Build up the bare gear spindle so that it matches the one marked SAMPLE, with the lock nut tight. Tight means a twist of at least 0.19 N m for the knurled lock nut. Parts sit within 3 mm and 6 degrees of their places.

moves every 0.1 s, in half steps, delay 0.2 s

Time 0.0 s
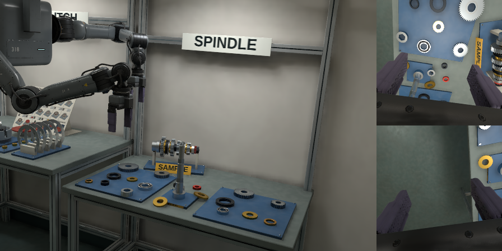C512 R438588609500600500542500591094e353564602 L439579712500600500542500591094e407496775

hold
B500499504
B500498513
B499495525
B499493537
B499491549
B500489558
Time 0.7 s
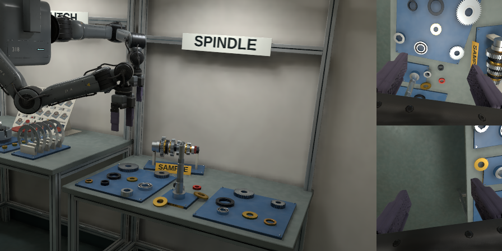C512 R440588614500600500537500593094e355564602 L435579717500600500537500593094e401496778

B499488565
B499487571
B499486574
B499486575
B499486573
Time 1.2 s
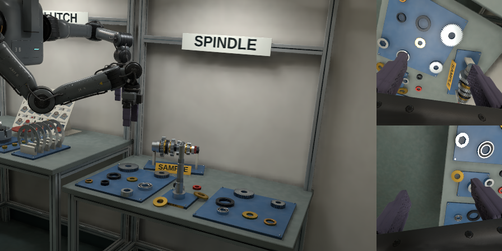C512 R444588639500600500513500599094e364564607 L415579739500600500513500599094e370496788

B500487570
B500488564
B499490556
B499491547
B499493536
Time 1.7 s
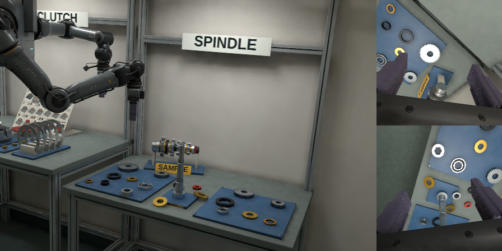C512 R442588667500600500487500599094e373564615 L388579755500600500487500599094e330496791

B500496524
B500498512
hold
hold
hold
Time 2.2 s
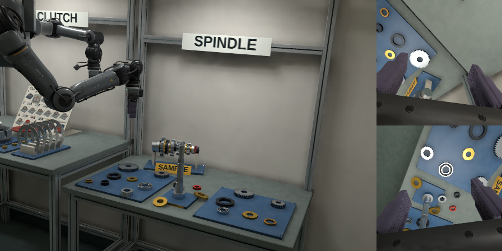C512 R439588678500600500477500597094e377564620 L376579760500600500477500597094e312496789

hold
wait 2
R500504500 L500504500
R500516500e500516500 L500516500e500516500
R500530500e500532500 L500530500e500532500
R499540498e500542500 L500540500e500542500
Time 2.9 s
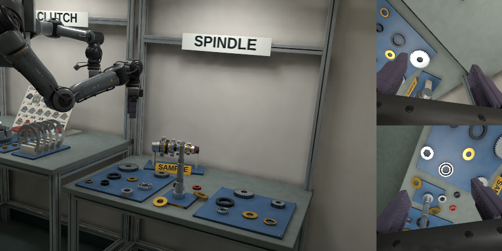C512 R439588677500600500477500597094e377564620 L376579759500600500477500597094e312496789

R500548500e499542498 L500548500e500544500
R500552500e497542499 L500552500e500542500
R500546500e497540499 L500544500e500540500
R500536500e500538500 L500536500e500538500
R500534500e500538500 L500536500e500538500
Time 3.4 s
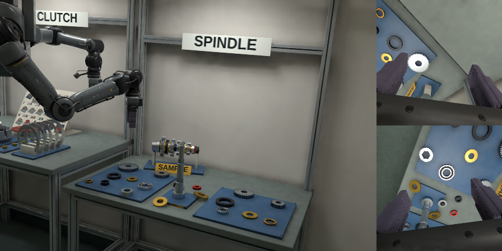C512 R439598677500600500477500597094e376574619 L376590759500600500477500597094e312507789

R500538500e500538500 L500538500e500538500
R500538500e500538500 L500536500e500538500
R500536500e503538501 L500536500e500538500
R501536502e503540501 L500538500e500538500
R500542500e500542500 L500542500e500542500
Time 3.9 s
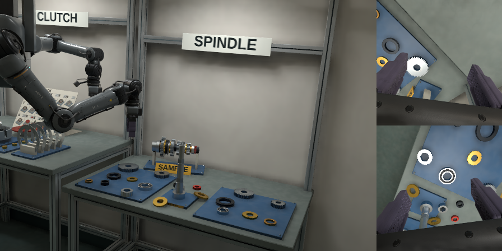C512 R439610677500600500477500597094e376585619 L376601759500600500477500597094e312518789

R500542500e500542500 L500542500e500542500
R500538500e500540500 L500538500e500540500
R500526500e503536503 L502526499e498536501
R500512500e503522501 L500512500e498522501
hold
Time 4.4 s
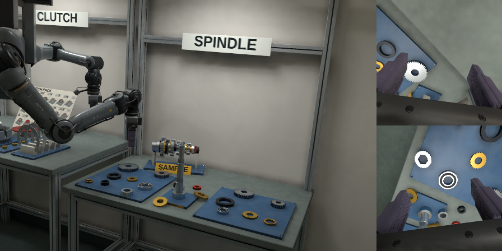C512 R439621677500600500477500597094e376596619 L376612759500600500477500597094e312529789

hold
hold
hold
L500502500
R501500502499498498500
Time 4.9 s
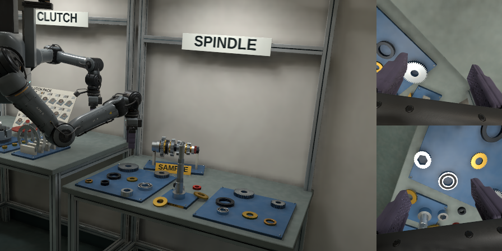C512 R439623677500600500477500597094e377599620 L376614759500600500477500597094e312531789

R505494509500492494500
R513486519497482486500
R517476530496468478500
R521466541494456470500
R522460554491444463500
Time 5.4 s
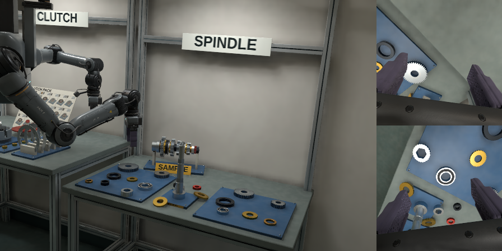C512 R441621680508600499467504594094e378598620 L376614759500600500477500597094e312531789

R523466558488434460500
R522484549482428462500
R523502541474422465500
R524514532468420465500
R524522525462420467500e531492463
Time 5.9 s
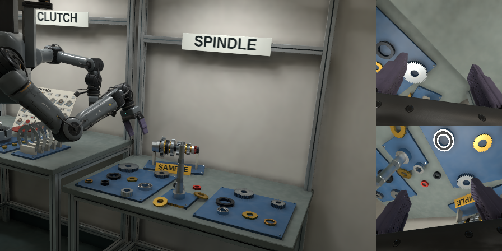C512 R447613694542591501426534558094e384594619 L376614759500600500477500597094e312531789

R524530519459418468500
R523540515452416466500
R520546510448418468500e529488462
R520550503447420470500e526490461
R515554495445422471500e526490459
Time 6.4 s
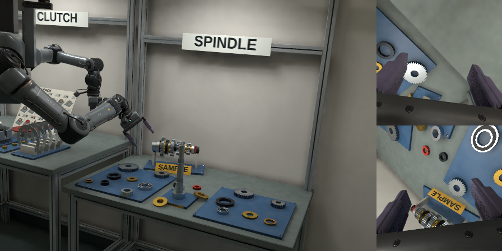C512 R454621700565576508428564474094e393591610 L376614759500600500477500597094e312531789

R514558486445426471500e524488460
R515558482446430475500e522486462
R513558476447436477500e521486465
R511556472452444479500e518488468
R511552471457450482500e515488471
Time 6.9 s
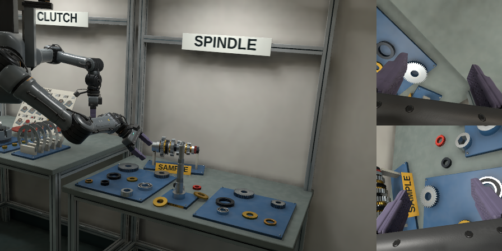C512 R458636697573566520486543411094e400587599 L376614759500600500477500597094e312531789

R509546471463458486500e512490474
R508538474469466490500e510492480
R504528477476474492500e507494483
R503520484485482493500e504496488
R501512491492490496500
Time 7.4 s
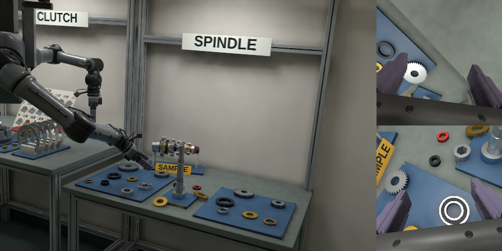C512 R461649689572564526529506404094e404584592 L376614759500600500477500597094e312531789

hold
hold
R500504500500500500488
R497522499
R496544499
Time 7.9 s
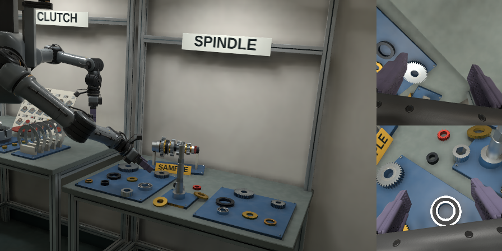C512 R461651687572564527535500406094e404583590 L376614759500600500477500597094e312531789

R494562500
R495572498
R496568499
R497556499
R500544500
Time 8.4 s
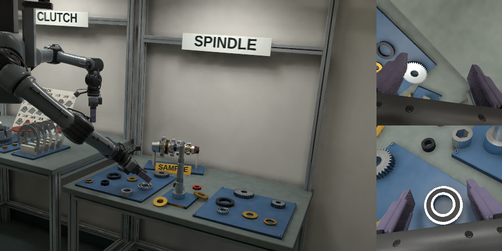C512 R460666687572564527535500406082e401586594 L376614759500600500477500597094e312531789

R500532500
R500516500
hold
hold
R499500498498500501477
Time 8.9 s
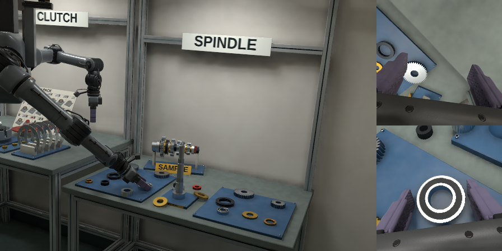C512 R460675687572564527535500406082e397590600 L376614759500600500477500597094e312531789

hold
hold
hold
hold
hold
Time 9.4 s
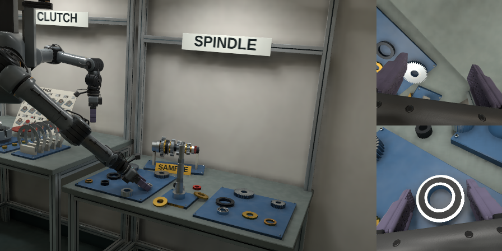C512 R460675687572564527535500406074e397590600 L376614759500600500477500597094e312531789

hold
hold
R501476502
R503452501
R518432502
R531422504502496499500
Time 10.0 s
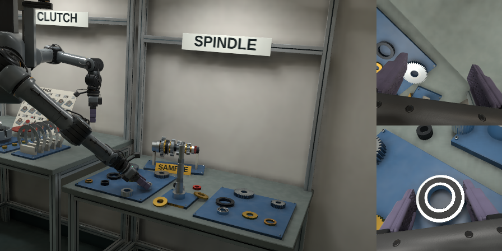C512 R459672687572565527535500407072e398589599 L376614759500600500477500597094e312531789

R539412503500492500500
R544408499500490500500
R546406498500488500500
R544408497500488500500
R540406494500486500500
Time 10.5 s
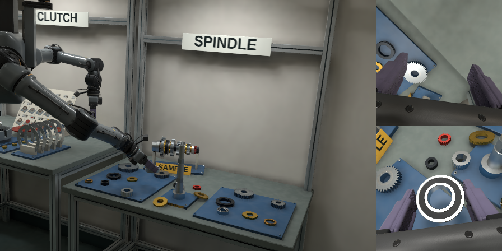C512 R467652687570565530540500408072e406581590 L376614759500600500477500597094e312531789

R537406491502484499500
R538406486502484499500
R537406484500482500500
R537406484500482500500
R536406483500480500500
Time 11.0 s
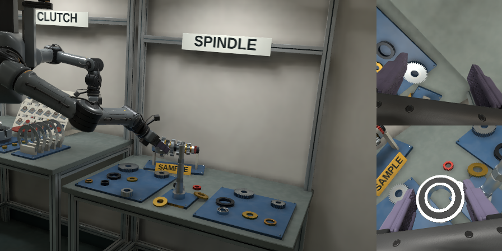C512 R479624684564564541554500416072e412571581 L376614759500600500477500597094e312531789

R535408479500480500500
R535408474500480500500
R535410474500480500500
R537408474500482500500
R538410476500482500500
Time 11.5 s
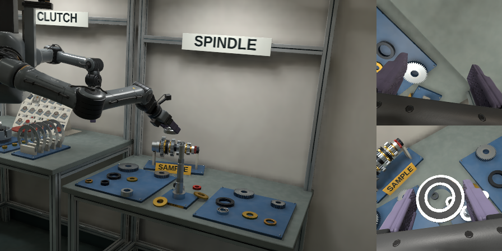C512 R488599678555565553569500428072e417558574 L376614759500600500477500597094e312531789

R538414476500484500500
R532430478500488500500
R524448485500492500500
R512472493
hold
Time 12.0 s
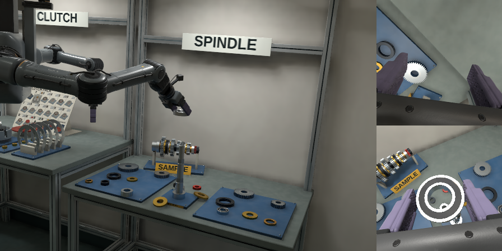C512 R497577671547565560579500438072e420544572 L376614759500600500477500597094e312531789

R502500499
hold
hold
R500506500e499514498 L500508500e500508500
R500520500e497530499 L500522500e500520500
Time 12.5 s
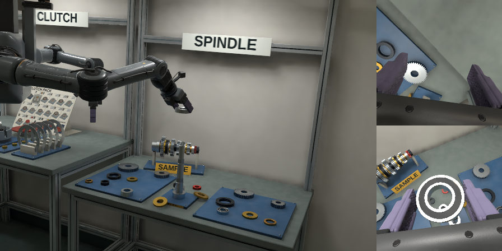C512 R499575671546565561579500439072e420542573 L376614759500600500477500597094e312531789

R499536498e499538498 L500534500e500534500
R500544500e499542496 L500546500e500542500
R500552500e499548498 L500554500e500548500
R500546500e499546498 L500550500e500546500
R502544499e499546498 L502544499e500544500
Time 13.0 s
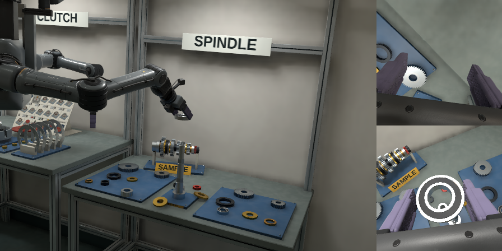C512 R499583671546565560579500439072e420550573 L376622759500600500477500597094e312538789

R502542499e499544498 L502542499e500544500
R500540500e499542498 L500542500e500542500
R500536500e499540498 L500540500e500540500
R500538500e499542498 L503540501e500542500
R500536500e500540500 L503536501e498542501
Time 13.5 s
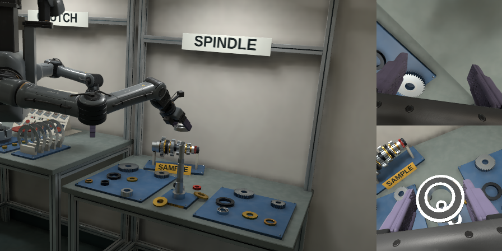C512 R499596671546565561579500439072e420562572 L376636759500600500477500597094e312550789

R500526500e500534500 L500526500e498538501
L500514500
L500504500
R503496501
hold
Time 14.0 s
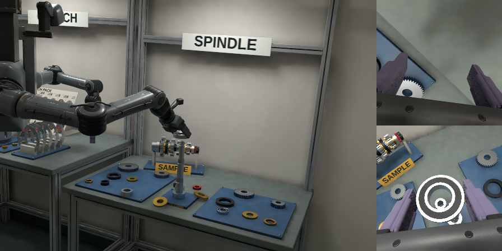C512 R498603671546565560579500439072e420572573 L376643759500600500477500597094e312560789

hold
hold
E488498
E465494
E433488
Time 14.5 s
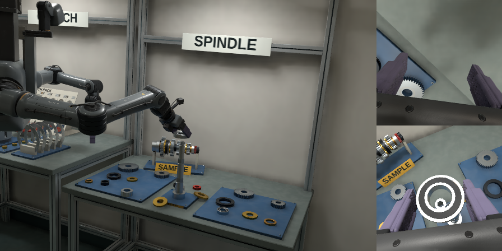C512 R499603671546565560579500439072e420571573 L376643759500600500477500597094e312560789

E401483
E375478
E358475
E353474
E358475
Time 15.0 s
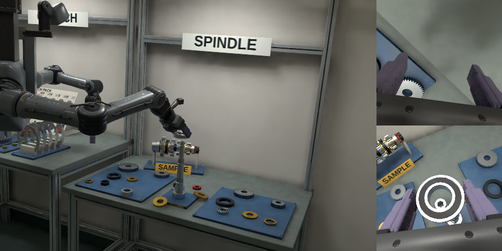C512 R499603671546565560579500439072e420571573 L376643759500600500477500597094e312560789

E375478
E402483
E436489
hold
hold
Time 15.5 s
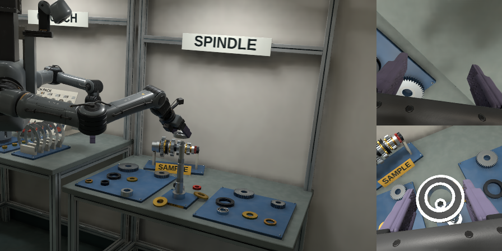C512 R499603671546565560579500439072e420571573 L376643759500600500477500597094e312560789

hold
hold
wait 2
R500498498
R500498488500506498500
R502500476500514498500
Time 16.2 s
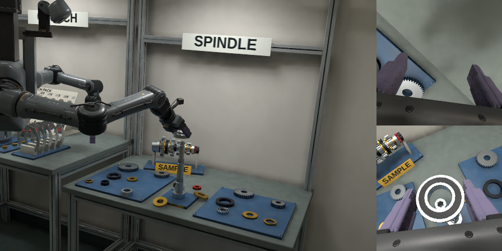C512 R499603671546565560579500439072e420571573 L376643759500600500477500597094e312560789

R502500472502516500500
R502498476502514500500
R502498486500508500500
hold
hold
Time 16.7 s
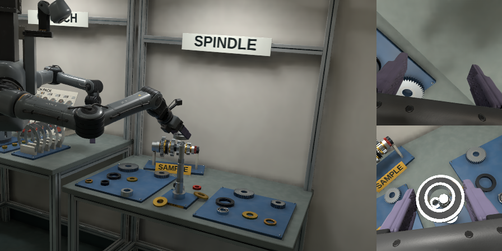C512 R499603665553564555572500430072e419573568 L376643759500600500477500597094e312560789

hold
hold
R506514502500500498500
R512534504500500496500
R508554502
R502568500
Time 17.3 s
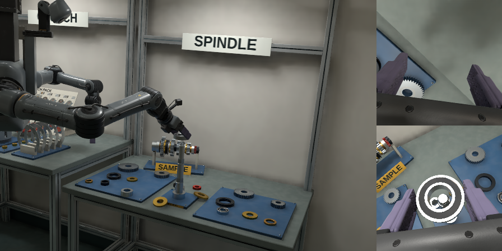C512 R499605665554564555572500430072e419573568 L376643759500600500477500597094e312560789

R500578498
R498584500
R498586500
R500584500
R500584500
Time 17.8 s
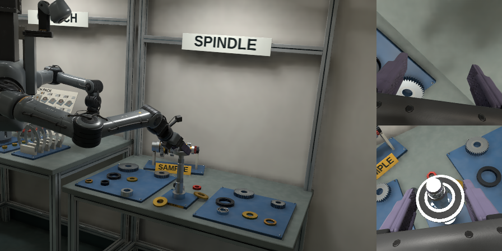C512 R500624665554564555572499430072e417582568 L376643759500600500477500597094e312560789

R500580500
R500564498
R500546498
R500534500
R500532500
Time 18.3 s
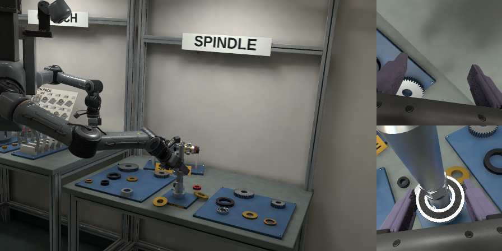C512 R500646666554564555572499430072e414592570 L376643759500600500477500597094e312560789

R500542498
R500552498
R500558498
R500556498
R500542498
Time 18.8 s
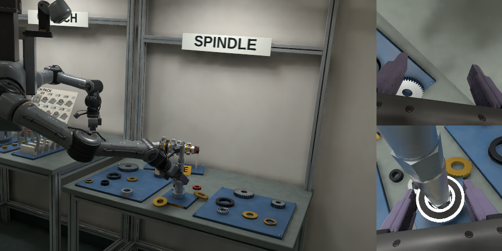C512 R500658666554563555572499430072e412597573 L376643759500600500477500597094e312560789

R500526498
R500510498
hold
hold
R500502498500500500514
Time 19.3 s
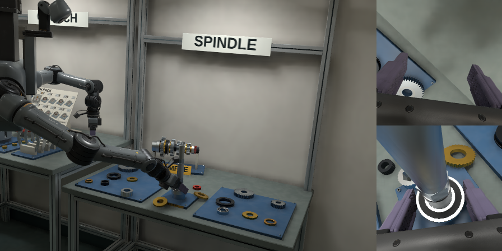C512 R500668666554563555572499430072e411600577 L376643759500600500477500597094e312560789

R500502498500500500510
hold
hold
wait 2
R492494494 L508496494
R476484478 L522492480500504498500
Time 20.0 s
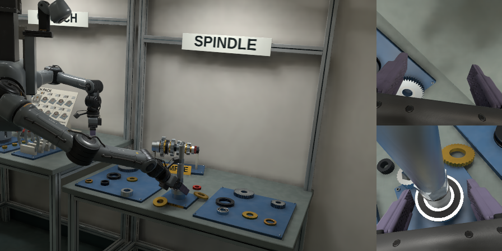C512 R500668665554564555572499430082e411600577 L376643759500600500477500597094e312560789

R470478452500502498500 L530490472e534486496
R472478432500504500500 L526492472500504498500e536480494
R474482416500508500500 L520492480500504498500e528482494
R478484404502510500500 L516494486500504498500e520486496
R480490394500514500500 L514496488e516492498
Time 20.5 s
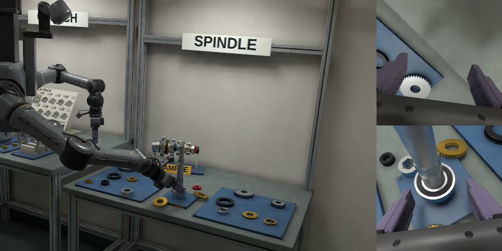C512 R494664656555563554570499429082e409600562 L381641754501600500480500598094e319557788

R484488390500516500500 L514496486500504498500e514488498
R488488392502518500480 L514494486e520486494
R488492390502520500500 L514494486502504498500e518486496
R490494390500520498500 L514494486e518484496
R492494388500522498500 L516494486500504498500e520488494
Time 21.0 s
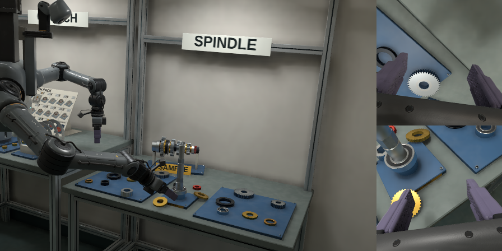C512 R488660627563563546560499420082e398596538 L385639750503600500483500599094e324554787

R494494388502526500500 L518494486500504498500e518490496
R496496388502526500500 L518494484500504498500e518492496
R498498386500528498500 L516494484500504498500e516492496
R498498386500530498500 L516494484500506498500
R500500386500532498500 L518494484500506498500
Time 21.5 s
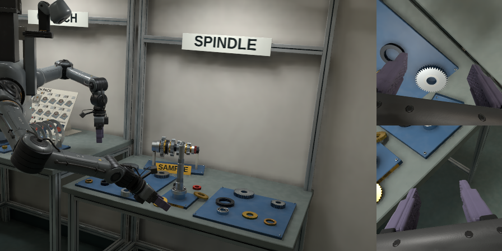C512 R486659600571562533543499410062e386590522 L389638747505600501486500599094e329551786

R501502384500532498500 L520494484500504498500
R504502384500534498500 L518494484500504496500
R506504384500536498500 L518494482500506496500
R504506384500536498500 L518494482500506498500
R506504384500536498500 L520494482500504498500
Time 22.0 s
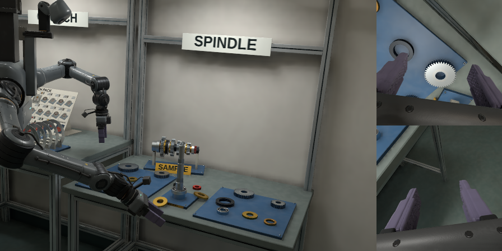C512 R485659565579560508511499401062e377583513 L394636742507600500491500600094e334549784

R505504384500536498500 L520492482500504498500
R508506384500536498500 L520492484500506498500
R505508384498536498500 L520492484502506496500
R505508386498536498500 L518494482500504496500
R506506384500534498500 L518494480500504498500
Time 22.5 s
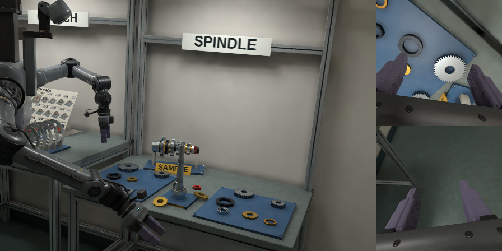C512 R486660532579559481477500403062e373580510 L400634737509600500496500600094e339547782

R506506386500534498500 L520494482500506498500
R504506386498532498500 L520492482
R502506388498530500500 L520492482500504498500e520486488
R502506388498528500500e516508512 L518494482500504498500
R502504388498526498500 L518494482500504498500
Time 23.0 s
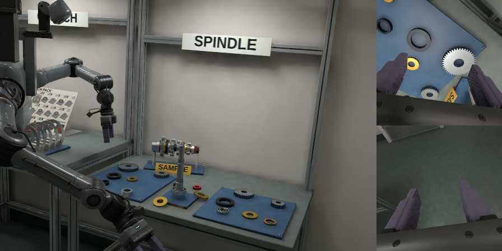C512 R487662500570557457447500415062e373582511 L405632731512599500501500600094e345546779

R502502388500524498500 L518494482
R498504388500520500500 L518494482500502498500
R498500400498516500500 L516494486500502498500
R498500420498512500500 L512496488e512488490
R498500452500508500500 L508496494500502500500e508488492
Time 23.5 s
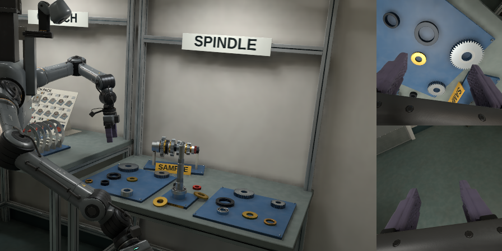C512 R486663469558557441429500430062e378586515 L410631726513599500504500600094e350544776

R500500480 L504498498e504494496
R500500496
hold
hold
B502501503
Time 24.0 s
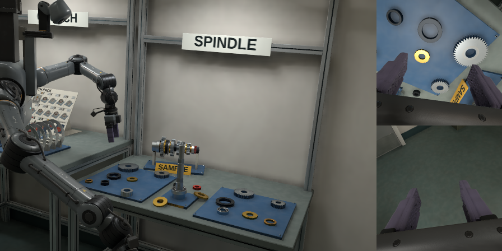C512 R486663457554556437424500435062e382588518 L412630725514599499505500600094e352542774

B509502513
B518504527
B527506541
B534508552
B540510562
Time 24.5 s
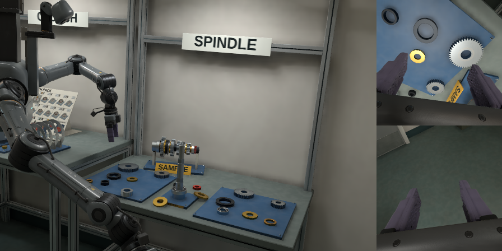C512 R495663465556556440427499431062e390588522 L411630730514599500501500600094e350542778

B544511568
B547512572
B547512572
B545512570
B542511565
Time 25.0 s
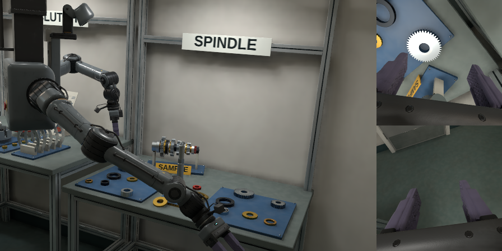C512 R553663526569556455446499416062e436588556 L408630763513599503477500597094e336542794

B537509557
B530507546
B521505534
B512503520
hold
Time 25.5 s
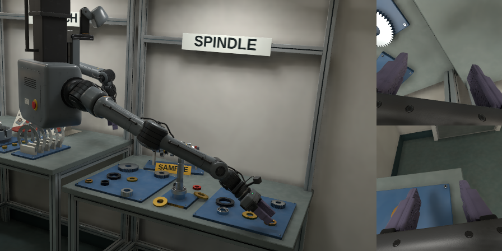C512 R593663598578556472466500406062e472588599 L397630794512599506455500589094e320542807

hold
hold
hold
hold
R503500511500492500500
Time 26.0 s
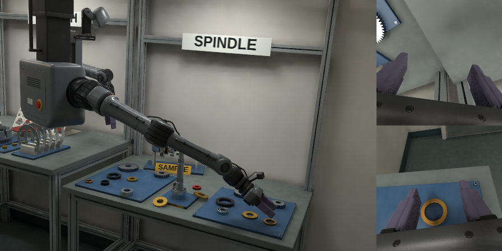C512 R596663607579556474469499405062e476588605 L394630797512599506452500588094e317542809

R505500519500484500500
R505500522500480500500
R506500520500482500500
R504500512500490500500
R501500505500496500500
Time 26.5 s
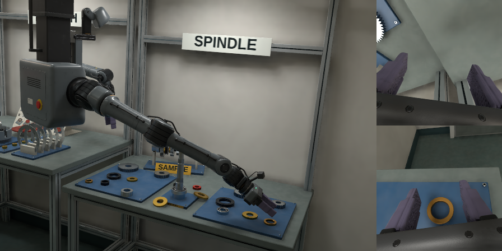C512 R597663611581556482479499402062e476588605 L394630797512599507452500588094e317542809

hold
hold
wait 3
R499500497
hold
hold
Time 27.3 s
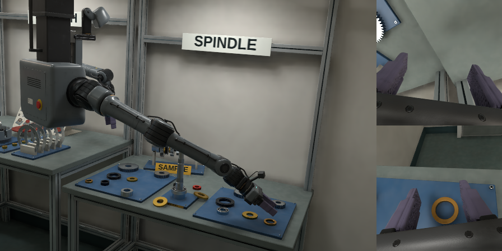C512 R598663613582556486484499401062e476588605 L394630797512599507452500588094e317542809

hold
R495518501
R490534501503500499500
R490542501
R496540500
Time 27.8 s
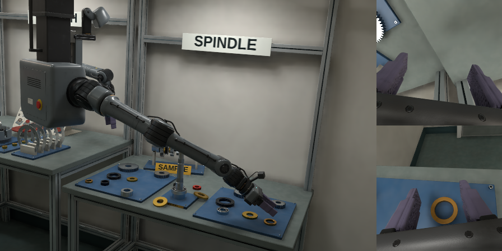C512 R597665613582556486484499401062e476589605 L394630797512599507452500588094e317542809

R499534502
R500524500
R500512500
hold
R500500500
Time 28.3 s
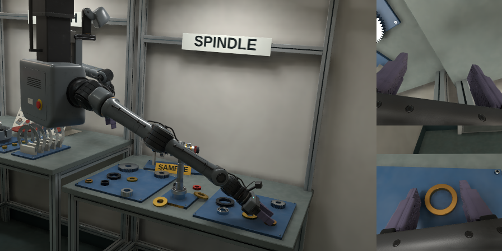C512 R596674613582556487484501401062e475595610 L394630798512599507452500588094e317542809

R500500500500500500477
hold
hold
hold
hold
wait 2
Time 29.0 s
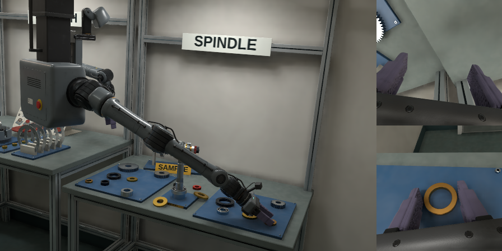C512 R596675613582556487484501401051e475595611 L394630797512599507452500588094e317542809

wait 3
R500478500
R500456504
R496456521500498500500
R491470550500494500500
R480476579500490500500
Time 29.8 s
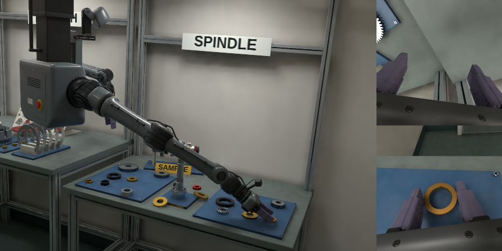C512 R596670613582556487484500401051e475592607 L394630798512599507452500588094e317542809

R474474594500486500500
R473472598500484500500
R470470599500482500500
R468468600500480500500
R467466597500480500500
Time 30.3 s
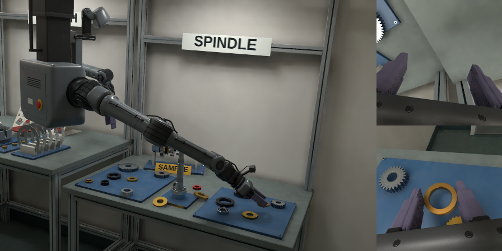C512 R591663634583556495494500400051e475586602 L394630797512599507452500588094e317542809

R465464596500478500500
R464462595500478500500
R460462593500476500500
R457460591500476500500
R455458590502476501500
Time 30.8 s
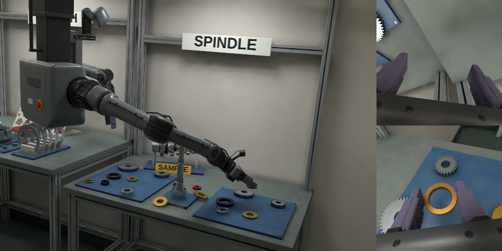C512 R582653661582556511514500401051e476583601 L394630797512599507452500588094e317542809

R452458588502474501500
R450454587500474500500
R448452583500474500500
R445452579500474500500
R443450575500474500500
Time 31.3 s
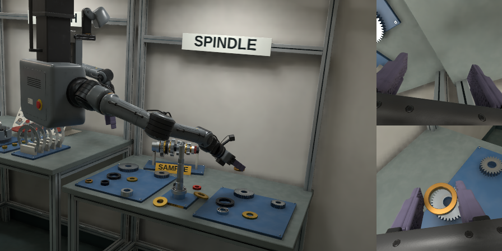C512 R569641686577556530537500407051e476580601 L394630797512599507452500588094e317542809

R438448572500476500500e506486509
R436446571500476500500e508482510
R435446566499476502500e506490509
R430446561501476503500e505492510
R426444556502478501500
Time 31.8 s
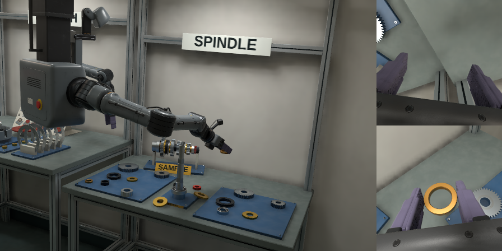C512 R553627707568556547558500418051e478577603 L394630797512599507452500588094e317542809

R427442552500482500500
R425440546500484500500
R424442541500484500500
R436452529500488500500
R451464519500492500500
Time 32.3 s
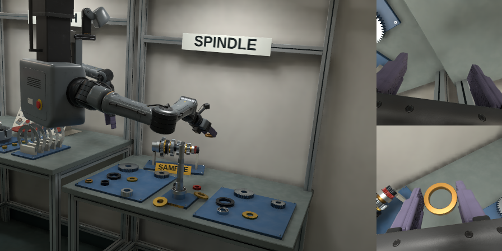C512 R533611722557556560572500431051e480575606 L394630797512599507452500588094e317542809

R475480511
R493494503
hold
hold
B499500498
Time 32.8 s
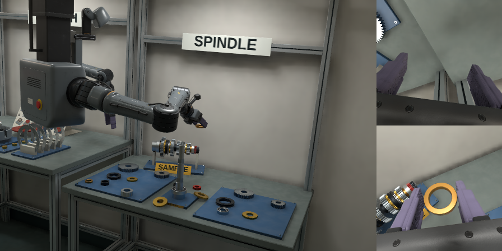C512 R522603727553556563576500436051e481574608 L394630797512599507452500588094e317542809

B491502489
B478506474
B465511457
B455514444
B451515439
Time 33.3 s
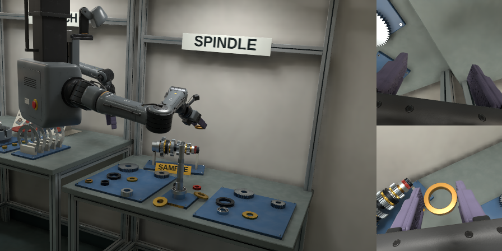C512 R520603715557556560573500431051e475574601 L395630792512599506457500590094e318542808

B454514441
B461512450
B473508465
B487504484
hold
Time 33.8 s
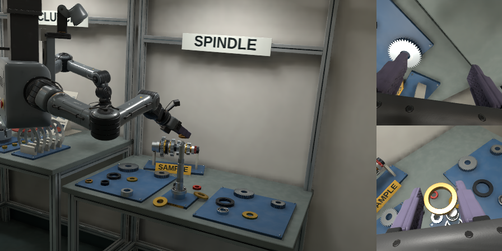C512 R500604668568556547557500418051e433574566 L395630769513599503477500597094e324542801

hold
hold
hold
hold
hold
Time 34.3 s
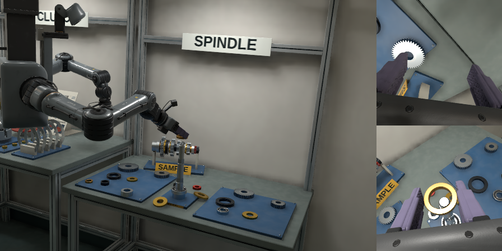C512 R500603666569556546556500417051e427574563 L396630769513599503478500598094e324542801

R504516499
R505534495
R503550497
R501562498
R500572500
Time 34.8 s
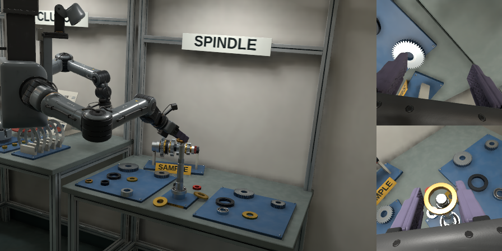C512 R500609665569556546556500417051e426575562 L395630769513599503478500598094e324542801

R500578500
R500580500
R500580500
R498580499
R498578499
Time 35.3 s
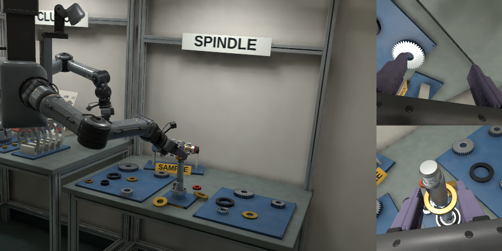C512 R500629665569557546556500417051e424581561 L395630769513599503478500598094e324542801

R498568499
R500556500
R500540500
R500530500
R500532500
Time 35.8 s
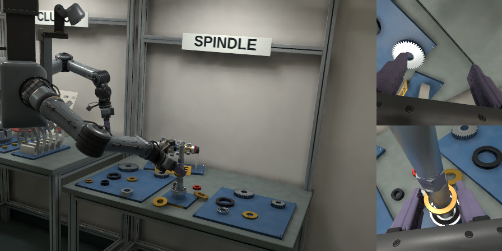C512 R500648665569556546556500417051e423588563 L395630769513599503478500598094e324542801

R498544499
R498550499
R499550498
R499538498
R498524499
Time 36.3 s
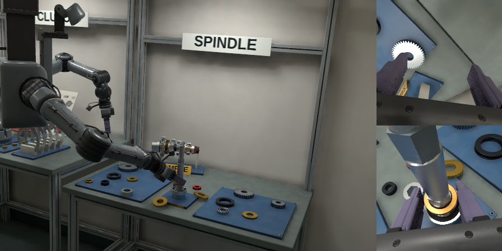C512 R500659665569556546556500417051e423593566 L395630769513599503478500598094e324542801

R498512499
hold
hold
R498502499500500500514 L516518502501516498465
R498502499500500500511 L532538505501536498500
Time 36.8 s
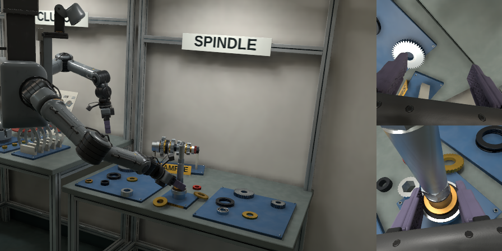C512 R500664665569556546556500417051e422596567 L395630769513599503478500598094e324542801

L540548507501550496500
L542548505500560494500
L538548504500566494500e522518496
L534546503499568496500e524516494
L535544501497566495500e527516493
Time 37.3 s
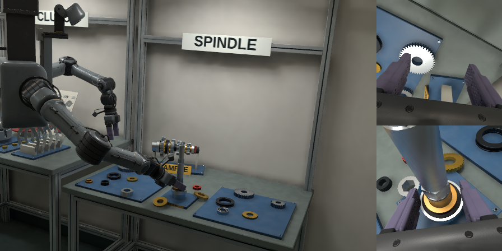C512 R500664665569556546556500417062e422596567 L404641770516599497520500598077e329547800

L533544501497566495500e532516490
L531544500497566495500e535512487
R497498497e503492497 L532546498495566495500
R481490487 L535548499495566495500
R467476477500502500497 L540550498495564496500
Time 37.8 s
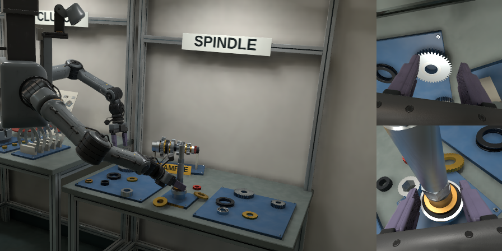C512 R500664665569556546556500417062e422596567 L414654770514598484575500567059e338551797

R460460471497510503500 L538548498497554497500
R464444474496520507500 L532540498499540498500e547534471
R475444485495528509500 L518522501500522500500e528528483
R485448494495534511500 L506506502500506500500
R490450497495536511500
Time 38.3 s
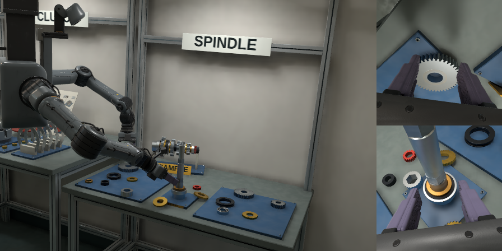C512 R491654659571559538547500412059e420589560 L423666769506597475597500523059e353558788

R491450495495534509500
R491452494495530509500
R495458495498524508500e529518560
R499476498499514504500e521506539
hold
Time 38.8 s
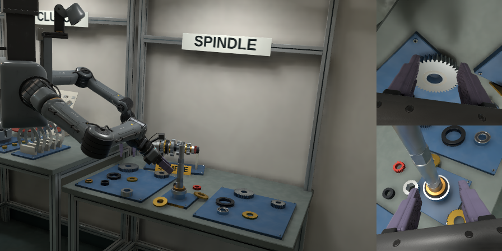C512 R487641658573567514519500402059e426591568 L423666769506597475597500522059e354560788

hold
hold
R502498501 L502500501
hold
R502498501
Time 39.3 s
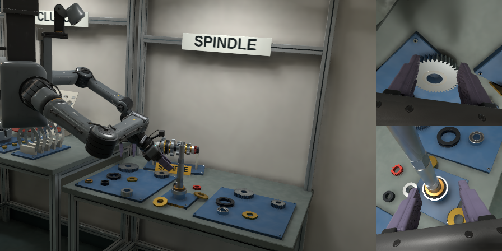C512 R487639657573568511515500401059e428591573 L423666769506597475597500523059e354560788

R503498503
hold
hold
hold
hold
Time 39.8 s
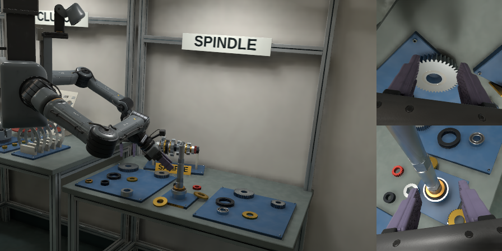C512 R488639658573568511515500401059e429592573 L423666769506597475597500523059e354560788

R499502504
R497506512505502504500
R491514525512504509500e506502516
R486522538517508515500e512504524
R480526552522510518500e513506535
R470532566527514524500e518506542
R463536577531518529500e517506550
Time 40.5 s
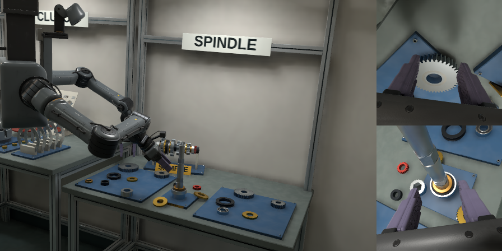C512 R486642663569571514511509401059e430592577 L423666769506597475597500523059e354560788

R455536589534520534500e518506557
R447536595533522538500e520502565
R440534600530526541500e521498574
R433530602529528545500e518494578
R427526600525530546500e516488579
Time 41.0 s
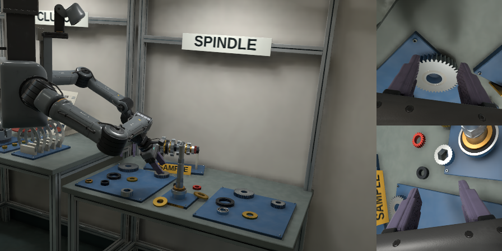C512 R476651685551582527488538408059e435594591 L423666769506597475597500523059e354560788

R425522594520534547500e513484582
R424518589514536547500e510480586
R426514581509536544500e506476585
R429508572505538541500e503472582
R433506563502538540500e498472576
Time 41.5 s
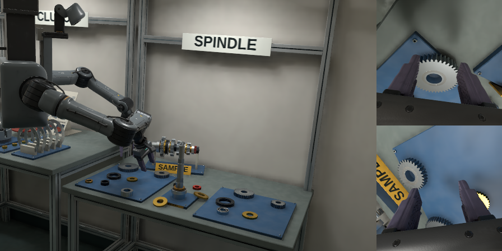C512 R456658712522591535444541428059e440591614 L423666769506597475597500523059e354560788

R440504552497536534500e495468573
R449500544494534529500e492468566
R457498538493532525500e491472558
R462498531492530521500e490472553
R468496525491526516500e489472547
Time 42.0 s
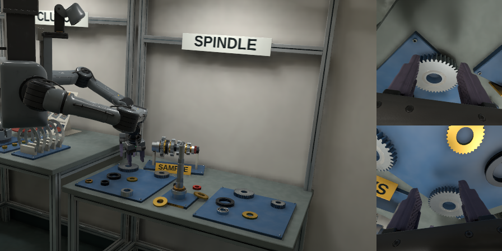C512 R439660729502595531413517455059e439582635 L423666769506597475597500523059e354560787

R476496518492520512500e490476537
R486498513495516509500e492488521
R492498508496510505500e494492513
R495500503e497492510
R498500501500502500500e499498502
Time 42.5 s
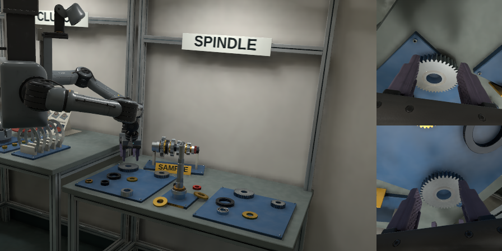C512 R432659736495596526403501475059e437576646 L423666769506597475597500523059e354560788

hold
hold
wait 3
R498500499
hold
hold
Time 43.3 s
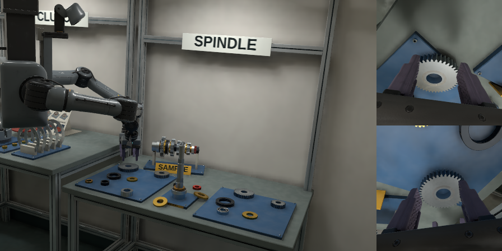C512 R431659736494597525403500478059e437576647 L423666769506597475597500523059e354560788

hold
R501526496500500500488 L500510500500500500488
R504550495 L498522499
R502562494499498502500 L499532498
R501562496 L500536500
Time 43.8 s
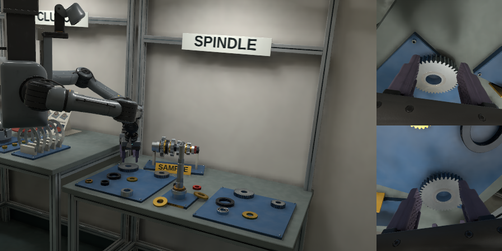C512 R431663736494597525403500478059e436577647 L424667769506597475597500523059e354560787

R500552500 L500536500
R499536502 L501532496
R497520510 L503520490
R496506515 L504506485
R494500521 L505498481
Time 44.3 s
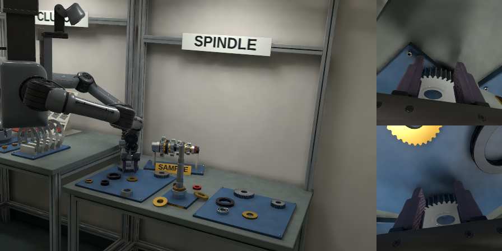C512 R431676735493597525403499477047e434585648 L423676769505597475597500522047e356566786

R493498525 L505498474
R493498527 L507500473
hold
hold
R493472527 L505474472
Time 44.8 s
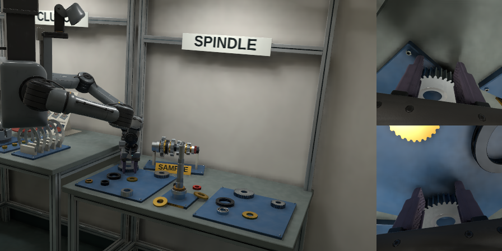C512 R431677736494597522403499476048e432585652 L424677768505597478597500524047e357567785

R493444527 L507446473
R501414527e517456492 L515420475e492450508
R507398527510504501500 L522406473492506498500
R511386520510506501500 L528394466490508497500
R510380515510508501500 L529390462490508497500
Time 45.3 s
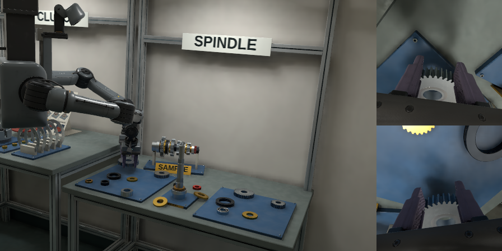C512 R431666736494598521403499477048e434580651 L424665768505598479597500524048e355560786

R511378513510508501500e517440476 L529388460492510498500
R511382511510508501500e516422479 L530390458492512500500e505468491
R511398513510508501500e509416482 L528406460490510499500e510452480
R507418519e504428486 L520430464490508499500
R500448523e500456494 L512458470
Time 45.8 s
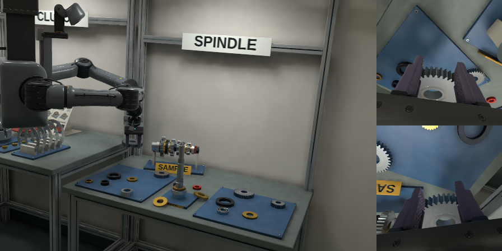C512 R435641733496598521402500482048e438563647 L429639765504598479598500518048e356546785

R497474526512502503500
hold
hold
L505494472
R497482528
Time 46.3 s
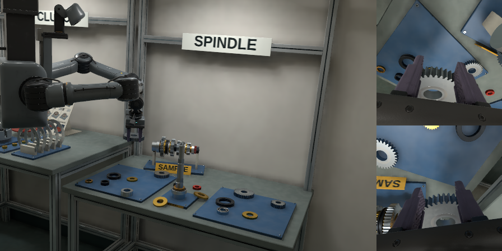C512 R436632732496598521401499484048e438553645 L431631764503598478599500517048e357539781

R497476528e501492496 L505486472e499494502
R497462528e501478496 L505472472e499478502
R498446529e501464496 L507456473e499464502
R498436529e501456496 L507446473e498458501
R497434528e501456496 L507444473e498458501
R497438526e501458496 L505448472e498460501
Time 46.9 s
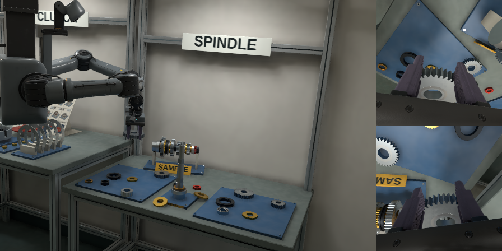C512 R436627732496598520401499484048e438548645 L431625764503598478599500517048e357534781

R497444526e501462496 L505454472e498462501
R497452526e501466496 L505460472e499468502
R497452528e503468497 L505462472e499470504
R497446528e503464497 L505456472e499464504
R497442528e501458496 L505450472e499458502
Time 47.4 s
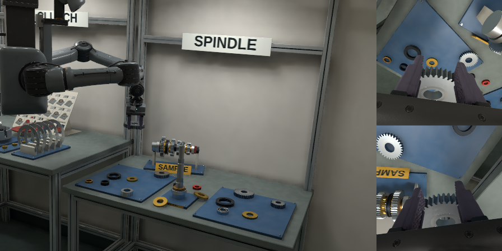C512 R437614732496598521401499484048e438537645 L431613764503598478599500517048e356523781

R497446528e501458496 L505454472e499460502
R497458526e503468497 L505468472e501470502
L505484472
hold
R495486526
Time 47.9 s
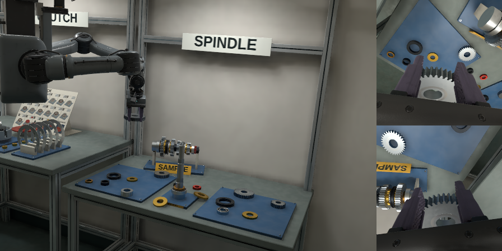C512 R437604732496598521401499484048e438526645 L431603764503598478599500517048e357512781

hold
hold
hold
hold
hold
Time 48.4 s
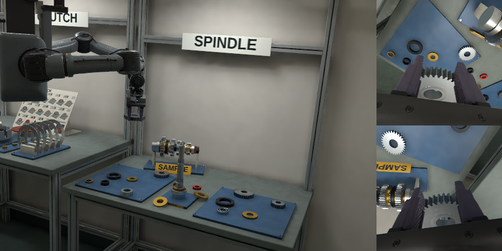C512 R437604732496598521401499484048e438526645 L431603764503598478599500517048e357512781

B503502494
B506504484
B509507474
B513509464
B516512454
B519514446
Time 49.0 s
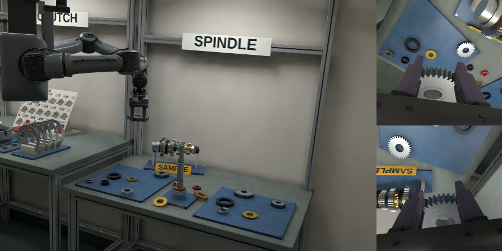C512 R442604728497598521401499490048e439526643 L439603760502598478599500511048e363512782

B522516439
B524517433
B525518428
B527519424
B528519422
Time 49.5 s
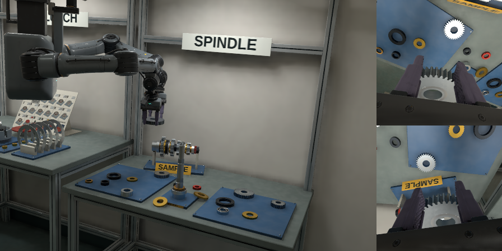C512 R461604712502598521401499513049e438526630 L465603744497598478599501488048e394512783

B528519422
B528519423
B527519424
B526518427
B524517432
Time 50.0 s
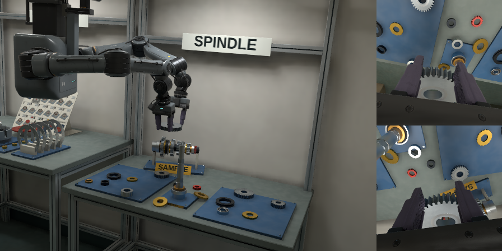C512 R479604685508598520409499541049e433526613 L492603714490598480592501460048e436512772

B522515439
B519514447
B516512455
B513510463
B509507473
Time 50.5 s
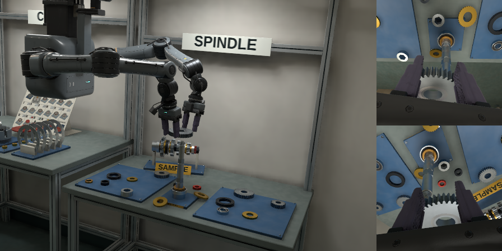C512 R487604661512598517420500560049e425526600 L506603687486598483580501441048e467512753

B506504483
hold
hold
R518486521
hold
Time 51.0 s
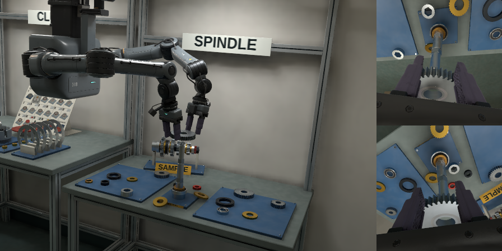C512 R488604652514598516426500567049e421526596 L510603676485598484575501434048e477512745

hold
R519496519504502492500 L482508479488504504500
R519508519500502490500 L482524479484504505500
R517518523501502492500 L480532480485504503500
R518522521 L482532479488506504500
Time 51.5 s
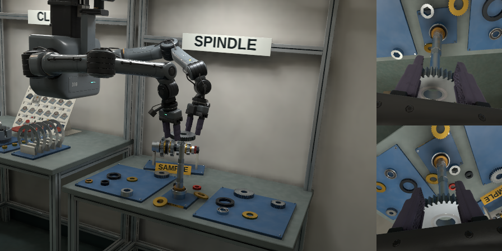C512 R488606652514598514426501567049e422526597 L510605676485597482575499434048e477512746

R519534519 L483542477
R519548519 L483556477
R517556520 L482562479
R518556521 L482562479
R520554520 L482562479
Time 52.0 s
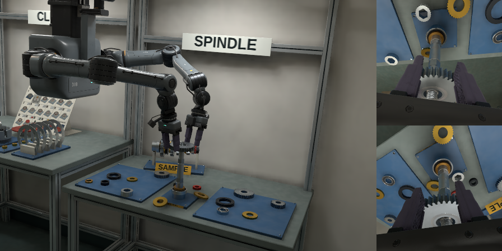C512 R488619652514598512426503567049e423532599 L510619676485597479575497434048e479521748

R519554519 L482564479
R517554520e500532507 L482564479
R517556520 L482564479
R520554520 L485562479
R520550520 L483558477e496536478
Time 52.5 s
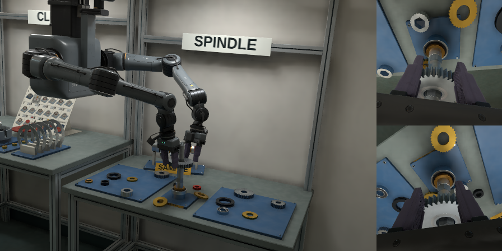C512 R488638652514598512426503567049e424543601 L509638676485597479575497434048e480532744

R519534519507500492500 L482542479
R520518520 L482528479
R520512520 L485524479
R520516520 L485526479
R519528519 L482534476
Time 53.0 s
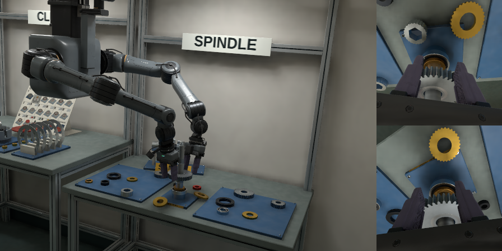C512 R488651652514598512426503567049e424551605 L510651676486597479575496434049e479541740

R517534520 L481542477
R519526519 L482534479
R519514519 L483524477
R519508519 L483518477
R519504519 L483512477
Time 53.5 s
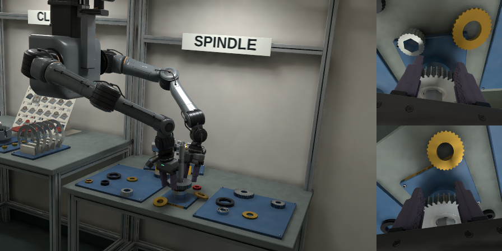C512 R488662652515598512426503567049e424558608 L510661676486597479575496433049e477549737

R519502519 L483508477
L481508477
hold
hold
R502494503505502494506e496492481 L495498494495502504506
R488486487 L510492510
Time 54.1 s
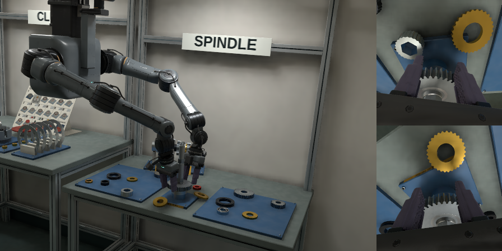C512 R488663652515598513426503567049e423559608 L510663676485596478574497433049e477551735

R475480469 L526488526497506500500
R469480461 L535488534502512493534e501498509
R475480469502498499500 L532496524509526481500e499502496
R481482474502496499500 L528506512512540472500e498500487
R486484481504496499500 L527508503512546466500e499496488
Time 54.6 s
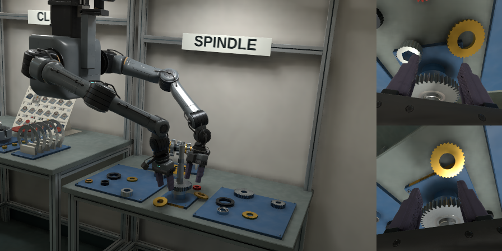C512 R483660647518597515426503567055e419556598 L515661680485597479570495429069e477550737

R487486485 L527506503508548464500e504498505
R491488487503498500500 L526506501506548464500e503494520
R493488490504496499500 L524506500503548463500e504494526
R493488490 L522504493497548462500e505506544
R493488488502498499500 L522504493494546462500e503510552
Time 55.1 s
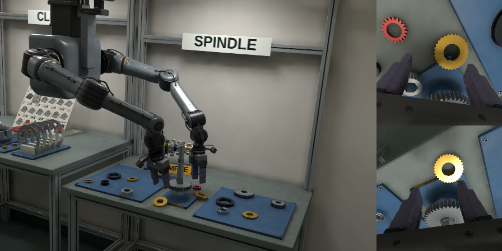C512 R479655642518597518424502565055e415553590 L522663682509599488531486406081e477550737

R493490490502496499500 L521504495491546464500e500514557
R493490490504496499500 L519502489487548465500e498516558
R493490490 L518500487482548466500e495522561
R493490490503498500500 L515502487479548468500e489528560
R492488489503496500500 L512500486476548470500e488530548
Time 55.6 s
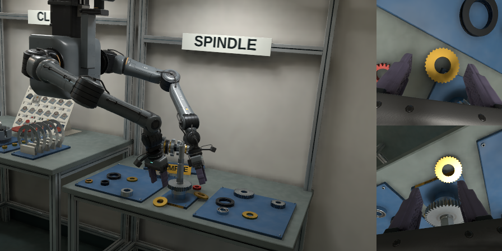C512 R477652639519596521422501563055e412551585 L528664680534590472480477405081e478552750

R492486486504496499500 L510500483474546474500e484538539
R492486486 L507500482477538479500e483538525
R492488489 L506498488481530484500
L502498493
R499498498 L500500500496504498500
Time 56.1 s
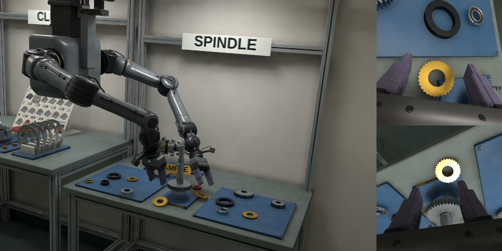C512 R475649636518595524421500561055e408549580 L531664675536571440437470428081e475561761

hold
hold
hold
hold
L494506495503514498500
L489516491507524492500
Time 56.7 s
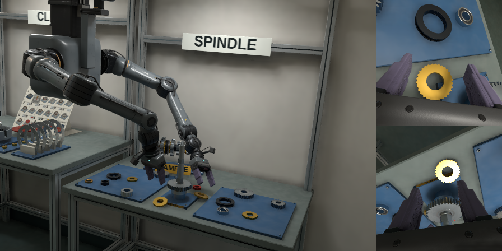C512 R474648635518595524421500561055e408548579 L531664675534567434431469434081e474563762

L487530489505518494500e491526487
L485544493503510498500
L483546497
L490534497
L496520498
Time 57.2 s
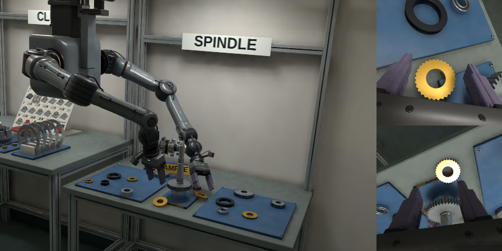C512 R474648635518595524421500561055e408548579 L529670673527568432422474443081e472568758

hold
hold
L500500500500500500480
hold
hold
hold
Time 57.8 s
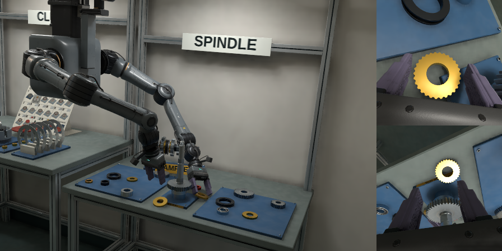C512 R474648635518595524421500561055e408548579 L527675673527568432422474443081e471572756

hold
hold
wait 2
L507476502
L512450503
L518428507
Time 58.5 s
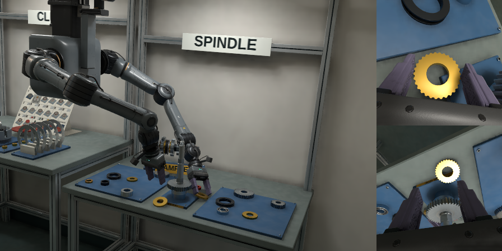C512 R474648635518595524421500561055e408548579 L527675673527568432422474443073e471572756

L512416506500502497500
L505404504500506497500
L501396502502508496500
L499390498502508496500e510420537
L494390495501508494500e506422532
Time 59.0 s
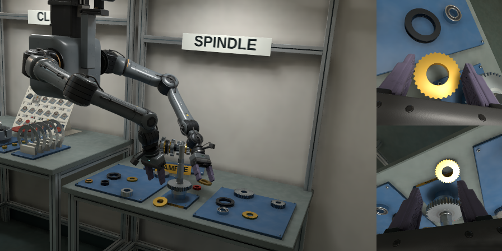C512 R474648635518595524421500561055e408548579 L530656674527568432421476444073e475557766

L487390492501510492500
L482392489503512490500
L477392485503514490500
L469396481503516490500
L458402476502518489500
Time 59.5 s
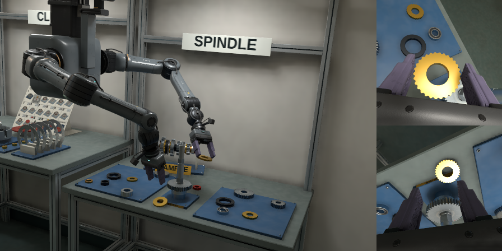C512 R474648635518595524421500561055e408548580 L527626673526568431415483451073e477537775

L444412471502520486500e490450517
L425438468501520484500e493464510
L412468470499520486500e495480506
L422498478497514490500
L441516486498508494500
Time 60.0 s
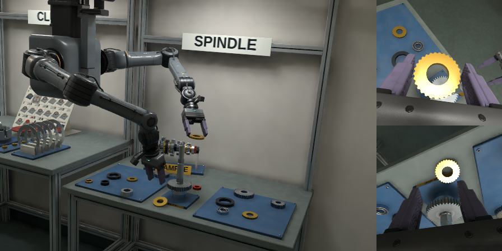C512 R475648635518595524421500561055e408548579 L513602666523566428406495466073e474524781

L468514494
L490504497500502500500
hold
hold
L502516496
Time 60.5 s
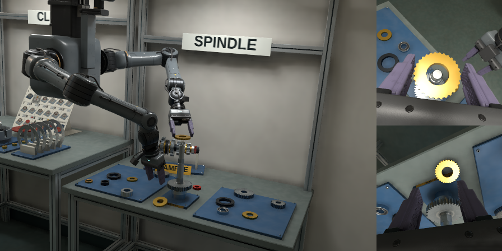C512 R474648635518595524421500561055e408548579 L499603663521564426404500473073e474525782

L501534492
L500548493
L499558498
Re500500500 L500570503e506550491
L501578502e503558490
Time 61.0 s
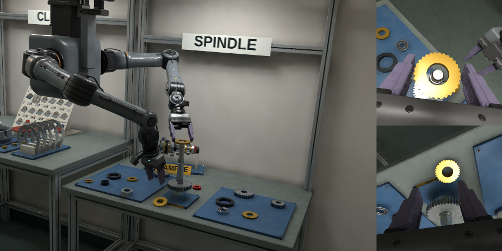C512 R474648635518595524421500561055e408548579 L500610662520564426404500473073e475528779

L500580500
L500580500
L501580502
L500578503
L498568501
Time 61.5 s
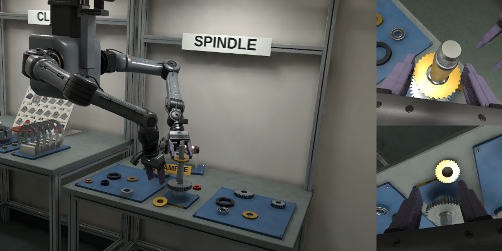C512 R474648635518595524421500561055e408548579 L500629662520564426404500473073e476542775

L500556500
L500540500
L501528502
L501530502e499514486
L500534500
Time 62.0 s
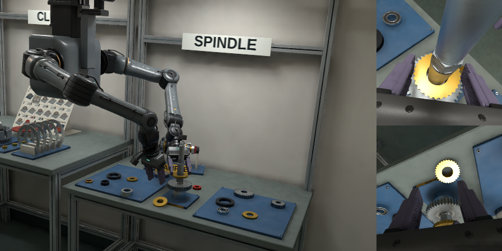C512 R474648635518595524421500561055e408548579 L499649662520564426404500473073e476554770

L500530500
L501520502
L501510502
hold
hold
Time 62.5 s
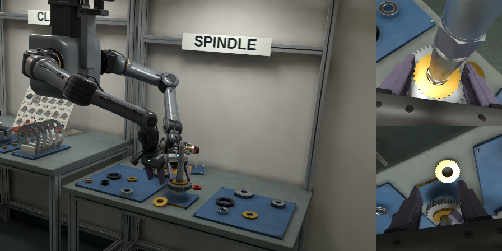C512 R474648635518595524421500561055e408548579 L500656662520564426404500473073e475558766

hold
L500500500
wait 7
L500500500500500500514
L500500500500500500507
hold
hold
hold
hold
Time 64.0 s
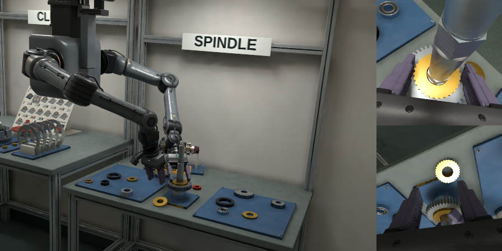C512 R474648635518595524421500561055e408548579 L500656662520564426404500473073e475558766

L498498504
L494490522e494498529
L486484538e488498551
L471486538500504500500e488496548
L452492525500510500486
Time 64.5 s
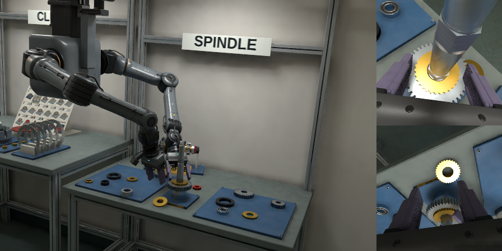C512 R474648635518595524421500561055e408548579 L499655664521564426404500473080e475558769

L425500505500524500500
L401508490500536500500e495508506
L391514480500546500500e499514491
L389520477500554500500e506510474
L391522473501556502500
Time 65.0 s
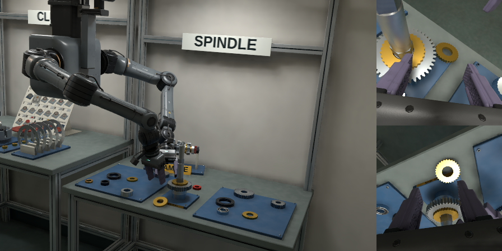C512 R475648635518595524421500561055e408548579 L479655669505564423400500494073e472558777

L394524473501556502500e507516452
L396526479500550500500e503524456
L398526486500542500500
L415522493501530502500
L442514495500518500500
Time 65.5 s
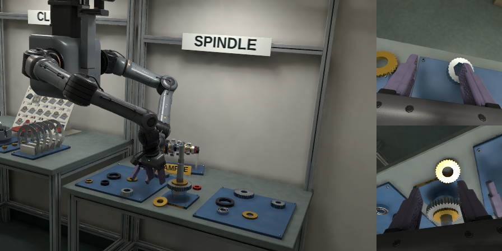C512 R475648635518595524421500561055e408548579 L453660663470564429408500539066e474562767

L472506498500508500500
hold
hold
hold
L500500500
L498504501
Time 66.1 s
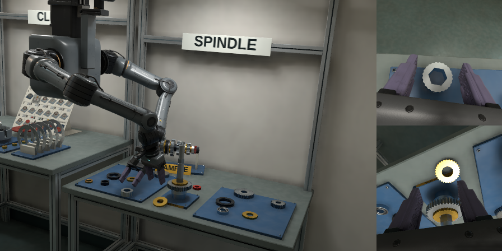C512 R475648635518595524421500561055e408548579 L439664662459564435415500553066e474565761

L494518499
L492532499
L493538498
L497538500
L500532500
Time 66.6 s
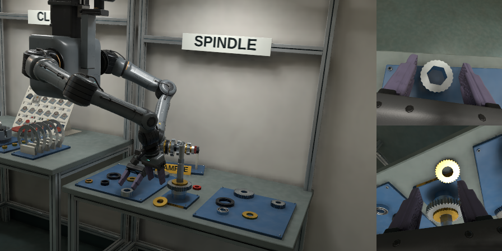C512 R474648635518595524421500561055e408548579 L438668662459564435415500553066e473567760

L500524500
hold
hold
L501500502500500500477
hold
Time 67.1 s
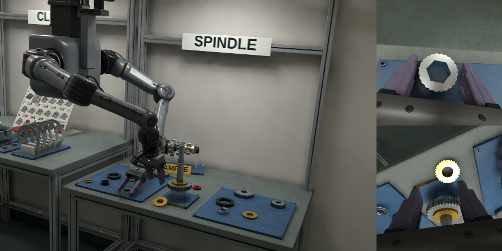C512 R474648635518595524421500561055e408548579 L438675662459564435415500553066e471572757

hold
hold
hold
hold
L500476500
L503450500
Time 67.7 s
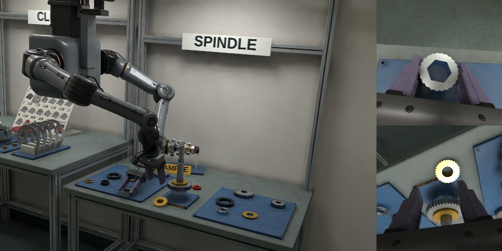C512 R474648635518595524421500561055e408548579 L438675662459564435415500553055e471572757

L524432500
L544426500500498500500
L554418500
L560414501498498501500
L560412501498498501500
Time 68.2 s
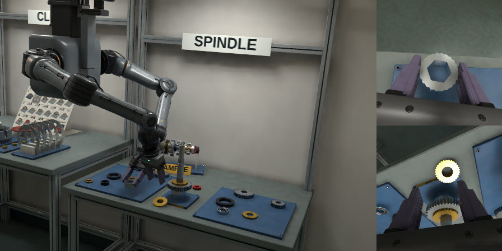C512 R474648635518595524421500561055e408548579 L442662662460565435415500552055e474563762

L559412499500496500500e509440523
L558412498500496500500e507438522
L556412499500496500500e504442522
L556410499500496500500e501444522
L556410499500494500500
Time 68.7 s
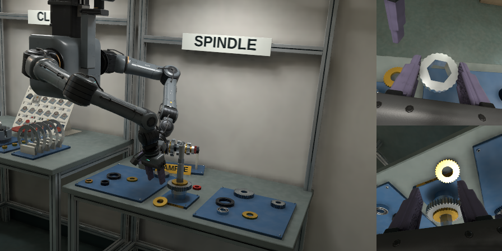C512 R474648635518595524421500561055e408548579 L459638662462565434413500550055e477547769

L559412499500494500500
L562412500498494501500
L567416500498492501500
L570424501500492500500
L579444507500492500500
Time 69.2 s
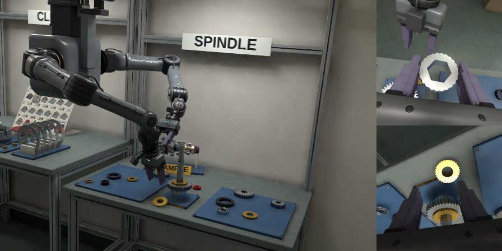C512 R474648635518595524421500561055e408548579 L473616661465565432411500546055e477533775

L586468509500492500500
L575496512500492500500
L554516510
L528516507
hold
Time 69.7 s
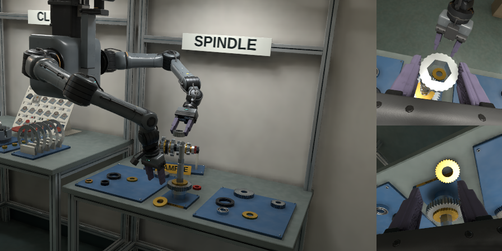C512 R475648635518595524421500561055e408548579 L496601663471564429407500538055e477528775

hold
hold
L496514495497498500500
L495530489496498501500
L494546492
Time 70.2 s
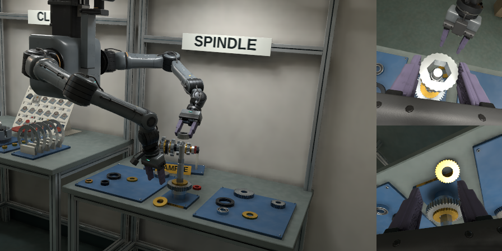C512 R474648635518595524421500561055e408548580 L499603664471565429407500537055e477529773

L498558497
L500570500e506532481
L501578502e502532479
L500580500
L500578500
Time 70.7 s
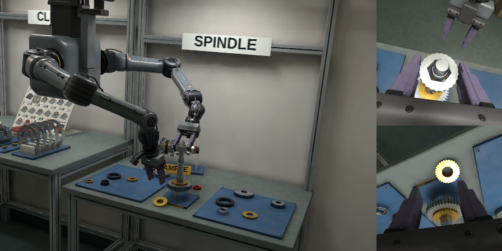C512 R474648635518595524421500561055e408548580 L498620662472563428407500537055e478537770

L500580500
L501578502
L501570502
L501558502
L501540502
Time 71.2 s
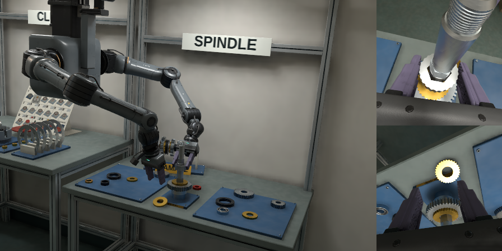C512 R474648635518595524421500561055e408548580 L498642662471563428407500537055e478549763

L501528502
L501522502
L501522502
L501518502
L501516502
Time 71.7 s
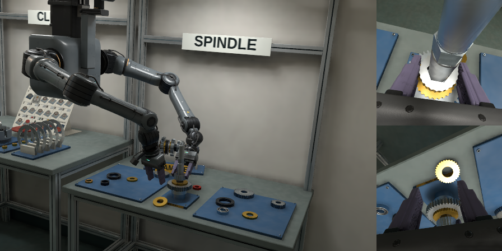C512 R474648635518595524421500561055e408548579 L498652662472563428407500537055e476557759

hold
hold
L501502502500500500514
L501502502500500500510
hold
hold
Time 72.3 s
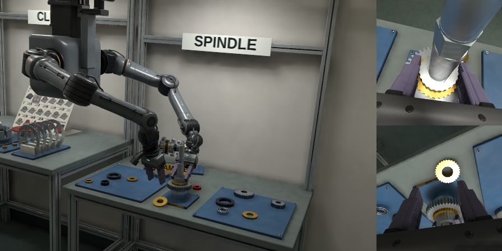C512 R474648635518595524421500561055e408548579 L498655662471563428407500537056e476559757

hold
hold
L501498502
L507490520
L517480537500498500500
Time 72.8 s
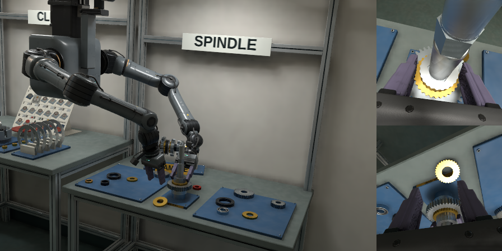C512 R474648635518595524421500561055e408548579 L498655662472563428407500537066e476559757

L536480543500488500500
L553486538500478500528
L574498537500460500500
L592510542502444499500
L595520549502438499500
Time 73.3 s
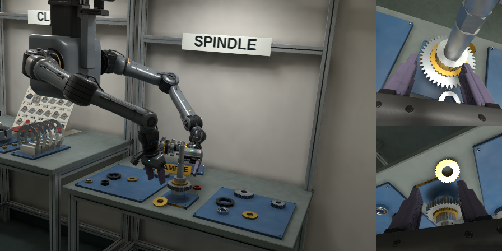C512 R474648635518595524421500561055e408548579 L508651671481563425403500525066e476557765

L592524554500436500500
L588528560500434500500
L584530565500434500500
L581530567500434500500
L580528573502434499500
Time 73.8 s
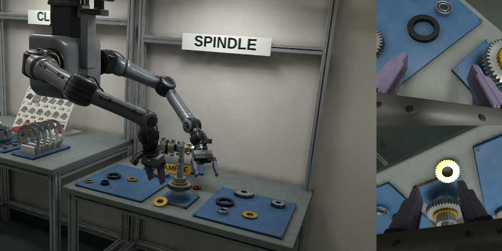C512 R474648635518595524421500561055e408548579 L533657686526564428406500466094e471563775

L579524578502436499500
L575520579500440500500
L561512570500452500500
L543504553500466500500
L523502528502482499500
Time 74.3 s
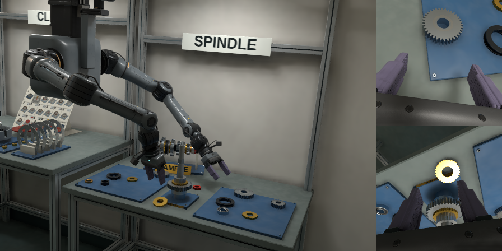C512 R474648635518595524421500561055e408548579 L555663706561564454440500420094e467570776

hold
L500500500
hold
B500500499
B500500490
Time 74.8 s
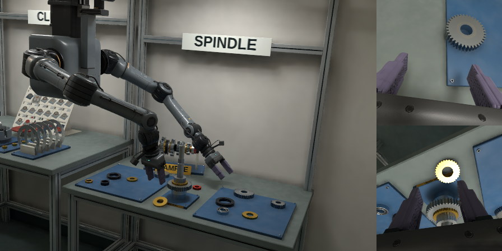C512 R474648635518595524421500561055e408548579 L559664711566564462450500414094e467572776

B500500474
B500501457
B501501444
B501500439
B501500440
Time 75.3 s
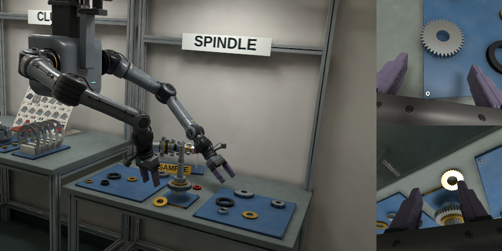C512 R468648625520595522427500568055e399548577 L560664692562564455441500419094e472572768

B500501447
B500501460
B500500477
hold
hold
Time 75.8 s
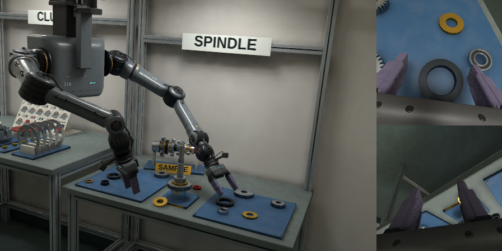C512 R452648606524595518442500581055e373548572 L555664654553564444427500432094e485572744

hold
hold
hold
hold
hold
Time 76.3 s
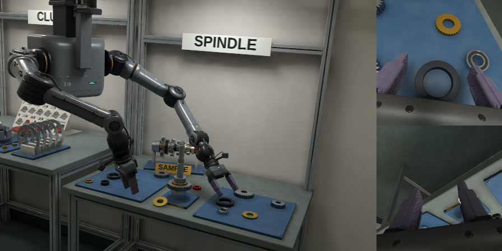C512 R452648605524595518442500581055e372548572 L555664654552564444427500432094e485572742

L494516501
L488532499
L488540499
L494538501
L502530501500498500500
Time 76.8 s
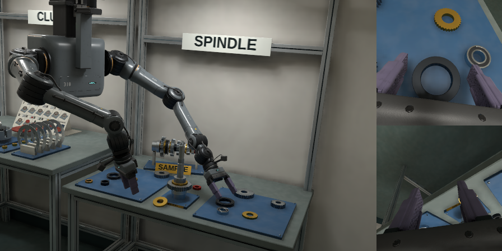C512 R452648605524595518442500581055e372548572 L553668654552564444427500432094e484574741

L500524500
L500512500
hold
hold
L502500501500500500479
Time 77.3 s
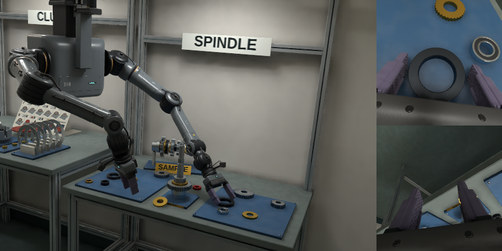C512 R452648605524595518442500581055e372548572 L553674653552564444427500432094e481579736

hold
hold
hold
hold
hold
hold
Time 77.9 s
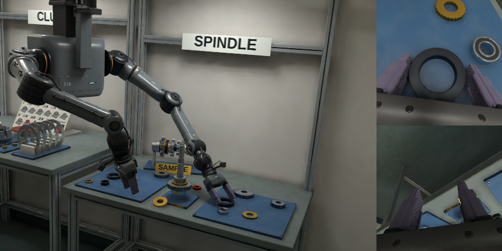C512 R452648605524595518442500581055e372548572 L553674654553564444427500432085e481579736

hold
L500478500
L497452500
L494426498498504499500
L484414498500508500500
L476404499500510500500
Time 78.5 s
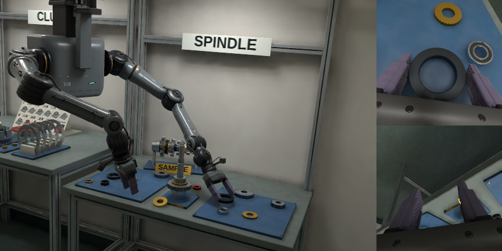C512 R451648605524595518442500581055e372548572 L553668654552564444427500432085e483575740

L471400498500512500500
L468400499500514500500
L466400499497518500500
L464402501497520500500
L460402503500524500500
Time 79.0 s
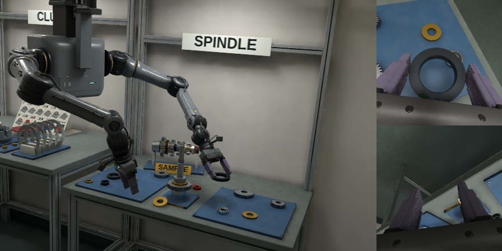C512 R452648605525595518442500581055e372548572 L545642654546565439420501440085e488560756

L455402503500528500500e495446549
L451404505500532500500e493448545
L444410508500540500500
L436416512500546500500
L425426516500552500500
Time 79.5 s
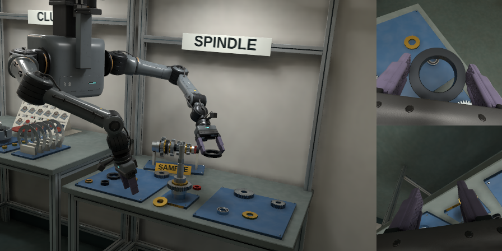C512 R452648605524595518442500581055e372548572 L532616656529564429407501463085e488546770

L416440519499560502500
L406464522499562502500
L404488521500560500500
L416504515500546500500
L438512509499530502500
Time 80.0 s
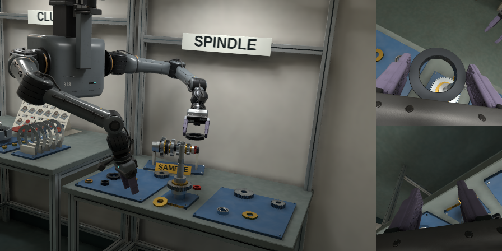C512 R452648605525595518442500581055e372548571 L510601661490565424401501514085e484539780

L466510505499516502500
L489504502
hold
hold
L498516496497500500500
L496534492493500502500
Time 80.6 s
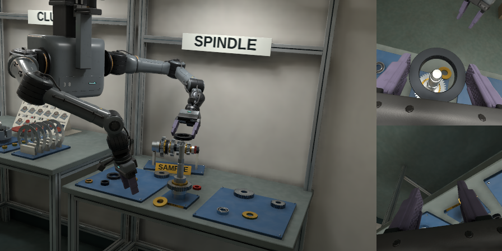C512 R452648605524595518442500581055e372548572 L499604663475564428406500533085e484539781

L498552493493500502500
L501564498493500502500e504518488
L502574501493500502500
L502580504493500502500
L500582503494500501500
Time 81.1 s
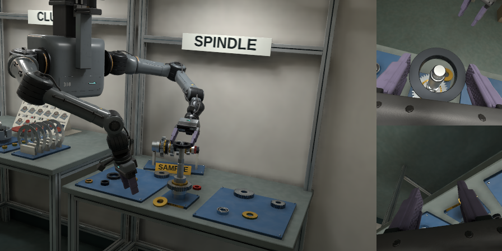C512 R452648605524595518442500581055e372548572 L498615662473561425406500533085e485543778

L502582504494498501500
L502582504493498502500
L500576503493500502500
L502560501
L502542501
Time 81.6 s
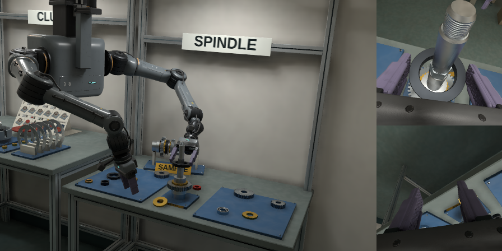C512 R452648605524595518442500581055e372548572 L498638663473555421406500533085e485553773

L502524501
L498514499
L501508496501500498500
L499504494504500498500
L501506496512500497500
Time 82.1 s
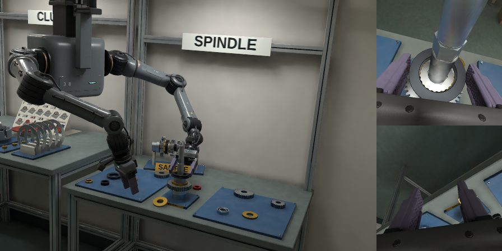C512 R452648605524595518442500581055e372548572 L498649663472554421406500533085e485559768

L501510498516500495500
L500514500
L499516502
L500520503500500500500
L502516501
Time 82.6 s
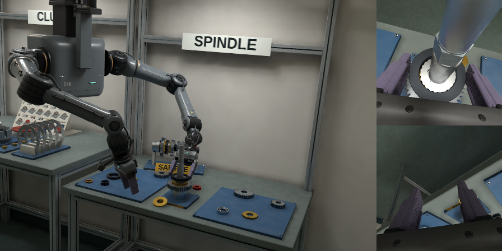C512 R452648605524595518442500581055e372548572 L498651662474562426406500533085e486558766

L500508500
hold
hold
L500498500500500500500
hold
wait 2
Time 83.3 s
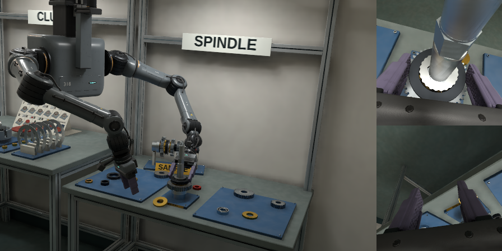C512 R452648605524595518442500581055e372548572 L498654662474562426406501533085e486560765

L500500500500500500514
hold
hold
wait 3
L503498510
L511490528502500501500
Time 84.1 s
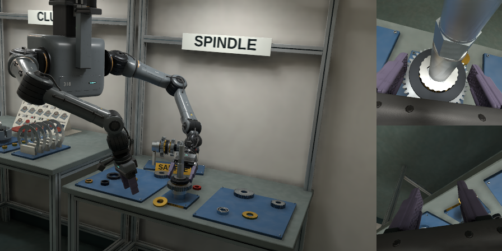C512 R452648605524595518442500581055e372548572 L498654662474562426406501533094e486560765

L523486545502496501500
L540488553500492500500
L560496553500482500482
L584508548500464500500
L601520546500452500500
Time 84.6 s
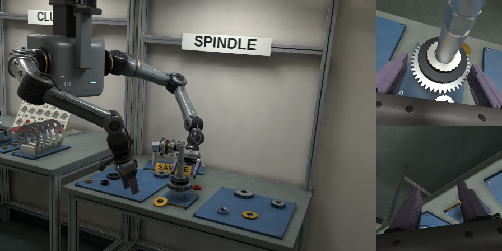C512 R452648605525595518442500581055e372548572 L502652669475562426405500531094e485557770

L606526545500446500500
L600524540500450497500
L580518533500464497500
L553512523500478500500
L527506510
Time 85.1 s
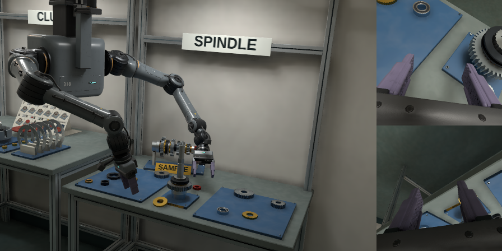C512 R452648605524595518442500581055e372548572 L530657683508562422401500489076e482560775

hold
hold
hold
hold
B500500498
B499502490
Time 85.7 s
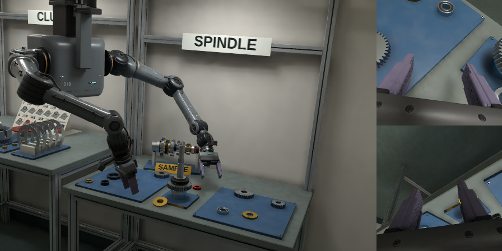C512 R452648605524595518442500581055e372548572 L537658686516562423402500480076e482562775

B497505478
B496507464
B495510452
B493512442
L500500500 B492513435
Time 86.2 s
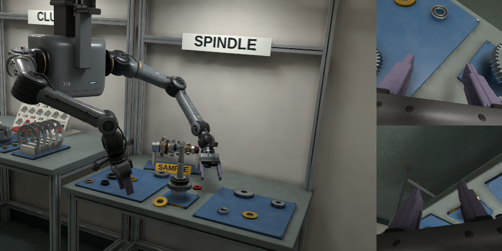C512 R446648602526595516447500585055e364548573 L536658677511562422401500486076e487562769

B492514430
B492515427
B492516426
B493515429
B493514434
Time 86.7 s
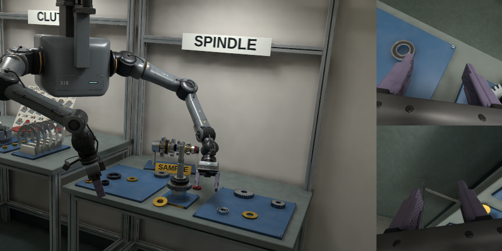C512 R421648592529595509470500595055e335548585 L527658642491562422401500511076e502562744

B494512441
B494510450
B495508461
B497505473
B499503486
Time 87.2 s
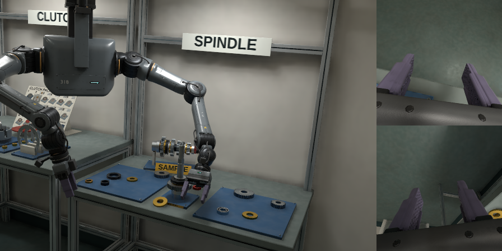C512 R396648589530595502494500600055e310548603 L511658612473562426406500535076e511562717

hold
hold
hold
hold
hold
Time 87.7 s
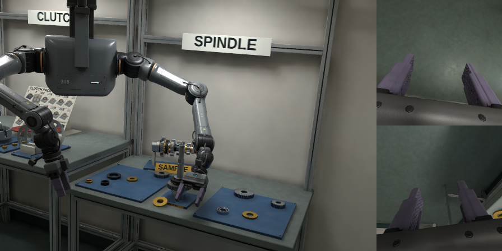C512 R391648589530595501499500600055e306548607 L507658606469562428408500540076e512562711

hold
hold
E508501
E527502
E555505
E586508
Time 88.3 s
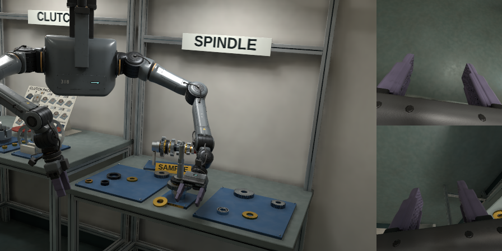C512 R391648589530595501499500600055e306548607 L507658606469562428408500540076e512562711

E614511
E636513
E651514
E658515
E656515
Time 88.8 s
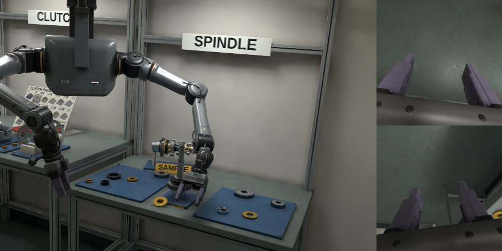C512 R391648589530595501499500600055e306548607 L507658606469562428408500540076e512562711

E646514
E627512
E601510
E569507
hold
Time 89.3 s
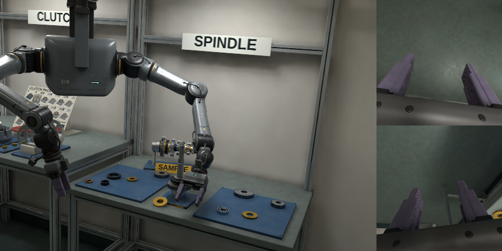C512 R391648589530595501499500600055e306548607 L507658606469562428408500540076e512562711

hold
hold
hold
hold
hold
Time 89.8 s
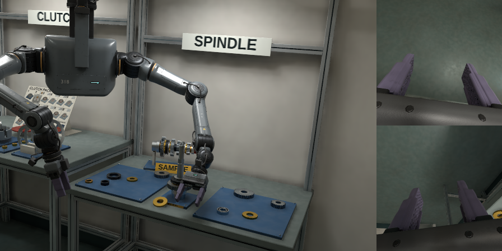C512 R391648589530595501499500600055e306548607 L507658606469562428408500540076e512562711

hold
L526506502500492500500
L556512505498482500500
L582512509498470500500
L598508513498458500500
L608502519496450500500
L612498525496444500500
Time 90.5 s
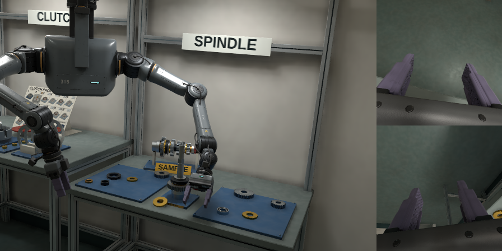C512 R391648589530595501499500600055e306548607 L518660607479561424404500527076e512564712

L610496529496442500500
L610494531496442500500
L610496535496442498500
L608500537496442498500
L604506539498446498500
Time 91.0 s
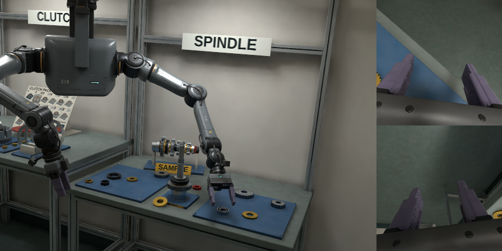C512 R391648589530595501499500600055e306548607 L548660613519559421403500476076e512566717

L598512537498454498500
L580516531498466498500
L556520523500478498500
L528514512500488498500
hold
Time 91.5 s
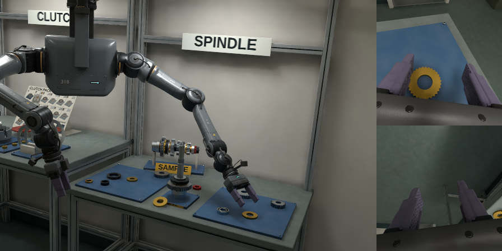C512 R391648589530595501499500600055e306548607 L575662622553556436423500436076e509571714

hold
hold
L494514502
L488530506502498500500
L488540506
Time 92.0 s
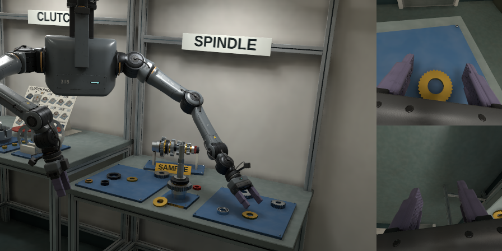C512 R391648589530595501499500600055e306548607 L579663624556556439426500432076e507573713

L494540502
L500534500
L500526500
L500514500
hold
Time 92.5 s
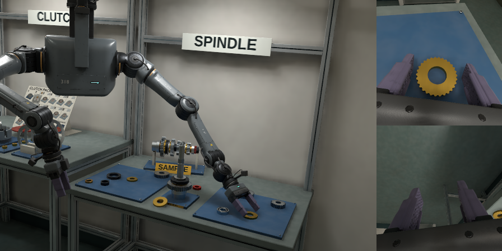C512 R391648589530595501499500600055e306548607 L577673625557556440427501432076e502580708

hold
L500500500500500500477
L500500500
hold
hold
hold
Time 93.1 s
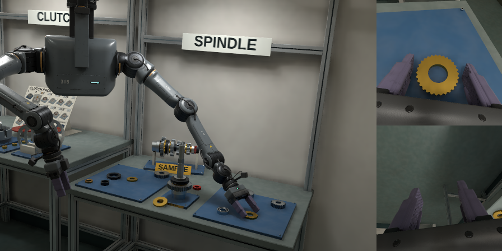C512 R391648589530595501499500600055e306548607 L577675625557556440427501432075e501582706

hold
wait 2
L500476500
L498450500500502500500
L484430502500516500500
L460424502500534500500
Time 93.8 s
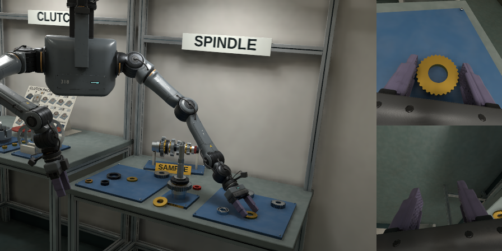C512 R390648589530595501499500600055e306548607 L576673625557556440427501432065e502580708

L442420493500548502500
L434416481498558502500
L432412471498562500500
L428416469500564500500
L424418473500566502500
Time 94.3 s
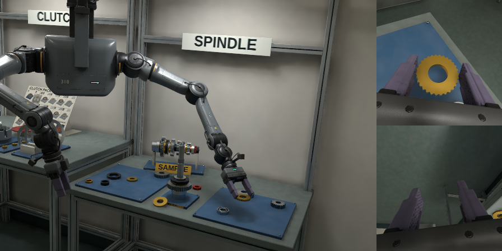C512 R391648589530595501499499600055e306548607 L567655624538557427411500454065e514561724

L424420479500566502500
L422422489500566500500
L418424497498566500500
L416426511498566502500
L414430525500564502500
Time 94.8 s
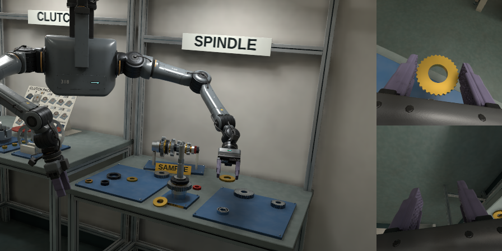C512 R391648589530595501499500600055e306548607 L544631618485557419402500518065e517548728

L416436541500560500500
L417442555500554502500
L423452569500548502500
L429460579500542502500
L433468585500536502500
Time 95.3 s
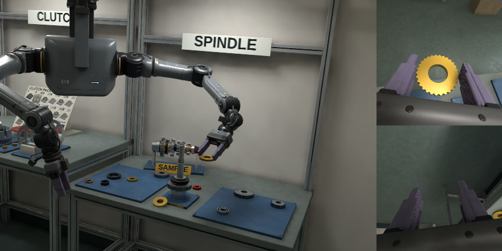C512 R391648589530595501499500600055e306548607 L522613627444556439427500568065e518541730

L437474589500530502500
L443478591500524502500
L449484592500520500500
L461488578500516500500e486486548
L471492558500510502500
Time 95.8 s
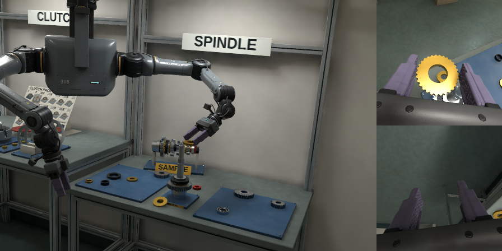C512 R391648589530595501499500600055e306548607 L505605651428556459450500587065e516534742

L484494530500506502500
hold
L500498500
hold
L500502500
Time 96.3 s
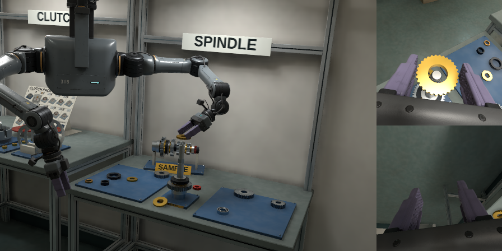C512 R391648589530595501499500600055e306548607 L498603664425556465458500591065e514532751

L496516500
L492532498498500502500
L494546498
L498556500
L500566500
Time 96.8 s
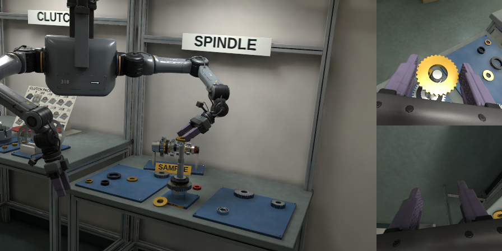C512 R391648589530595501499500600055e306548607 L497607664424555465458500591065e514532750

L500572500
L500560502
L502542502
L502530500
L500528500
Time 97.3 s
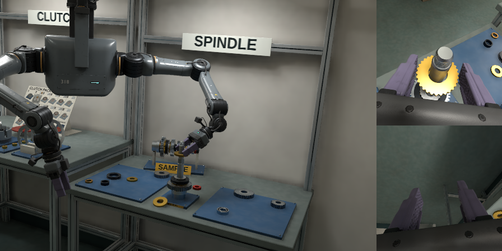C512 R391648589530595501499500600055e306548607 L497624664424555465458500591065e516536743

L500538500
L500548500
L500554500
L500556500
L500554500
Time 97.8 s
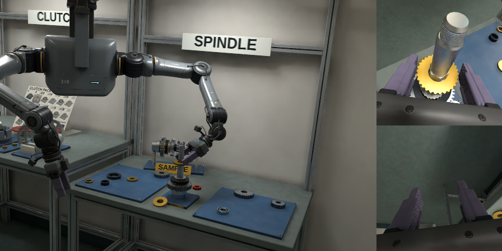C512 R391648589530595501499500600055e306548607 L497634664424555465458500591065e517540738

L500550502
L500538502
L500522500
L500510500
hold
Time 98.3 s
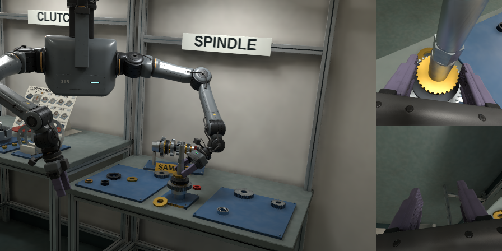C512 R391648589530595501499500600055e306548607 L497648664424555465458500591065e517547731

hold
L500500500500500500500
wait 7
L500500500500500500514
L500500500500500500511
hold
hold
hold
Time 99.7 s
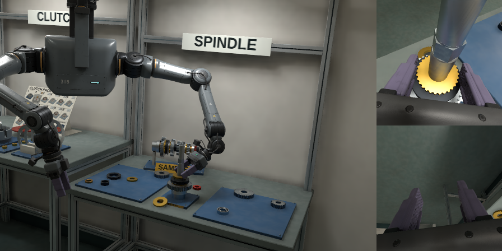C512 R391648589530595501499500600055e306548607 L497649664424555464458501591065e517547731

hold
hold
L512494506
L530486514502498498500
L550488518
L564498515502494496472
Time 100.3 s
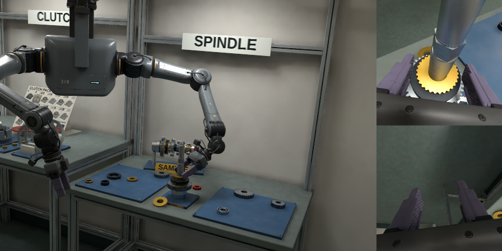C512 R391648589530595501499500600055e306548607 L498649664424555465458501591076e517547731

L576512507504488492500
L592526505508482488500
L602532505512476484500
L606534507514470480500
L606534513516464478500
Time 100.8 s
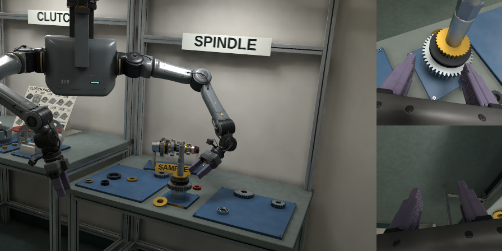C512 R391648589530595501499500600055e306548607 L517650667431560460450500587064e517548730

L608534519520460478500
L610532525524456476500
L608530531528454476500
L604528541530452478500
L598526549534450480500
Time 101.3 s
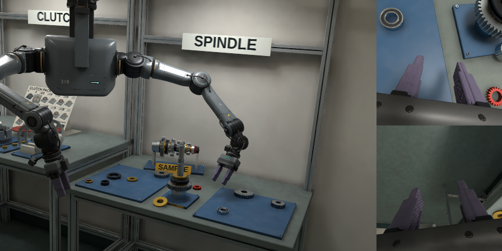C512 R391648589530595501499500600055e306548607 L546659671460579454424499565048e516551729

L580520551532454484500
L556512549526464490500
L532506536516478494500
L512502516
L502502504502498498500
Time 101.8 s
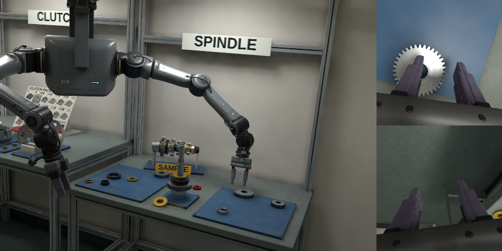C512 R391648589530595501499500600055e306548607 L570665683490594468404499528048e516553726

hold
hold
L498512500
L494532498
L492542496
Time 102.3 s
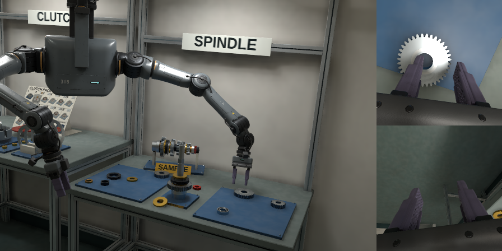C512 R391648589530595501499500600055e306548607 L571665685493595470403500525048e516553727

L494536498
L500524502504500498500
L504512506510500496500
L504506506524500494500
L502506508540500492500
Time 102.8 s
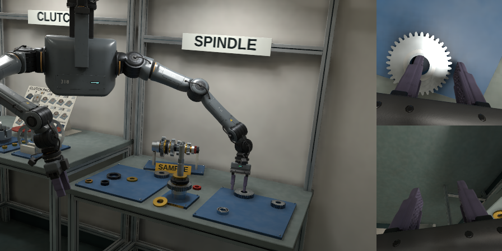C512 R391648589530595501499500600055e306548607 L570674685493596472403500525048e514559723

L500506504538500492500
L500506504526500494500
L500510506514500496500
L500514504506500498481
L500514502
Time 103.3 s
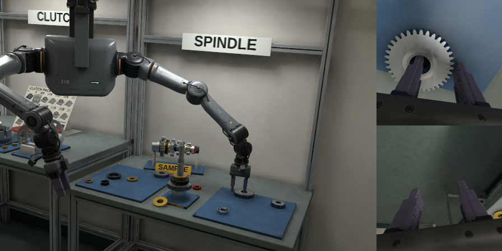C512 R391648589530595501499500600055e306548607 L571675686499600497403500525048e512561710

hold
hold
hold
hold
hold
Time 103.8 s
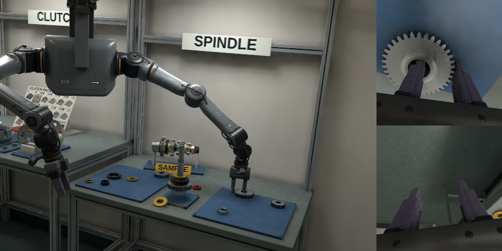C512 R391648589530595501499500600055e306548607 L571678686500600500403500525042e511564708

hold
hold
hold
hold
hold
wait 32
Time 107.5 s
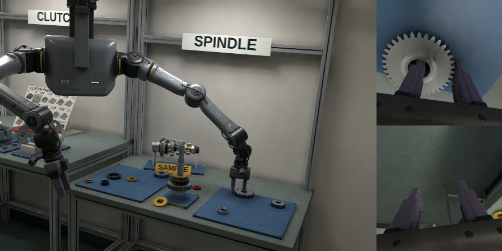C512 R391648589530595501499500600055e306548607 L571678686500600500403500525042e511564708

hold
hold
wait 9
L500476500
L498454500
L490444500500496498500
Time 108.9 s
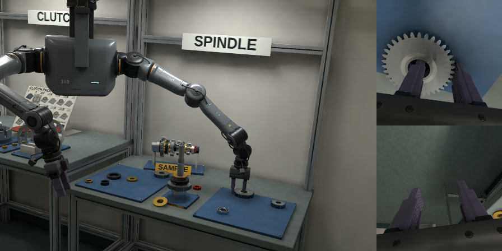C512 R391648589530595501499500600055e306548607 L570677686500600500403499525042e511564708

L468448502500492498500
L436454503498486498500
L412458505498480500500
L404460505498474500500
L402462505500468500500
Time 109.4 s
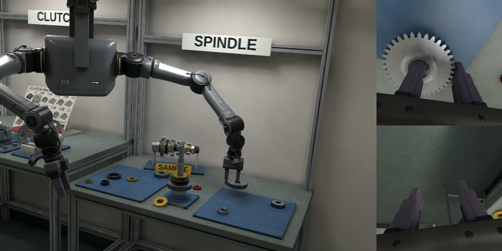C512 R391648589530595501499500600055e306548607 L559665687500600501401500517042e517549723

L400466507500464500500
L398470505500462500500
L398474505500458500500
L400476503500454500500
L398478503500450500500
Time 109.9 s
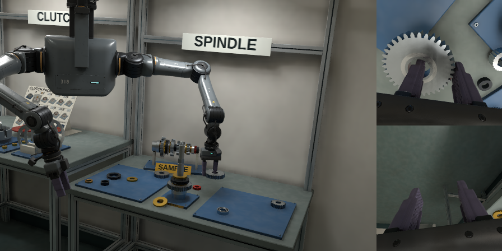C512 R391648589530595501499499600055e306548607 L534658690500600501401500488042e516538741

L396482501500446498500
L396486495500444498500
L396488487500442500500
L398490479500442500500
L400492473500442500500
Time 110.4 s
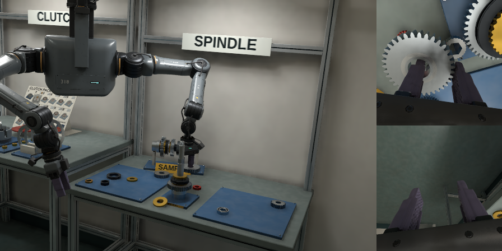C512 R391648589530595501499499600055e306548607 L502653690500600500422500438042e515535746

L402494465502444500500
L404496457502446500500e507544416
L410496445500450498500e505542400
L419496437500456498500
L423496431502464500500
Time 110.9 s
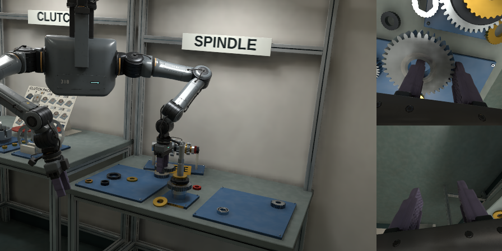C512 R391648589530595501499500600055e306548607 L475653682500600500465500406042e517544732

L429496427502470500500
L445494433502476500500
L462494450502484500500
L482494476
hold
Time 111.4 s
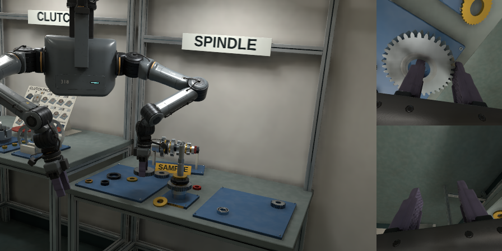C512 R390648589530595501499500600055e306548607 L456653664500600500494500400042e513555703

hold
L502496500
hold
hold
L502520502
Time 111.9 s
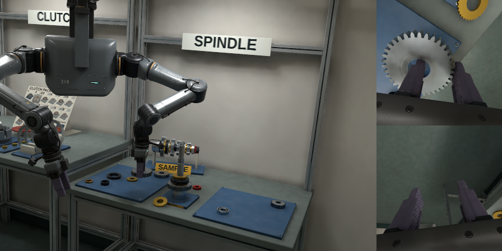C512 R391648589530595501499500600055e306548607 L454653662500600500495500400042e511557699

L502548502
L500568504
L500574502e486528490
L502566502
L502552500
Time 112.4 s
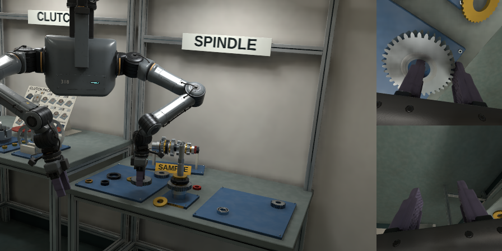C512 R391648589530595501499500600055e306548607 L454666662500600500495500400042e510561699

L500536500
L500522502
L502506500
hold
hold
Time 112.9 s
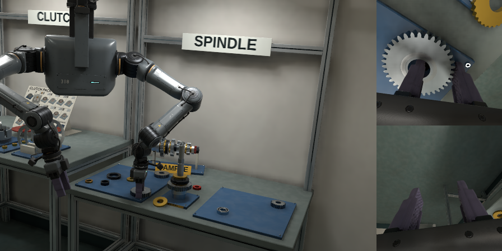C512 R391648589530595501499500600055e306548607 L454677662500600500495500400042e507567698

hold
L500500500500500500500
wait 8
L500500500500500500514
L500500500500500500506
hold
hold
hold
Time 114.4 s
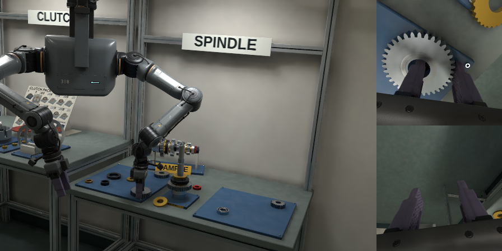C512 R391648589530595501499500600055e306548607 L454677662500600500495500400042e507567697

hold
R500502502500500500496 L500492500
R498506508500496500500 L500470500
R496512516500494500500 L500454500502498500500
R496516520500492500500 L496450498
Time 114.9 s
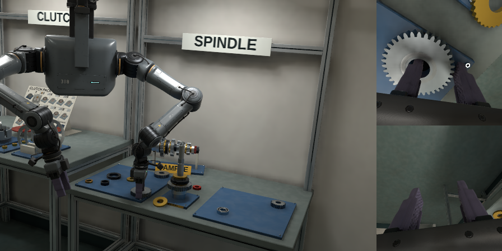C512 R391648589530595501499500600055e306548607 L454677662500600500495500400048e507567698

R496518526500488502500 L482460486500492504503
R496524536500480502500 L456478464500482510500
R496530544500476502500 L437494443500474514500
R496530542500476504500 L425502431498470514500
R496528540498476504500 L423502427498470514500e464522446
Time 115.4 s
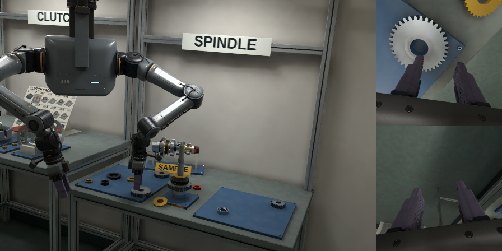C512 R390653596529596504488499599051e306550608 L450666659496600500502500400048e507564696

R498526538498476502500 L425500423496470516500
R498524534500478502500 L427498421494470516500
R496524534500480502500 L427498423496472514500
R494524532500482502500 L433496429496476512500
R494522524500488500500e510504500 L445494441496480508500
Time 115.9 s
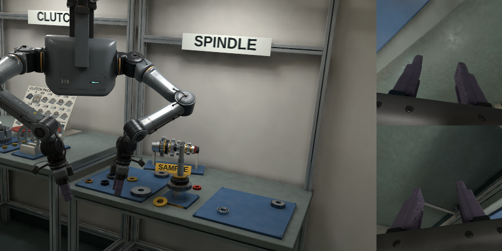C512 R389661607525596510466500594051e310553608 L428666639483598495531500405051e497571682

R496516516500492500500e506502500 L462496462496486506500
R498506508 L482496482
hold
L502500500
hold
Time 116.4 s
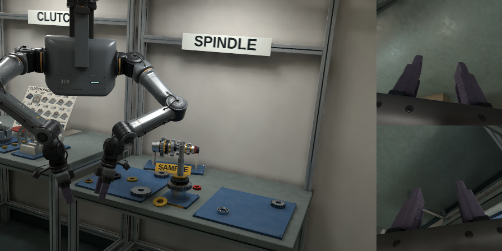C512 R388666613523597512456499590051e311555609 L415665626477597489545501411051e489575675

B500500501
B500498506
B501496514
R500500500 B502494522
B503492530
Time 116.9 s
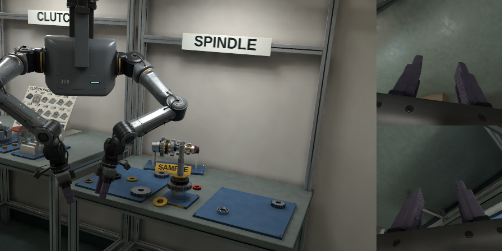C512 R389665613523597512455499589051e312555608 L416665626477597489546500411051e489575676

B503490538
B503489545
B504487552
B505485558
B505484563
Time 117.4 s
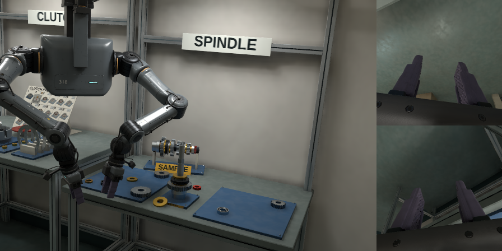C512 R399666613521597515443499582051e322555599 L424665630479597485558500419051e489575688

B506482568
B506481573
B507481576
B507480578
B507479580
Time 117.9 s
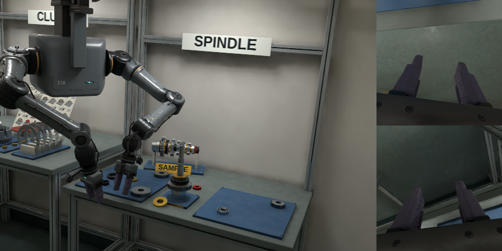C512 R417666617516597520424499564051e345555584 L436665641483597480577500436051e485575712

B507479582
B507480581
B507480580
B507480579
B507480577
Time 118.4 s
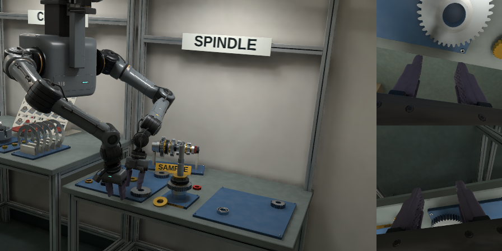C512 R436666629509597524407499538051e377555575 L447665657490597476593500463051e472575740

B506481574
B506482570
B506483566
B505485560
B504486554
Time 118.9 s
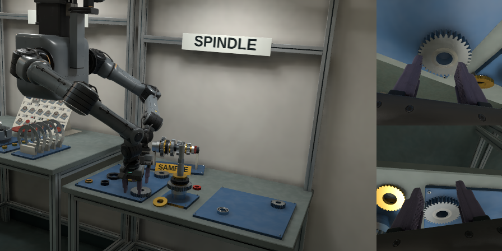C512 R449666644502597526401499510051e409555576 L453665674497597474600500491051e452575760

B503488547
B503489540
B503491533
B502494525
B501496517
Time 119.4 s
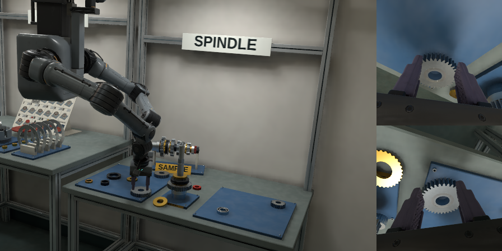C512 R456666655497597526400499492051e430555582 L453665685502597474600500509051e435575771

B501498509
hold
hold
hold
hold
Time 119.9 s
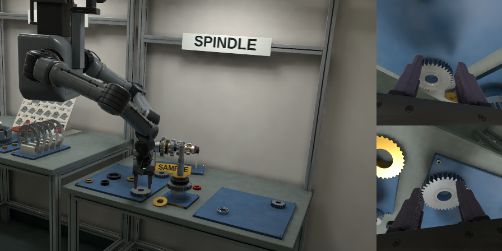C512 R457665658496597526401499487051e436555584 L454665688503597474599500514051e431575774

R496514487500502500500 L497514486500504500500
R494530475500506500500 L497530473500506500500
R492540477 L496540476499506498500
R496542493499502498500 L499542490
R500534506 L500534500
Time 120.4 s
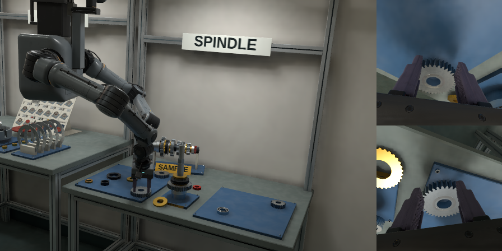C512 R456670654497597526401499490051e435557582 L453670685502597474599500511051e431577770

R500524506 L501522497
R501512508 L502512487500500500500
R499504515 L500504481
R498500520 L500500481
R496500527 L502500474
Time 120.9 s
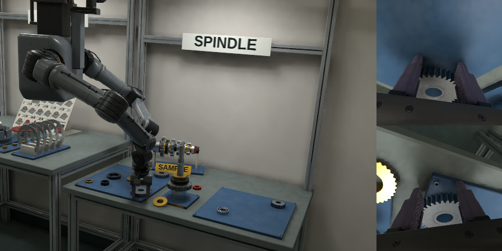C512 R456677655498597525400500491051e434562585 L453677683503597475600500510052e430581767

hold
R495500529 L501498472
hold
hold
R497474528 L502474474
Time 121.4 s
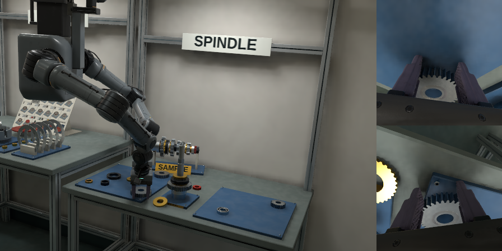C512 R456677656498597522400500490052e434562586 L453677683502597477600500510052e431581765

R499448528e508472491 L504448473
R515426531e513454494 L522424476
R532414534e511454494 L537412479
R542404539511498501500e513450500 L547400482
R544398538 L547394484491498499500
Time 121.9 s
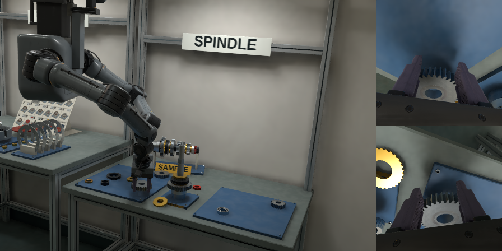C512 R457666656498598521400500491052e436556585 L455667683502598478600500510052e433578766

R542394539509498501500 L547392482
R539392535509498501500 L544390481e525442506
R535390535511496501500 L540388480489498499500e530420507
R530388534 L535386480e530400507
R525386532509496501500 L530384477491496497500e525396504
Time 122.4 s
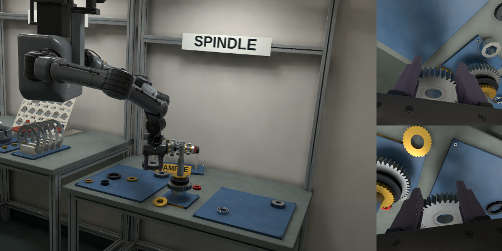C512 R469640658497598522401500489052e439541585 L466640685502598479599500511052e440564768

R522386528509496501500 L525384475491496497500e517404501
R521386525511494501500 L524384471489496497500e514400497
R525390519511494501500e495470497 L526386464489494497500e507392489
R537404511509494501500e496452506 L541402457491494499500e508410472
R554426505509494501500 L558424451491494499500e510442461
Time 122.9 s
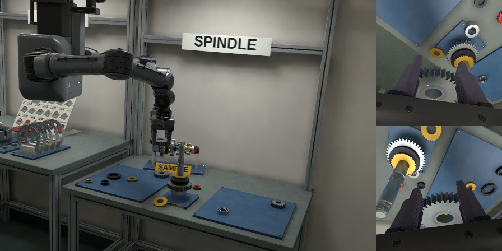C512 R476612658496598522401499486052e439525585 L472612685503598478599500515053e445537768

R577460502510494499500 L582456449
R588494504510496499500 L596488451489496497500
R577508508508496499500 L585502457
R558510515 L566506463490498495500
R530506520 L539500470
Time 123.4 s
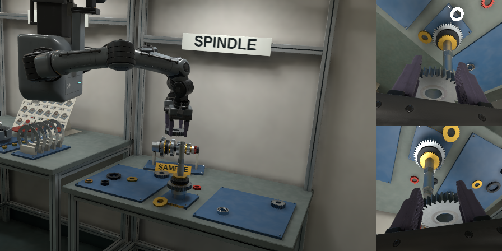C512 R496601652495597522402499482053e440517592 L490602679503598479598502519053e449523756

hold
R496496527
hold
hold
R496508527511498501500 L506502475494500496500
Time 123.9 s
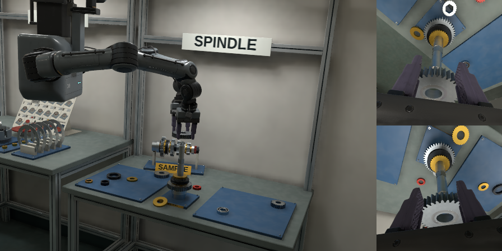C512 R502603651496597522402500481053e442519598 L496604678504598478598501519053e450524750

R496524525515498499500 L504516475496500495500
R494532525 L502526474
R494536525 L504530475492500496500
R496546527 L505542477
R496558525 L504554475492500496500
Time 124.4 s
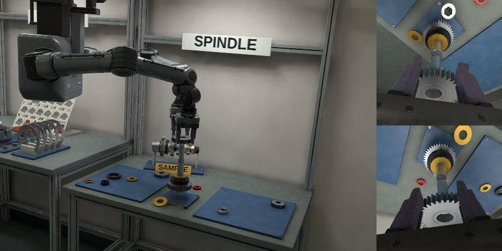C512 R502609651496597525402501481053e442522596 L496608678504598481598499519053e450526749

R494562525509498501500 L502558474
R494558525e503534508 L504554475e502532493
R496542527 L506538475e500520494
R496528527 L507522477
R496524527 L506518475
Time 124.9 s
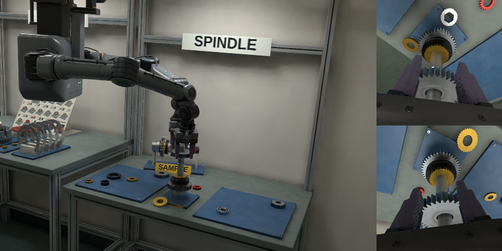C512 R501626651496597525402501481053e443532598 L496626678505598481598499519053e451535747

R496530525 L504524475
R494538525 L504534475
R494544527 L504540475
R494548527 L504544475
R496548527 L504542475
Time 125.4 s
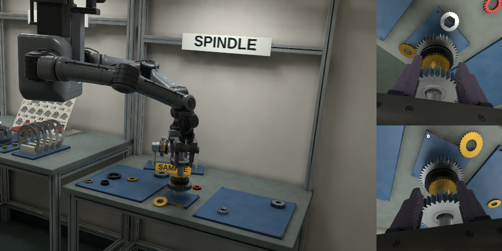C512 R501635651497597525402501481053e443538600 L496635678505598481598499519053e451540745

R496540525 L504534475
R494532525 L504526475
R494522527 L504518475
R496514527 L504510475
R496506527 L506502475
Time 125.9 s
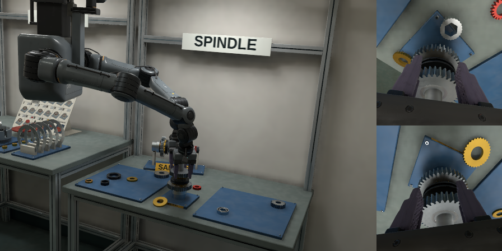C512 R501649651497597525402501481053e443546604 L496649678505598481598499519053e450548743

R494506525 L504502475
hold
hold
R499498503506498500506 L497494499493500498506
R501494478 L492488521
R499494458502496499500 L489484542e494482557
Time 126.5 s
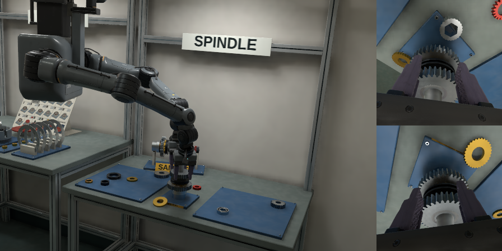C512 R502649651496597526402501481053e443547605 L496649678505598480598499519053e450549743

R489500449496488499500 L485488551500502500500
R465516453488468496500 L480492549500510500500
R444528459480450492493 L475496546503514501500
R441526473477442489500 L476500542504516501500
R446518484477440487500 L478502535503516501500
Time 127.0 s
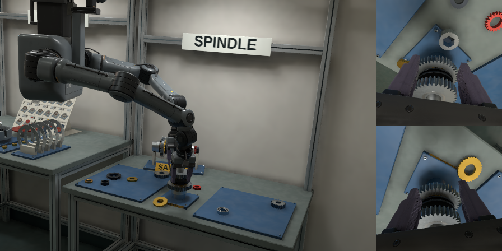C512 R498650641494597523405502468059e442545597 L493646688505597478599499516059e448546756

R452510495480440484500 L481500532503516501500
R455504504481440481500e501476497 L482500527504518501500
R455502511482440478500e498496488 L484502522504518501500
R457500516486440477500e495510478 L484502522504516501500
R455500523490440476500e495500478 L484502522504516501500
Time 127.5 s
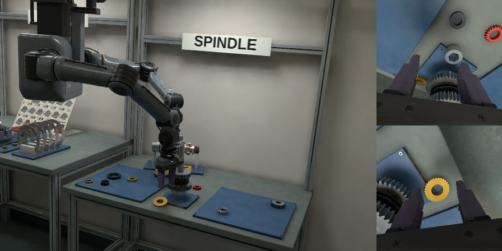C512 R483655638502600501438502421052e442538595 L487646697501598481600499500059e447544763

R454498528494440475500e495500485 L484502522503516501500
R454498534496440474500e494506483 L485502520503516501500
R452498539497440473500e491520473 L485502520504516501500
R447498545502440474500e487528466 L485502520504518501500
R445498550506440473500e482532453 L485502520504518499500
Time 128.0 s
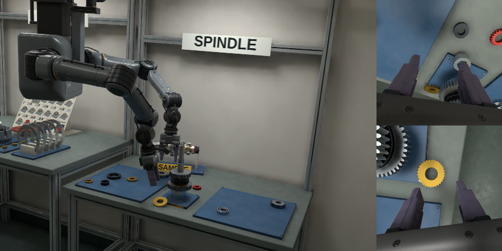C512 R471654645527596499492501400052e441539590 L483647703498599484599500484059e446541766

R441500556510438473500e475540449 L487504519504516499500
R429502559513438475500e467550446 L485504520504516499500
R422504564516440478500e461560446 L484502520504516501500
R416506570516442480500e457570453 L484502522504516501500
R414510571519444481500e454576465 L485502520504516499500
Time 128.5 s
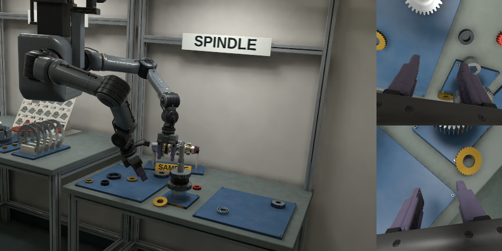C512 R455654660544586525549501413052e435549578 L479648709497599488595500469059e445540768

R410514570520448483500e449584475 L485502520502514499500
R409516568519454487500e446588484 L485504520502512499500
R408520566518460490500e451582497 L487502519502510499500
R408524564516466492500e453578509 L489500518502510499500
R411526561515470495500e465566522 L489500516502508499500
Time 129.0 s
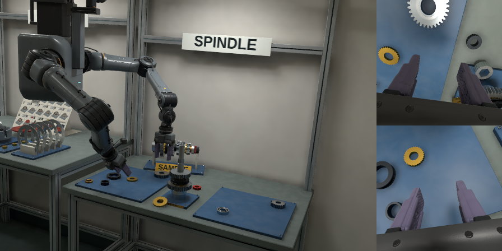C512 R431657679536574558585500447052e422570570 L475648714496600492590500456059e444538772

R426522550511478496500 L490502514502506499500
R444518535508486497500 L493502511
R470510516504492499500 L497500505500502500500
hold
L502500499
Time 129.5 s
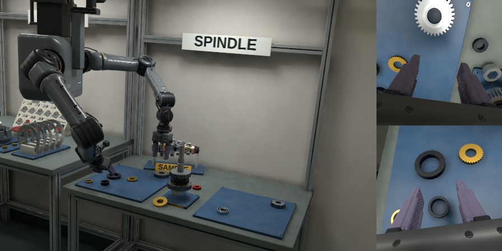C512 R410663694524565572595500469052e415586576 L473648719496600493587500450059e443537775

hold
R500504500
R499518496
R498532494
R498540494
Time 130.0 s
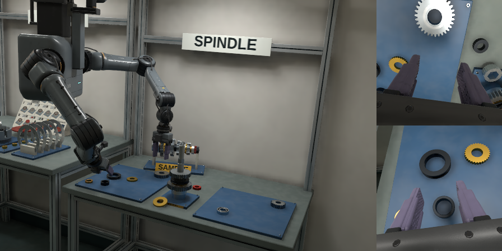C512 R409663694523564573596500470052e414586576 L473649719496600493586500449059e442537775

R499540498
R500534500
R500526500e487512504
R500514500e489508499
Re495504497
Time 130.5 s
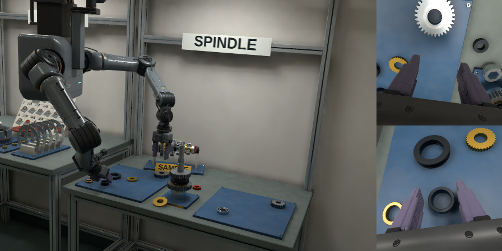C512 R409673693522564573596500470052e412590578 L473649719496600493586500449059e442537775

hold
R500498500500498500477
hold
R500500500
hold
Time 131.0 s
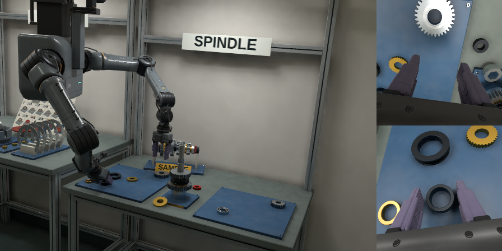C512 R409675693522564573596500471052e410591578 L473649719496600493586500449059e442537775

hold
hold
hold
hold
R500476500
R504454501
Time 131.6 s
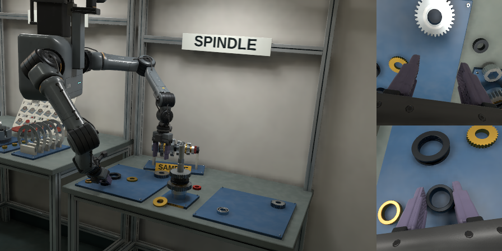C512 R409675693522564573596500471041e411591578 L473649719496600493586500449059e442537775

R525446506500502500500
R549446513500504500500
R567444518500506500500
R580440518500508500500
R581436515500510500500
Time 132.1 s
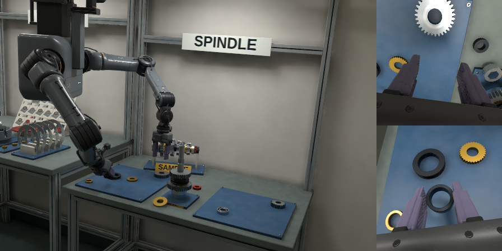C512 R414664695523564573595500470041e414586576 L472649719496600493586500449059e442537775

R581434509500512500500
R582432500500516500500
R581432490500520500500e524454490
R581434477500522500500
R579438465500522500500
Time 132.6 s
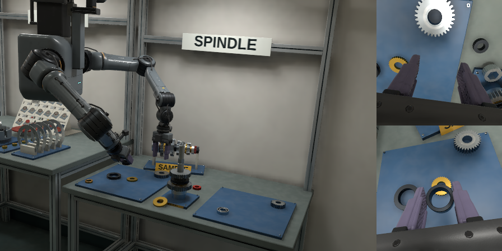C512 R436646697531564570591500460041e422576575 L473649719496600493586500449059e442537775

R578442457500520500500
R578444455500516500500
R578446455500512500500
R580448455500512500500
R582450454498510501500
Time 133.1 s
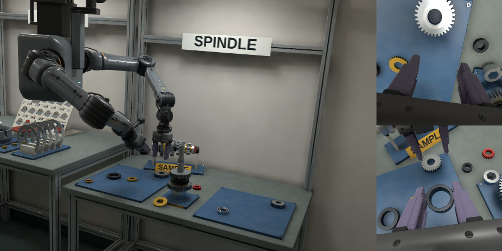C512 R457630687543564563582501443041e425563568 L472649719496600493586500449059e442537775

R580450456498508501500
R582450460500506500500e504456486
R584450460500506500500e503460491
R584450460500506500500e505462496
R580454463500504500500
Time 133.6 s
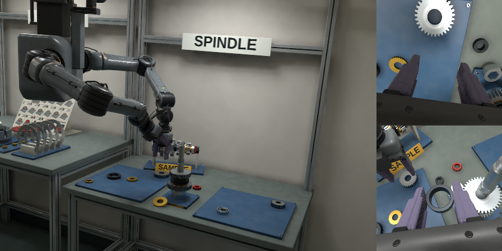C512 R479616675548565559577501436041e425551562 L473649719496600493586500449059e442537775

R566462470499504498500
R550470479
R532484489
hold
hold
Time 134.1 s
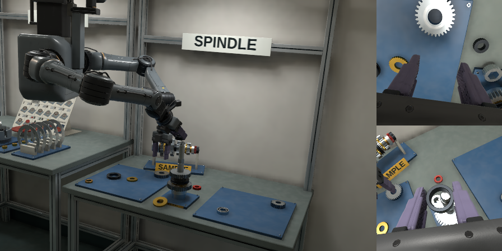C512 R499604665551565557574500433041e426544562 L473649719496600493586500449059e442537775

hold
hold
hold
R501516504503500497500
R502532506507500496500
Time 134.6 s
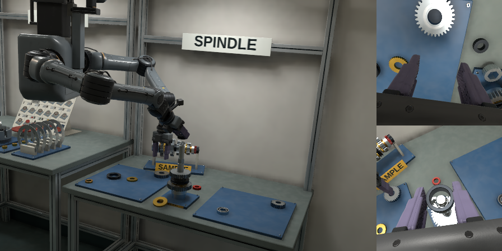C512 R500604665551565557574500433041e426543562 L473649719496600493586500449059e442537775

R502548506505500496500
R501556502
R500568500
R499572498
R499558498
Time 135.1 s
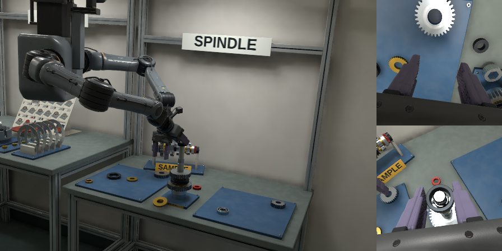C512 R500613666552562559575500433041e425550563 L473649719496600493586500449059e442537775

R498538501
R498528501
R500530500
R500538500
R498548501e503518514
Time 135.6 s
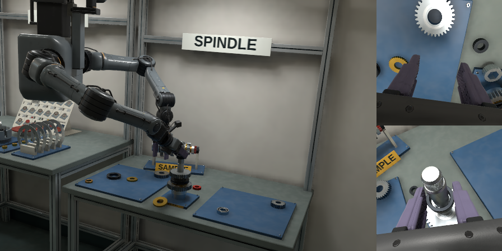C512 R500627666553562559574500433041e425558565 L473648719496600493586500449059e442537775

R497552499
R497548499
R497538499
R497524499
R497512499
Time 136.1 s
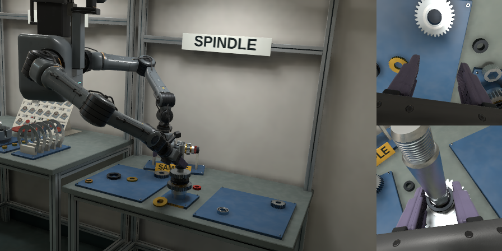C512 R500640666553561559574500433041e425563569 L473648719496600493586500449059e442537775

hold
hold
R500500500500500500500
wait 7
R500500500500500500515 L501502502502502499534
R500500500500500500511 L501510510511508494500
L502520518521516487500
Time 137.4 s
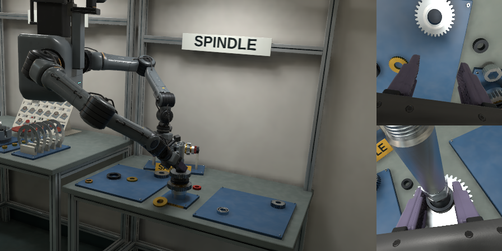C512 R500643666553561559574500433041e425565570 L473649719496600493586500449059e442537775

L502526525529526480500e512514473
L505528528535532473500e513522468
L507526527536534469500e513522464
L508522525535536465500e508532472
L508520523534536461500e501546485
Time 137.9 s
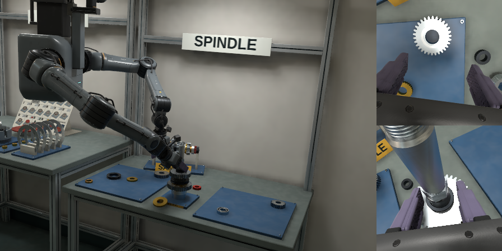C512 R500643666553561559574500433052e425565570 L474654724511598514576500434093e445540769

L509520522531534460500e494556489
L509522520527534460500e486562503
R497498497 L508522518524534458500e479562513
R484492484 L504522520520528464500e489538506
R470484468 L503518516512520473500e501510489
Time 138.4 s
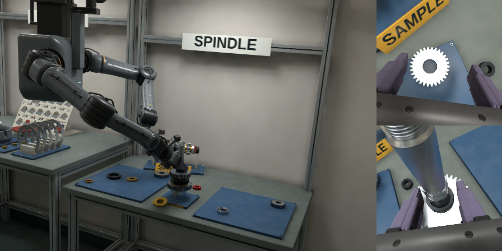C512 R500643666553561559574500433052e425565570 L476660730552580530550500413093e444552765

R462478449497498503500 L504510507506510485500
R454476437494496506500 L501502502503504495500
R446478427489492510500
R439482419484488514500
R437484413478486518500
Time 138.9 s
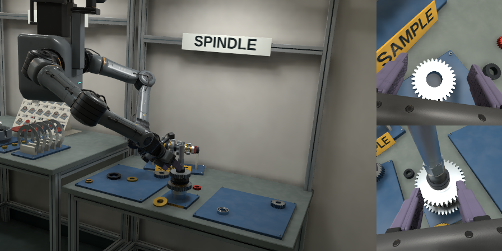C512 R492638656551564558575500434052e419560559 L477663733571565527535500406093e443557764

R440488415477486518500
R451490428482488515500
R461492447487492511500 L501500502
R480496471
hold
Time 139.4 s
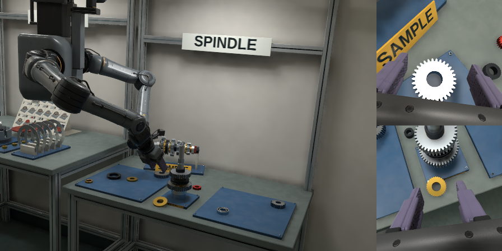C512 R475634634535579550582500443052e408547546 L477663733571565527535500406093e443557764

R500500500
hold
L500502500
L498516501
L496532499499500498500e499518490
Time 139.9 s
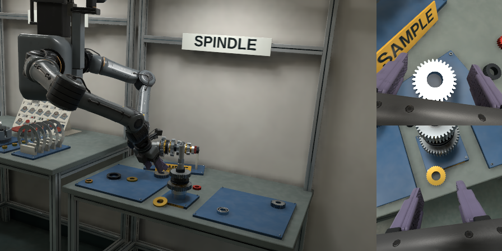C512 R472633630532581548583501444052e406546544 L477663733571565527535500406093e444557764

L497540499e494524494
L496540501
L498532501
L499524498
L502512499
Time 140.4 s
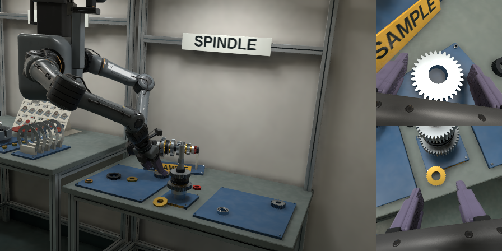C512 R472633631532581548583501444052e406546544 L477672734572564527535500406093e443561762

L500504500
hold
L500500500500500500477
hold
hold
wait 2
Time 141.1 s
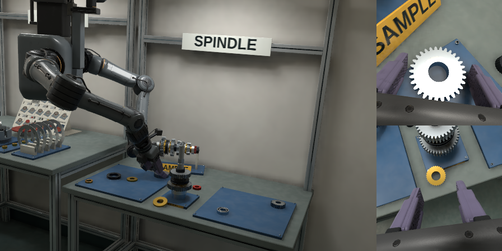C512 R472633630532581548583501444052e406546544 L477675734572564527535500406093e443563760

hold
hold
hold
L500476500
L501452497
L514430485500502500500
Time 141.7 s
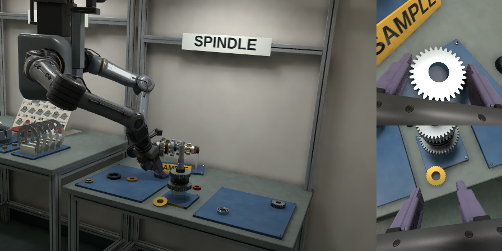C512 R472633630532581548583501444052e406546544 L477674734572564527535500406082e443563760

L521420468500506500500
L525412454499510498500
L527410449499512498500e503472509
L529410448501514497500
L531410448501516497500
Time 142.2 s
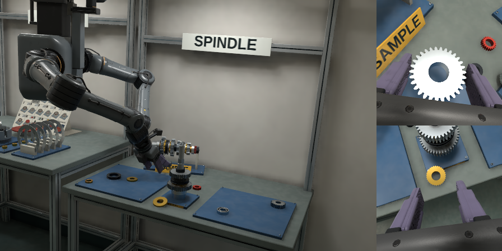C512 R472633630532581548583501444052e406546544 L480654726573565523530500405082e442556768

L528412446500518500500
L528412446500520500500
L528412444499522498500e509440497
L527414442499524498500e508434497
L527414441499528498500e503430503
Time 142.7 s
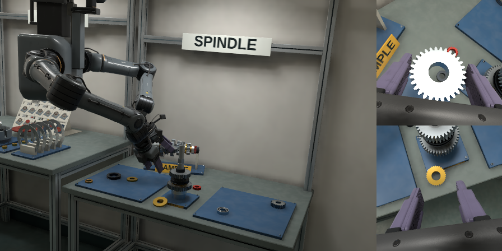C512 R472633630532581548583501444052e406546544 L487631711575565510513500401082e445545768

Re504492501 L526416439499530498500e499432509
L527418434500534500500
L528420427500538500500
L527428422500544500500
L524438414499548498500
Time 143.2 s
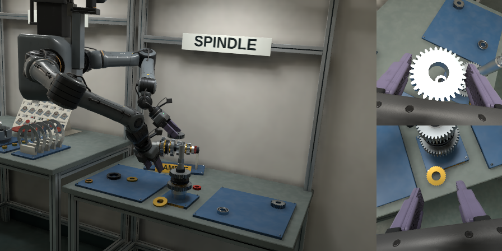C512 R472633630532581548583501444052e407545544 L494608693575565488484500401082e445527769

L522464406497550499500e502484493
L518494403497548499500e511502477
L512516422499536498500e516518472
L504526448499522498500e513518475
L500518475
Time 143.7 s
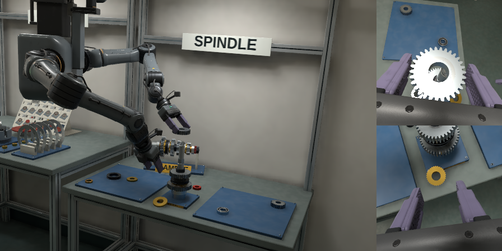C512 R472633630532581548583501444052e407545544 L499600669563565457444500417082e444521768

L502506493498502501500
hold
hold
hold
hold
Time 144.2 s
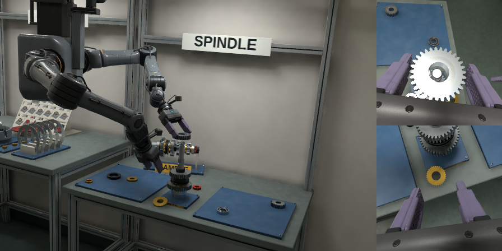C512 R472633630532581548583501444052e407545544 L499603664560565453438500421082e446524765

L505512496497500497500
L508530493496500495500
L505548496
L502558499
L501568502
L498570501
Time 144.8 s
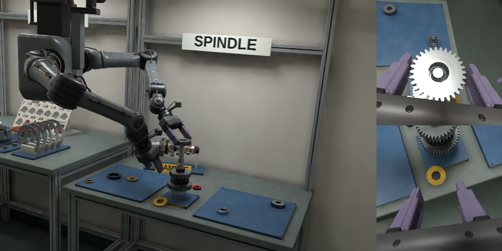C512 R472633630532582548583501444052e407545544 L501612663561563452438500421082e447529763

L498556501e503532489
L500536500e503518489
L501528502e501518491
L498532501e501520491
L498538501e501524489
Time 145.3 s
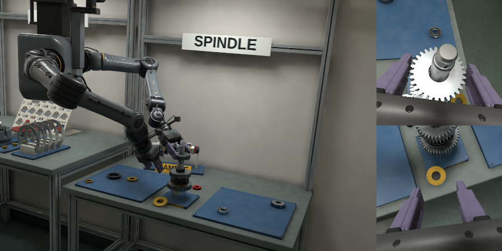C512 R472634630532582548583501444052e407544544 L501627663561563452438500421082e448538760

L500546500e496542495
L498536501e493540504
L498522501e493532504
L498508501e497512503
hold
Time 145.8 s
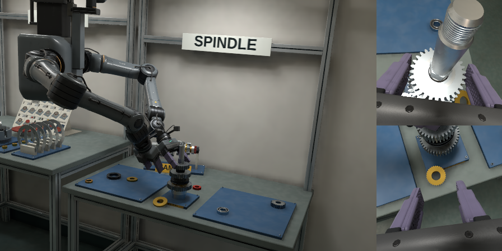C512 R472633630532582548583501444052e407545544 L501638663561563452438500421082e448547758

hold
hold
L500502500498500501514
L500502500498500501511
hold
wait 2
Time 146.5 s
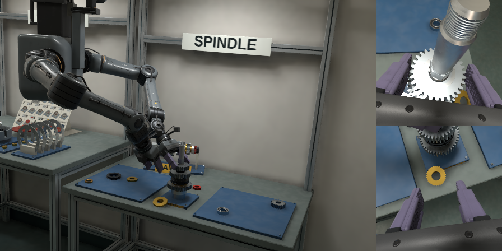C512 R472633631532581548583501444052e407545544 L501639663561562452438499421082e447549759

hold
R504504507502500499524 L490494508
R509510520506498498500 L473484521
R515520533513498494500 L461474536503504501500
R521532539520500491500 L454464545506510506500
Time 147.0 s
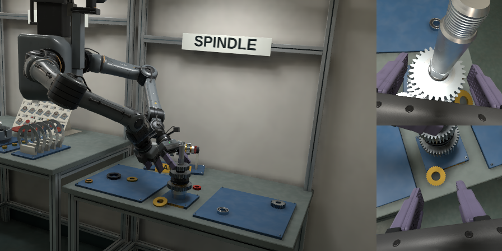C512 R473634631532581549583501444052e407545544 L500638663561562451438499421093e447549759

R524546534532500487500 L454462558513522513500
R525562525544500481500 L463462573519538519500e467440578
R517578520548500480500 L471466583522546522500e466442570
R504588520544500481500 L478474585523544520500
R495582523532500483500 L483484569520534515500
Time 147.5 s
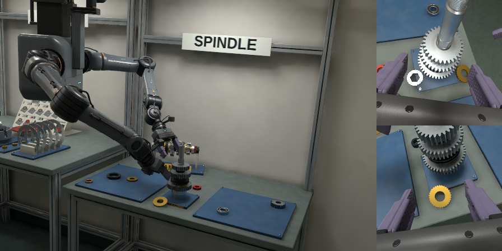C512 R478642639538567564584505446076e408558548 L490630675551569449429500430093e442537776

R489566525522500489500 L487492549514522510500e484486522
R492542520511502494500 L492498528508512506500e489506516
R497518509
hold
hold
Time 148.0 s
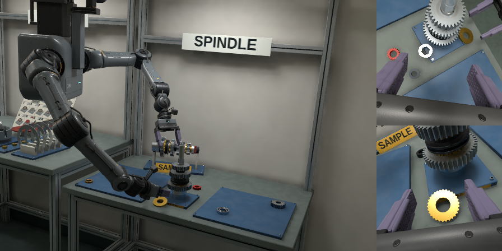C512 R478663646545539580585509448076e405579559 L485625694525583450411500455093e436529786

hold
hold
R498502501
hold
hold
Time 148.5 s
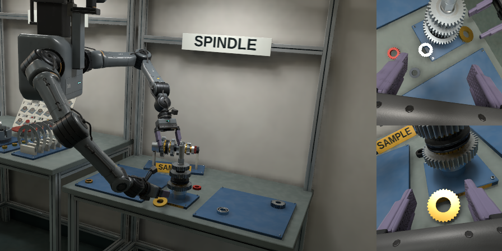C512 R478664646546538580585509448076e405579559 L485625694524584451410500455093e436529786

hold
R500512506497498497500
R503526514494498494500
R503536516494500496500
R503540514
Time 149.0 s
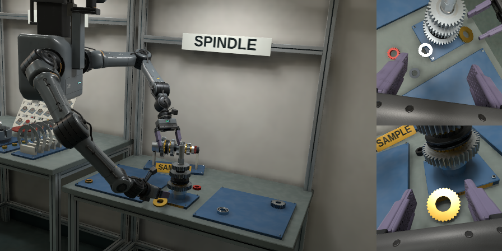C512 R478666647546539580585507448076e406580560 L485625694524584451410500455093e436529785

R503536509
R503528508
R503514503
hold
hold
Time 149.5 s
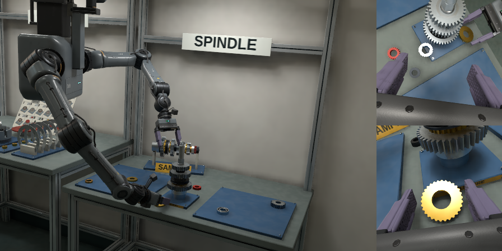C512 R479675650546540579585505448076e407586567 L485625694524584451410500455093e436529785

R500500500500500500477
hold
hold
hold
hold
hold
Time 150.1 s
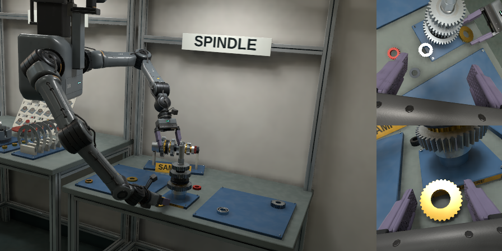C512 R479675650546540579585505448067e407587567 L485625694524584451410500455093e436529786

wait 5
R502498499
hold
hold
R500500500
R500496500
R498476494
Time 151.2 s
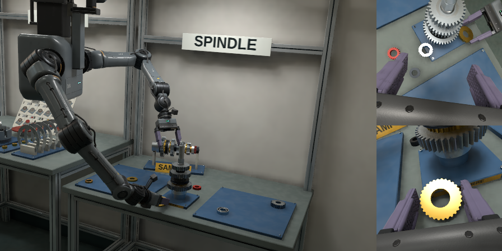C512 R479675650546540579585505448065e407587567 L485625694524584451410500455093e436529786

R496452487
R494434487
R492422494500498500500
R491410505498498501500
R492400513496500501500
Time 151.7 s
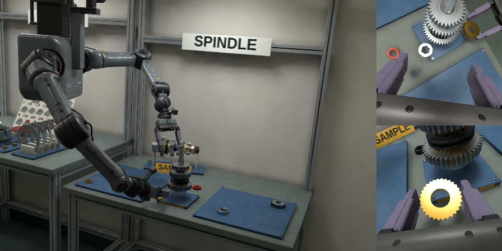C512 R478664648546540579585504448065e406580560 L485625694524584451410500456093e436529786

R495394516496500501500e500436462
R499392515496498501500
R503394514495498504500
R505394515493500504500
R512396517491500503500
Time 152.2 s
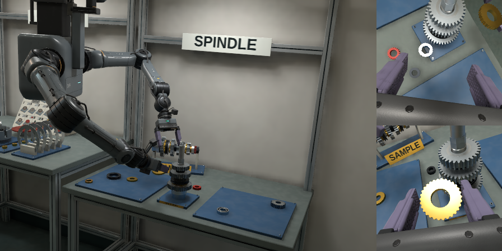C512 R477636651545544577585504448065e405564549 L485625694524584451410500455093e436529785

R521398518491500503500
R532402521487500506500
R544412525485500507500e548444524
R564438534484500508500e566450546
R577466540482500508500e574462564
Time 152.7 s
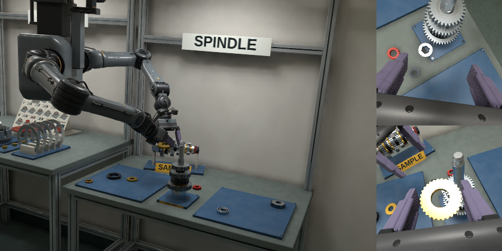C512 R482608656543554572585502447065e409550546 L485625694524584451410500455093e436529785

R570492540487500504500e564480565
R552510531492500503500
R526514515
hold
hold
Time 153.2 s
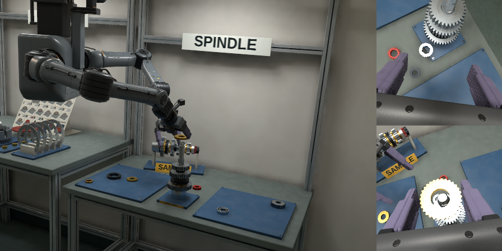C512 R499603664540564566585501447065e426541561 L485625694524584451410500455093e436529785

hold
R501518504
R503538508
R500556506
R500568500
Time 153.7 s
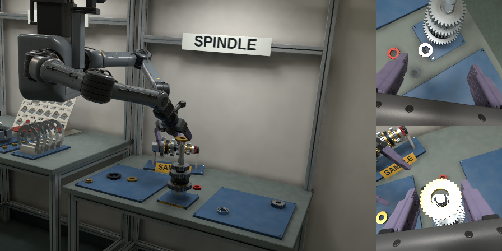C512 R500607665540565565585501447065e426542562 L485625694524584451410500455093e436529785

R499574498
R498570501
R500550500
R501534497
R499532498
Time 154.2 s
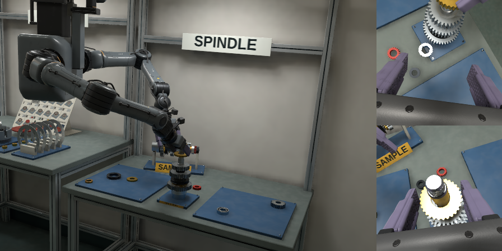C512 R500623666540564565585501447065e427552566 L485625694524584451410500455093e436529785

R500536500
R498532501
R498522501
R498512501
hold
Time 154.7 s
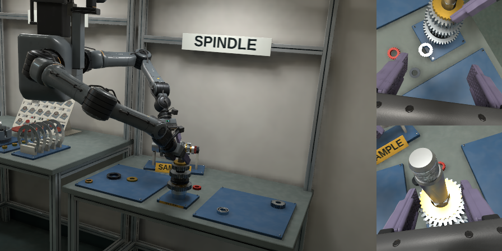C512 R500634666540564565585501447065e427557568 L485625694524584451410500455093e436529785

hold
R498502501500500500514
R498502501500500500511
L498500501
R500502500
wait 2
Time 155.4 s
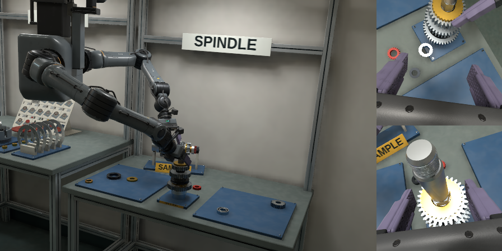C512 R499635666540564565585501447079e427558568 L485625694524584451410500455093e436529786

R494494489 L504502499500502500462
R485484473 L509504495500504500500
R473482465500502500500 L513510489497508499500
R460490469500504500500e477486463 L516516486496514499500
R446512478498510501500 L522532484495522497500
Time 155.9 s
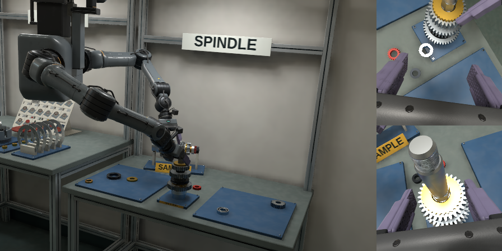C512 R498633663540564565585501447076e425557565 L485626694523584450410500457093e437530785

R434538484497520503500 L533550479492532496500
R429556488497526503500 L536570475491538499500
R435560490498528501500 L535582473491536499500
R445554493498526501500 L532590475493532498500
R449546498499520503500 L527594479493526498500
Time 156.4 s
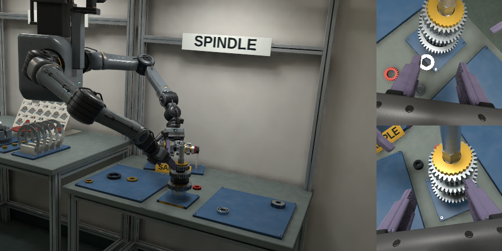C512 R482639658548566558577501436076e417559557 L493637688511580441402499480055e442538775

R457532504499514503500 L520586483496518499500
R465520508498510501500 L515568489497510499500
R477510508 L510544492499506498500
R491504505500502500500 L504520499
hold
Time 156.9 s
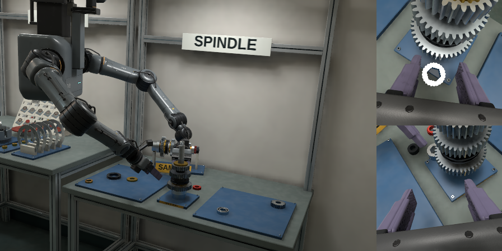C512 R469650658556568548564500423076e412569557 L499660682498577436400499502055e446556755

hold
hold
L498516501
L498532501499498498500
L498540501
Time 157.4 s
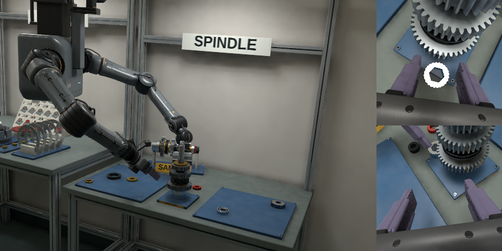C512 R468650658557568547564500423076e412569557 L500662682497577436400500504055e446558753

L500540500
L500532500
L500524500
hold
L500504500
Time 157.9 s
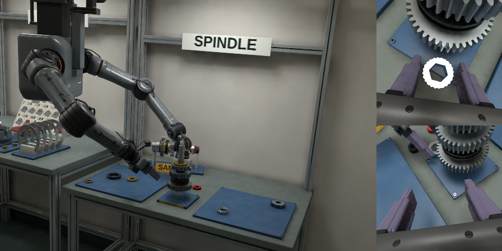C512 R468650658557568547564500423076e412569557 L500672682498576436400500503055e444566749

hold
L500500500500500500480
hold
hold
hold
hold
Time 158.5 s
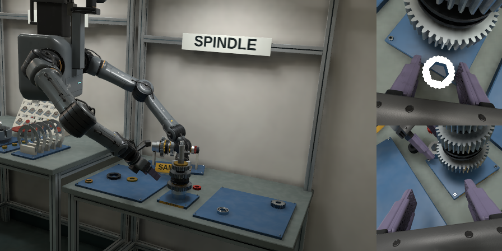C512 R468650658557568547564500423076e412569557 L500673682499577436400500503055e444568748

hold
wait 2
L501480508
L502456518
L508432518
L510416511500502500500
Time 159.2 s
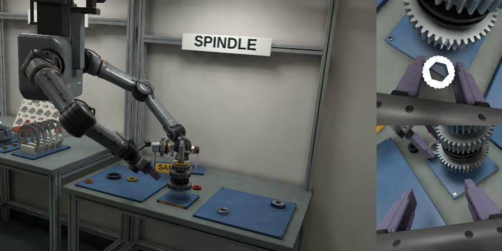C512 R468650658557568547564500423076e412569557 L499672683498577436400500503047e444566749

L509404503500504500500
L509400503501504502500
L509398501499506503500
L508398497498506501500
L506396492500506500500
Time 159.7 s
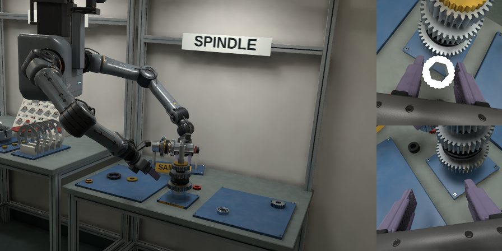C512 R468650658557568547564500423076e412569557 L501652686498577436400501504047e447548760

L503396491500508500500
L499398485500510500500
L495400478499510503500
L489404468499514503500
L485412456500518500500
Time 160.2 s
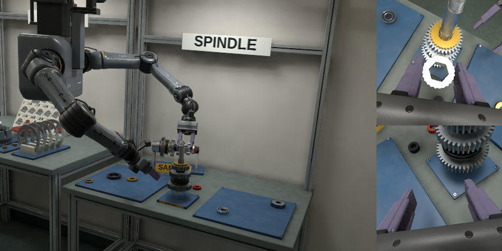C512 R468650658557568547564500423076e412569557 L502621684493577436401501511047e447530765

L484436438500520500500
L484462425500520500500
L491492429500516500500
L501508445500512500500
L503510472
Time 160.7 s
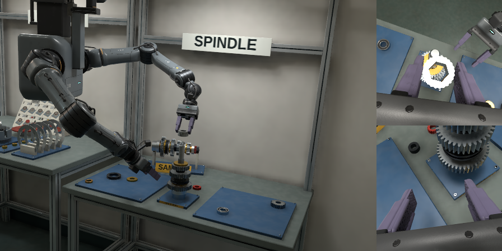C512 R468650658557568547564500423076e412569557 L499602672484577438403500525047e448519756

hold
hold
hold
L502518499498500501500
L500538500
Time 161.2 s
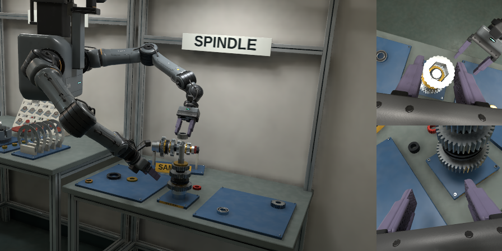C512 R468650658557568547564500423076e412569557 L498603663479577439405500532047e450521748

L498558501
L500568500
L500574500
L500568500
L501552502
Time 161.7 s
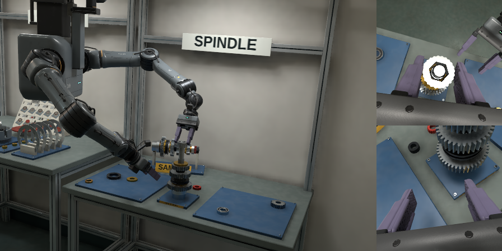C512 R468650658557568547564500423076e412569557 L498614662479576439405500532047e451528746

L501534502
L503524501
L500522500
L500522500
L500518500
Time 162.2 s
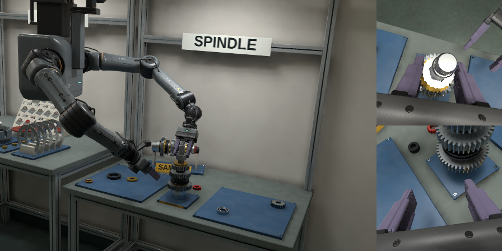C512 R468650658557568547564500423076e412569557 L498627662479576439405500532047e451537743

L500510500
hold
hold
R484506520500492500508 L500502500500500500514
R466512545499484503500 L500502500500500500508
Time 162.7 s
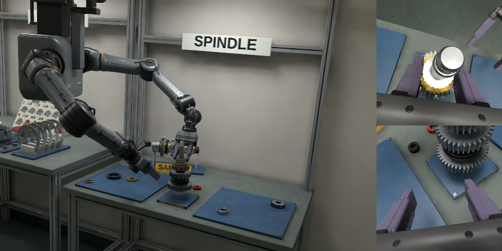C512 R468650658557568547564500423076e412569557 L498631662479576439405500532047e451539742

R447516564497474503500
R436518574497468503500e527510535
R427518579497464503500e528510541
R427516577497462503500e528512546
R424516576497462503500e527512548
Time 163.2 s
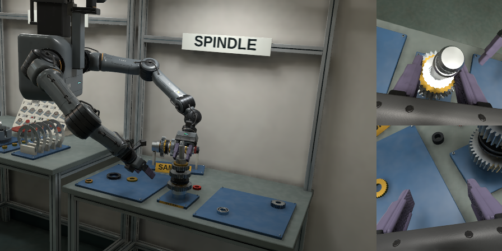C512 R458654671546569555576501436084e416572563 L498632662479576439405500532056e451539742

R425516573494462502500
R425516573494462502500
R426516575494462502500 L501498504
R424516576494462502500 L508488523
R426516575496462501500 L515478544498498501500
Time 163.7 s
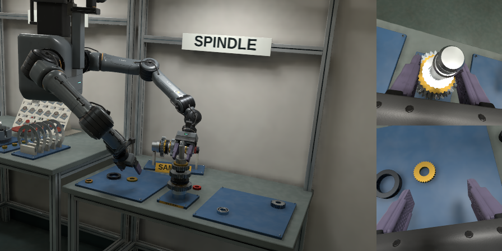C512 R438658692523573565594500467084e423576577 L498632662479576439405500532055e451539742

R431514578496464501500 L524466559496496501500
R435514576496468501500 L528458566494496502500
R450510565496474501500 L535448573490492501500
R465508547496482501500 L538438576484486503500
R483504525 L539430573478480505500
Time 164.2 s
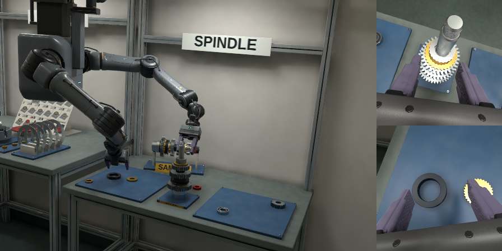C512 R419663714499576566600500501084e429579599 L503624674480574436405500530055e450535750

R494500506500498500500 L538424570477476506500
L537422566472474505500
R502500499 L536424564469474502500
L530440559473478503500
L522458547482484502500
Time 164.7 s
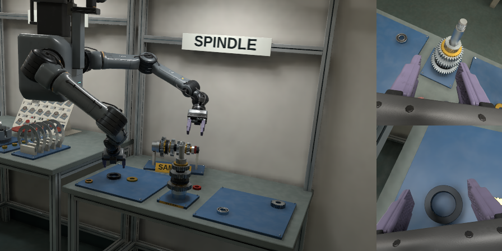C512 R414663720494576564600501509084e430580607 L514605694491559420401500511055e445533770

L513478525489492499500
hold
hold
hold
R500516494499498498500
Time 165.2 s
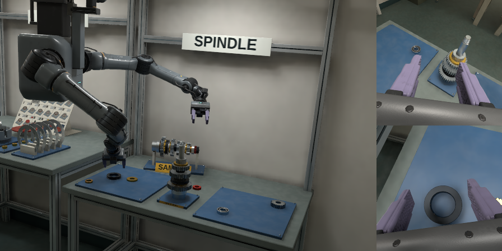C512 R414664721494576564600501509084e430580607 L519595704501547412400500498055e440536780

R498532488
R497540491
R499540496
R500532500
R500524500
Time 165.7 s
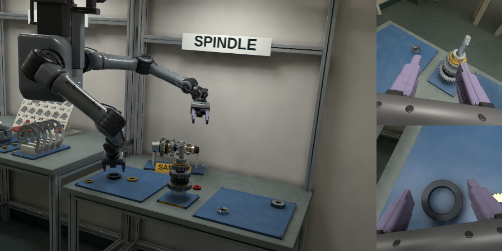C512 R414668719494577564600500510084e429582607 L519595704501547412400500498055e440536780

R499514498
hold
hold
R500498500500500500477
hold
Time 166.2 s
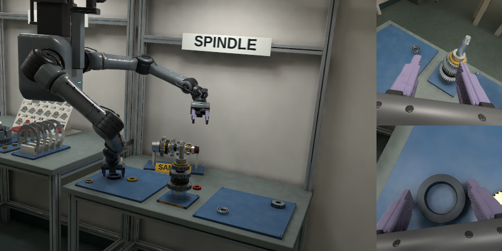C512 R414675719494577564600500510084e427585608 L519595704501547412400500498055e440536780

hold
hold
hold
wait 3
R503476501
R506452498
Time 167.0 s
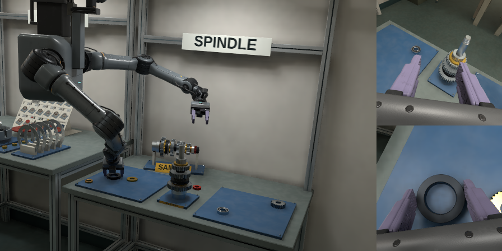C512 R414675719494577564600500510074e427585608 L519595704501547412400500498055e440536780

R528442489
R554440478500504500500
R570434470500506500500
R573432467500506500500
R573430465500506500500
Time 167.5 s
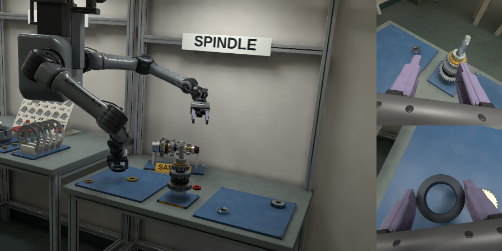C512 R422661715495577564600500508074e431578603 L519595704501547412400500498055e440536780

R575428465500508500500
R575426465500510500500e516440459
R572426463500510500500
R570426462500512500500
R568424463500514500500
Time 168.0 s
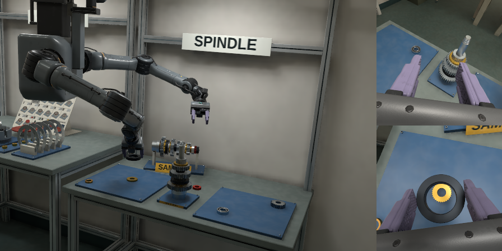C512 R440644706499577564600500501074e436563591 L519595704501547411400500498055e440536780

R567424461500514500500
R566424459500516500500
R568426456500518500500
R567428455500520500500
R570432449500522500500
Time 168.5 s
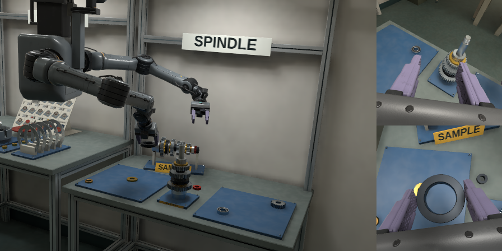C512 R460621693509577563599500486074e436549580 L519595704501547412400500498055e440536780

R573436448500524500500
R578446444500524500500
R584458441500524500500e487474475
R590476441502522499500e492480484
R589494445500518500500
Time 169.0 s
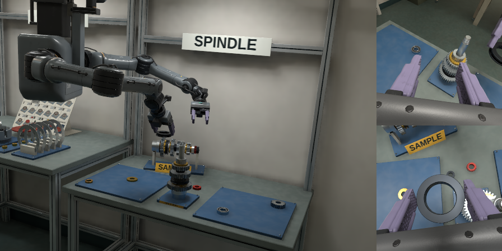C512 R478605680521577560594500467074e433538571 L519595704501547412400500498055e440536780

R574508456500512500500
R555510469500508500500
R530508484
R511502494
hold
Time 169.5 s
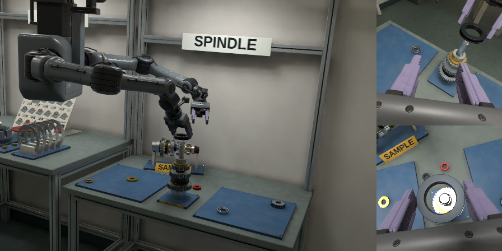C512 R500604666529577557588501453074e432536570 L519595704501547412400500498055e440536780

hold
R498514501504500499500
R498532501509500497500
R496550499511500496500 L500500500
R497560497511500494500
R497564497513500494500
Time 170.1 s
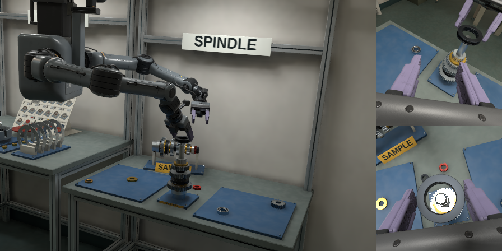C512 R500607666530575559588501453074e431540569 L519595704501547412400500498055e440536780

R497562497513500494500
R499548496
R499530498
R503516503
R503510503
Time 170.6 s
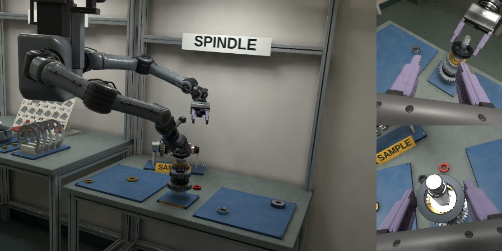C512 R499624665534568566588501453074e428552567 L519595704501547412400500498055e440536780

R501506504496500501500
R501504504491500505500
R501506504489500506500
R501510502487500506500
R500516500
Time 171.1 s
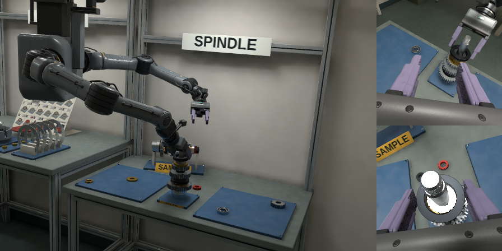C512 R500627666533570564588501453074e429552569 L519595704501547412400500498055e440536780

R499516498
R497518499
R499516498
R500510500
hold
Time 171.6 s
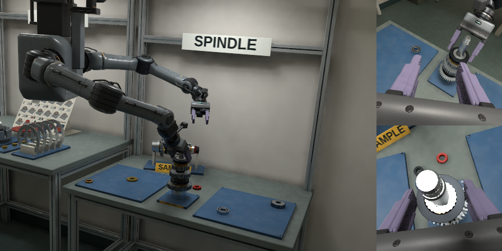C512 R499631666530574560588501453074e431552572 L519595704501547412400500498055e440536780

hold
R500500500500500500500
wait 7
R500500500500500500514
R500500500500500500510
hold
hold
hold
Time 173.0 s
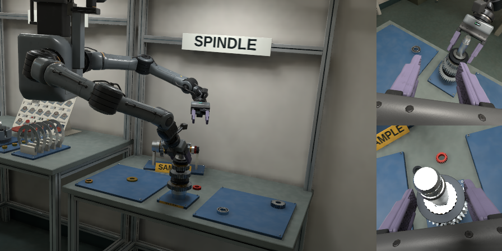C512 R500632666531574559588500453078e431553572 L519595704501547412400500498055e440536780

hold
R498498494
R489490478501500502500
R477484463
R463480472500498500500
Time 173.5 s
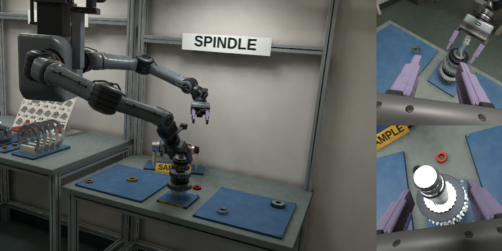C512 R499632665531574560588501453084e431553572 L519595704501547412400500498055e440536780

R448480496500492500500
R428478524504486499500
R411480542506480498482
R404484553506476498500
R404484559506474498500
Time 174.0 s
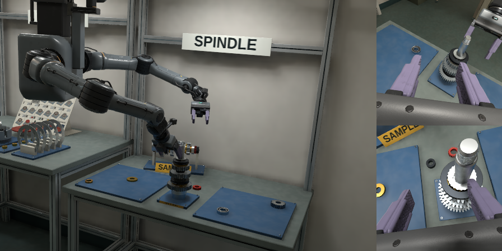C512 R485626664527573563592501460084e425550563 L520595704501547412400500498055e440536780

R408486564506470498500
R409488568508468499500e513504519
R410490570508468499500e517506526
R411492570508468499500e519510532
R412494571509468501500
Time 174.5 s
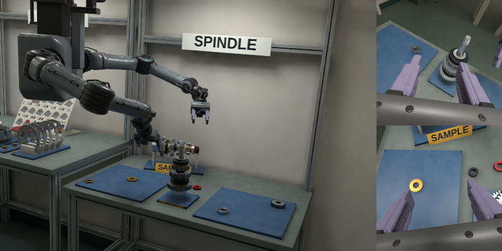C512 R461622680512569571599501483084e426552564 L519595704501547412400500498055e440536780

R412492571509468501500
R412494571509468501500
R412494571507470502500
R414494571507472502500
R413496569507472502500
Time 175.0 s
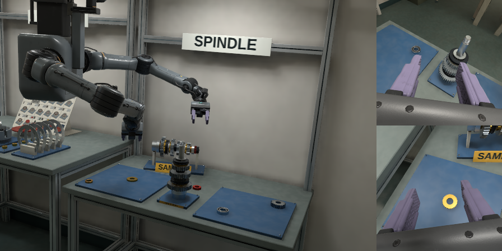C512 R435620702487563577599501516066e432556575 L519595704501547412400500498055e440536780

R412496565507474502500
R410494564507476502500
R407492563505478503500e512514574
R411492557504480501500e509510573
R427494546503486501500e504510558
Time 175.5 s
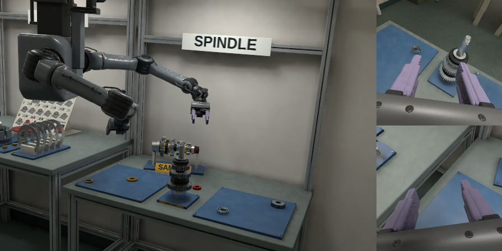C512 R411619721467557575592501540066e437561594 L519595704501547412400500498055e440536780

R447496530503492501500
R473498513
R491498503500498500500
hold
hold
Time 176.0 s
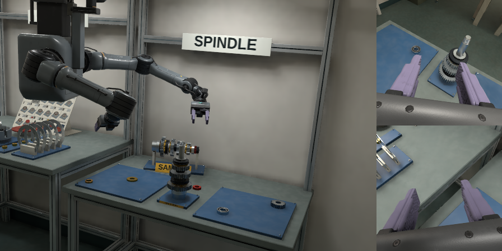C512 R396618731459556572587500549066e438564607 L519595704501547412400500498055e440536780

B500500499
B500502494
B499505485
B499509475
B499512465
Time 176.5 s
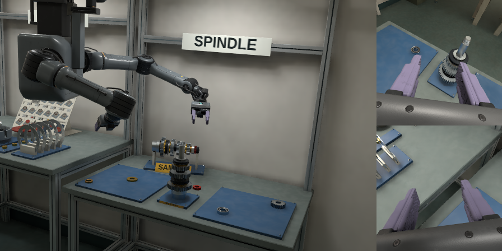C512 R397618730460556573588500548066e438564607 L520595702500547411400500500055e440536780

B499515456
B499518448
B498520441
B498522434
R500500500 B499524429
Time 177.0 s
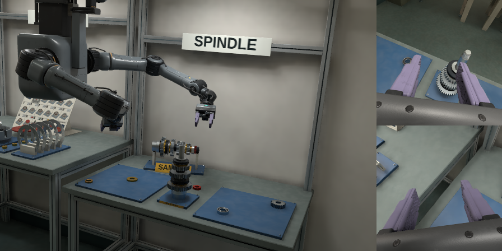C512 R405618731472556578594500533066e427564603 L522595683486547413401500516055e455536773

B499526426
B499527423
B498527421
B498527421
B499526422
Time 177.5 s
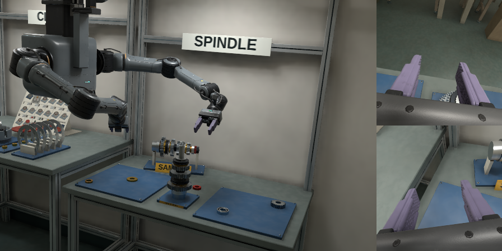C512 R420617728495556583600500506066e406564599 L518595650462547420410500543055e478536755

B499526425
B499525429
B499523434
B499520439
B498518446
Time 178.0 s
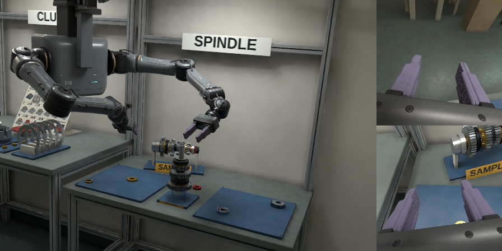C512 R433617721519556581597500477066e382564601 L505595618441547434426500567055e497536730

B498515455
B499512464
B500509473
B500506483
B499503493
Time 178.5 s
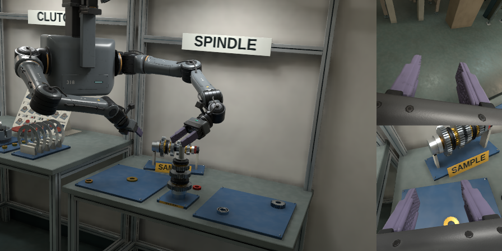C512 R440617715533556576592500460066e368564607 L492595600430547446439500579055e505536710

hold
hold
hold
hold
hold
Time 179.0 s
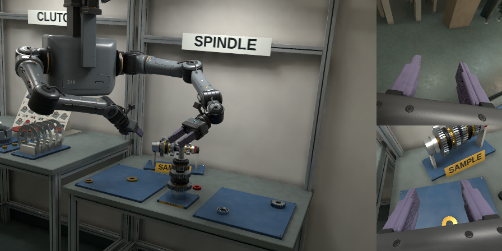C512 R440618714535556575591500458066e366564608 L491595599429547447440500580055e506536708

hold
R500506500 L500506500
R500516500e500516500 L500516500e500516500
R500526500e500528500 L500526500e500528500
R500536500e500536500 L500536500e500536500
R500544500e499542502 L500544500e500542500
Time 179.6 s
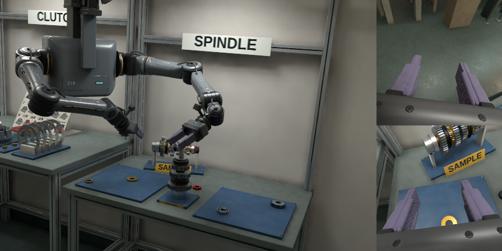C512 R440620714535556575591500458066e365565608 L491598598429547447440500580055e506537707

R500550500e499546502 L498550499e499546497
R499544502e500542500 L498544499e500542500
R500542500e500542500 L500542500e500542500
R500540500e500542500 L502540501e500542500
R500542500e500540500 L500542500e500540500
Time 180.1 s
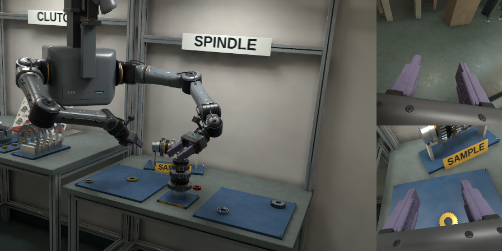C512 R440632714535556575591500458066e365577608 L491610598429547447440500580055e506549707

R500542500e500540500 L500542500e500540500
R500538500e500540500 L500538500e500540500
R500538500e500540500 L500538500e500540500
R500540500e500540500 L500540500e500540500
R500540500e500540500 L500540500e500540500
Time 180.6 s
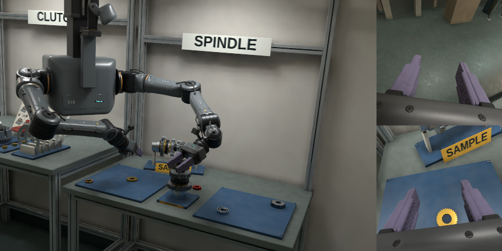C512 R440644714535556575591500458066e365588608 L491621598429547447440500580055e506560707

R500538500e500538500 L500538500e500538500
R500536500e500536500 L500536500e500536500
R500536500e500536500 L500536500e500536500
R500536500e500536500 L500536500e500536500
R500536500e500536500 L500534500e500536500
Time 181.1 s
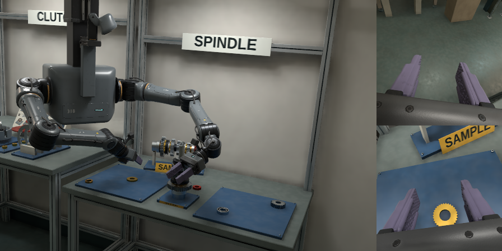C512 R441654714535556575591500458066e365599608 L491632598429547447440500580055e506571707

R500534500e501534498 L500532500e500534500
R500526500e501532496 L500526500e501532503
R500514500e501520496 L500516500e501520503
L500504500
hold
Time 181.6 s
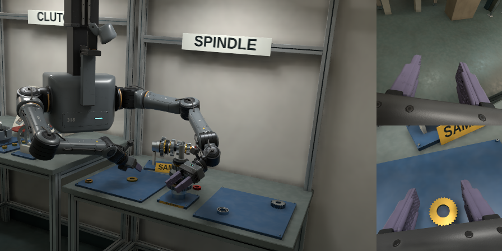C512 R440663714535556575591500458066e366608608 L491640598429547447440500580055e506580707

hold
hold
hold
R495518496
R490534493
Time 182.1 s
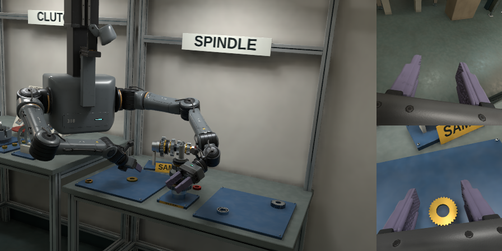C512 R440663714535556575591500458066e366609608 L491640599429547447440500580055e506581708

R491542495500498500500
R496542499
R500536500
R500526500
R500514500
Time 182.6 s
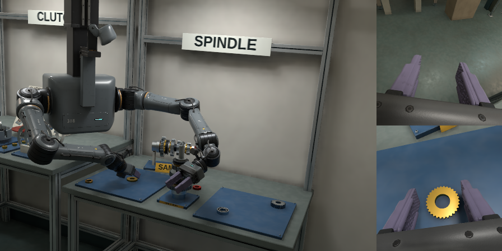C512 R439671713534556576591500459066e364613609 L491640598429547447440500580055e506581708

hold
hold
R500500500500500500477
hold
hold
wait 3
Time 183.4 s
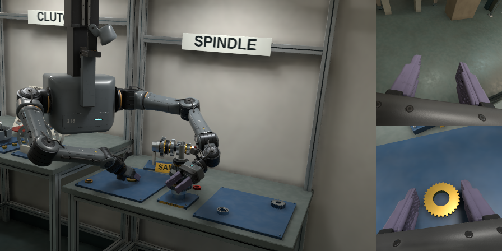C512 R439675713534556576591500459065e364615609 L491640599429547447440500580055e506581708

hold
hold
R500476500
R503448497
R522432484500504500500
R541426471500508500500
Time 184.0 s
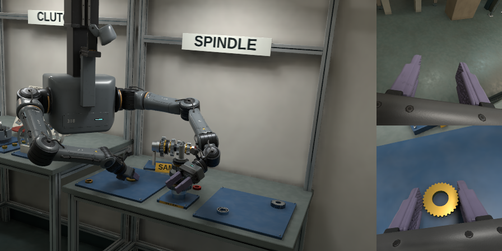C512 R439673713534556576591500459055e364614609 L491641599429547447440500580055e506581708

R553418464500510500500
R558414462500510500500
R559414460500514500500
R559414458500518500500
R559414458500518500500
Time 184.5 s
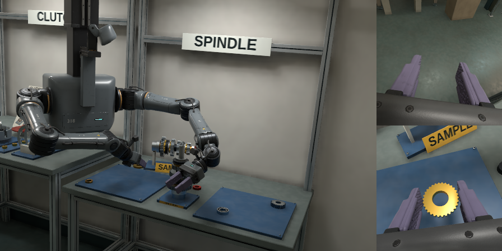C512 R449652705539556573588500453055e366602605 L491640599429547447440500580055e506581708

R559414458501520498500
R562414456501524498500
R562414455500528500500
R563416453500530500500
R566420451500532500500
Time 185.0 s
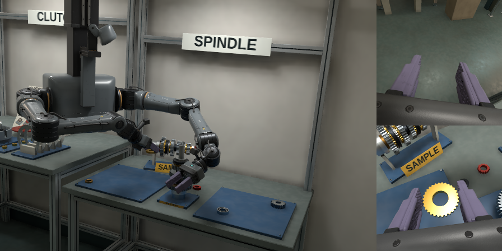C512 R466628693552556564577500437055e369589604 L491640599429547447440500580055e506581708

R567422448500536500500
R570428442500540500500
R575444433500544500500
R577464430498544499500
R565488439498534499500
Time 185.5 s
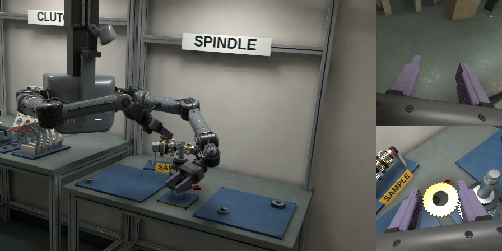C512 R482608680568556547556501417055e374576606 L491641599429547447440500580055e506581708

R550506453501524498500
R525510472501512498500
R507506492
hold
hold
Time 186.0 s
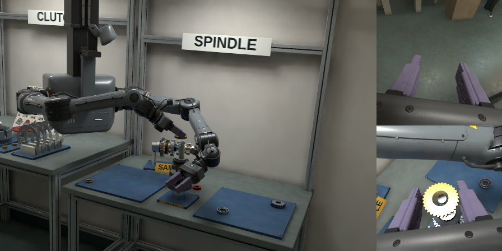C512 R499603664579556524528501404055e379572611 L491641599429547447440500580055e506581708

hold
hold
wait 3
R507512504501502498500
R512526508499502496500
R510530507
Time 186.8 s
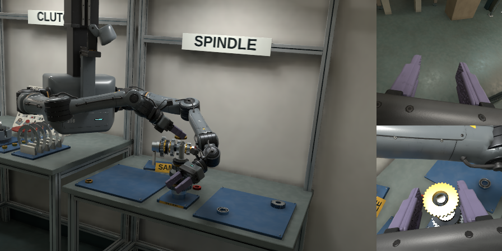C512 R499603664580556523528500404055e379572611 L491640599429547447440500580055e506581708

R504528501
R500528500
R498526499
R498534499
R500548500
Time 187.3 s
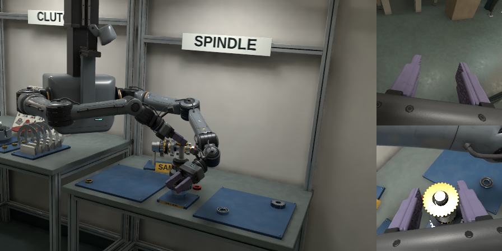C512 R501612665581555523527500404055e380577611 L491640598429547447440500580055e506581708

R500554500
R499552502
R497542501
R497526501
R499512502
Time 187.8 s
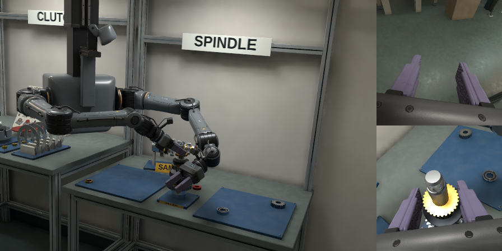C512 R501625665581555522527500404055e379584611 L491640598429547447440500580055e506581708

hold
hold
R499502502500498500514 L523506513500492500522
R499502502500498500511 L550510526500484500500
L573516540503476499500
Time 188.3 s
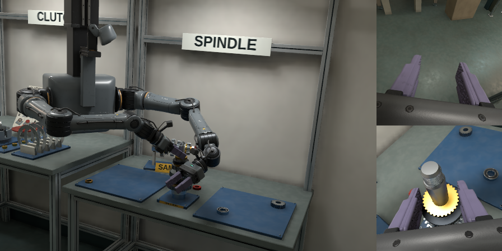C512 R501627665581554523527500404055e379586611 L491640599429547447440500580055e506581708

L587518544503468499500
L597518545501460498500
L599520544501456498500
R501500498 L599520544503452499500
L602518542503450499500
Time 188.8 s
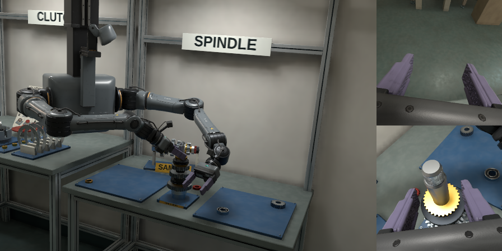C512 R500627665581554523528500404066e379586611 L514645609449548429419500559077e511583723

L604520543503448499500
R496498499 L603520545503446499500
R479490493 L603520545503444499500
R458480487 L605520546504444499500
R437480480 L603520545504444501500
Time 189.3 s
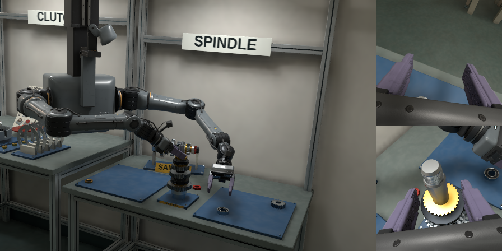C512 R500627665581554523528500404066e379586611 L543651621489551414401500513077e513586741

R423488478500498500500 L603520545502444501500
R410496478500494500500 L602520549502446501500
R402504478502492501500 L603518551504448501500
R398510477502488501500e406502458 L603518551504450501500
R398514478500486500500 L602520551502450501500
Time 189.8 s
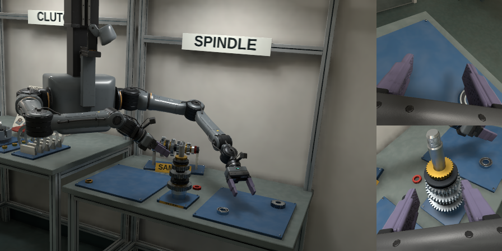C512 R479623660580554525530499405066e364585601 L572656633532553422408499462077e512589747

R398518478500486500500 L600520550502454501500e499506468
R399522481502488501500 L597520551504458501500
R417516483502490501500 L597514551502460501500
R439510487 L591516551502464501500
R466506494 L577514543502474501500
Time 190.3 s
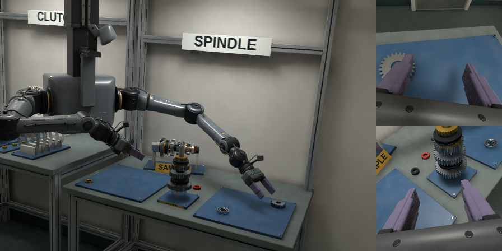C512 R452627654577554534540500408066e336588592 L600661647561555443432499426077e512592740

R490504499500498500500 L557510531502484501500
L531506516502492501500
hold
L500500500
hold
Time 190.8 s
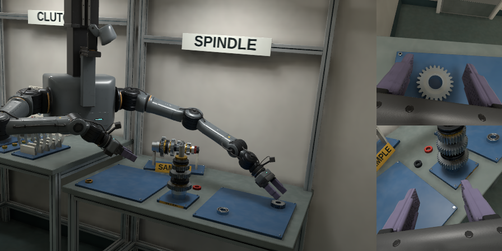C512 R446629653576554536542500409066e327589591 L616664656570556456447500415077e510597728

L500502500
L497514501501498498500
L492530504
L491538503
L497538501
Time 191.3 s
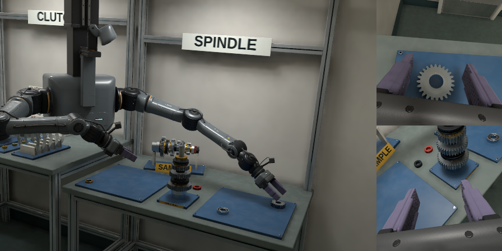C512 R446629653576554536542500409066e327589591 L615666656571556457447500415077e510597728

L501532498
L499522497
L498512499
hold
hold
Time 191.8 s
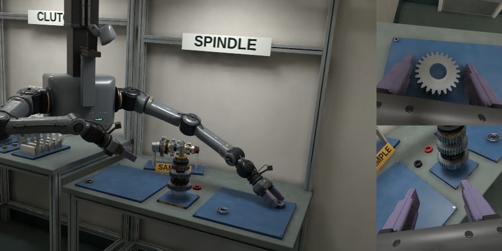C512 R446629653576554536542500409066e327589591 L614674656571556457447500415077e507603724

L502500501498500499477
hold
hold
hold
hold
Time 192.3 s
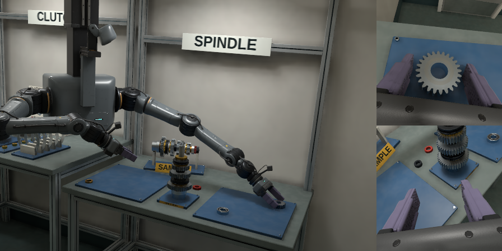C512 R446629653576554536542500409066e327589591 L615675657571556456447500415077e507604724

hold
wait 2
L500474500
L497452497500502500500
L479442481500510500500
L453450462500522500500
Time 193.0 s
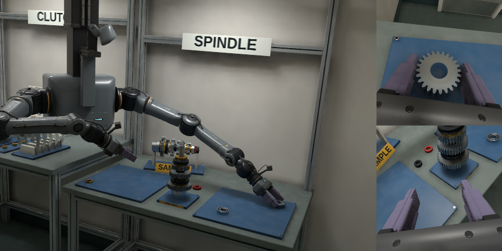C512 R445629653576554536542500409066e327589591 L614673656571556456447500415067e508602726

L428454448500534500500
L414454441498542499500
L408452440498548499500
L405452443498552499500
L402452444500554500500e502470526
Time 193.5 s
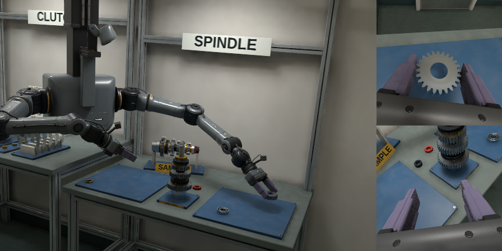C512 R445629653576554536542500409066e327589591 L599660647558556441429500430067e512592740

L401454448500554500500e504472514
L398452449498554499500e503476509
L397454453498556499500
L396454457499556502500
L396454459499556502500
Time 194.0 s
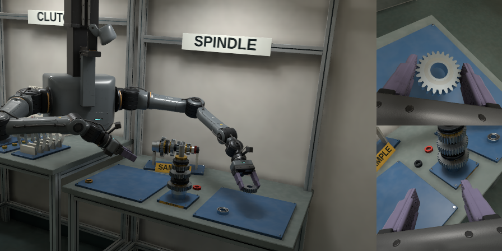C512 R446629653576554536542500409066e327589591 L572648633523556421404500472067e513585747

L395452461498556499500
L394452463498556499500
L394452465500556500500
L393454468499554502500
L394452471499552502500
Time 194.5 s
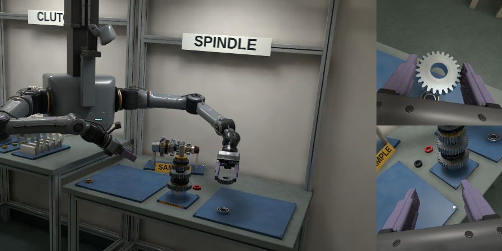C512 R446629653576554536542500409066e327589591 L543636623480556420403500524067e513579742

L395454473500552500500
L395452475498550499500
L394452477497548501500
L395452480499546502500
L397454480500544500500
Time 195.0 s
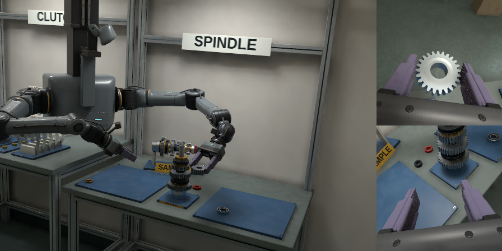C512 R446629653576554536542500409066e327589591 L516626617448556436422500563067e512571729

L397452480500540500500
L398452483500538500500
L398450485499534502500
L403452489499530502500
L419460491500524500500
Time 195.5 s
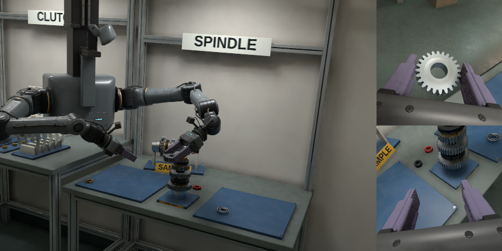C512 R446629653576554536542500409066e327589591 L488614613427556462454500589067e507561714

L441470494500516500500
L470482497
L492492500499502502500
hold
hold
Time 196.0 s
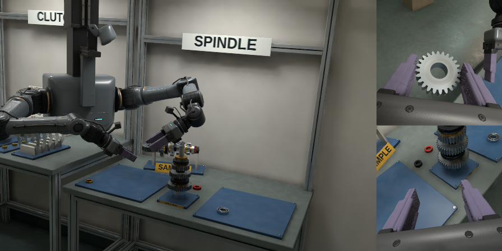C512 R446629653576554536542500409066e327589591 L466604611420556479475500597067e502555707

hold
hold
B500499503
B501496512
B502492524
B503489536
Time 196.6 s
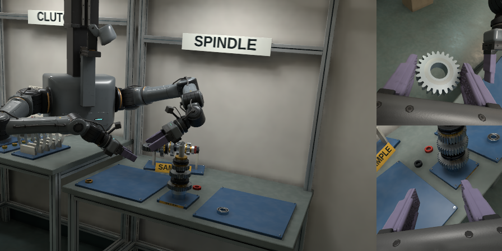C512 R446629653576554536543500410066e327589591 L466603611420556479475500597067e502556707

B505486547
B506482557
B506480565
B507478570
B507477574
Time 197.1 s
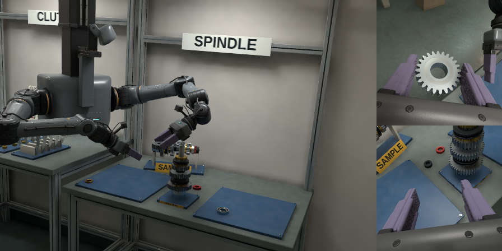C512 R450629660570554547556500417066e342589580 L477603621424556467460500592067e498556722

B508477575
B508478574
B507479571
B506480566
B506482559
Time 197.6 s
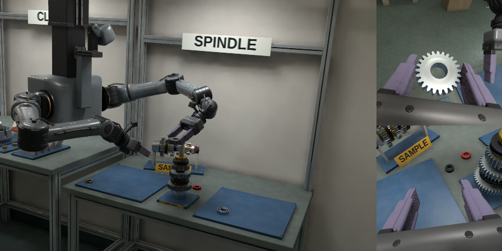C512 R455629674554554565577500436066e374589567 L491603643436556447436500577067e484556746

B505484550
B504488539
B502492528
B501495515
hold
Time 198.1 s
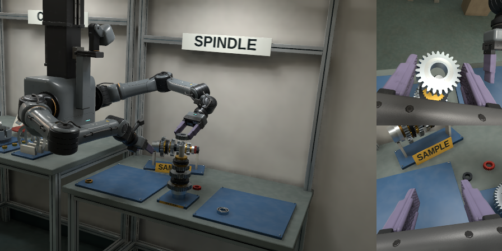C512 R457629684539554575588500453066e400589563 L498603663448555435422500562067e470556762

hold
R502498499
hold
hold
hold
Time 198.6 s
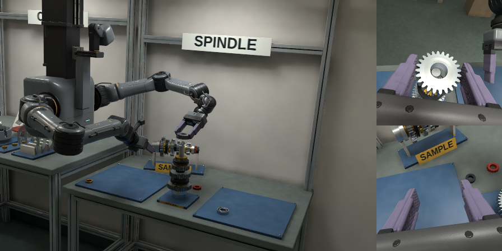C512 R457628686537554576590500456066e403588563 L499603665450556434420500560067e468556763

L496508491498500501500
L493518483
L494526487499500503500
L498526497
L501524502
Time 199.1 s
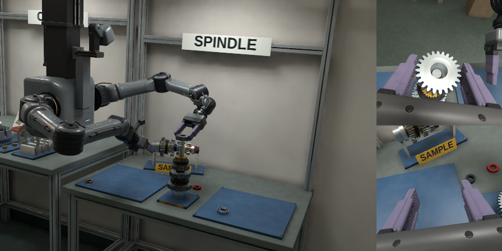C512 R457628686537554576590500456066e403588563 L498606663450555433420500560067e468557763

L501522502
L501530502
L500540500
L500546500
L500546500
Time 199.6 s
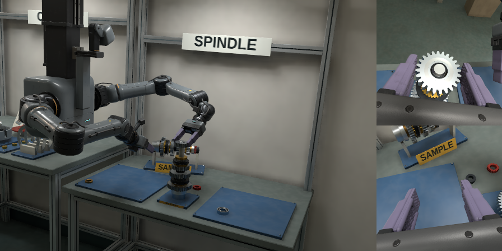C512 R457628686537554576590500456066e403588563 L498613663449555433420499560067e469561762

L500536500
L500522500
hold
hold
hold
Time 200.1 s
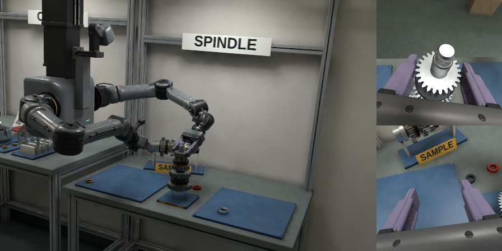C512 R457628686537554576590500456066e403588563 L498624663449555433420499560067e470566761

R474512508500490500482 L500500500500500500514
R444526516498476501500 L500500500500500500511
R417538520496460501500
R401546521494448502500
R391548521494440502500
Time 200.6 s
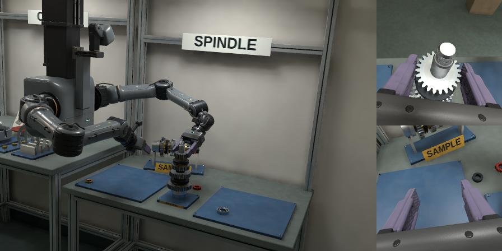C512 R451631688531554578593500463066e402590563 L498625663450555433420499560067e470566761

R390550519494436502500e525500522 L501502502
R390550516494434499500
R392550512494432499500
R394552511494434499500
R396554510493438497500 L502498503
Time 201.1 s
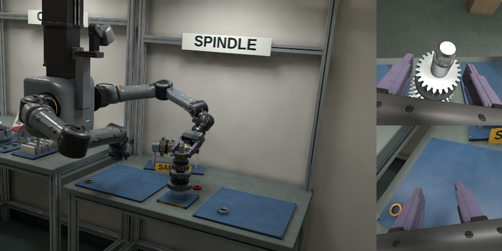C512 R422644694485559579598500519048e407592568 L498625663449555433420499560078e470566761

R397554509493442497500 L513490515
R402552508496448498500 L525482534
R421544508496462498500 L539484546500496500500
R441534506498476497500 L550492553500488500500
R469518504499488498500 L561510555498476501500
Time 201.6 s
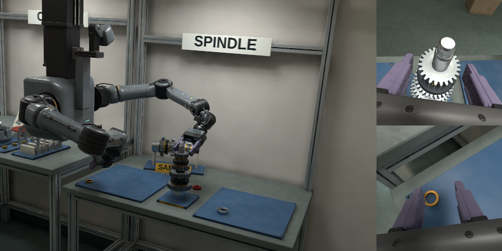C512 R393659697447563556572500569048e420594585 L501623666449555433420499560078e470565762

L568526558496466501500
L559526552497470499500
L543518539500480500500
R501500497 L522508519500490500500
hold
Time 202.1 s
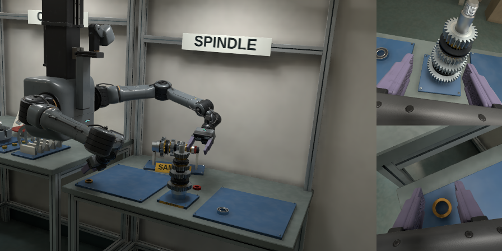C512 R385664698441564549564500577048e423596591 L517626681465553423409500541078e468569771

L502500499
hold
L500500500
R500502500
R501516494500498500500
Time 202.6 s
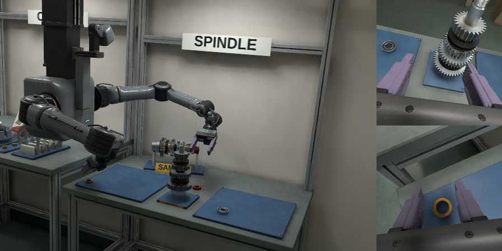C512 R385664698441564549564500577048e423596591 L520627684468553422407500537078e468570772

R502532492
R501540494e499512506
R502540499
R503534501
R500526500
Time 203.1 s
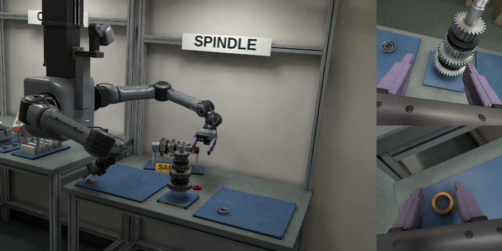C512 R386671697441564549563500577048e422598592 L520627684468553422407500537078e467570772

R500514500500500500500
hold
hold
R500500500500500500477
hold
hold
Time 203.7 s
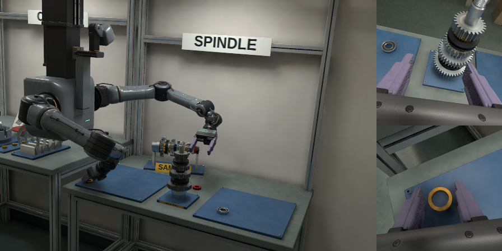C512 R386675697441564549563500577048e422601593 L520627684468553422407500537078e468570772

hold
hold
hold
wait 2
R500474500
R503450498
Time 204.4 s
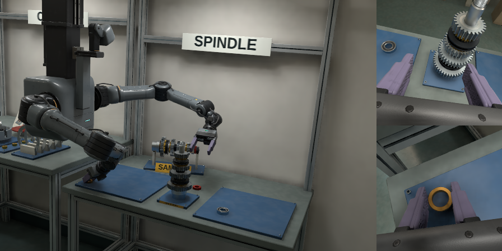C512 R386675697441564549563500577037e422601593 L520627684468553422407500537078e468570772

R525442490500502500500
R549440486500506500500
R565436482500508500500
R575434478500510500500
R579434478501512502500
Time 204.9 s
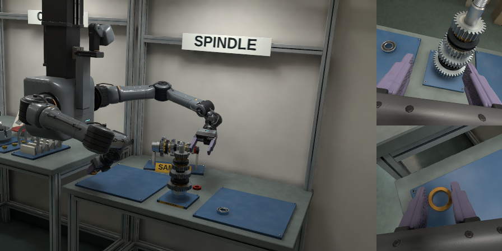C512 R393661694443564550566500575037e422593589 L520627684468553422407500537078e467570772

R582432478501514502500
R582434478500514500500
R582436478500516500500
R582436478500518500500
R584438474500520500500
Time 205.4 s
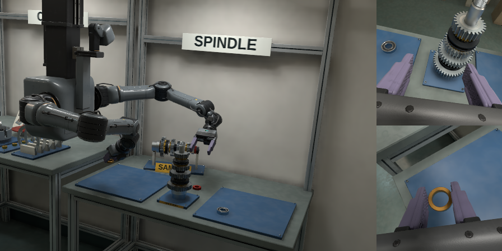C512 R415643688449564557575500567037e418581580 L520627684468553421407500537078e467570772

R585438476500522500500
R588440477500524500500
R588442477500526500500
R590442476500528500500
R590446476500530500500
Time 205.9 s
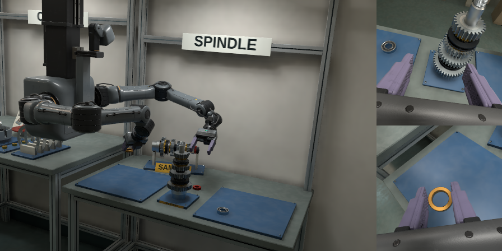C512 R439626681462564567587500549037e415572575 L520627684468553422407500537078e467570772

R592446476500532500500
R594450475500534500500
R599452474500536500500
R601456475500540500500
R604462475499542498500
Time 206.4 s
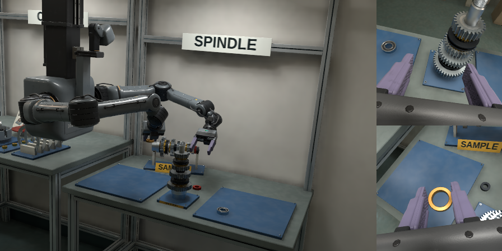C512 R464611673483564575598500521037e413566574 L520627684468553422407500537078e467570772

R606470479499544498500
R606480482500546500500
R590494487502538499500
R568504493501528497500
R537506497499516498500
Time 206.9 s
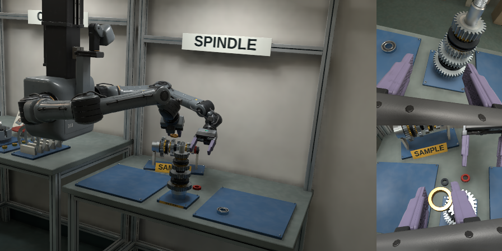C512 R493603666514564575598501481037e414564577 L520627684468553422407500537078e467570772

R512504499
hold
R498502501500500500500
R499502503
R499514506
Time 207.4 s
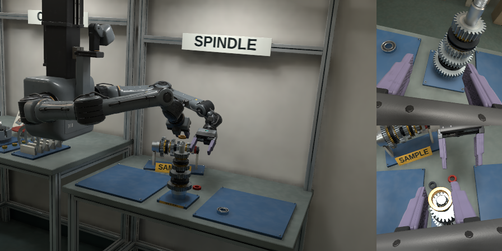C512 R499604665522564573596500472037e416565579 L520627684468553422407500537078e468570772

R500526507
R500532507
R499530503
R500528500
R501526497
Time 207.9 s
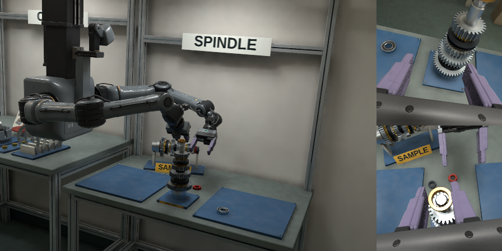C512 R499609667521564574596500472037e417568579 L520627684468553422407500537078e468570772

R500534500
R498544501
R498538501
R498524501
R498512501
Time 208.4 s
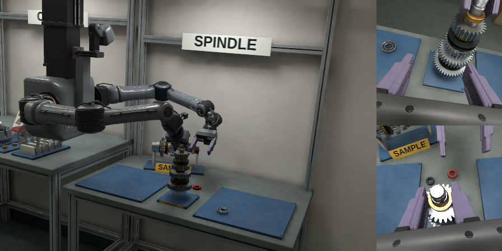C512 R499619667522564573596500472037e417573578 L520627683468553422407500537078e468570772

hold
hold
R498502501498500501514
R498502501498500501511
R498502501500500500500
hold
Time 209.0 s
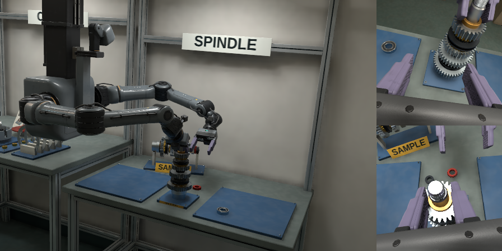C512 R499621667522565573596500472037e417574578 L520627683468553422407500537078e468570772

hold
hold
R497494488
R492484467
R499482448500502500500
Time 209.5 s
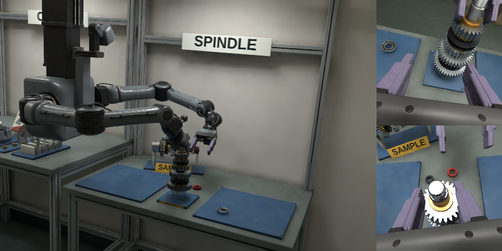C512 R499621667522564573596500472048e417574578 L520627684468553422407500537078e467570772

R516494441500508500500
R539514440502518499514
R562534439503530498500
R579550439503540498500
R585560450503548498500
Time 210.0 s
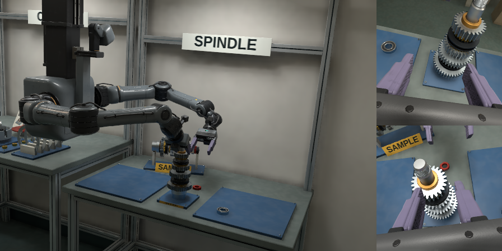C512 R502620654527564572594500465048e413574573 L520627683468553422407500537078e467570772

R586568463505552497500
R587574472505554497500
R585576476504556495500
R582580478503556493500
R578582479503554493500
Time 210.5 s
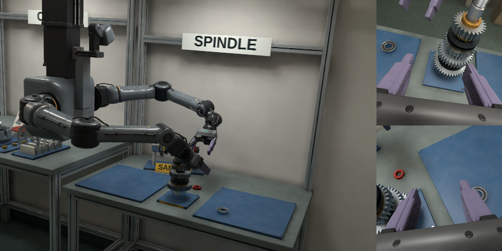C512 R524637640557561556570500428062e415586575 L520627683468553422407500537078e468570772

R574584477504550495500
R565574475502542496500
R551558475499532496500
R533536480499520496500
R513516491
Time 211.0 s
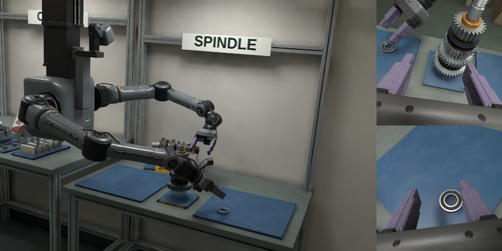C512 R545659633578557526530501405062e421601591 L520627684468553422407500537078e468570772

R503502498
hold
hold
hold
R501518504
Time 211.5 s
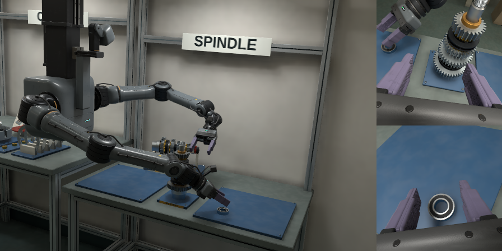C512 R549663630581556518522500402062e423604596 L520627683468553422407500537078e468570772

R500534507
R498542508498498501500
R501538504
R500532500500500500500
R500524500
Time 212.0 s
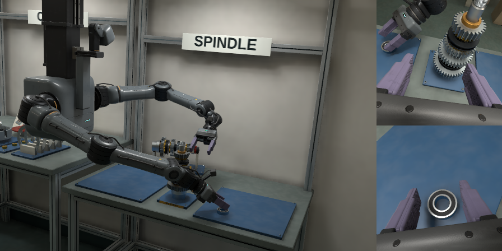C512 R549668631581556519522500403062e423607600 L520627684468553422407500537078e468570772

R500512500
hold
R500500500
R499500498500500500477
hold
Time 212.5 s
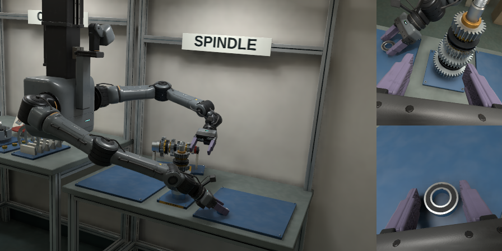C512 R549675632581556519523500403062e423610604 L520627684468553422407500537078e467570772

R500500500
hold
hold
hold
hold
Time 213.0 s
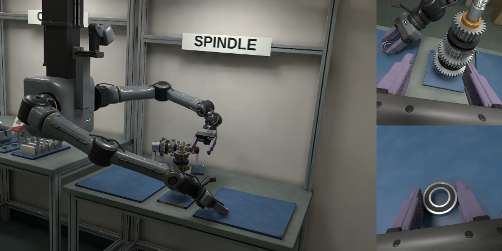C512 R549675632581556519523500403051e423610603 L520627684468553422407500537078e468570772

hold
R500478500
R498452501
R488432501500496500500
R474422508500490500500
R461414514500484500500
R456410520500480500500
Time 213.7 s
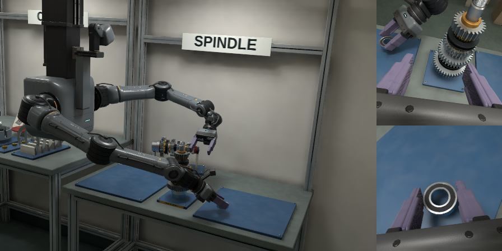C512 R548666632580556520524500403051e422605597 L520627684468553422407500537078e467570772

R454408521501478502500
R452410525501474502500
R451410528502472499500
R451412531502472499500
R448414533500470500500e488446472
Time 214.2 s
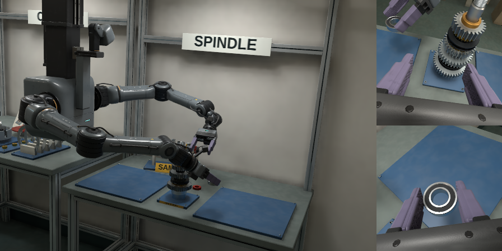C512 R536642638575556534541500409051e417594580 L520627684468553422407500537078e467570772

R447414536500468500500e486446476
R445414537501466502500e490452482
R444416538501464502500
R440422543500462500500
R435424546500458500500
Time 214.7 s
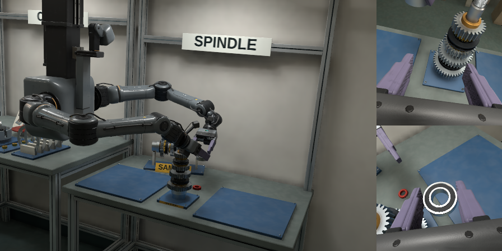C512 R521618647563556554565500424051e412581572 L520627684468553421407500537078e467570772

R431440552501454502500
R429458553501452502500
R443490544500460500500
R461514531502472499500
R478518517501486502500
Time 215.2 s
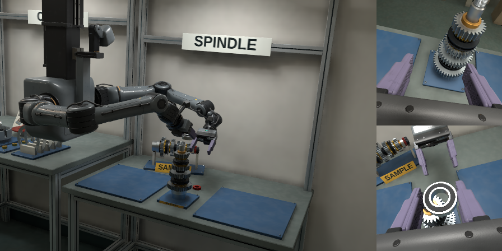C512 R504601660537556574589500455051e412571572 L520627683468553422407500537078e467570773

hold
R501498502500498500500
hold
hold
R503510505501500497500
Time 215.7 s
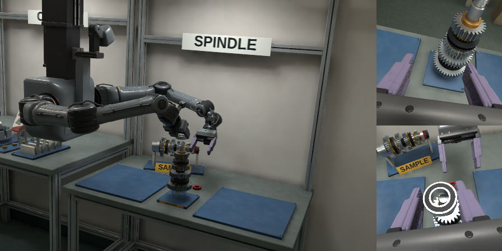C512 R498603664527556578595500467051e413572573 L520627684468553422407500537078e467570772

R508522509502500496500
R507528507
R502528503
R500524500
R500524500
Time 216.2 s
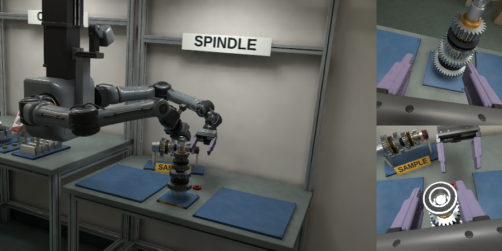C512 R499607666527555579595499468051e413574574 L520627684468553422407500537078e467570772

R500528500
R500534500
R500528500
R500520500
hold
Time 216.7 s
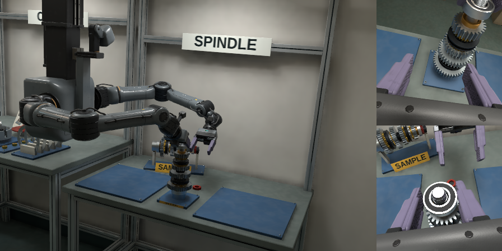C512 R499615666527555579595499468051e413578573 L520627684468553422407500537078e467570772

R502502499
hold
hold
R500500500500500500515 L518522505504484499476
R500500500500500500511 L534544511508468497500
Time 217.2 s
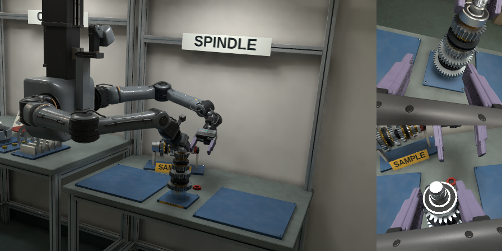C512 R500618666527555579595499468051e413580573 L520627684468553422407500537078e467570773

L533562516511452498500
L525570519513440498500
L514572524517436500500
L504568527516434502500
L497566528514434503500
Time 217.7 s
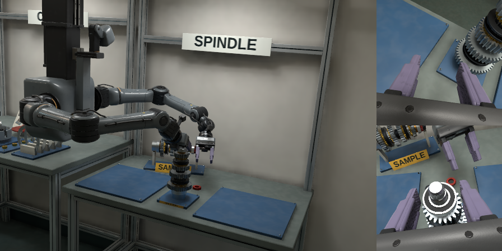C512 R500618666527555579595499468062e413580573 L527641687501561421400499498053e464577783

L491566530515434504500
L486566533514436507500
R499498496 L486564536513438508500
R494492485 L487558535510448508500
R491486472 L490546528509460506500e506504491
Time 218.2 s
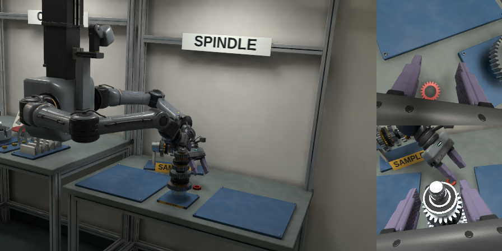C512 R499618666527555579595499468062e413580573 L525660696540573444419499441054e457584793

R489484466 L494526516505478504500e504500495
R492484467 L499506506
R494492480
R497496495
hold
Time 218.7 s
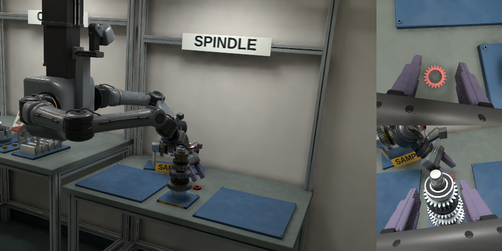C512 R497614658528555579595499468062e410578569 L523668701549577459436499423054e457587792

hold
L498516501
L497534502502500499500
L497540502
L498538501
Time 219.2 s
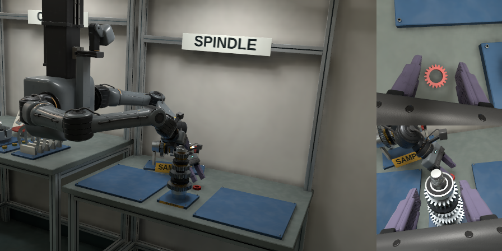C512 R497614658527555579595499468062e409577568 L523670701549577459436500423054e457587792

L499532498
L499524498
L500512500
hold
hold
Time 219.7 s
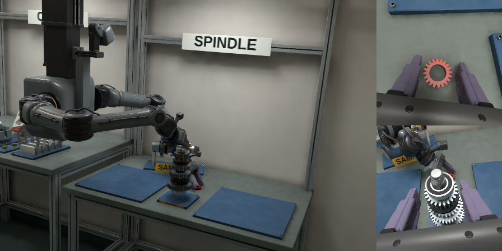C512 R497614658527555579595499468062e409577569 L523679701550577459436500423054e458591791

L500500500500500500477
L500500500
hold
hold
hold
hold
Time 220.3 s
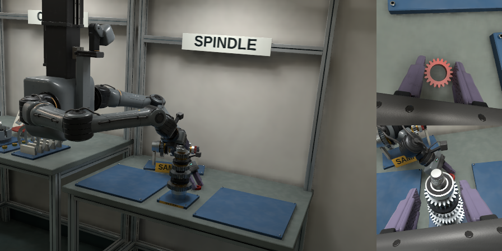C512 R497614658527555579595499468062e409577568 L523679701550577459436500423043e458591791

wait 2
L500474500
L497448499500498500500
L488438496500496500500
L470444491500492500500
L441452484500482500500e499478506
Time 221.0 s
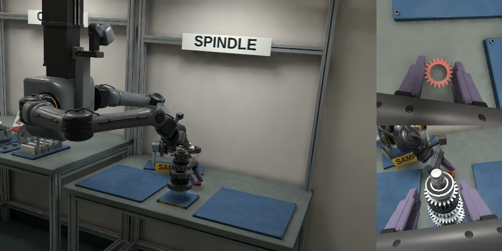C512 R497614658527555579595499468062e409577568 L522671701550576460437500422042e457589792

L418462478499474503500e507484493
L421470479499476503500e513488484
L440478483500484500500
L470490491500492500500
L491498497
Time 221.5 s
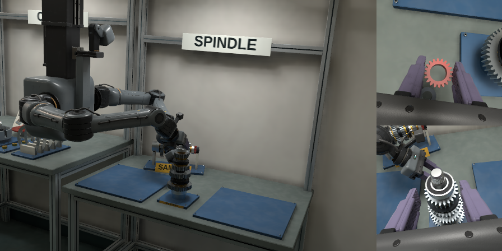C512 R497614658527555579595499468062e409578569 L505660697556577468451499413042e457585792

hold
hold
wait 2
R500498500 L500498500
R500492500e500494500 L500490500e501488497
R500480500e500482500 L500480500e501478497
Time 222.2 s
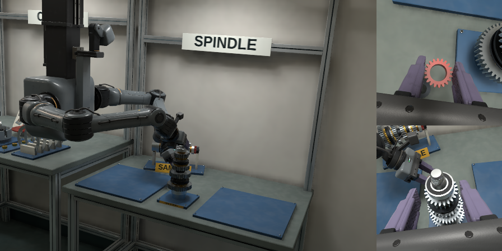C512 R497614658527555579595499468062e409577568 L502659696556577470453499412042e459584791

R500468500e500472500 L500470500e499474498
R502460499e500466500 L500462500e500468500
R502468499e500472500 L501468502e500472500
R500482500e502484499 L501482502e500484500
R498488501e502486499 L500488500e499486498
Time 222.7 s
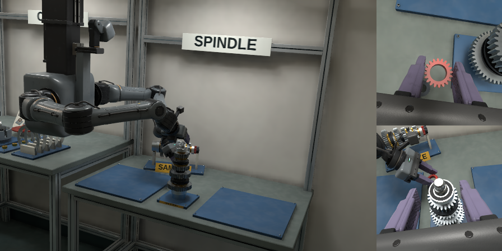C512 R497607658528555579595499468062e409572568 L502652696557577469453499412042e459578791

R498478501e502476499 L500478500e500476500
R501470502e500470500 L500468500e500470500
Re500482500 L500482500e500482500
R500488500e502488499 L500488500e500488500
R499480498e499482498 L499482498e499480498
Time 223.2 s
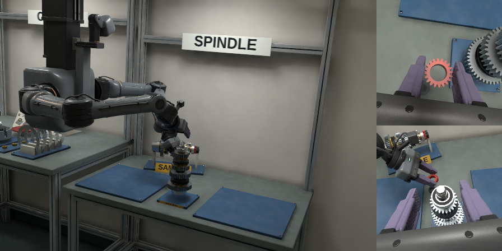C512 R497601659528555579595499468062e409566569 L503646696557577469453499412042e459572791

R502474499e499474498 L500474500e500474500
R502482499e500482500 L500482500e500484500
R498488501e502488499 L500488500e500488500
R498478501e502478499 L500478500e500478500
R500474500e500474500 L500472500e500472500
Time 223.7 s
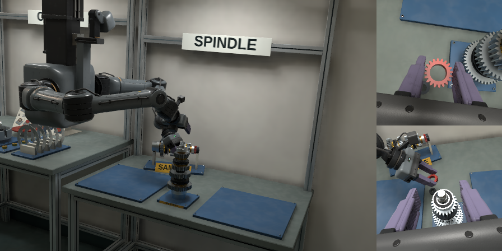C512 R497596658527555579595499468062e409561569 L502641696556577470453499412042e459567791

R502476499e500476500 L500476500e500476500
R500480500e500478500 L500480500e499478498
R500476500e500474500 L500476500e499476498
R500476500e500476500 L500476500e499476498
R500472500e500476500 L500474500e499474498
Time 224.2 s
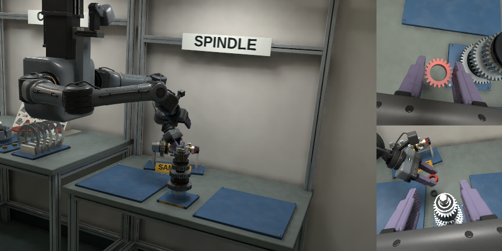C512 R497590658527555579595499468062e409555569 L502635696556577470453499412042e459561791

R500476500e500476500 L500476500e499474498
R500474500e500472500 L500474500e499474498
R500472500e500472500 L500472500e499474498
R500474500e500474500 L500474500e499474498
R500476500e500474500 L500474500e500474500
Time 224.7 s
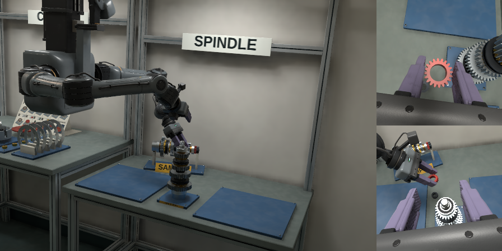C512 R497582658527555579595499468062e409548569 L502628696557577470453499412042e459554791

R500474500e500474500 L500474500e499474498
R500472500e500474500 L500472500e500474500
R500476500e500476500 L500476500e499476498
R500476500e500476500 L500476500e500476500
R500476500e500476500 L500476500e500476500
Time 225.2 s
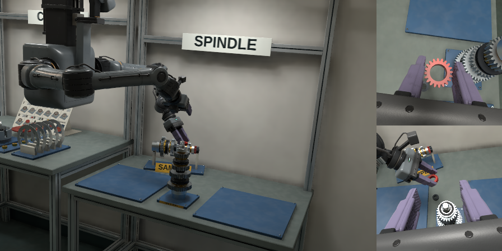C512 R497575658527555579595499468062e409540569 L502620696557577470453499412042e459547791

R500478500e500478500 L500478500e499478498
R500478500e502478499 L500478500e500478500
R500474500e500474500 L500474500e500474500
R500474500e500474500 L501474502e500474500
R500482500e500482500 L500482500e499482498
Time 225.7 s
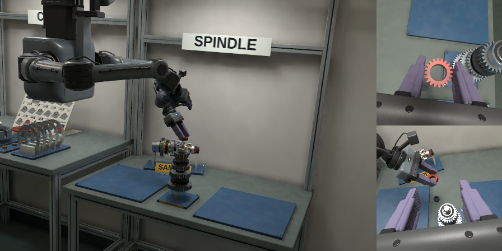C512 R497569658527555579595499468062e409534569 L502614696556577470453499412042e459540791

R500482500e502482499 L500482500e500482500
R500476500e502476499 L500478500e500476500
R500474500e500474500 L500474500e499474498
R500474500e500474500 L500474500e499474498
R500482500e500476500 L500480500e499476498
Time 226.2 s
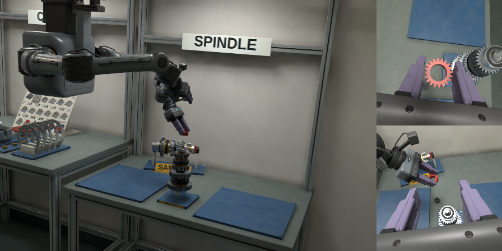C512 R497563658527555579595499468062e409528569 L502608696557577470453499412042e459534791

R500490500e500484500 L500490500e499482498
Le499492498
hold
hold
hold
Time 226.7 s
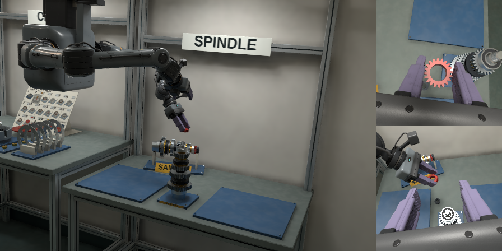C512 R497559658527555579595499468062e409523569 L502604696556577470453499411042e459529791

hold
B500500493
B500501478
B500501460
B500501448
B500500444
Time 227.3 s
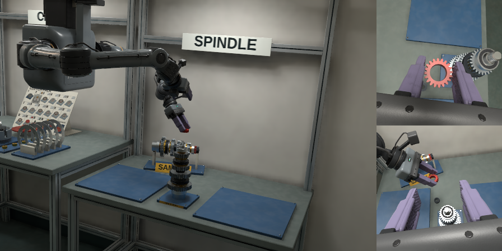C512 R496559655530555578594499465062e406523567 L503604693556577468451499413042e462529788

B500500447
B499501459
B499501477
hold
hold
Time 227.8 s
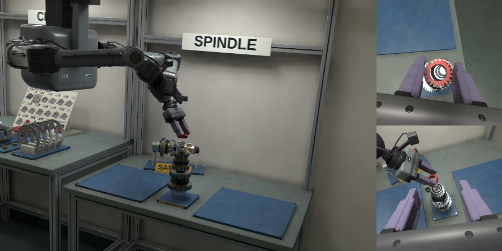C512 R488559631543555572586499449062e381523561 L501604667549577459436499423042e479529767

hold
hold
hold
hold
L501512496500500497500
L501526493
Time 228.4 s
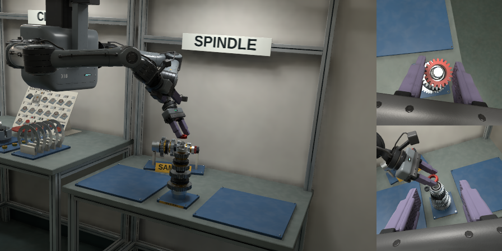C512 R486559628545555571585499447062e380523561 L500604664548577457434499425042e479529766

L500530494
L501528499
L501526501
L500522500
L499520499
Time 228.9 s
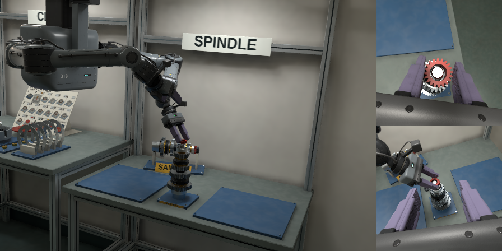C512 R486559628545555571585499447062e380523561 L500610663549576458434500425042e480532764

L500518500
L500510500
hold
hold
L500502500500500500515
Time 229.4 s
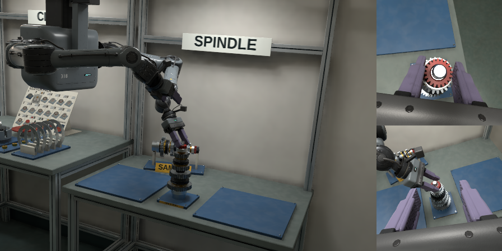C512 R486559628545555571585499447062e380523561 L501615663549576458434500425042e479534764

L500502500500500500511
hold
hold
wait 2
L490492507
L474484519
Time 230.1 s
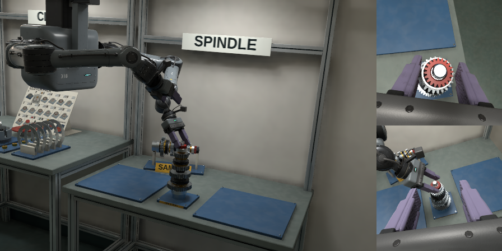C512 R486559628545555571585499447062e380523561 L500615663549576458434500425053e479534764

L467488532501496501500
L468504541503490503500
L474532549507480510495
L481564562512466519500e508512477
L491582568512454525500e511516464
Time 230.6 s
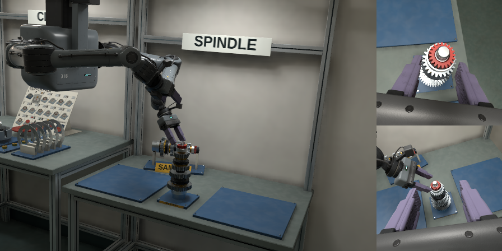C512 R486559628545555571585499447062e380523561 L494614669550577460437500422053e478534768

L499588569512446528500e510526463
L503590568511444532500e504530469
L505588562508444532500
L508588559504444534500
L509586555501444534500
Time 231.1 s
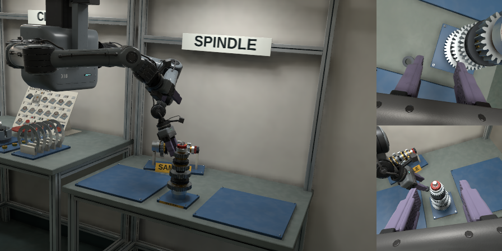C512 R486559628545555571585499447062e380523561 L492635687540591489475499403048e479539762

L511586551497446533500
L509588544493446531500
L507580537491452527500
L505566527491462522500
L503544514493476513500
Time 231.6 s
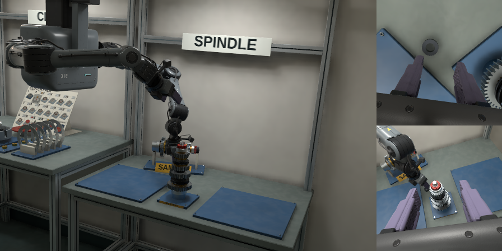C512 R486559628545555571585499447062e380523561 L495660702511599503528500404048e477549760

L500518506497490506500
L500502500
hold
hold
L501516501
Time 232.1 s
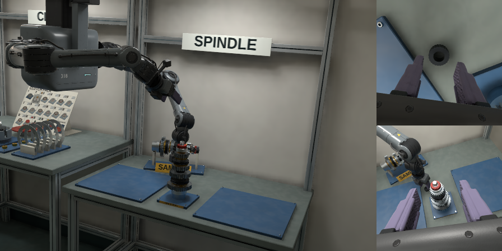C512 R486559628545555571585499447062e380523561 L496670705499600500547500412048e475554760

L501530501500500497500
L499538501
L499536501
L500530500e501514482
L501522501e502506486
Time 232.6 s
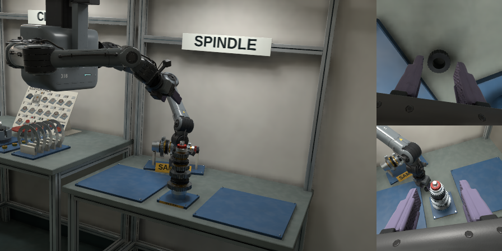C512 R486559628545555571585499447062e380523561 L496676706500600500547500412048e475557758

L500512500e501504493
Le500500500
L500500500
L503498500500500500476
hold
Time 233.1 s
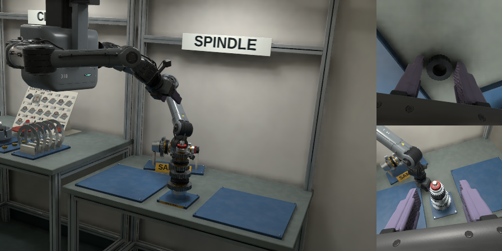C512 R486559628545555571585499447062e380523561 L496680706500600500547500412048e475559756

hold
hold
hold
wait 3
L500476500
L500452500500498500500
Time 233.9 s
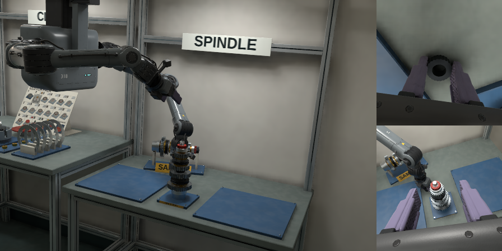C512 R486559628545555571585499447062e380523561 L496680706500600500547500412037e475559755

L507440498500488500500
L511436491501474501500
L519424482501458501500
L524414474501444501500
L528406469500438500500
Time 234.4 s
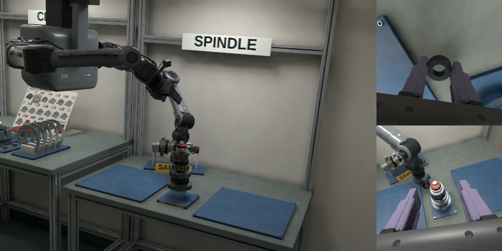C512 R486559628545555571585499447062e380523561 L497668705501600500555500417037e476553760

L527404465500436500500
L525406464500436503500
L524408459500438503500e517460475
L521408457501438501500e521442468
L518408454501436501500e522430461
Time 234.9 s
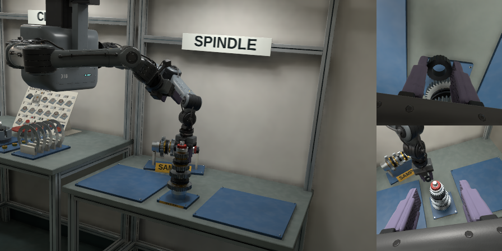C512 R486559628545555571585499447062e380523561 L504642696500600500592500460037e479546759

L515412451500436500500e520430458
L513414447500436500500e515432454
L506422440500434500500e513432447
L500430435501436501500e507436439
L490446425501436501500e503440432
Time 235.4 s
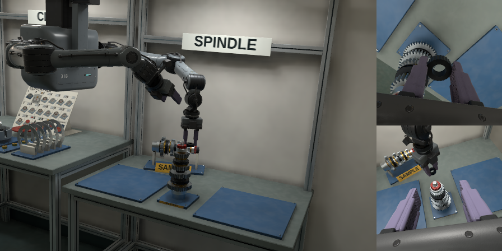C512 R486559628545555571585499447062e380523561 L509618683500600500598500520037e484528748

L480464422500440500500e498450428
L476484429499454499500e496462436
L475504447499470501500e495476452
L483508474499486501500e496486472
L495502493500496500500e498494493
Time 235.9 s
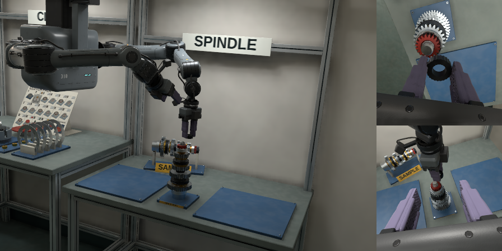C512 R486559628545555571585499447062e380523561 L505605664500600500573500569037e484513730

hold
L500500500
L499500501
L489502512
L480506522503500500500
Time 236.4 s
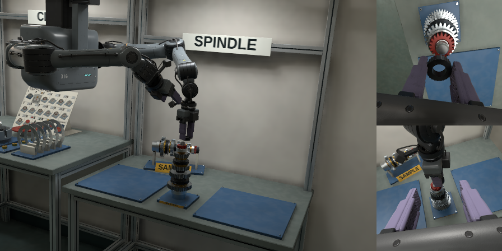C512 R486559628545555571585499447062e380523561 L503606660499600500568501573037e483512727

L480512519
L488518510503500500500
L495518506
L499516501
L500514500
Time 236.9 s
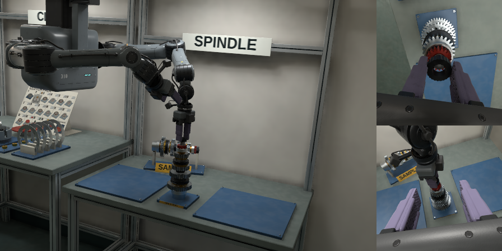C512 R486559628545555571585499447062e380523561 L499609664499600502568499573037e484513730

L500512500
L500508500
hold
hold
L500506500500528500500
L500506500499560499500
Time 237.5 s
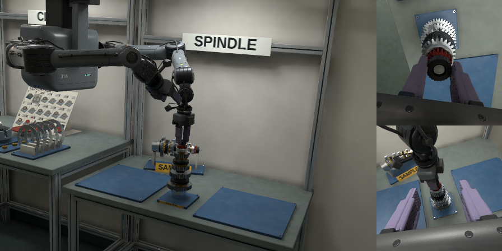C512 R486559628545555571585499447062e380523561 L499612664500600502568499573037e484515729

L501506499499586499500e497480494
L501506499500604500500
L501506499500612500500
L501506499499612499500e495478493
L500506497499612499500
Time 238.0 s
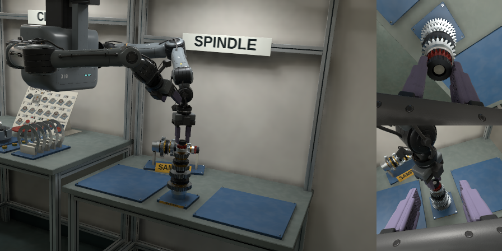C512 R486559628545555571585499447062e380523561 L499612665501600501598499522037e483511728

L500506497499614499500e500496503
L500506497499614499500
L499506499499614499500e502504507
L499506499497614500500e502508510
L499506499497614500500e500502506
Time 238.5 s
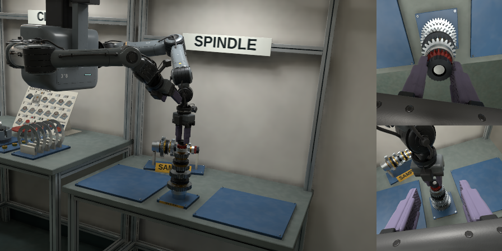C512 R486559628545555571585499447062e380523561 L499612664501600500566499425037e483507728

L497506497497614500500e502508507
L497506497497614500500
L496506499497614500500e502506504
L497506500497614500500
L497504500497614500500e502506504
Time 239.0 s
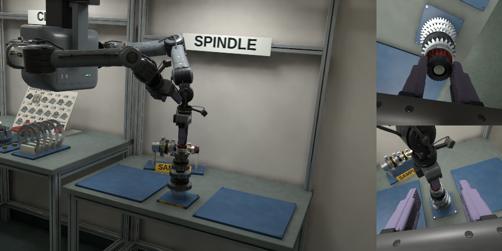C512 R486559628545555571585499447062e380523561 L499612664500600498467498406037e483507729

L497504500497614500500
L497504500499612501500e501506499
L497504500500614500500
L499504501500614500500e500502497
L499504501500614500500e501508499
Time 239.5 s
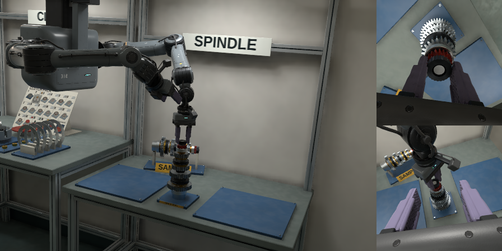C512 R486559628545555571585499447062e380523561 L499612664499600498404498473037e483508729

L499504501500614500500e501508496
L499504501500612500500
L499504501499612501500
L500504503499606501500
L500504503499566499500
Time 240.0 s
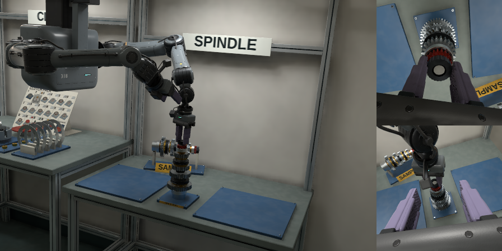C512 R486559628545555571585499447062e380523561 L499612664498600500438498579037e483507727

L500504500499524499500
hold
hold
L500500500
hold
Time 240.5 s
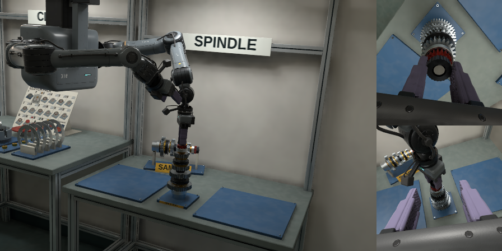C512 R486559628545555571585499447062e380523561 L499612664498600501484499599037e482504725

hold
hold
L500500500500500500515
L500500500500500500508
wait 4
L500500500500498500500
L500502500500476500500
L500504500500448500500
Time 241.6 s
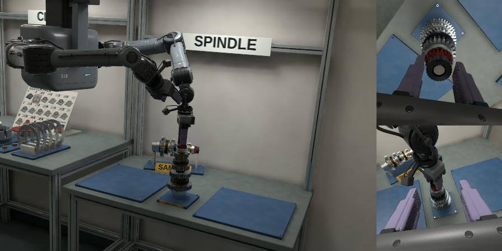C512 R486559628545555571585499447062e380523561 L499612664498600501484499599045e482504725

L499504501501420501500
L500502500501398501500
L500500500500388500500
L500500500500386500500
L500500500500388500500
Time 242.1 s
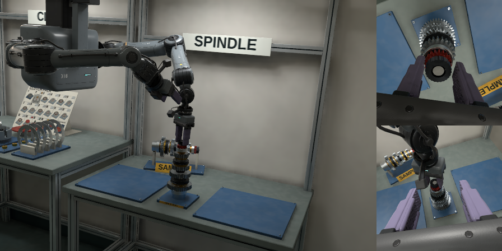C512 R486559628545555571585499447062e380523561 L499613664497600500433498574045e483509728

L500500500501388501500e503520514
L500500500501386501500
L501500499501386499500
L500502500500386500500
L500502500501386501500e500504500
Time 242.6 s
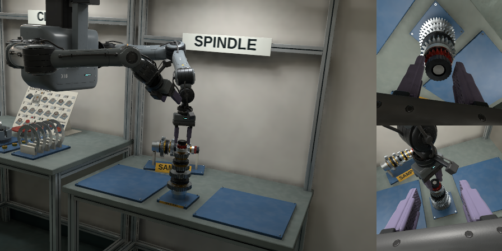C512 R486559628545555571585499447062e380523561 L499613664498600498403497475045e484516732

L501500501501386501500e500494500
L501498499500386500500e500498500
L500500500500386500500e500498500
L500502500501386501500e500500494
L500500500501386501500e500498494
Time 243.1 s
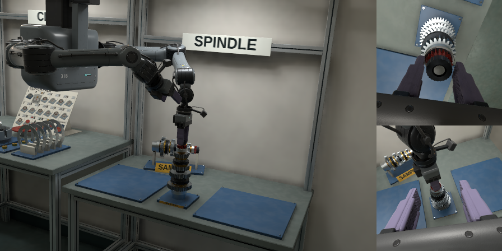C512 R486559628545555571585499447062e380523561 L499613664500600497477498403045e484518733

L500500500501386501500e500496494
L500500500500386500500e498492490
L500500500500386500500e498494490
L499498501501388501500e500498494
L501498501501386501500e500498492
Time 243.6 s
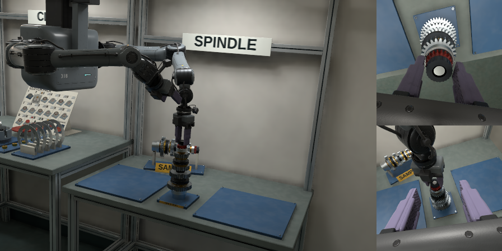C512 R486559628545555571585499447062e380523561 L499613664501600499575498434045e484517732

L500500500500386500500e500498494
L500502500500390500480e500500497
L499502501501424501500
L500500500501470501500
hold
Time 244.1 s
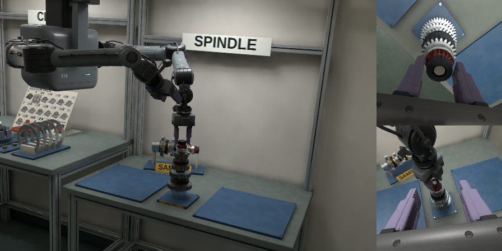C512 R486559628545555571585499447062e380523561 L499613664501600501597499525045e484516730

L500500500
hold
L500500500500502500500
L500500500500524500500
L500500500499552499500e499484501
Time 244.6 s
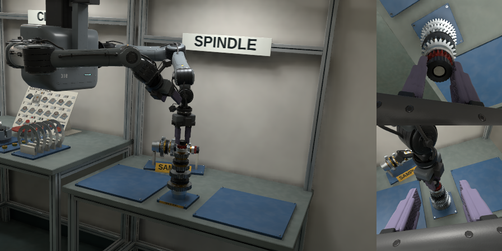C512 R486559628545555571585499447062e380523561 L499613664500600502589499546037e484517730

L500500500499580499500
L500500500500602500500
L501500499500612500500e495472493
L499500499499614499500
L499500499499614499500
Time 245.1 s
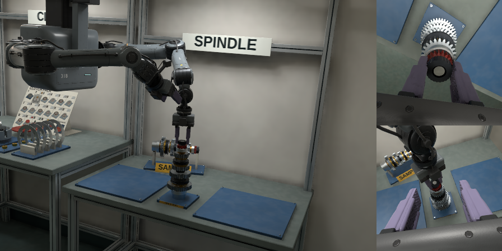C512 R486559628545555571585499447062e380523561 L499613665501600501598499480037e484513730

L499500499499614499500
L499500499499614499500e499490501
L499500499499614499500e500498506
L499500499497614500500e502504510
L499500499497614500500e502506510
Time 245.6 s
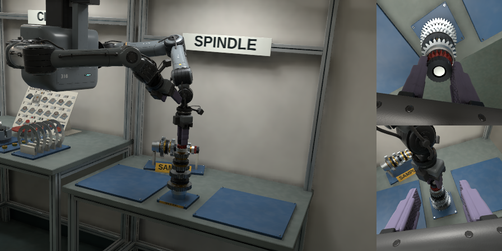C512 R486559628545555571585499447062e380523561 L499613664501600499538499408037e483508728

L497500500497614500500
L497500500497614500500e500500506
L497500500497614500500
L497500500499614501500e500500503
L497500500499614501500e501506501
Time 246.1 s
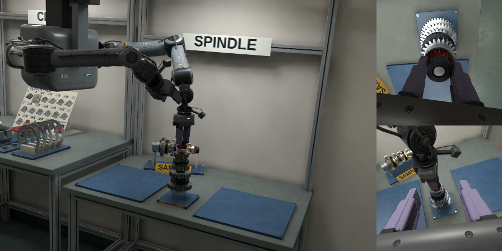C512 R486559628545555571585499447062e380523561 L499613664500600498428499430037e483508728

L496500502499614501500e502506504
L497500503499614501500e500500497
L497500503499614501500e500502497
L499500501499614501500
L499500501500614500500e500500494
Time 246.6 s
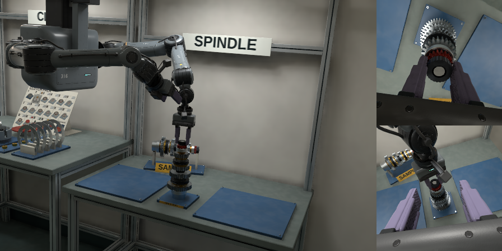C512 R486559628545555571585499447062e380523561 L499613664498600499405499531037e483508728

L500500503500614500500
L500500503500610500500
L500500503500576500500
L500500503500530500500
hold
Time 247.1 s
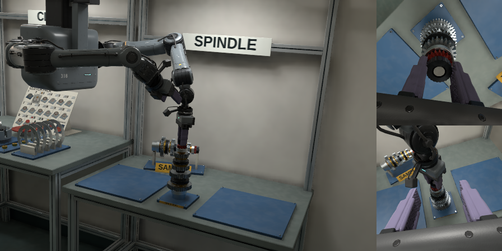C512 R486559628545555571585499447062e380523561 L499613664498600501478499598037e482506726

hold
L499500501500498500514
L499500501500498500508
L500500503500500500500
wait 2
L501498499
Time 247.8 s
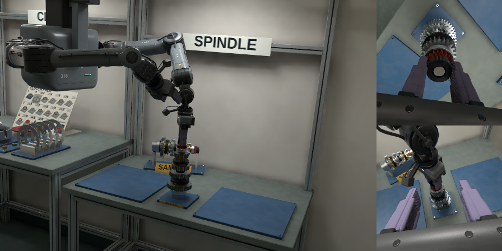C512 R486559628545555571585499447062e380523561 L499613664498600501485499599037e482505725

hold
hold
L500500500500488500500
L500500500500462500500
L500502500500434500500
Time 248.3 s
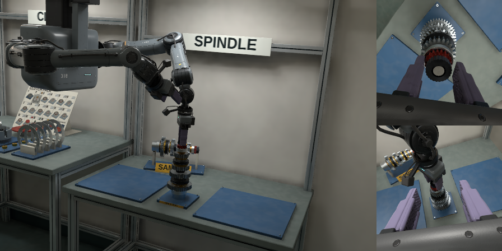C512 R486559628545555571585499447062e380523561 L499613664498600501483499599045e482505725

L499502499501408501500
L499500499501392501500
L500500500500388500500
L501500501500386500500
L500500500501386501500
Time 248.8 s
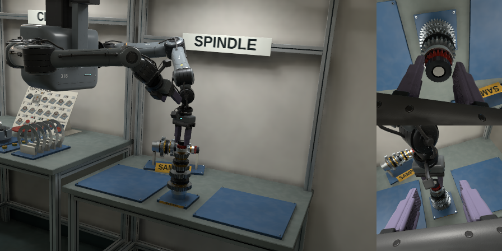C512 R486559628545555571585499447062e380523561 L499613664497600499419498558045e483510728

L499500499501386501500e502516507
L501500499501386499500
L500500500500386500500
L500500500501386501500e502512507
L500500500501388501500e500502500
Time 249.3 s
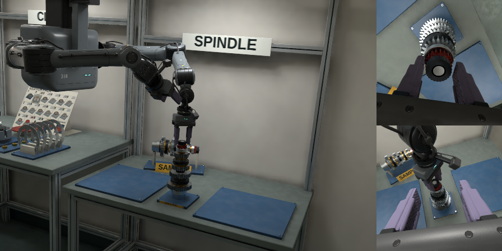C512 R486559628545555571585499447062e380523561 L499613664499600498411498455045e484516732

L501500499500388500500e500502503
L501500501500386500500e500498503
L501500501501386501500e500496497
L500500500501386501500e500494494
L500500500501386501500e500498494
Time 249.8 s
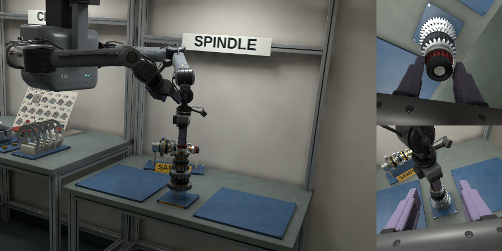C512 R486559628545555571585499447062e380523561 L499613664500600497498497400045e484518733

L500500500501386501500e500494494
L499502501501386501500e500498494
L500500500501388499500e500496494
L500500500501386499500e500498494
L500500500501386501500e500494494
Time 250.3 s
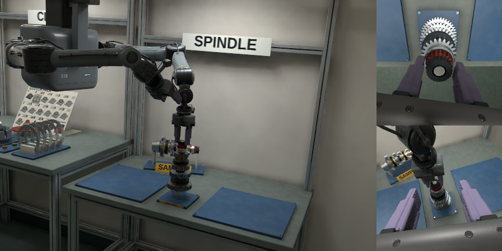C512 R486559628545555571585499447062e380523561 L499613664501600500588499452045e484517732

L499500501500386503500e500500497
L500500500500404500480e498490493
L500500500500450500500
L500498500500486500500
L500500500
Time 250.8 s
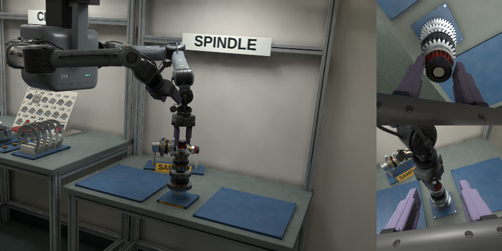C512 R486559628545555571585499447062e380523561 L499613665501600501589499545045e484516730

hold
hold
L500500500500512500500
L500500500500538500500
L501500499500566500500
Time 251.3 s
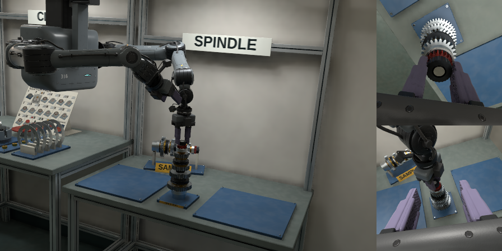C512 R486559628545555571585499447062e380523561 L499613665500600501589499546037e484515730

L501500499500592500500e497478494
L501500499499608499500
L500500497499614499500
L499500499499614499500e495474493
L499500499499614499500e497482497
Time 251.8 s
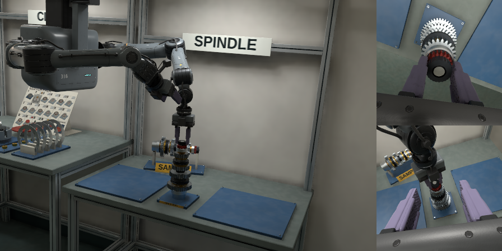C512 R486559628545555571585499447062e380523561 L499613665501600500595499470037e483511729

L499500499499614499500
L499500499499614499500e500498506
L499500499499614499500e502506510
L497500497497614500500e502506510
L497500500497614500500
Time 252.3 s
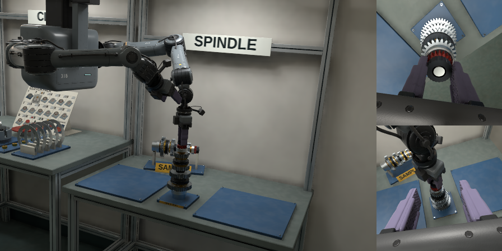C512 R486559628545555571585499447062e380523561 L499613664501600499518499402037e483508728

L497500500497614500500e502506510
L497500500497614500500
L497500500499614501500e500500503
L496500502499614501500e500500500
L496500502499614501500e502506504
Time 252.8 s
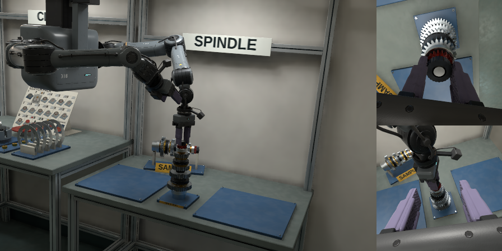C512 R486559628545555571585499447062e380523561 L499613664500600498421499438037e483508728

L497500503499614501500
L497500503499614501500e500500497
L497500503501614501500e500502497
L497500503500614500500
L500500503500614500500
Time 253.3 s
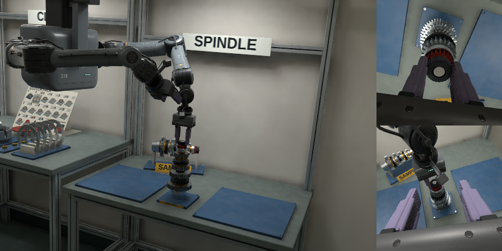C512 R486559628545555571585499447062e380523561 L499613664498600499409499541037e483508728

L500500503500614500500
L500500503500596500500
L500500503500552500500
hold
hold
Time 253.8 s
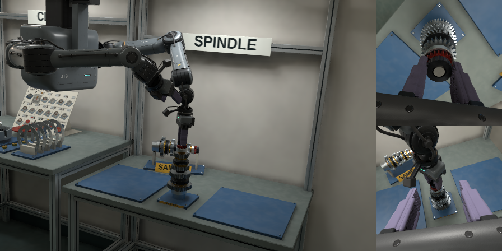C512 R486559628545555571585499447062e380523561 L499613664498600501482499598037e481504725

L501500501500500500515
L501500501500500500508
hold
hold
L500500500500498500500
L499500499500476500500
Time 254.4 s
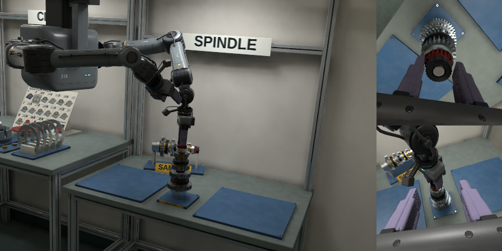C512 R486559628545555571585499447062e380523561 L499613665498600501485499599051e481503724

L499500499500448500500
L500500500501420501500
L500500500501398501500
L500500500500388500500
L500502500500386500500
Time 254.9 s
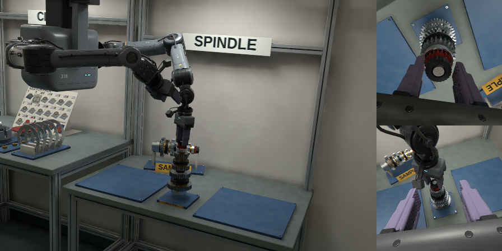C512 R486559628545555571585499447062e380523561 L499613664497600500441498581045e482506726

L500502500501386501500
L499500499501386501500
L500500500501386499500
L500500500500388500500
L501500499500388500500e502518507
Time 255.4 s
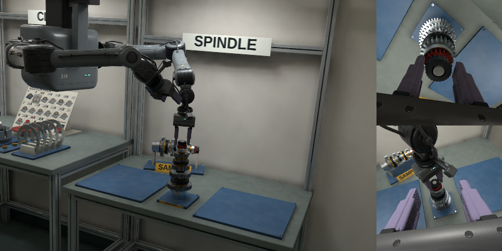C512 R486559628545555571585499447062e380523561 L498614664498600498401497486045e484514731

L501500499501386501500
L500500497501386501500e500500497
L500500503501386501500
L501498501500386500500e500496503
L500500500500386500500e500496500
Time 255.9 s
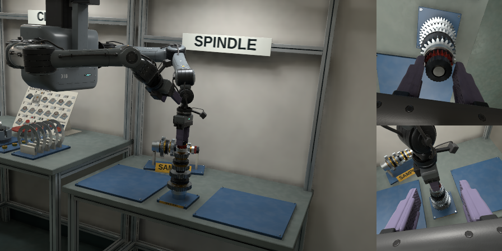C512 R486559628545555571585499447062e380523561 L499614664499600498456498410045e484518733

L499500499500386500500e498490490
L499502501501386501500
L500498500501388501500e500498492
L501500501501386501500e500496492
L501500499500386500500e500492494
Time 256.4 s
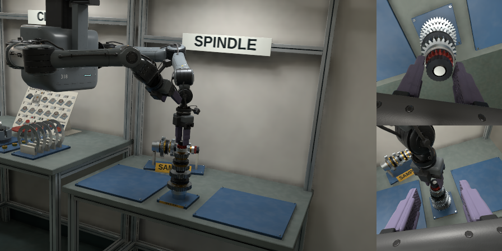C512 R486559628545555571585499447062e380523561 L499614664501600499568498426045e484518732

L499502501501386501500e500500494
L499500501501386501500e500494494
L500500500501390501480
L501498499500426500500e500504497
L499502501500470500500
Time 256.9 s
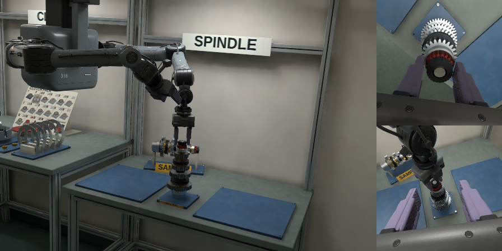C512 R486559628545555571585499447062e380523561 L499613664501600501597499525045e484517730

hold
L500500500500502500500
L500500500500524500500
L500500500500554500500
L500500500500582500500
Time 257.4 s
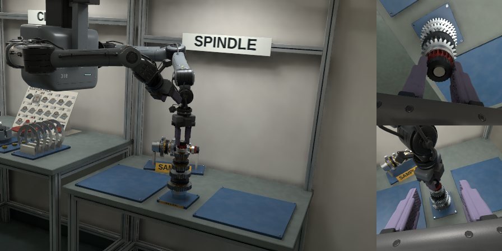C512 R486559628545555571585499447062e380523561 L499614664500600501590499544037e484517730

L500500500499602499500e497476497
L500500500499612499500
L500500500500614500500
L500500500499614499500e495474493
L500500500499614499500
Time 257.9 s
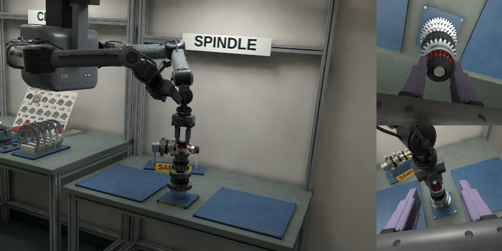C512 R486559628545555571585499447062e380523561 L499614664501600500591499459037e484513730

L500500500499612499500
L499500499499614499500e499492501
L499500499499614499500e502504510
L499500499497614497500
L499500499496614499500e502504510
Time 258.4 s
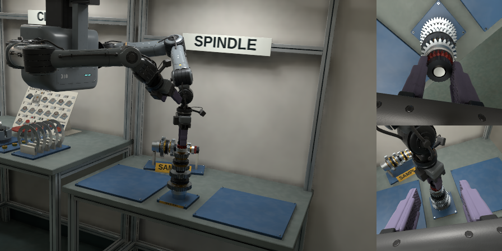C512 R486559628545555571585499447062e380523561 L499614664500600499507499400037e483508728

L499500499497614500500
L497500500497614500500e502506507
L497500500497614500500
L497500500499614501500e500502503
L497500500499614501500e500502500
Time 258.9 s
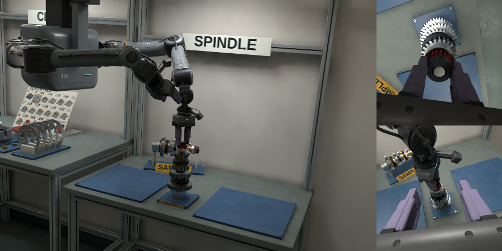C512 R486559628545555571585499447062e380523561 L499614664499600498415499448037e483508728

L497500500499614501500e500500500
L499500501499614501500e501506499
L499500501499612501500
L499500501499614501500
L499500501500614500500
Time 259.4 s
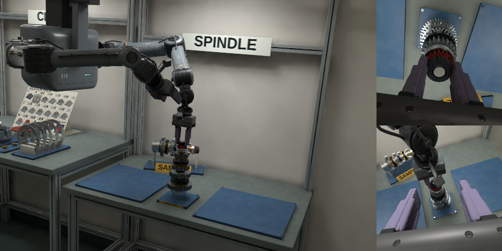C512 R486559628545555571585499447062e380523561 L499614664498600499414499551037e483509728

L499500501500610500500
L499500501500574500500
L499500501500530500500
hold
hold
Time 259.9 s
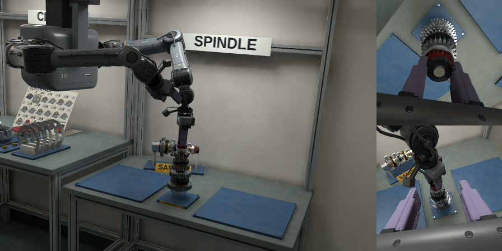C512 R486559628545555571585499447062e380523561 L499614664498600501483499599037e481503724

L499500501500498500514
L499500501500498500508
hold
hold
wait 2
L501498499500498500500
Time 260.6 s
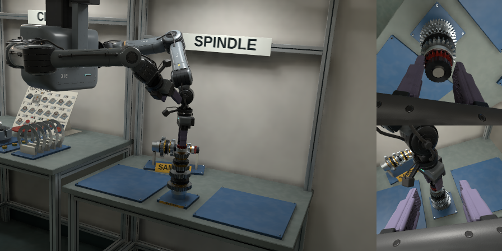C512 R486559628545555571585499447062e380523561 L498614665498600501484499599045e481503724

L500498500500476500500
L500500500501448501500
L500502500501420501500
L500500500500398500500
L500500500500388500500
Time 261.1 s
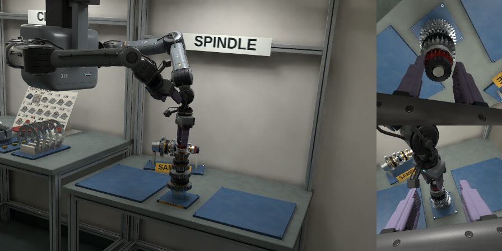C512 R486559628545555571585499447062e380523561 L499614664497600501458498591045e482505725

L500500500501388501500
L500500500501388501500
L499500499500386500500
L500500500501386499500
L500500500501386501500e502518507
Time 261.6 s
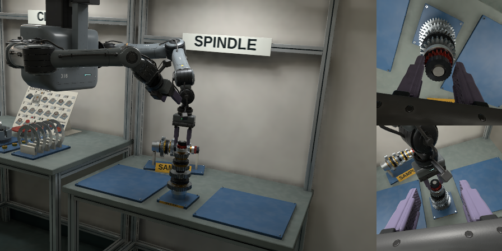C512 R486559628545555571585499447062e380523561 L499614664497600498400498508045e484512730

L501500499500386500500
L501500499500386500500
L500502500501386501500e502508504
L501502501501386501500e500500497
L501498499500386500500e500502500
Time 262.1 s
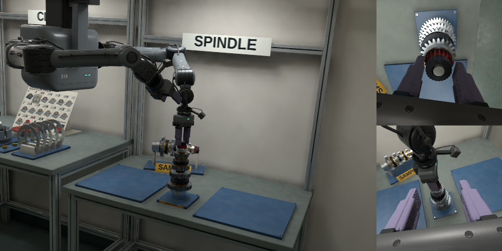C512 R486559628545555571585499447062e380523561 L499614664499600497447497415045e484519733

L500500500500386500500e500498500
L499500501501386501500e500498494
L500500500501388501500e500494494
L500500500501388501500e498492487
L499500501501386501500e500494494
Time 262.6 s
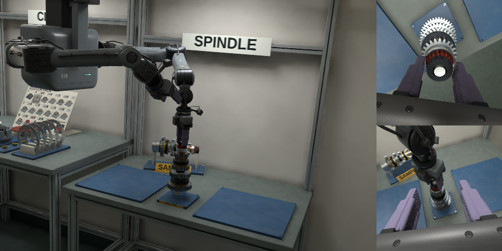C512 R486559628545555571585499447062e380523561 L499614664501600499550498414045e484518733

L500498500500386500500e500494497
L501502501500386500500e500498497
L499502501501386501500e500498494
L499500501501386501500e500498494
L500498500501386501500e500498494
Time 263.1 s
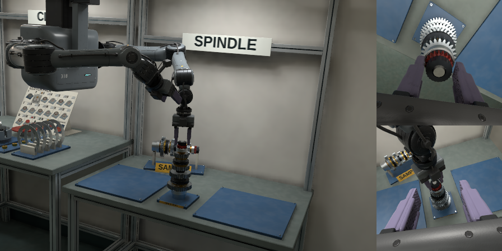C512 R486559628545555571585499447062e380523561 L499614665501600500600499504045e484517731

L500500500501390501480e500498497
L500500500500426500500
L499500499500470500500
hold
hold
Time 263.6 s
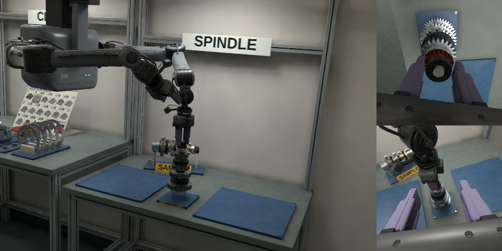C512 R486559628545555571585499447062e380523561 L499614664499600501561499579037e484517730

hold
L500500500500504500500
L500500500500524500500
L500500500500552500500
L500500500500582500500e498480496
L501500499499602499500
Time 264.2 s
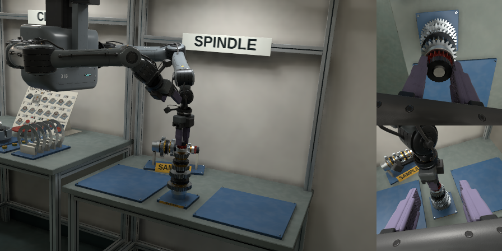C512 R486559628545555571585499447062e380523561 L499614664499600501566499575037e484517730

L501500499499610499500e495472493
L501500499499614499500
L501500499499614499500
L500500497499614499500
L499500499499614499500e499490501
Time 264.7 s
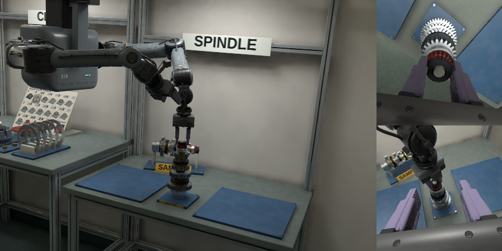C512 R486559628545555571585499447062e380523561 L499614665501600501600499491037e483511728

L499500499499614499500
L499500499499614499500e500498506
L499500499497614500500e502504510
L497500497497616500500e502504510
L496500499497616500500e502506510
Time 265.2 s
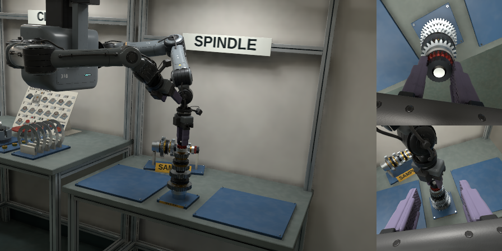C512 R486559628545555571585499447062e380523561 L499614664501600499538499408037e483508728

L497500500497614500500
L497500500497614500500e502506510
L497500500497614500500
L496500502499614501500e500500506
L496500502499614501500
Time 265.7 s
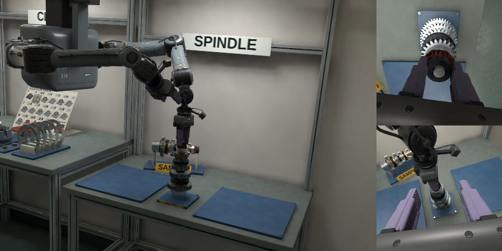C512 R486559628545555571585499447062e380523561 L499614664500600499435499424037e483509728

L496500502499612501500e502506504
L497500503499602501500
L497500503500588503500e501506501
L497500503500578503500
L497500503500572503500e500500497
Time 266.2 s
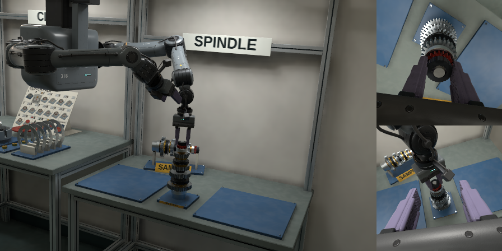C512 R486559628545555571585499447062e380523561 L499614664499600499402499518037e483508728

L499500501500566503500e500502500
L499500501500558500500
L497500500500548500500
L499500501501536501500
L500500503501520501500
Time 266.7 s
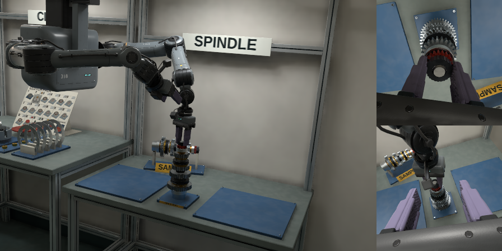C512 R486559628545555571585499447062e380523561 L499614664498600500432499573038e483509728

hold
hold
L499500501501502501514
L499500501501502501513
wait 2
L500500500500502500500
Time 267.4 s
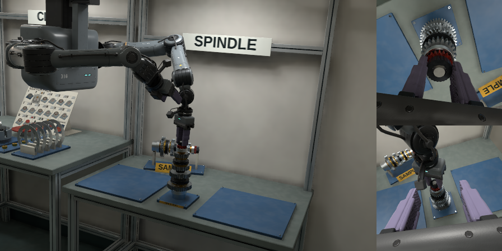C512 R486559628545555571585499447062e380523561 L499614664498600500445499583037e483508727

hold
L500492500
L500470500
L492454506
L473456524
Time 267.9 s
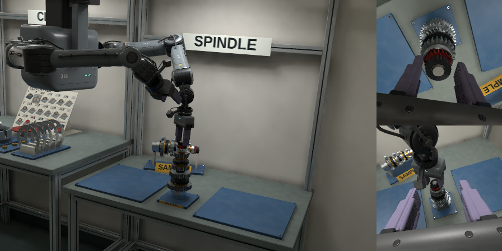C512 R486559628545555571585499447062e380523561 L498613665498600500445498584050e482507727

L451468544
L434478559
L430484561
L441488549
L459492533
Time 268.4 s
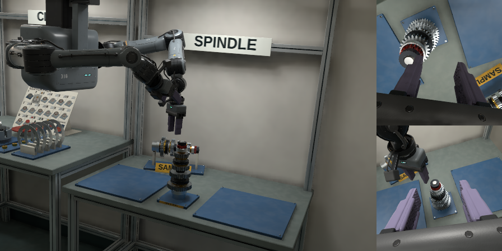C512 R486559628545555571585499447062e380523561 L487603675498600500445499584050e482501739

L481496515
hold
hold
hold
hold
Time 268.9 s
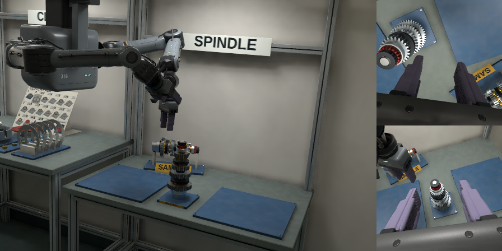C512 R486559628545555571585499447062e380523561 L480601681498600500445499584050e481500748

hold
hold
hold
hold
hold
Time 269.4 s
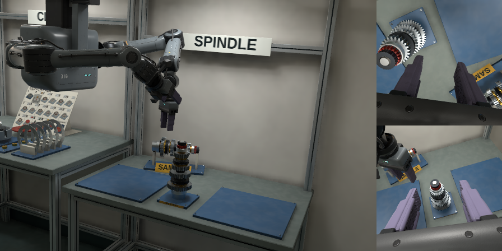C512 R486559628545555571585499447062e380523561 L480602681498600500445498584050e481500747

hold
hold
hold
hold
hold
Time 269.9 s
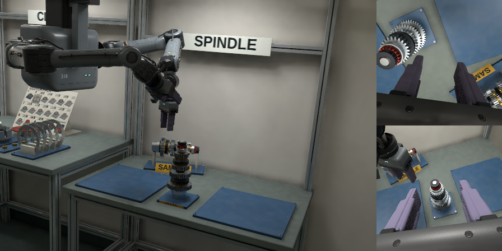C512 R486559628545555571585499447062e380523561 L480602681498600500445498584050e481500747

done
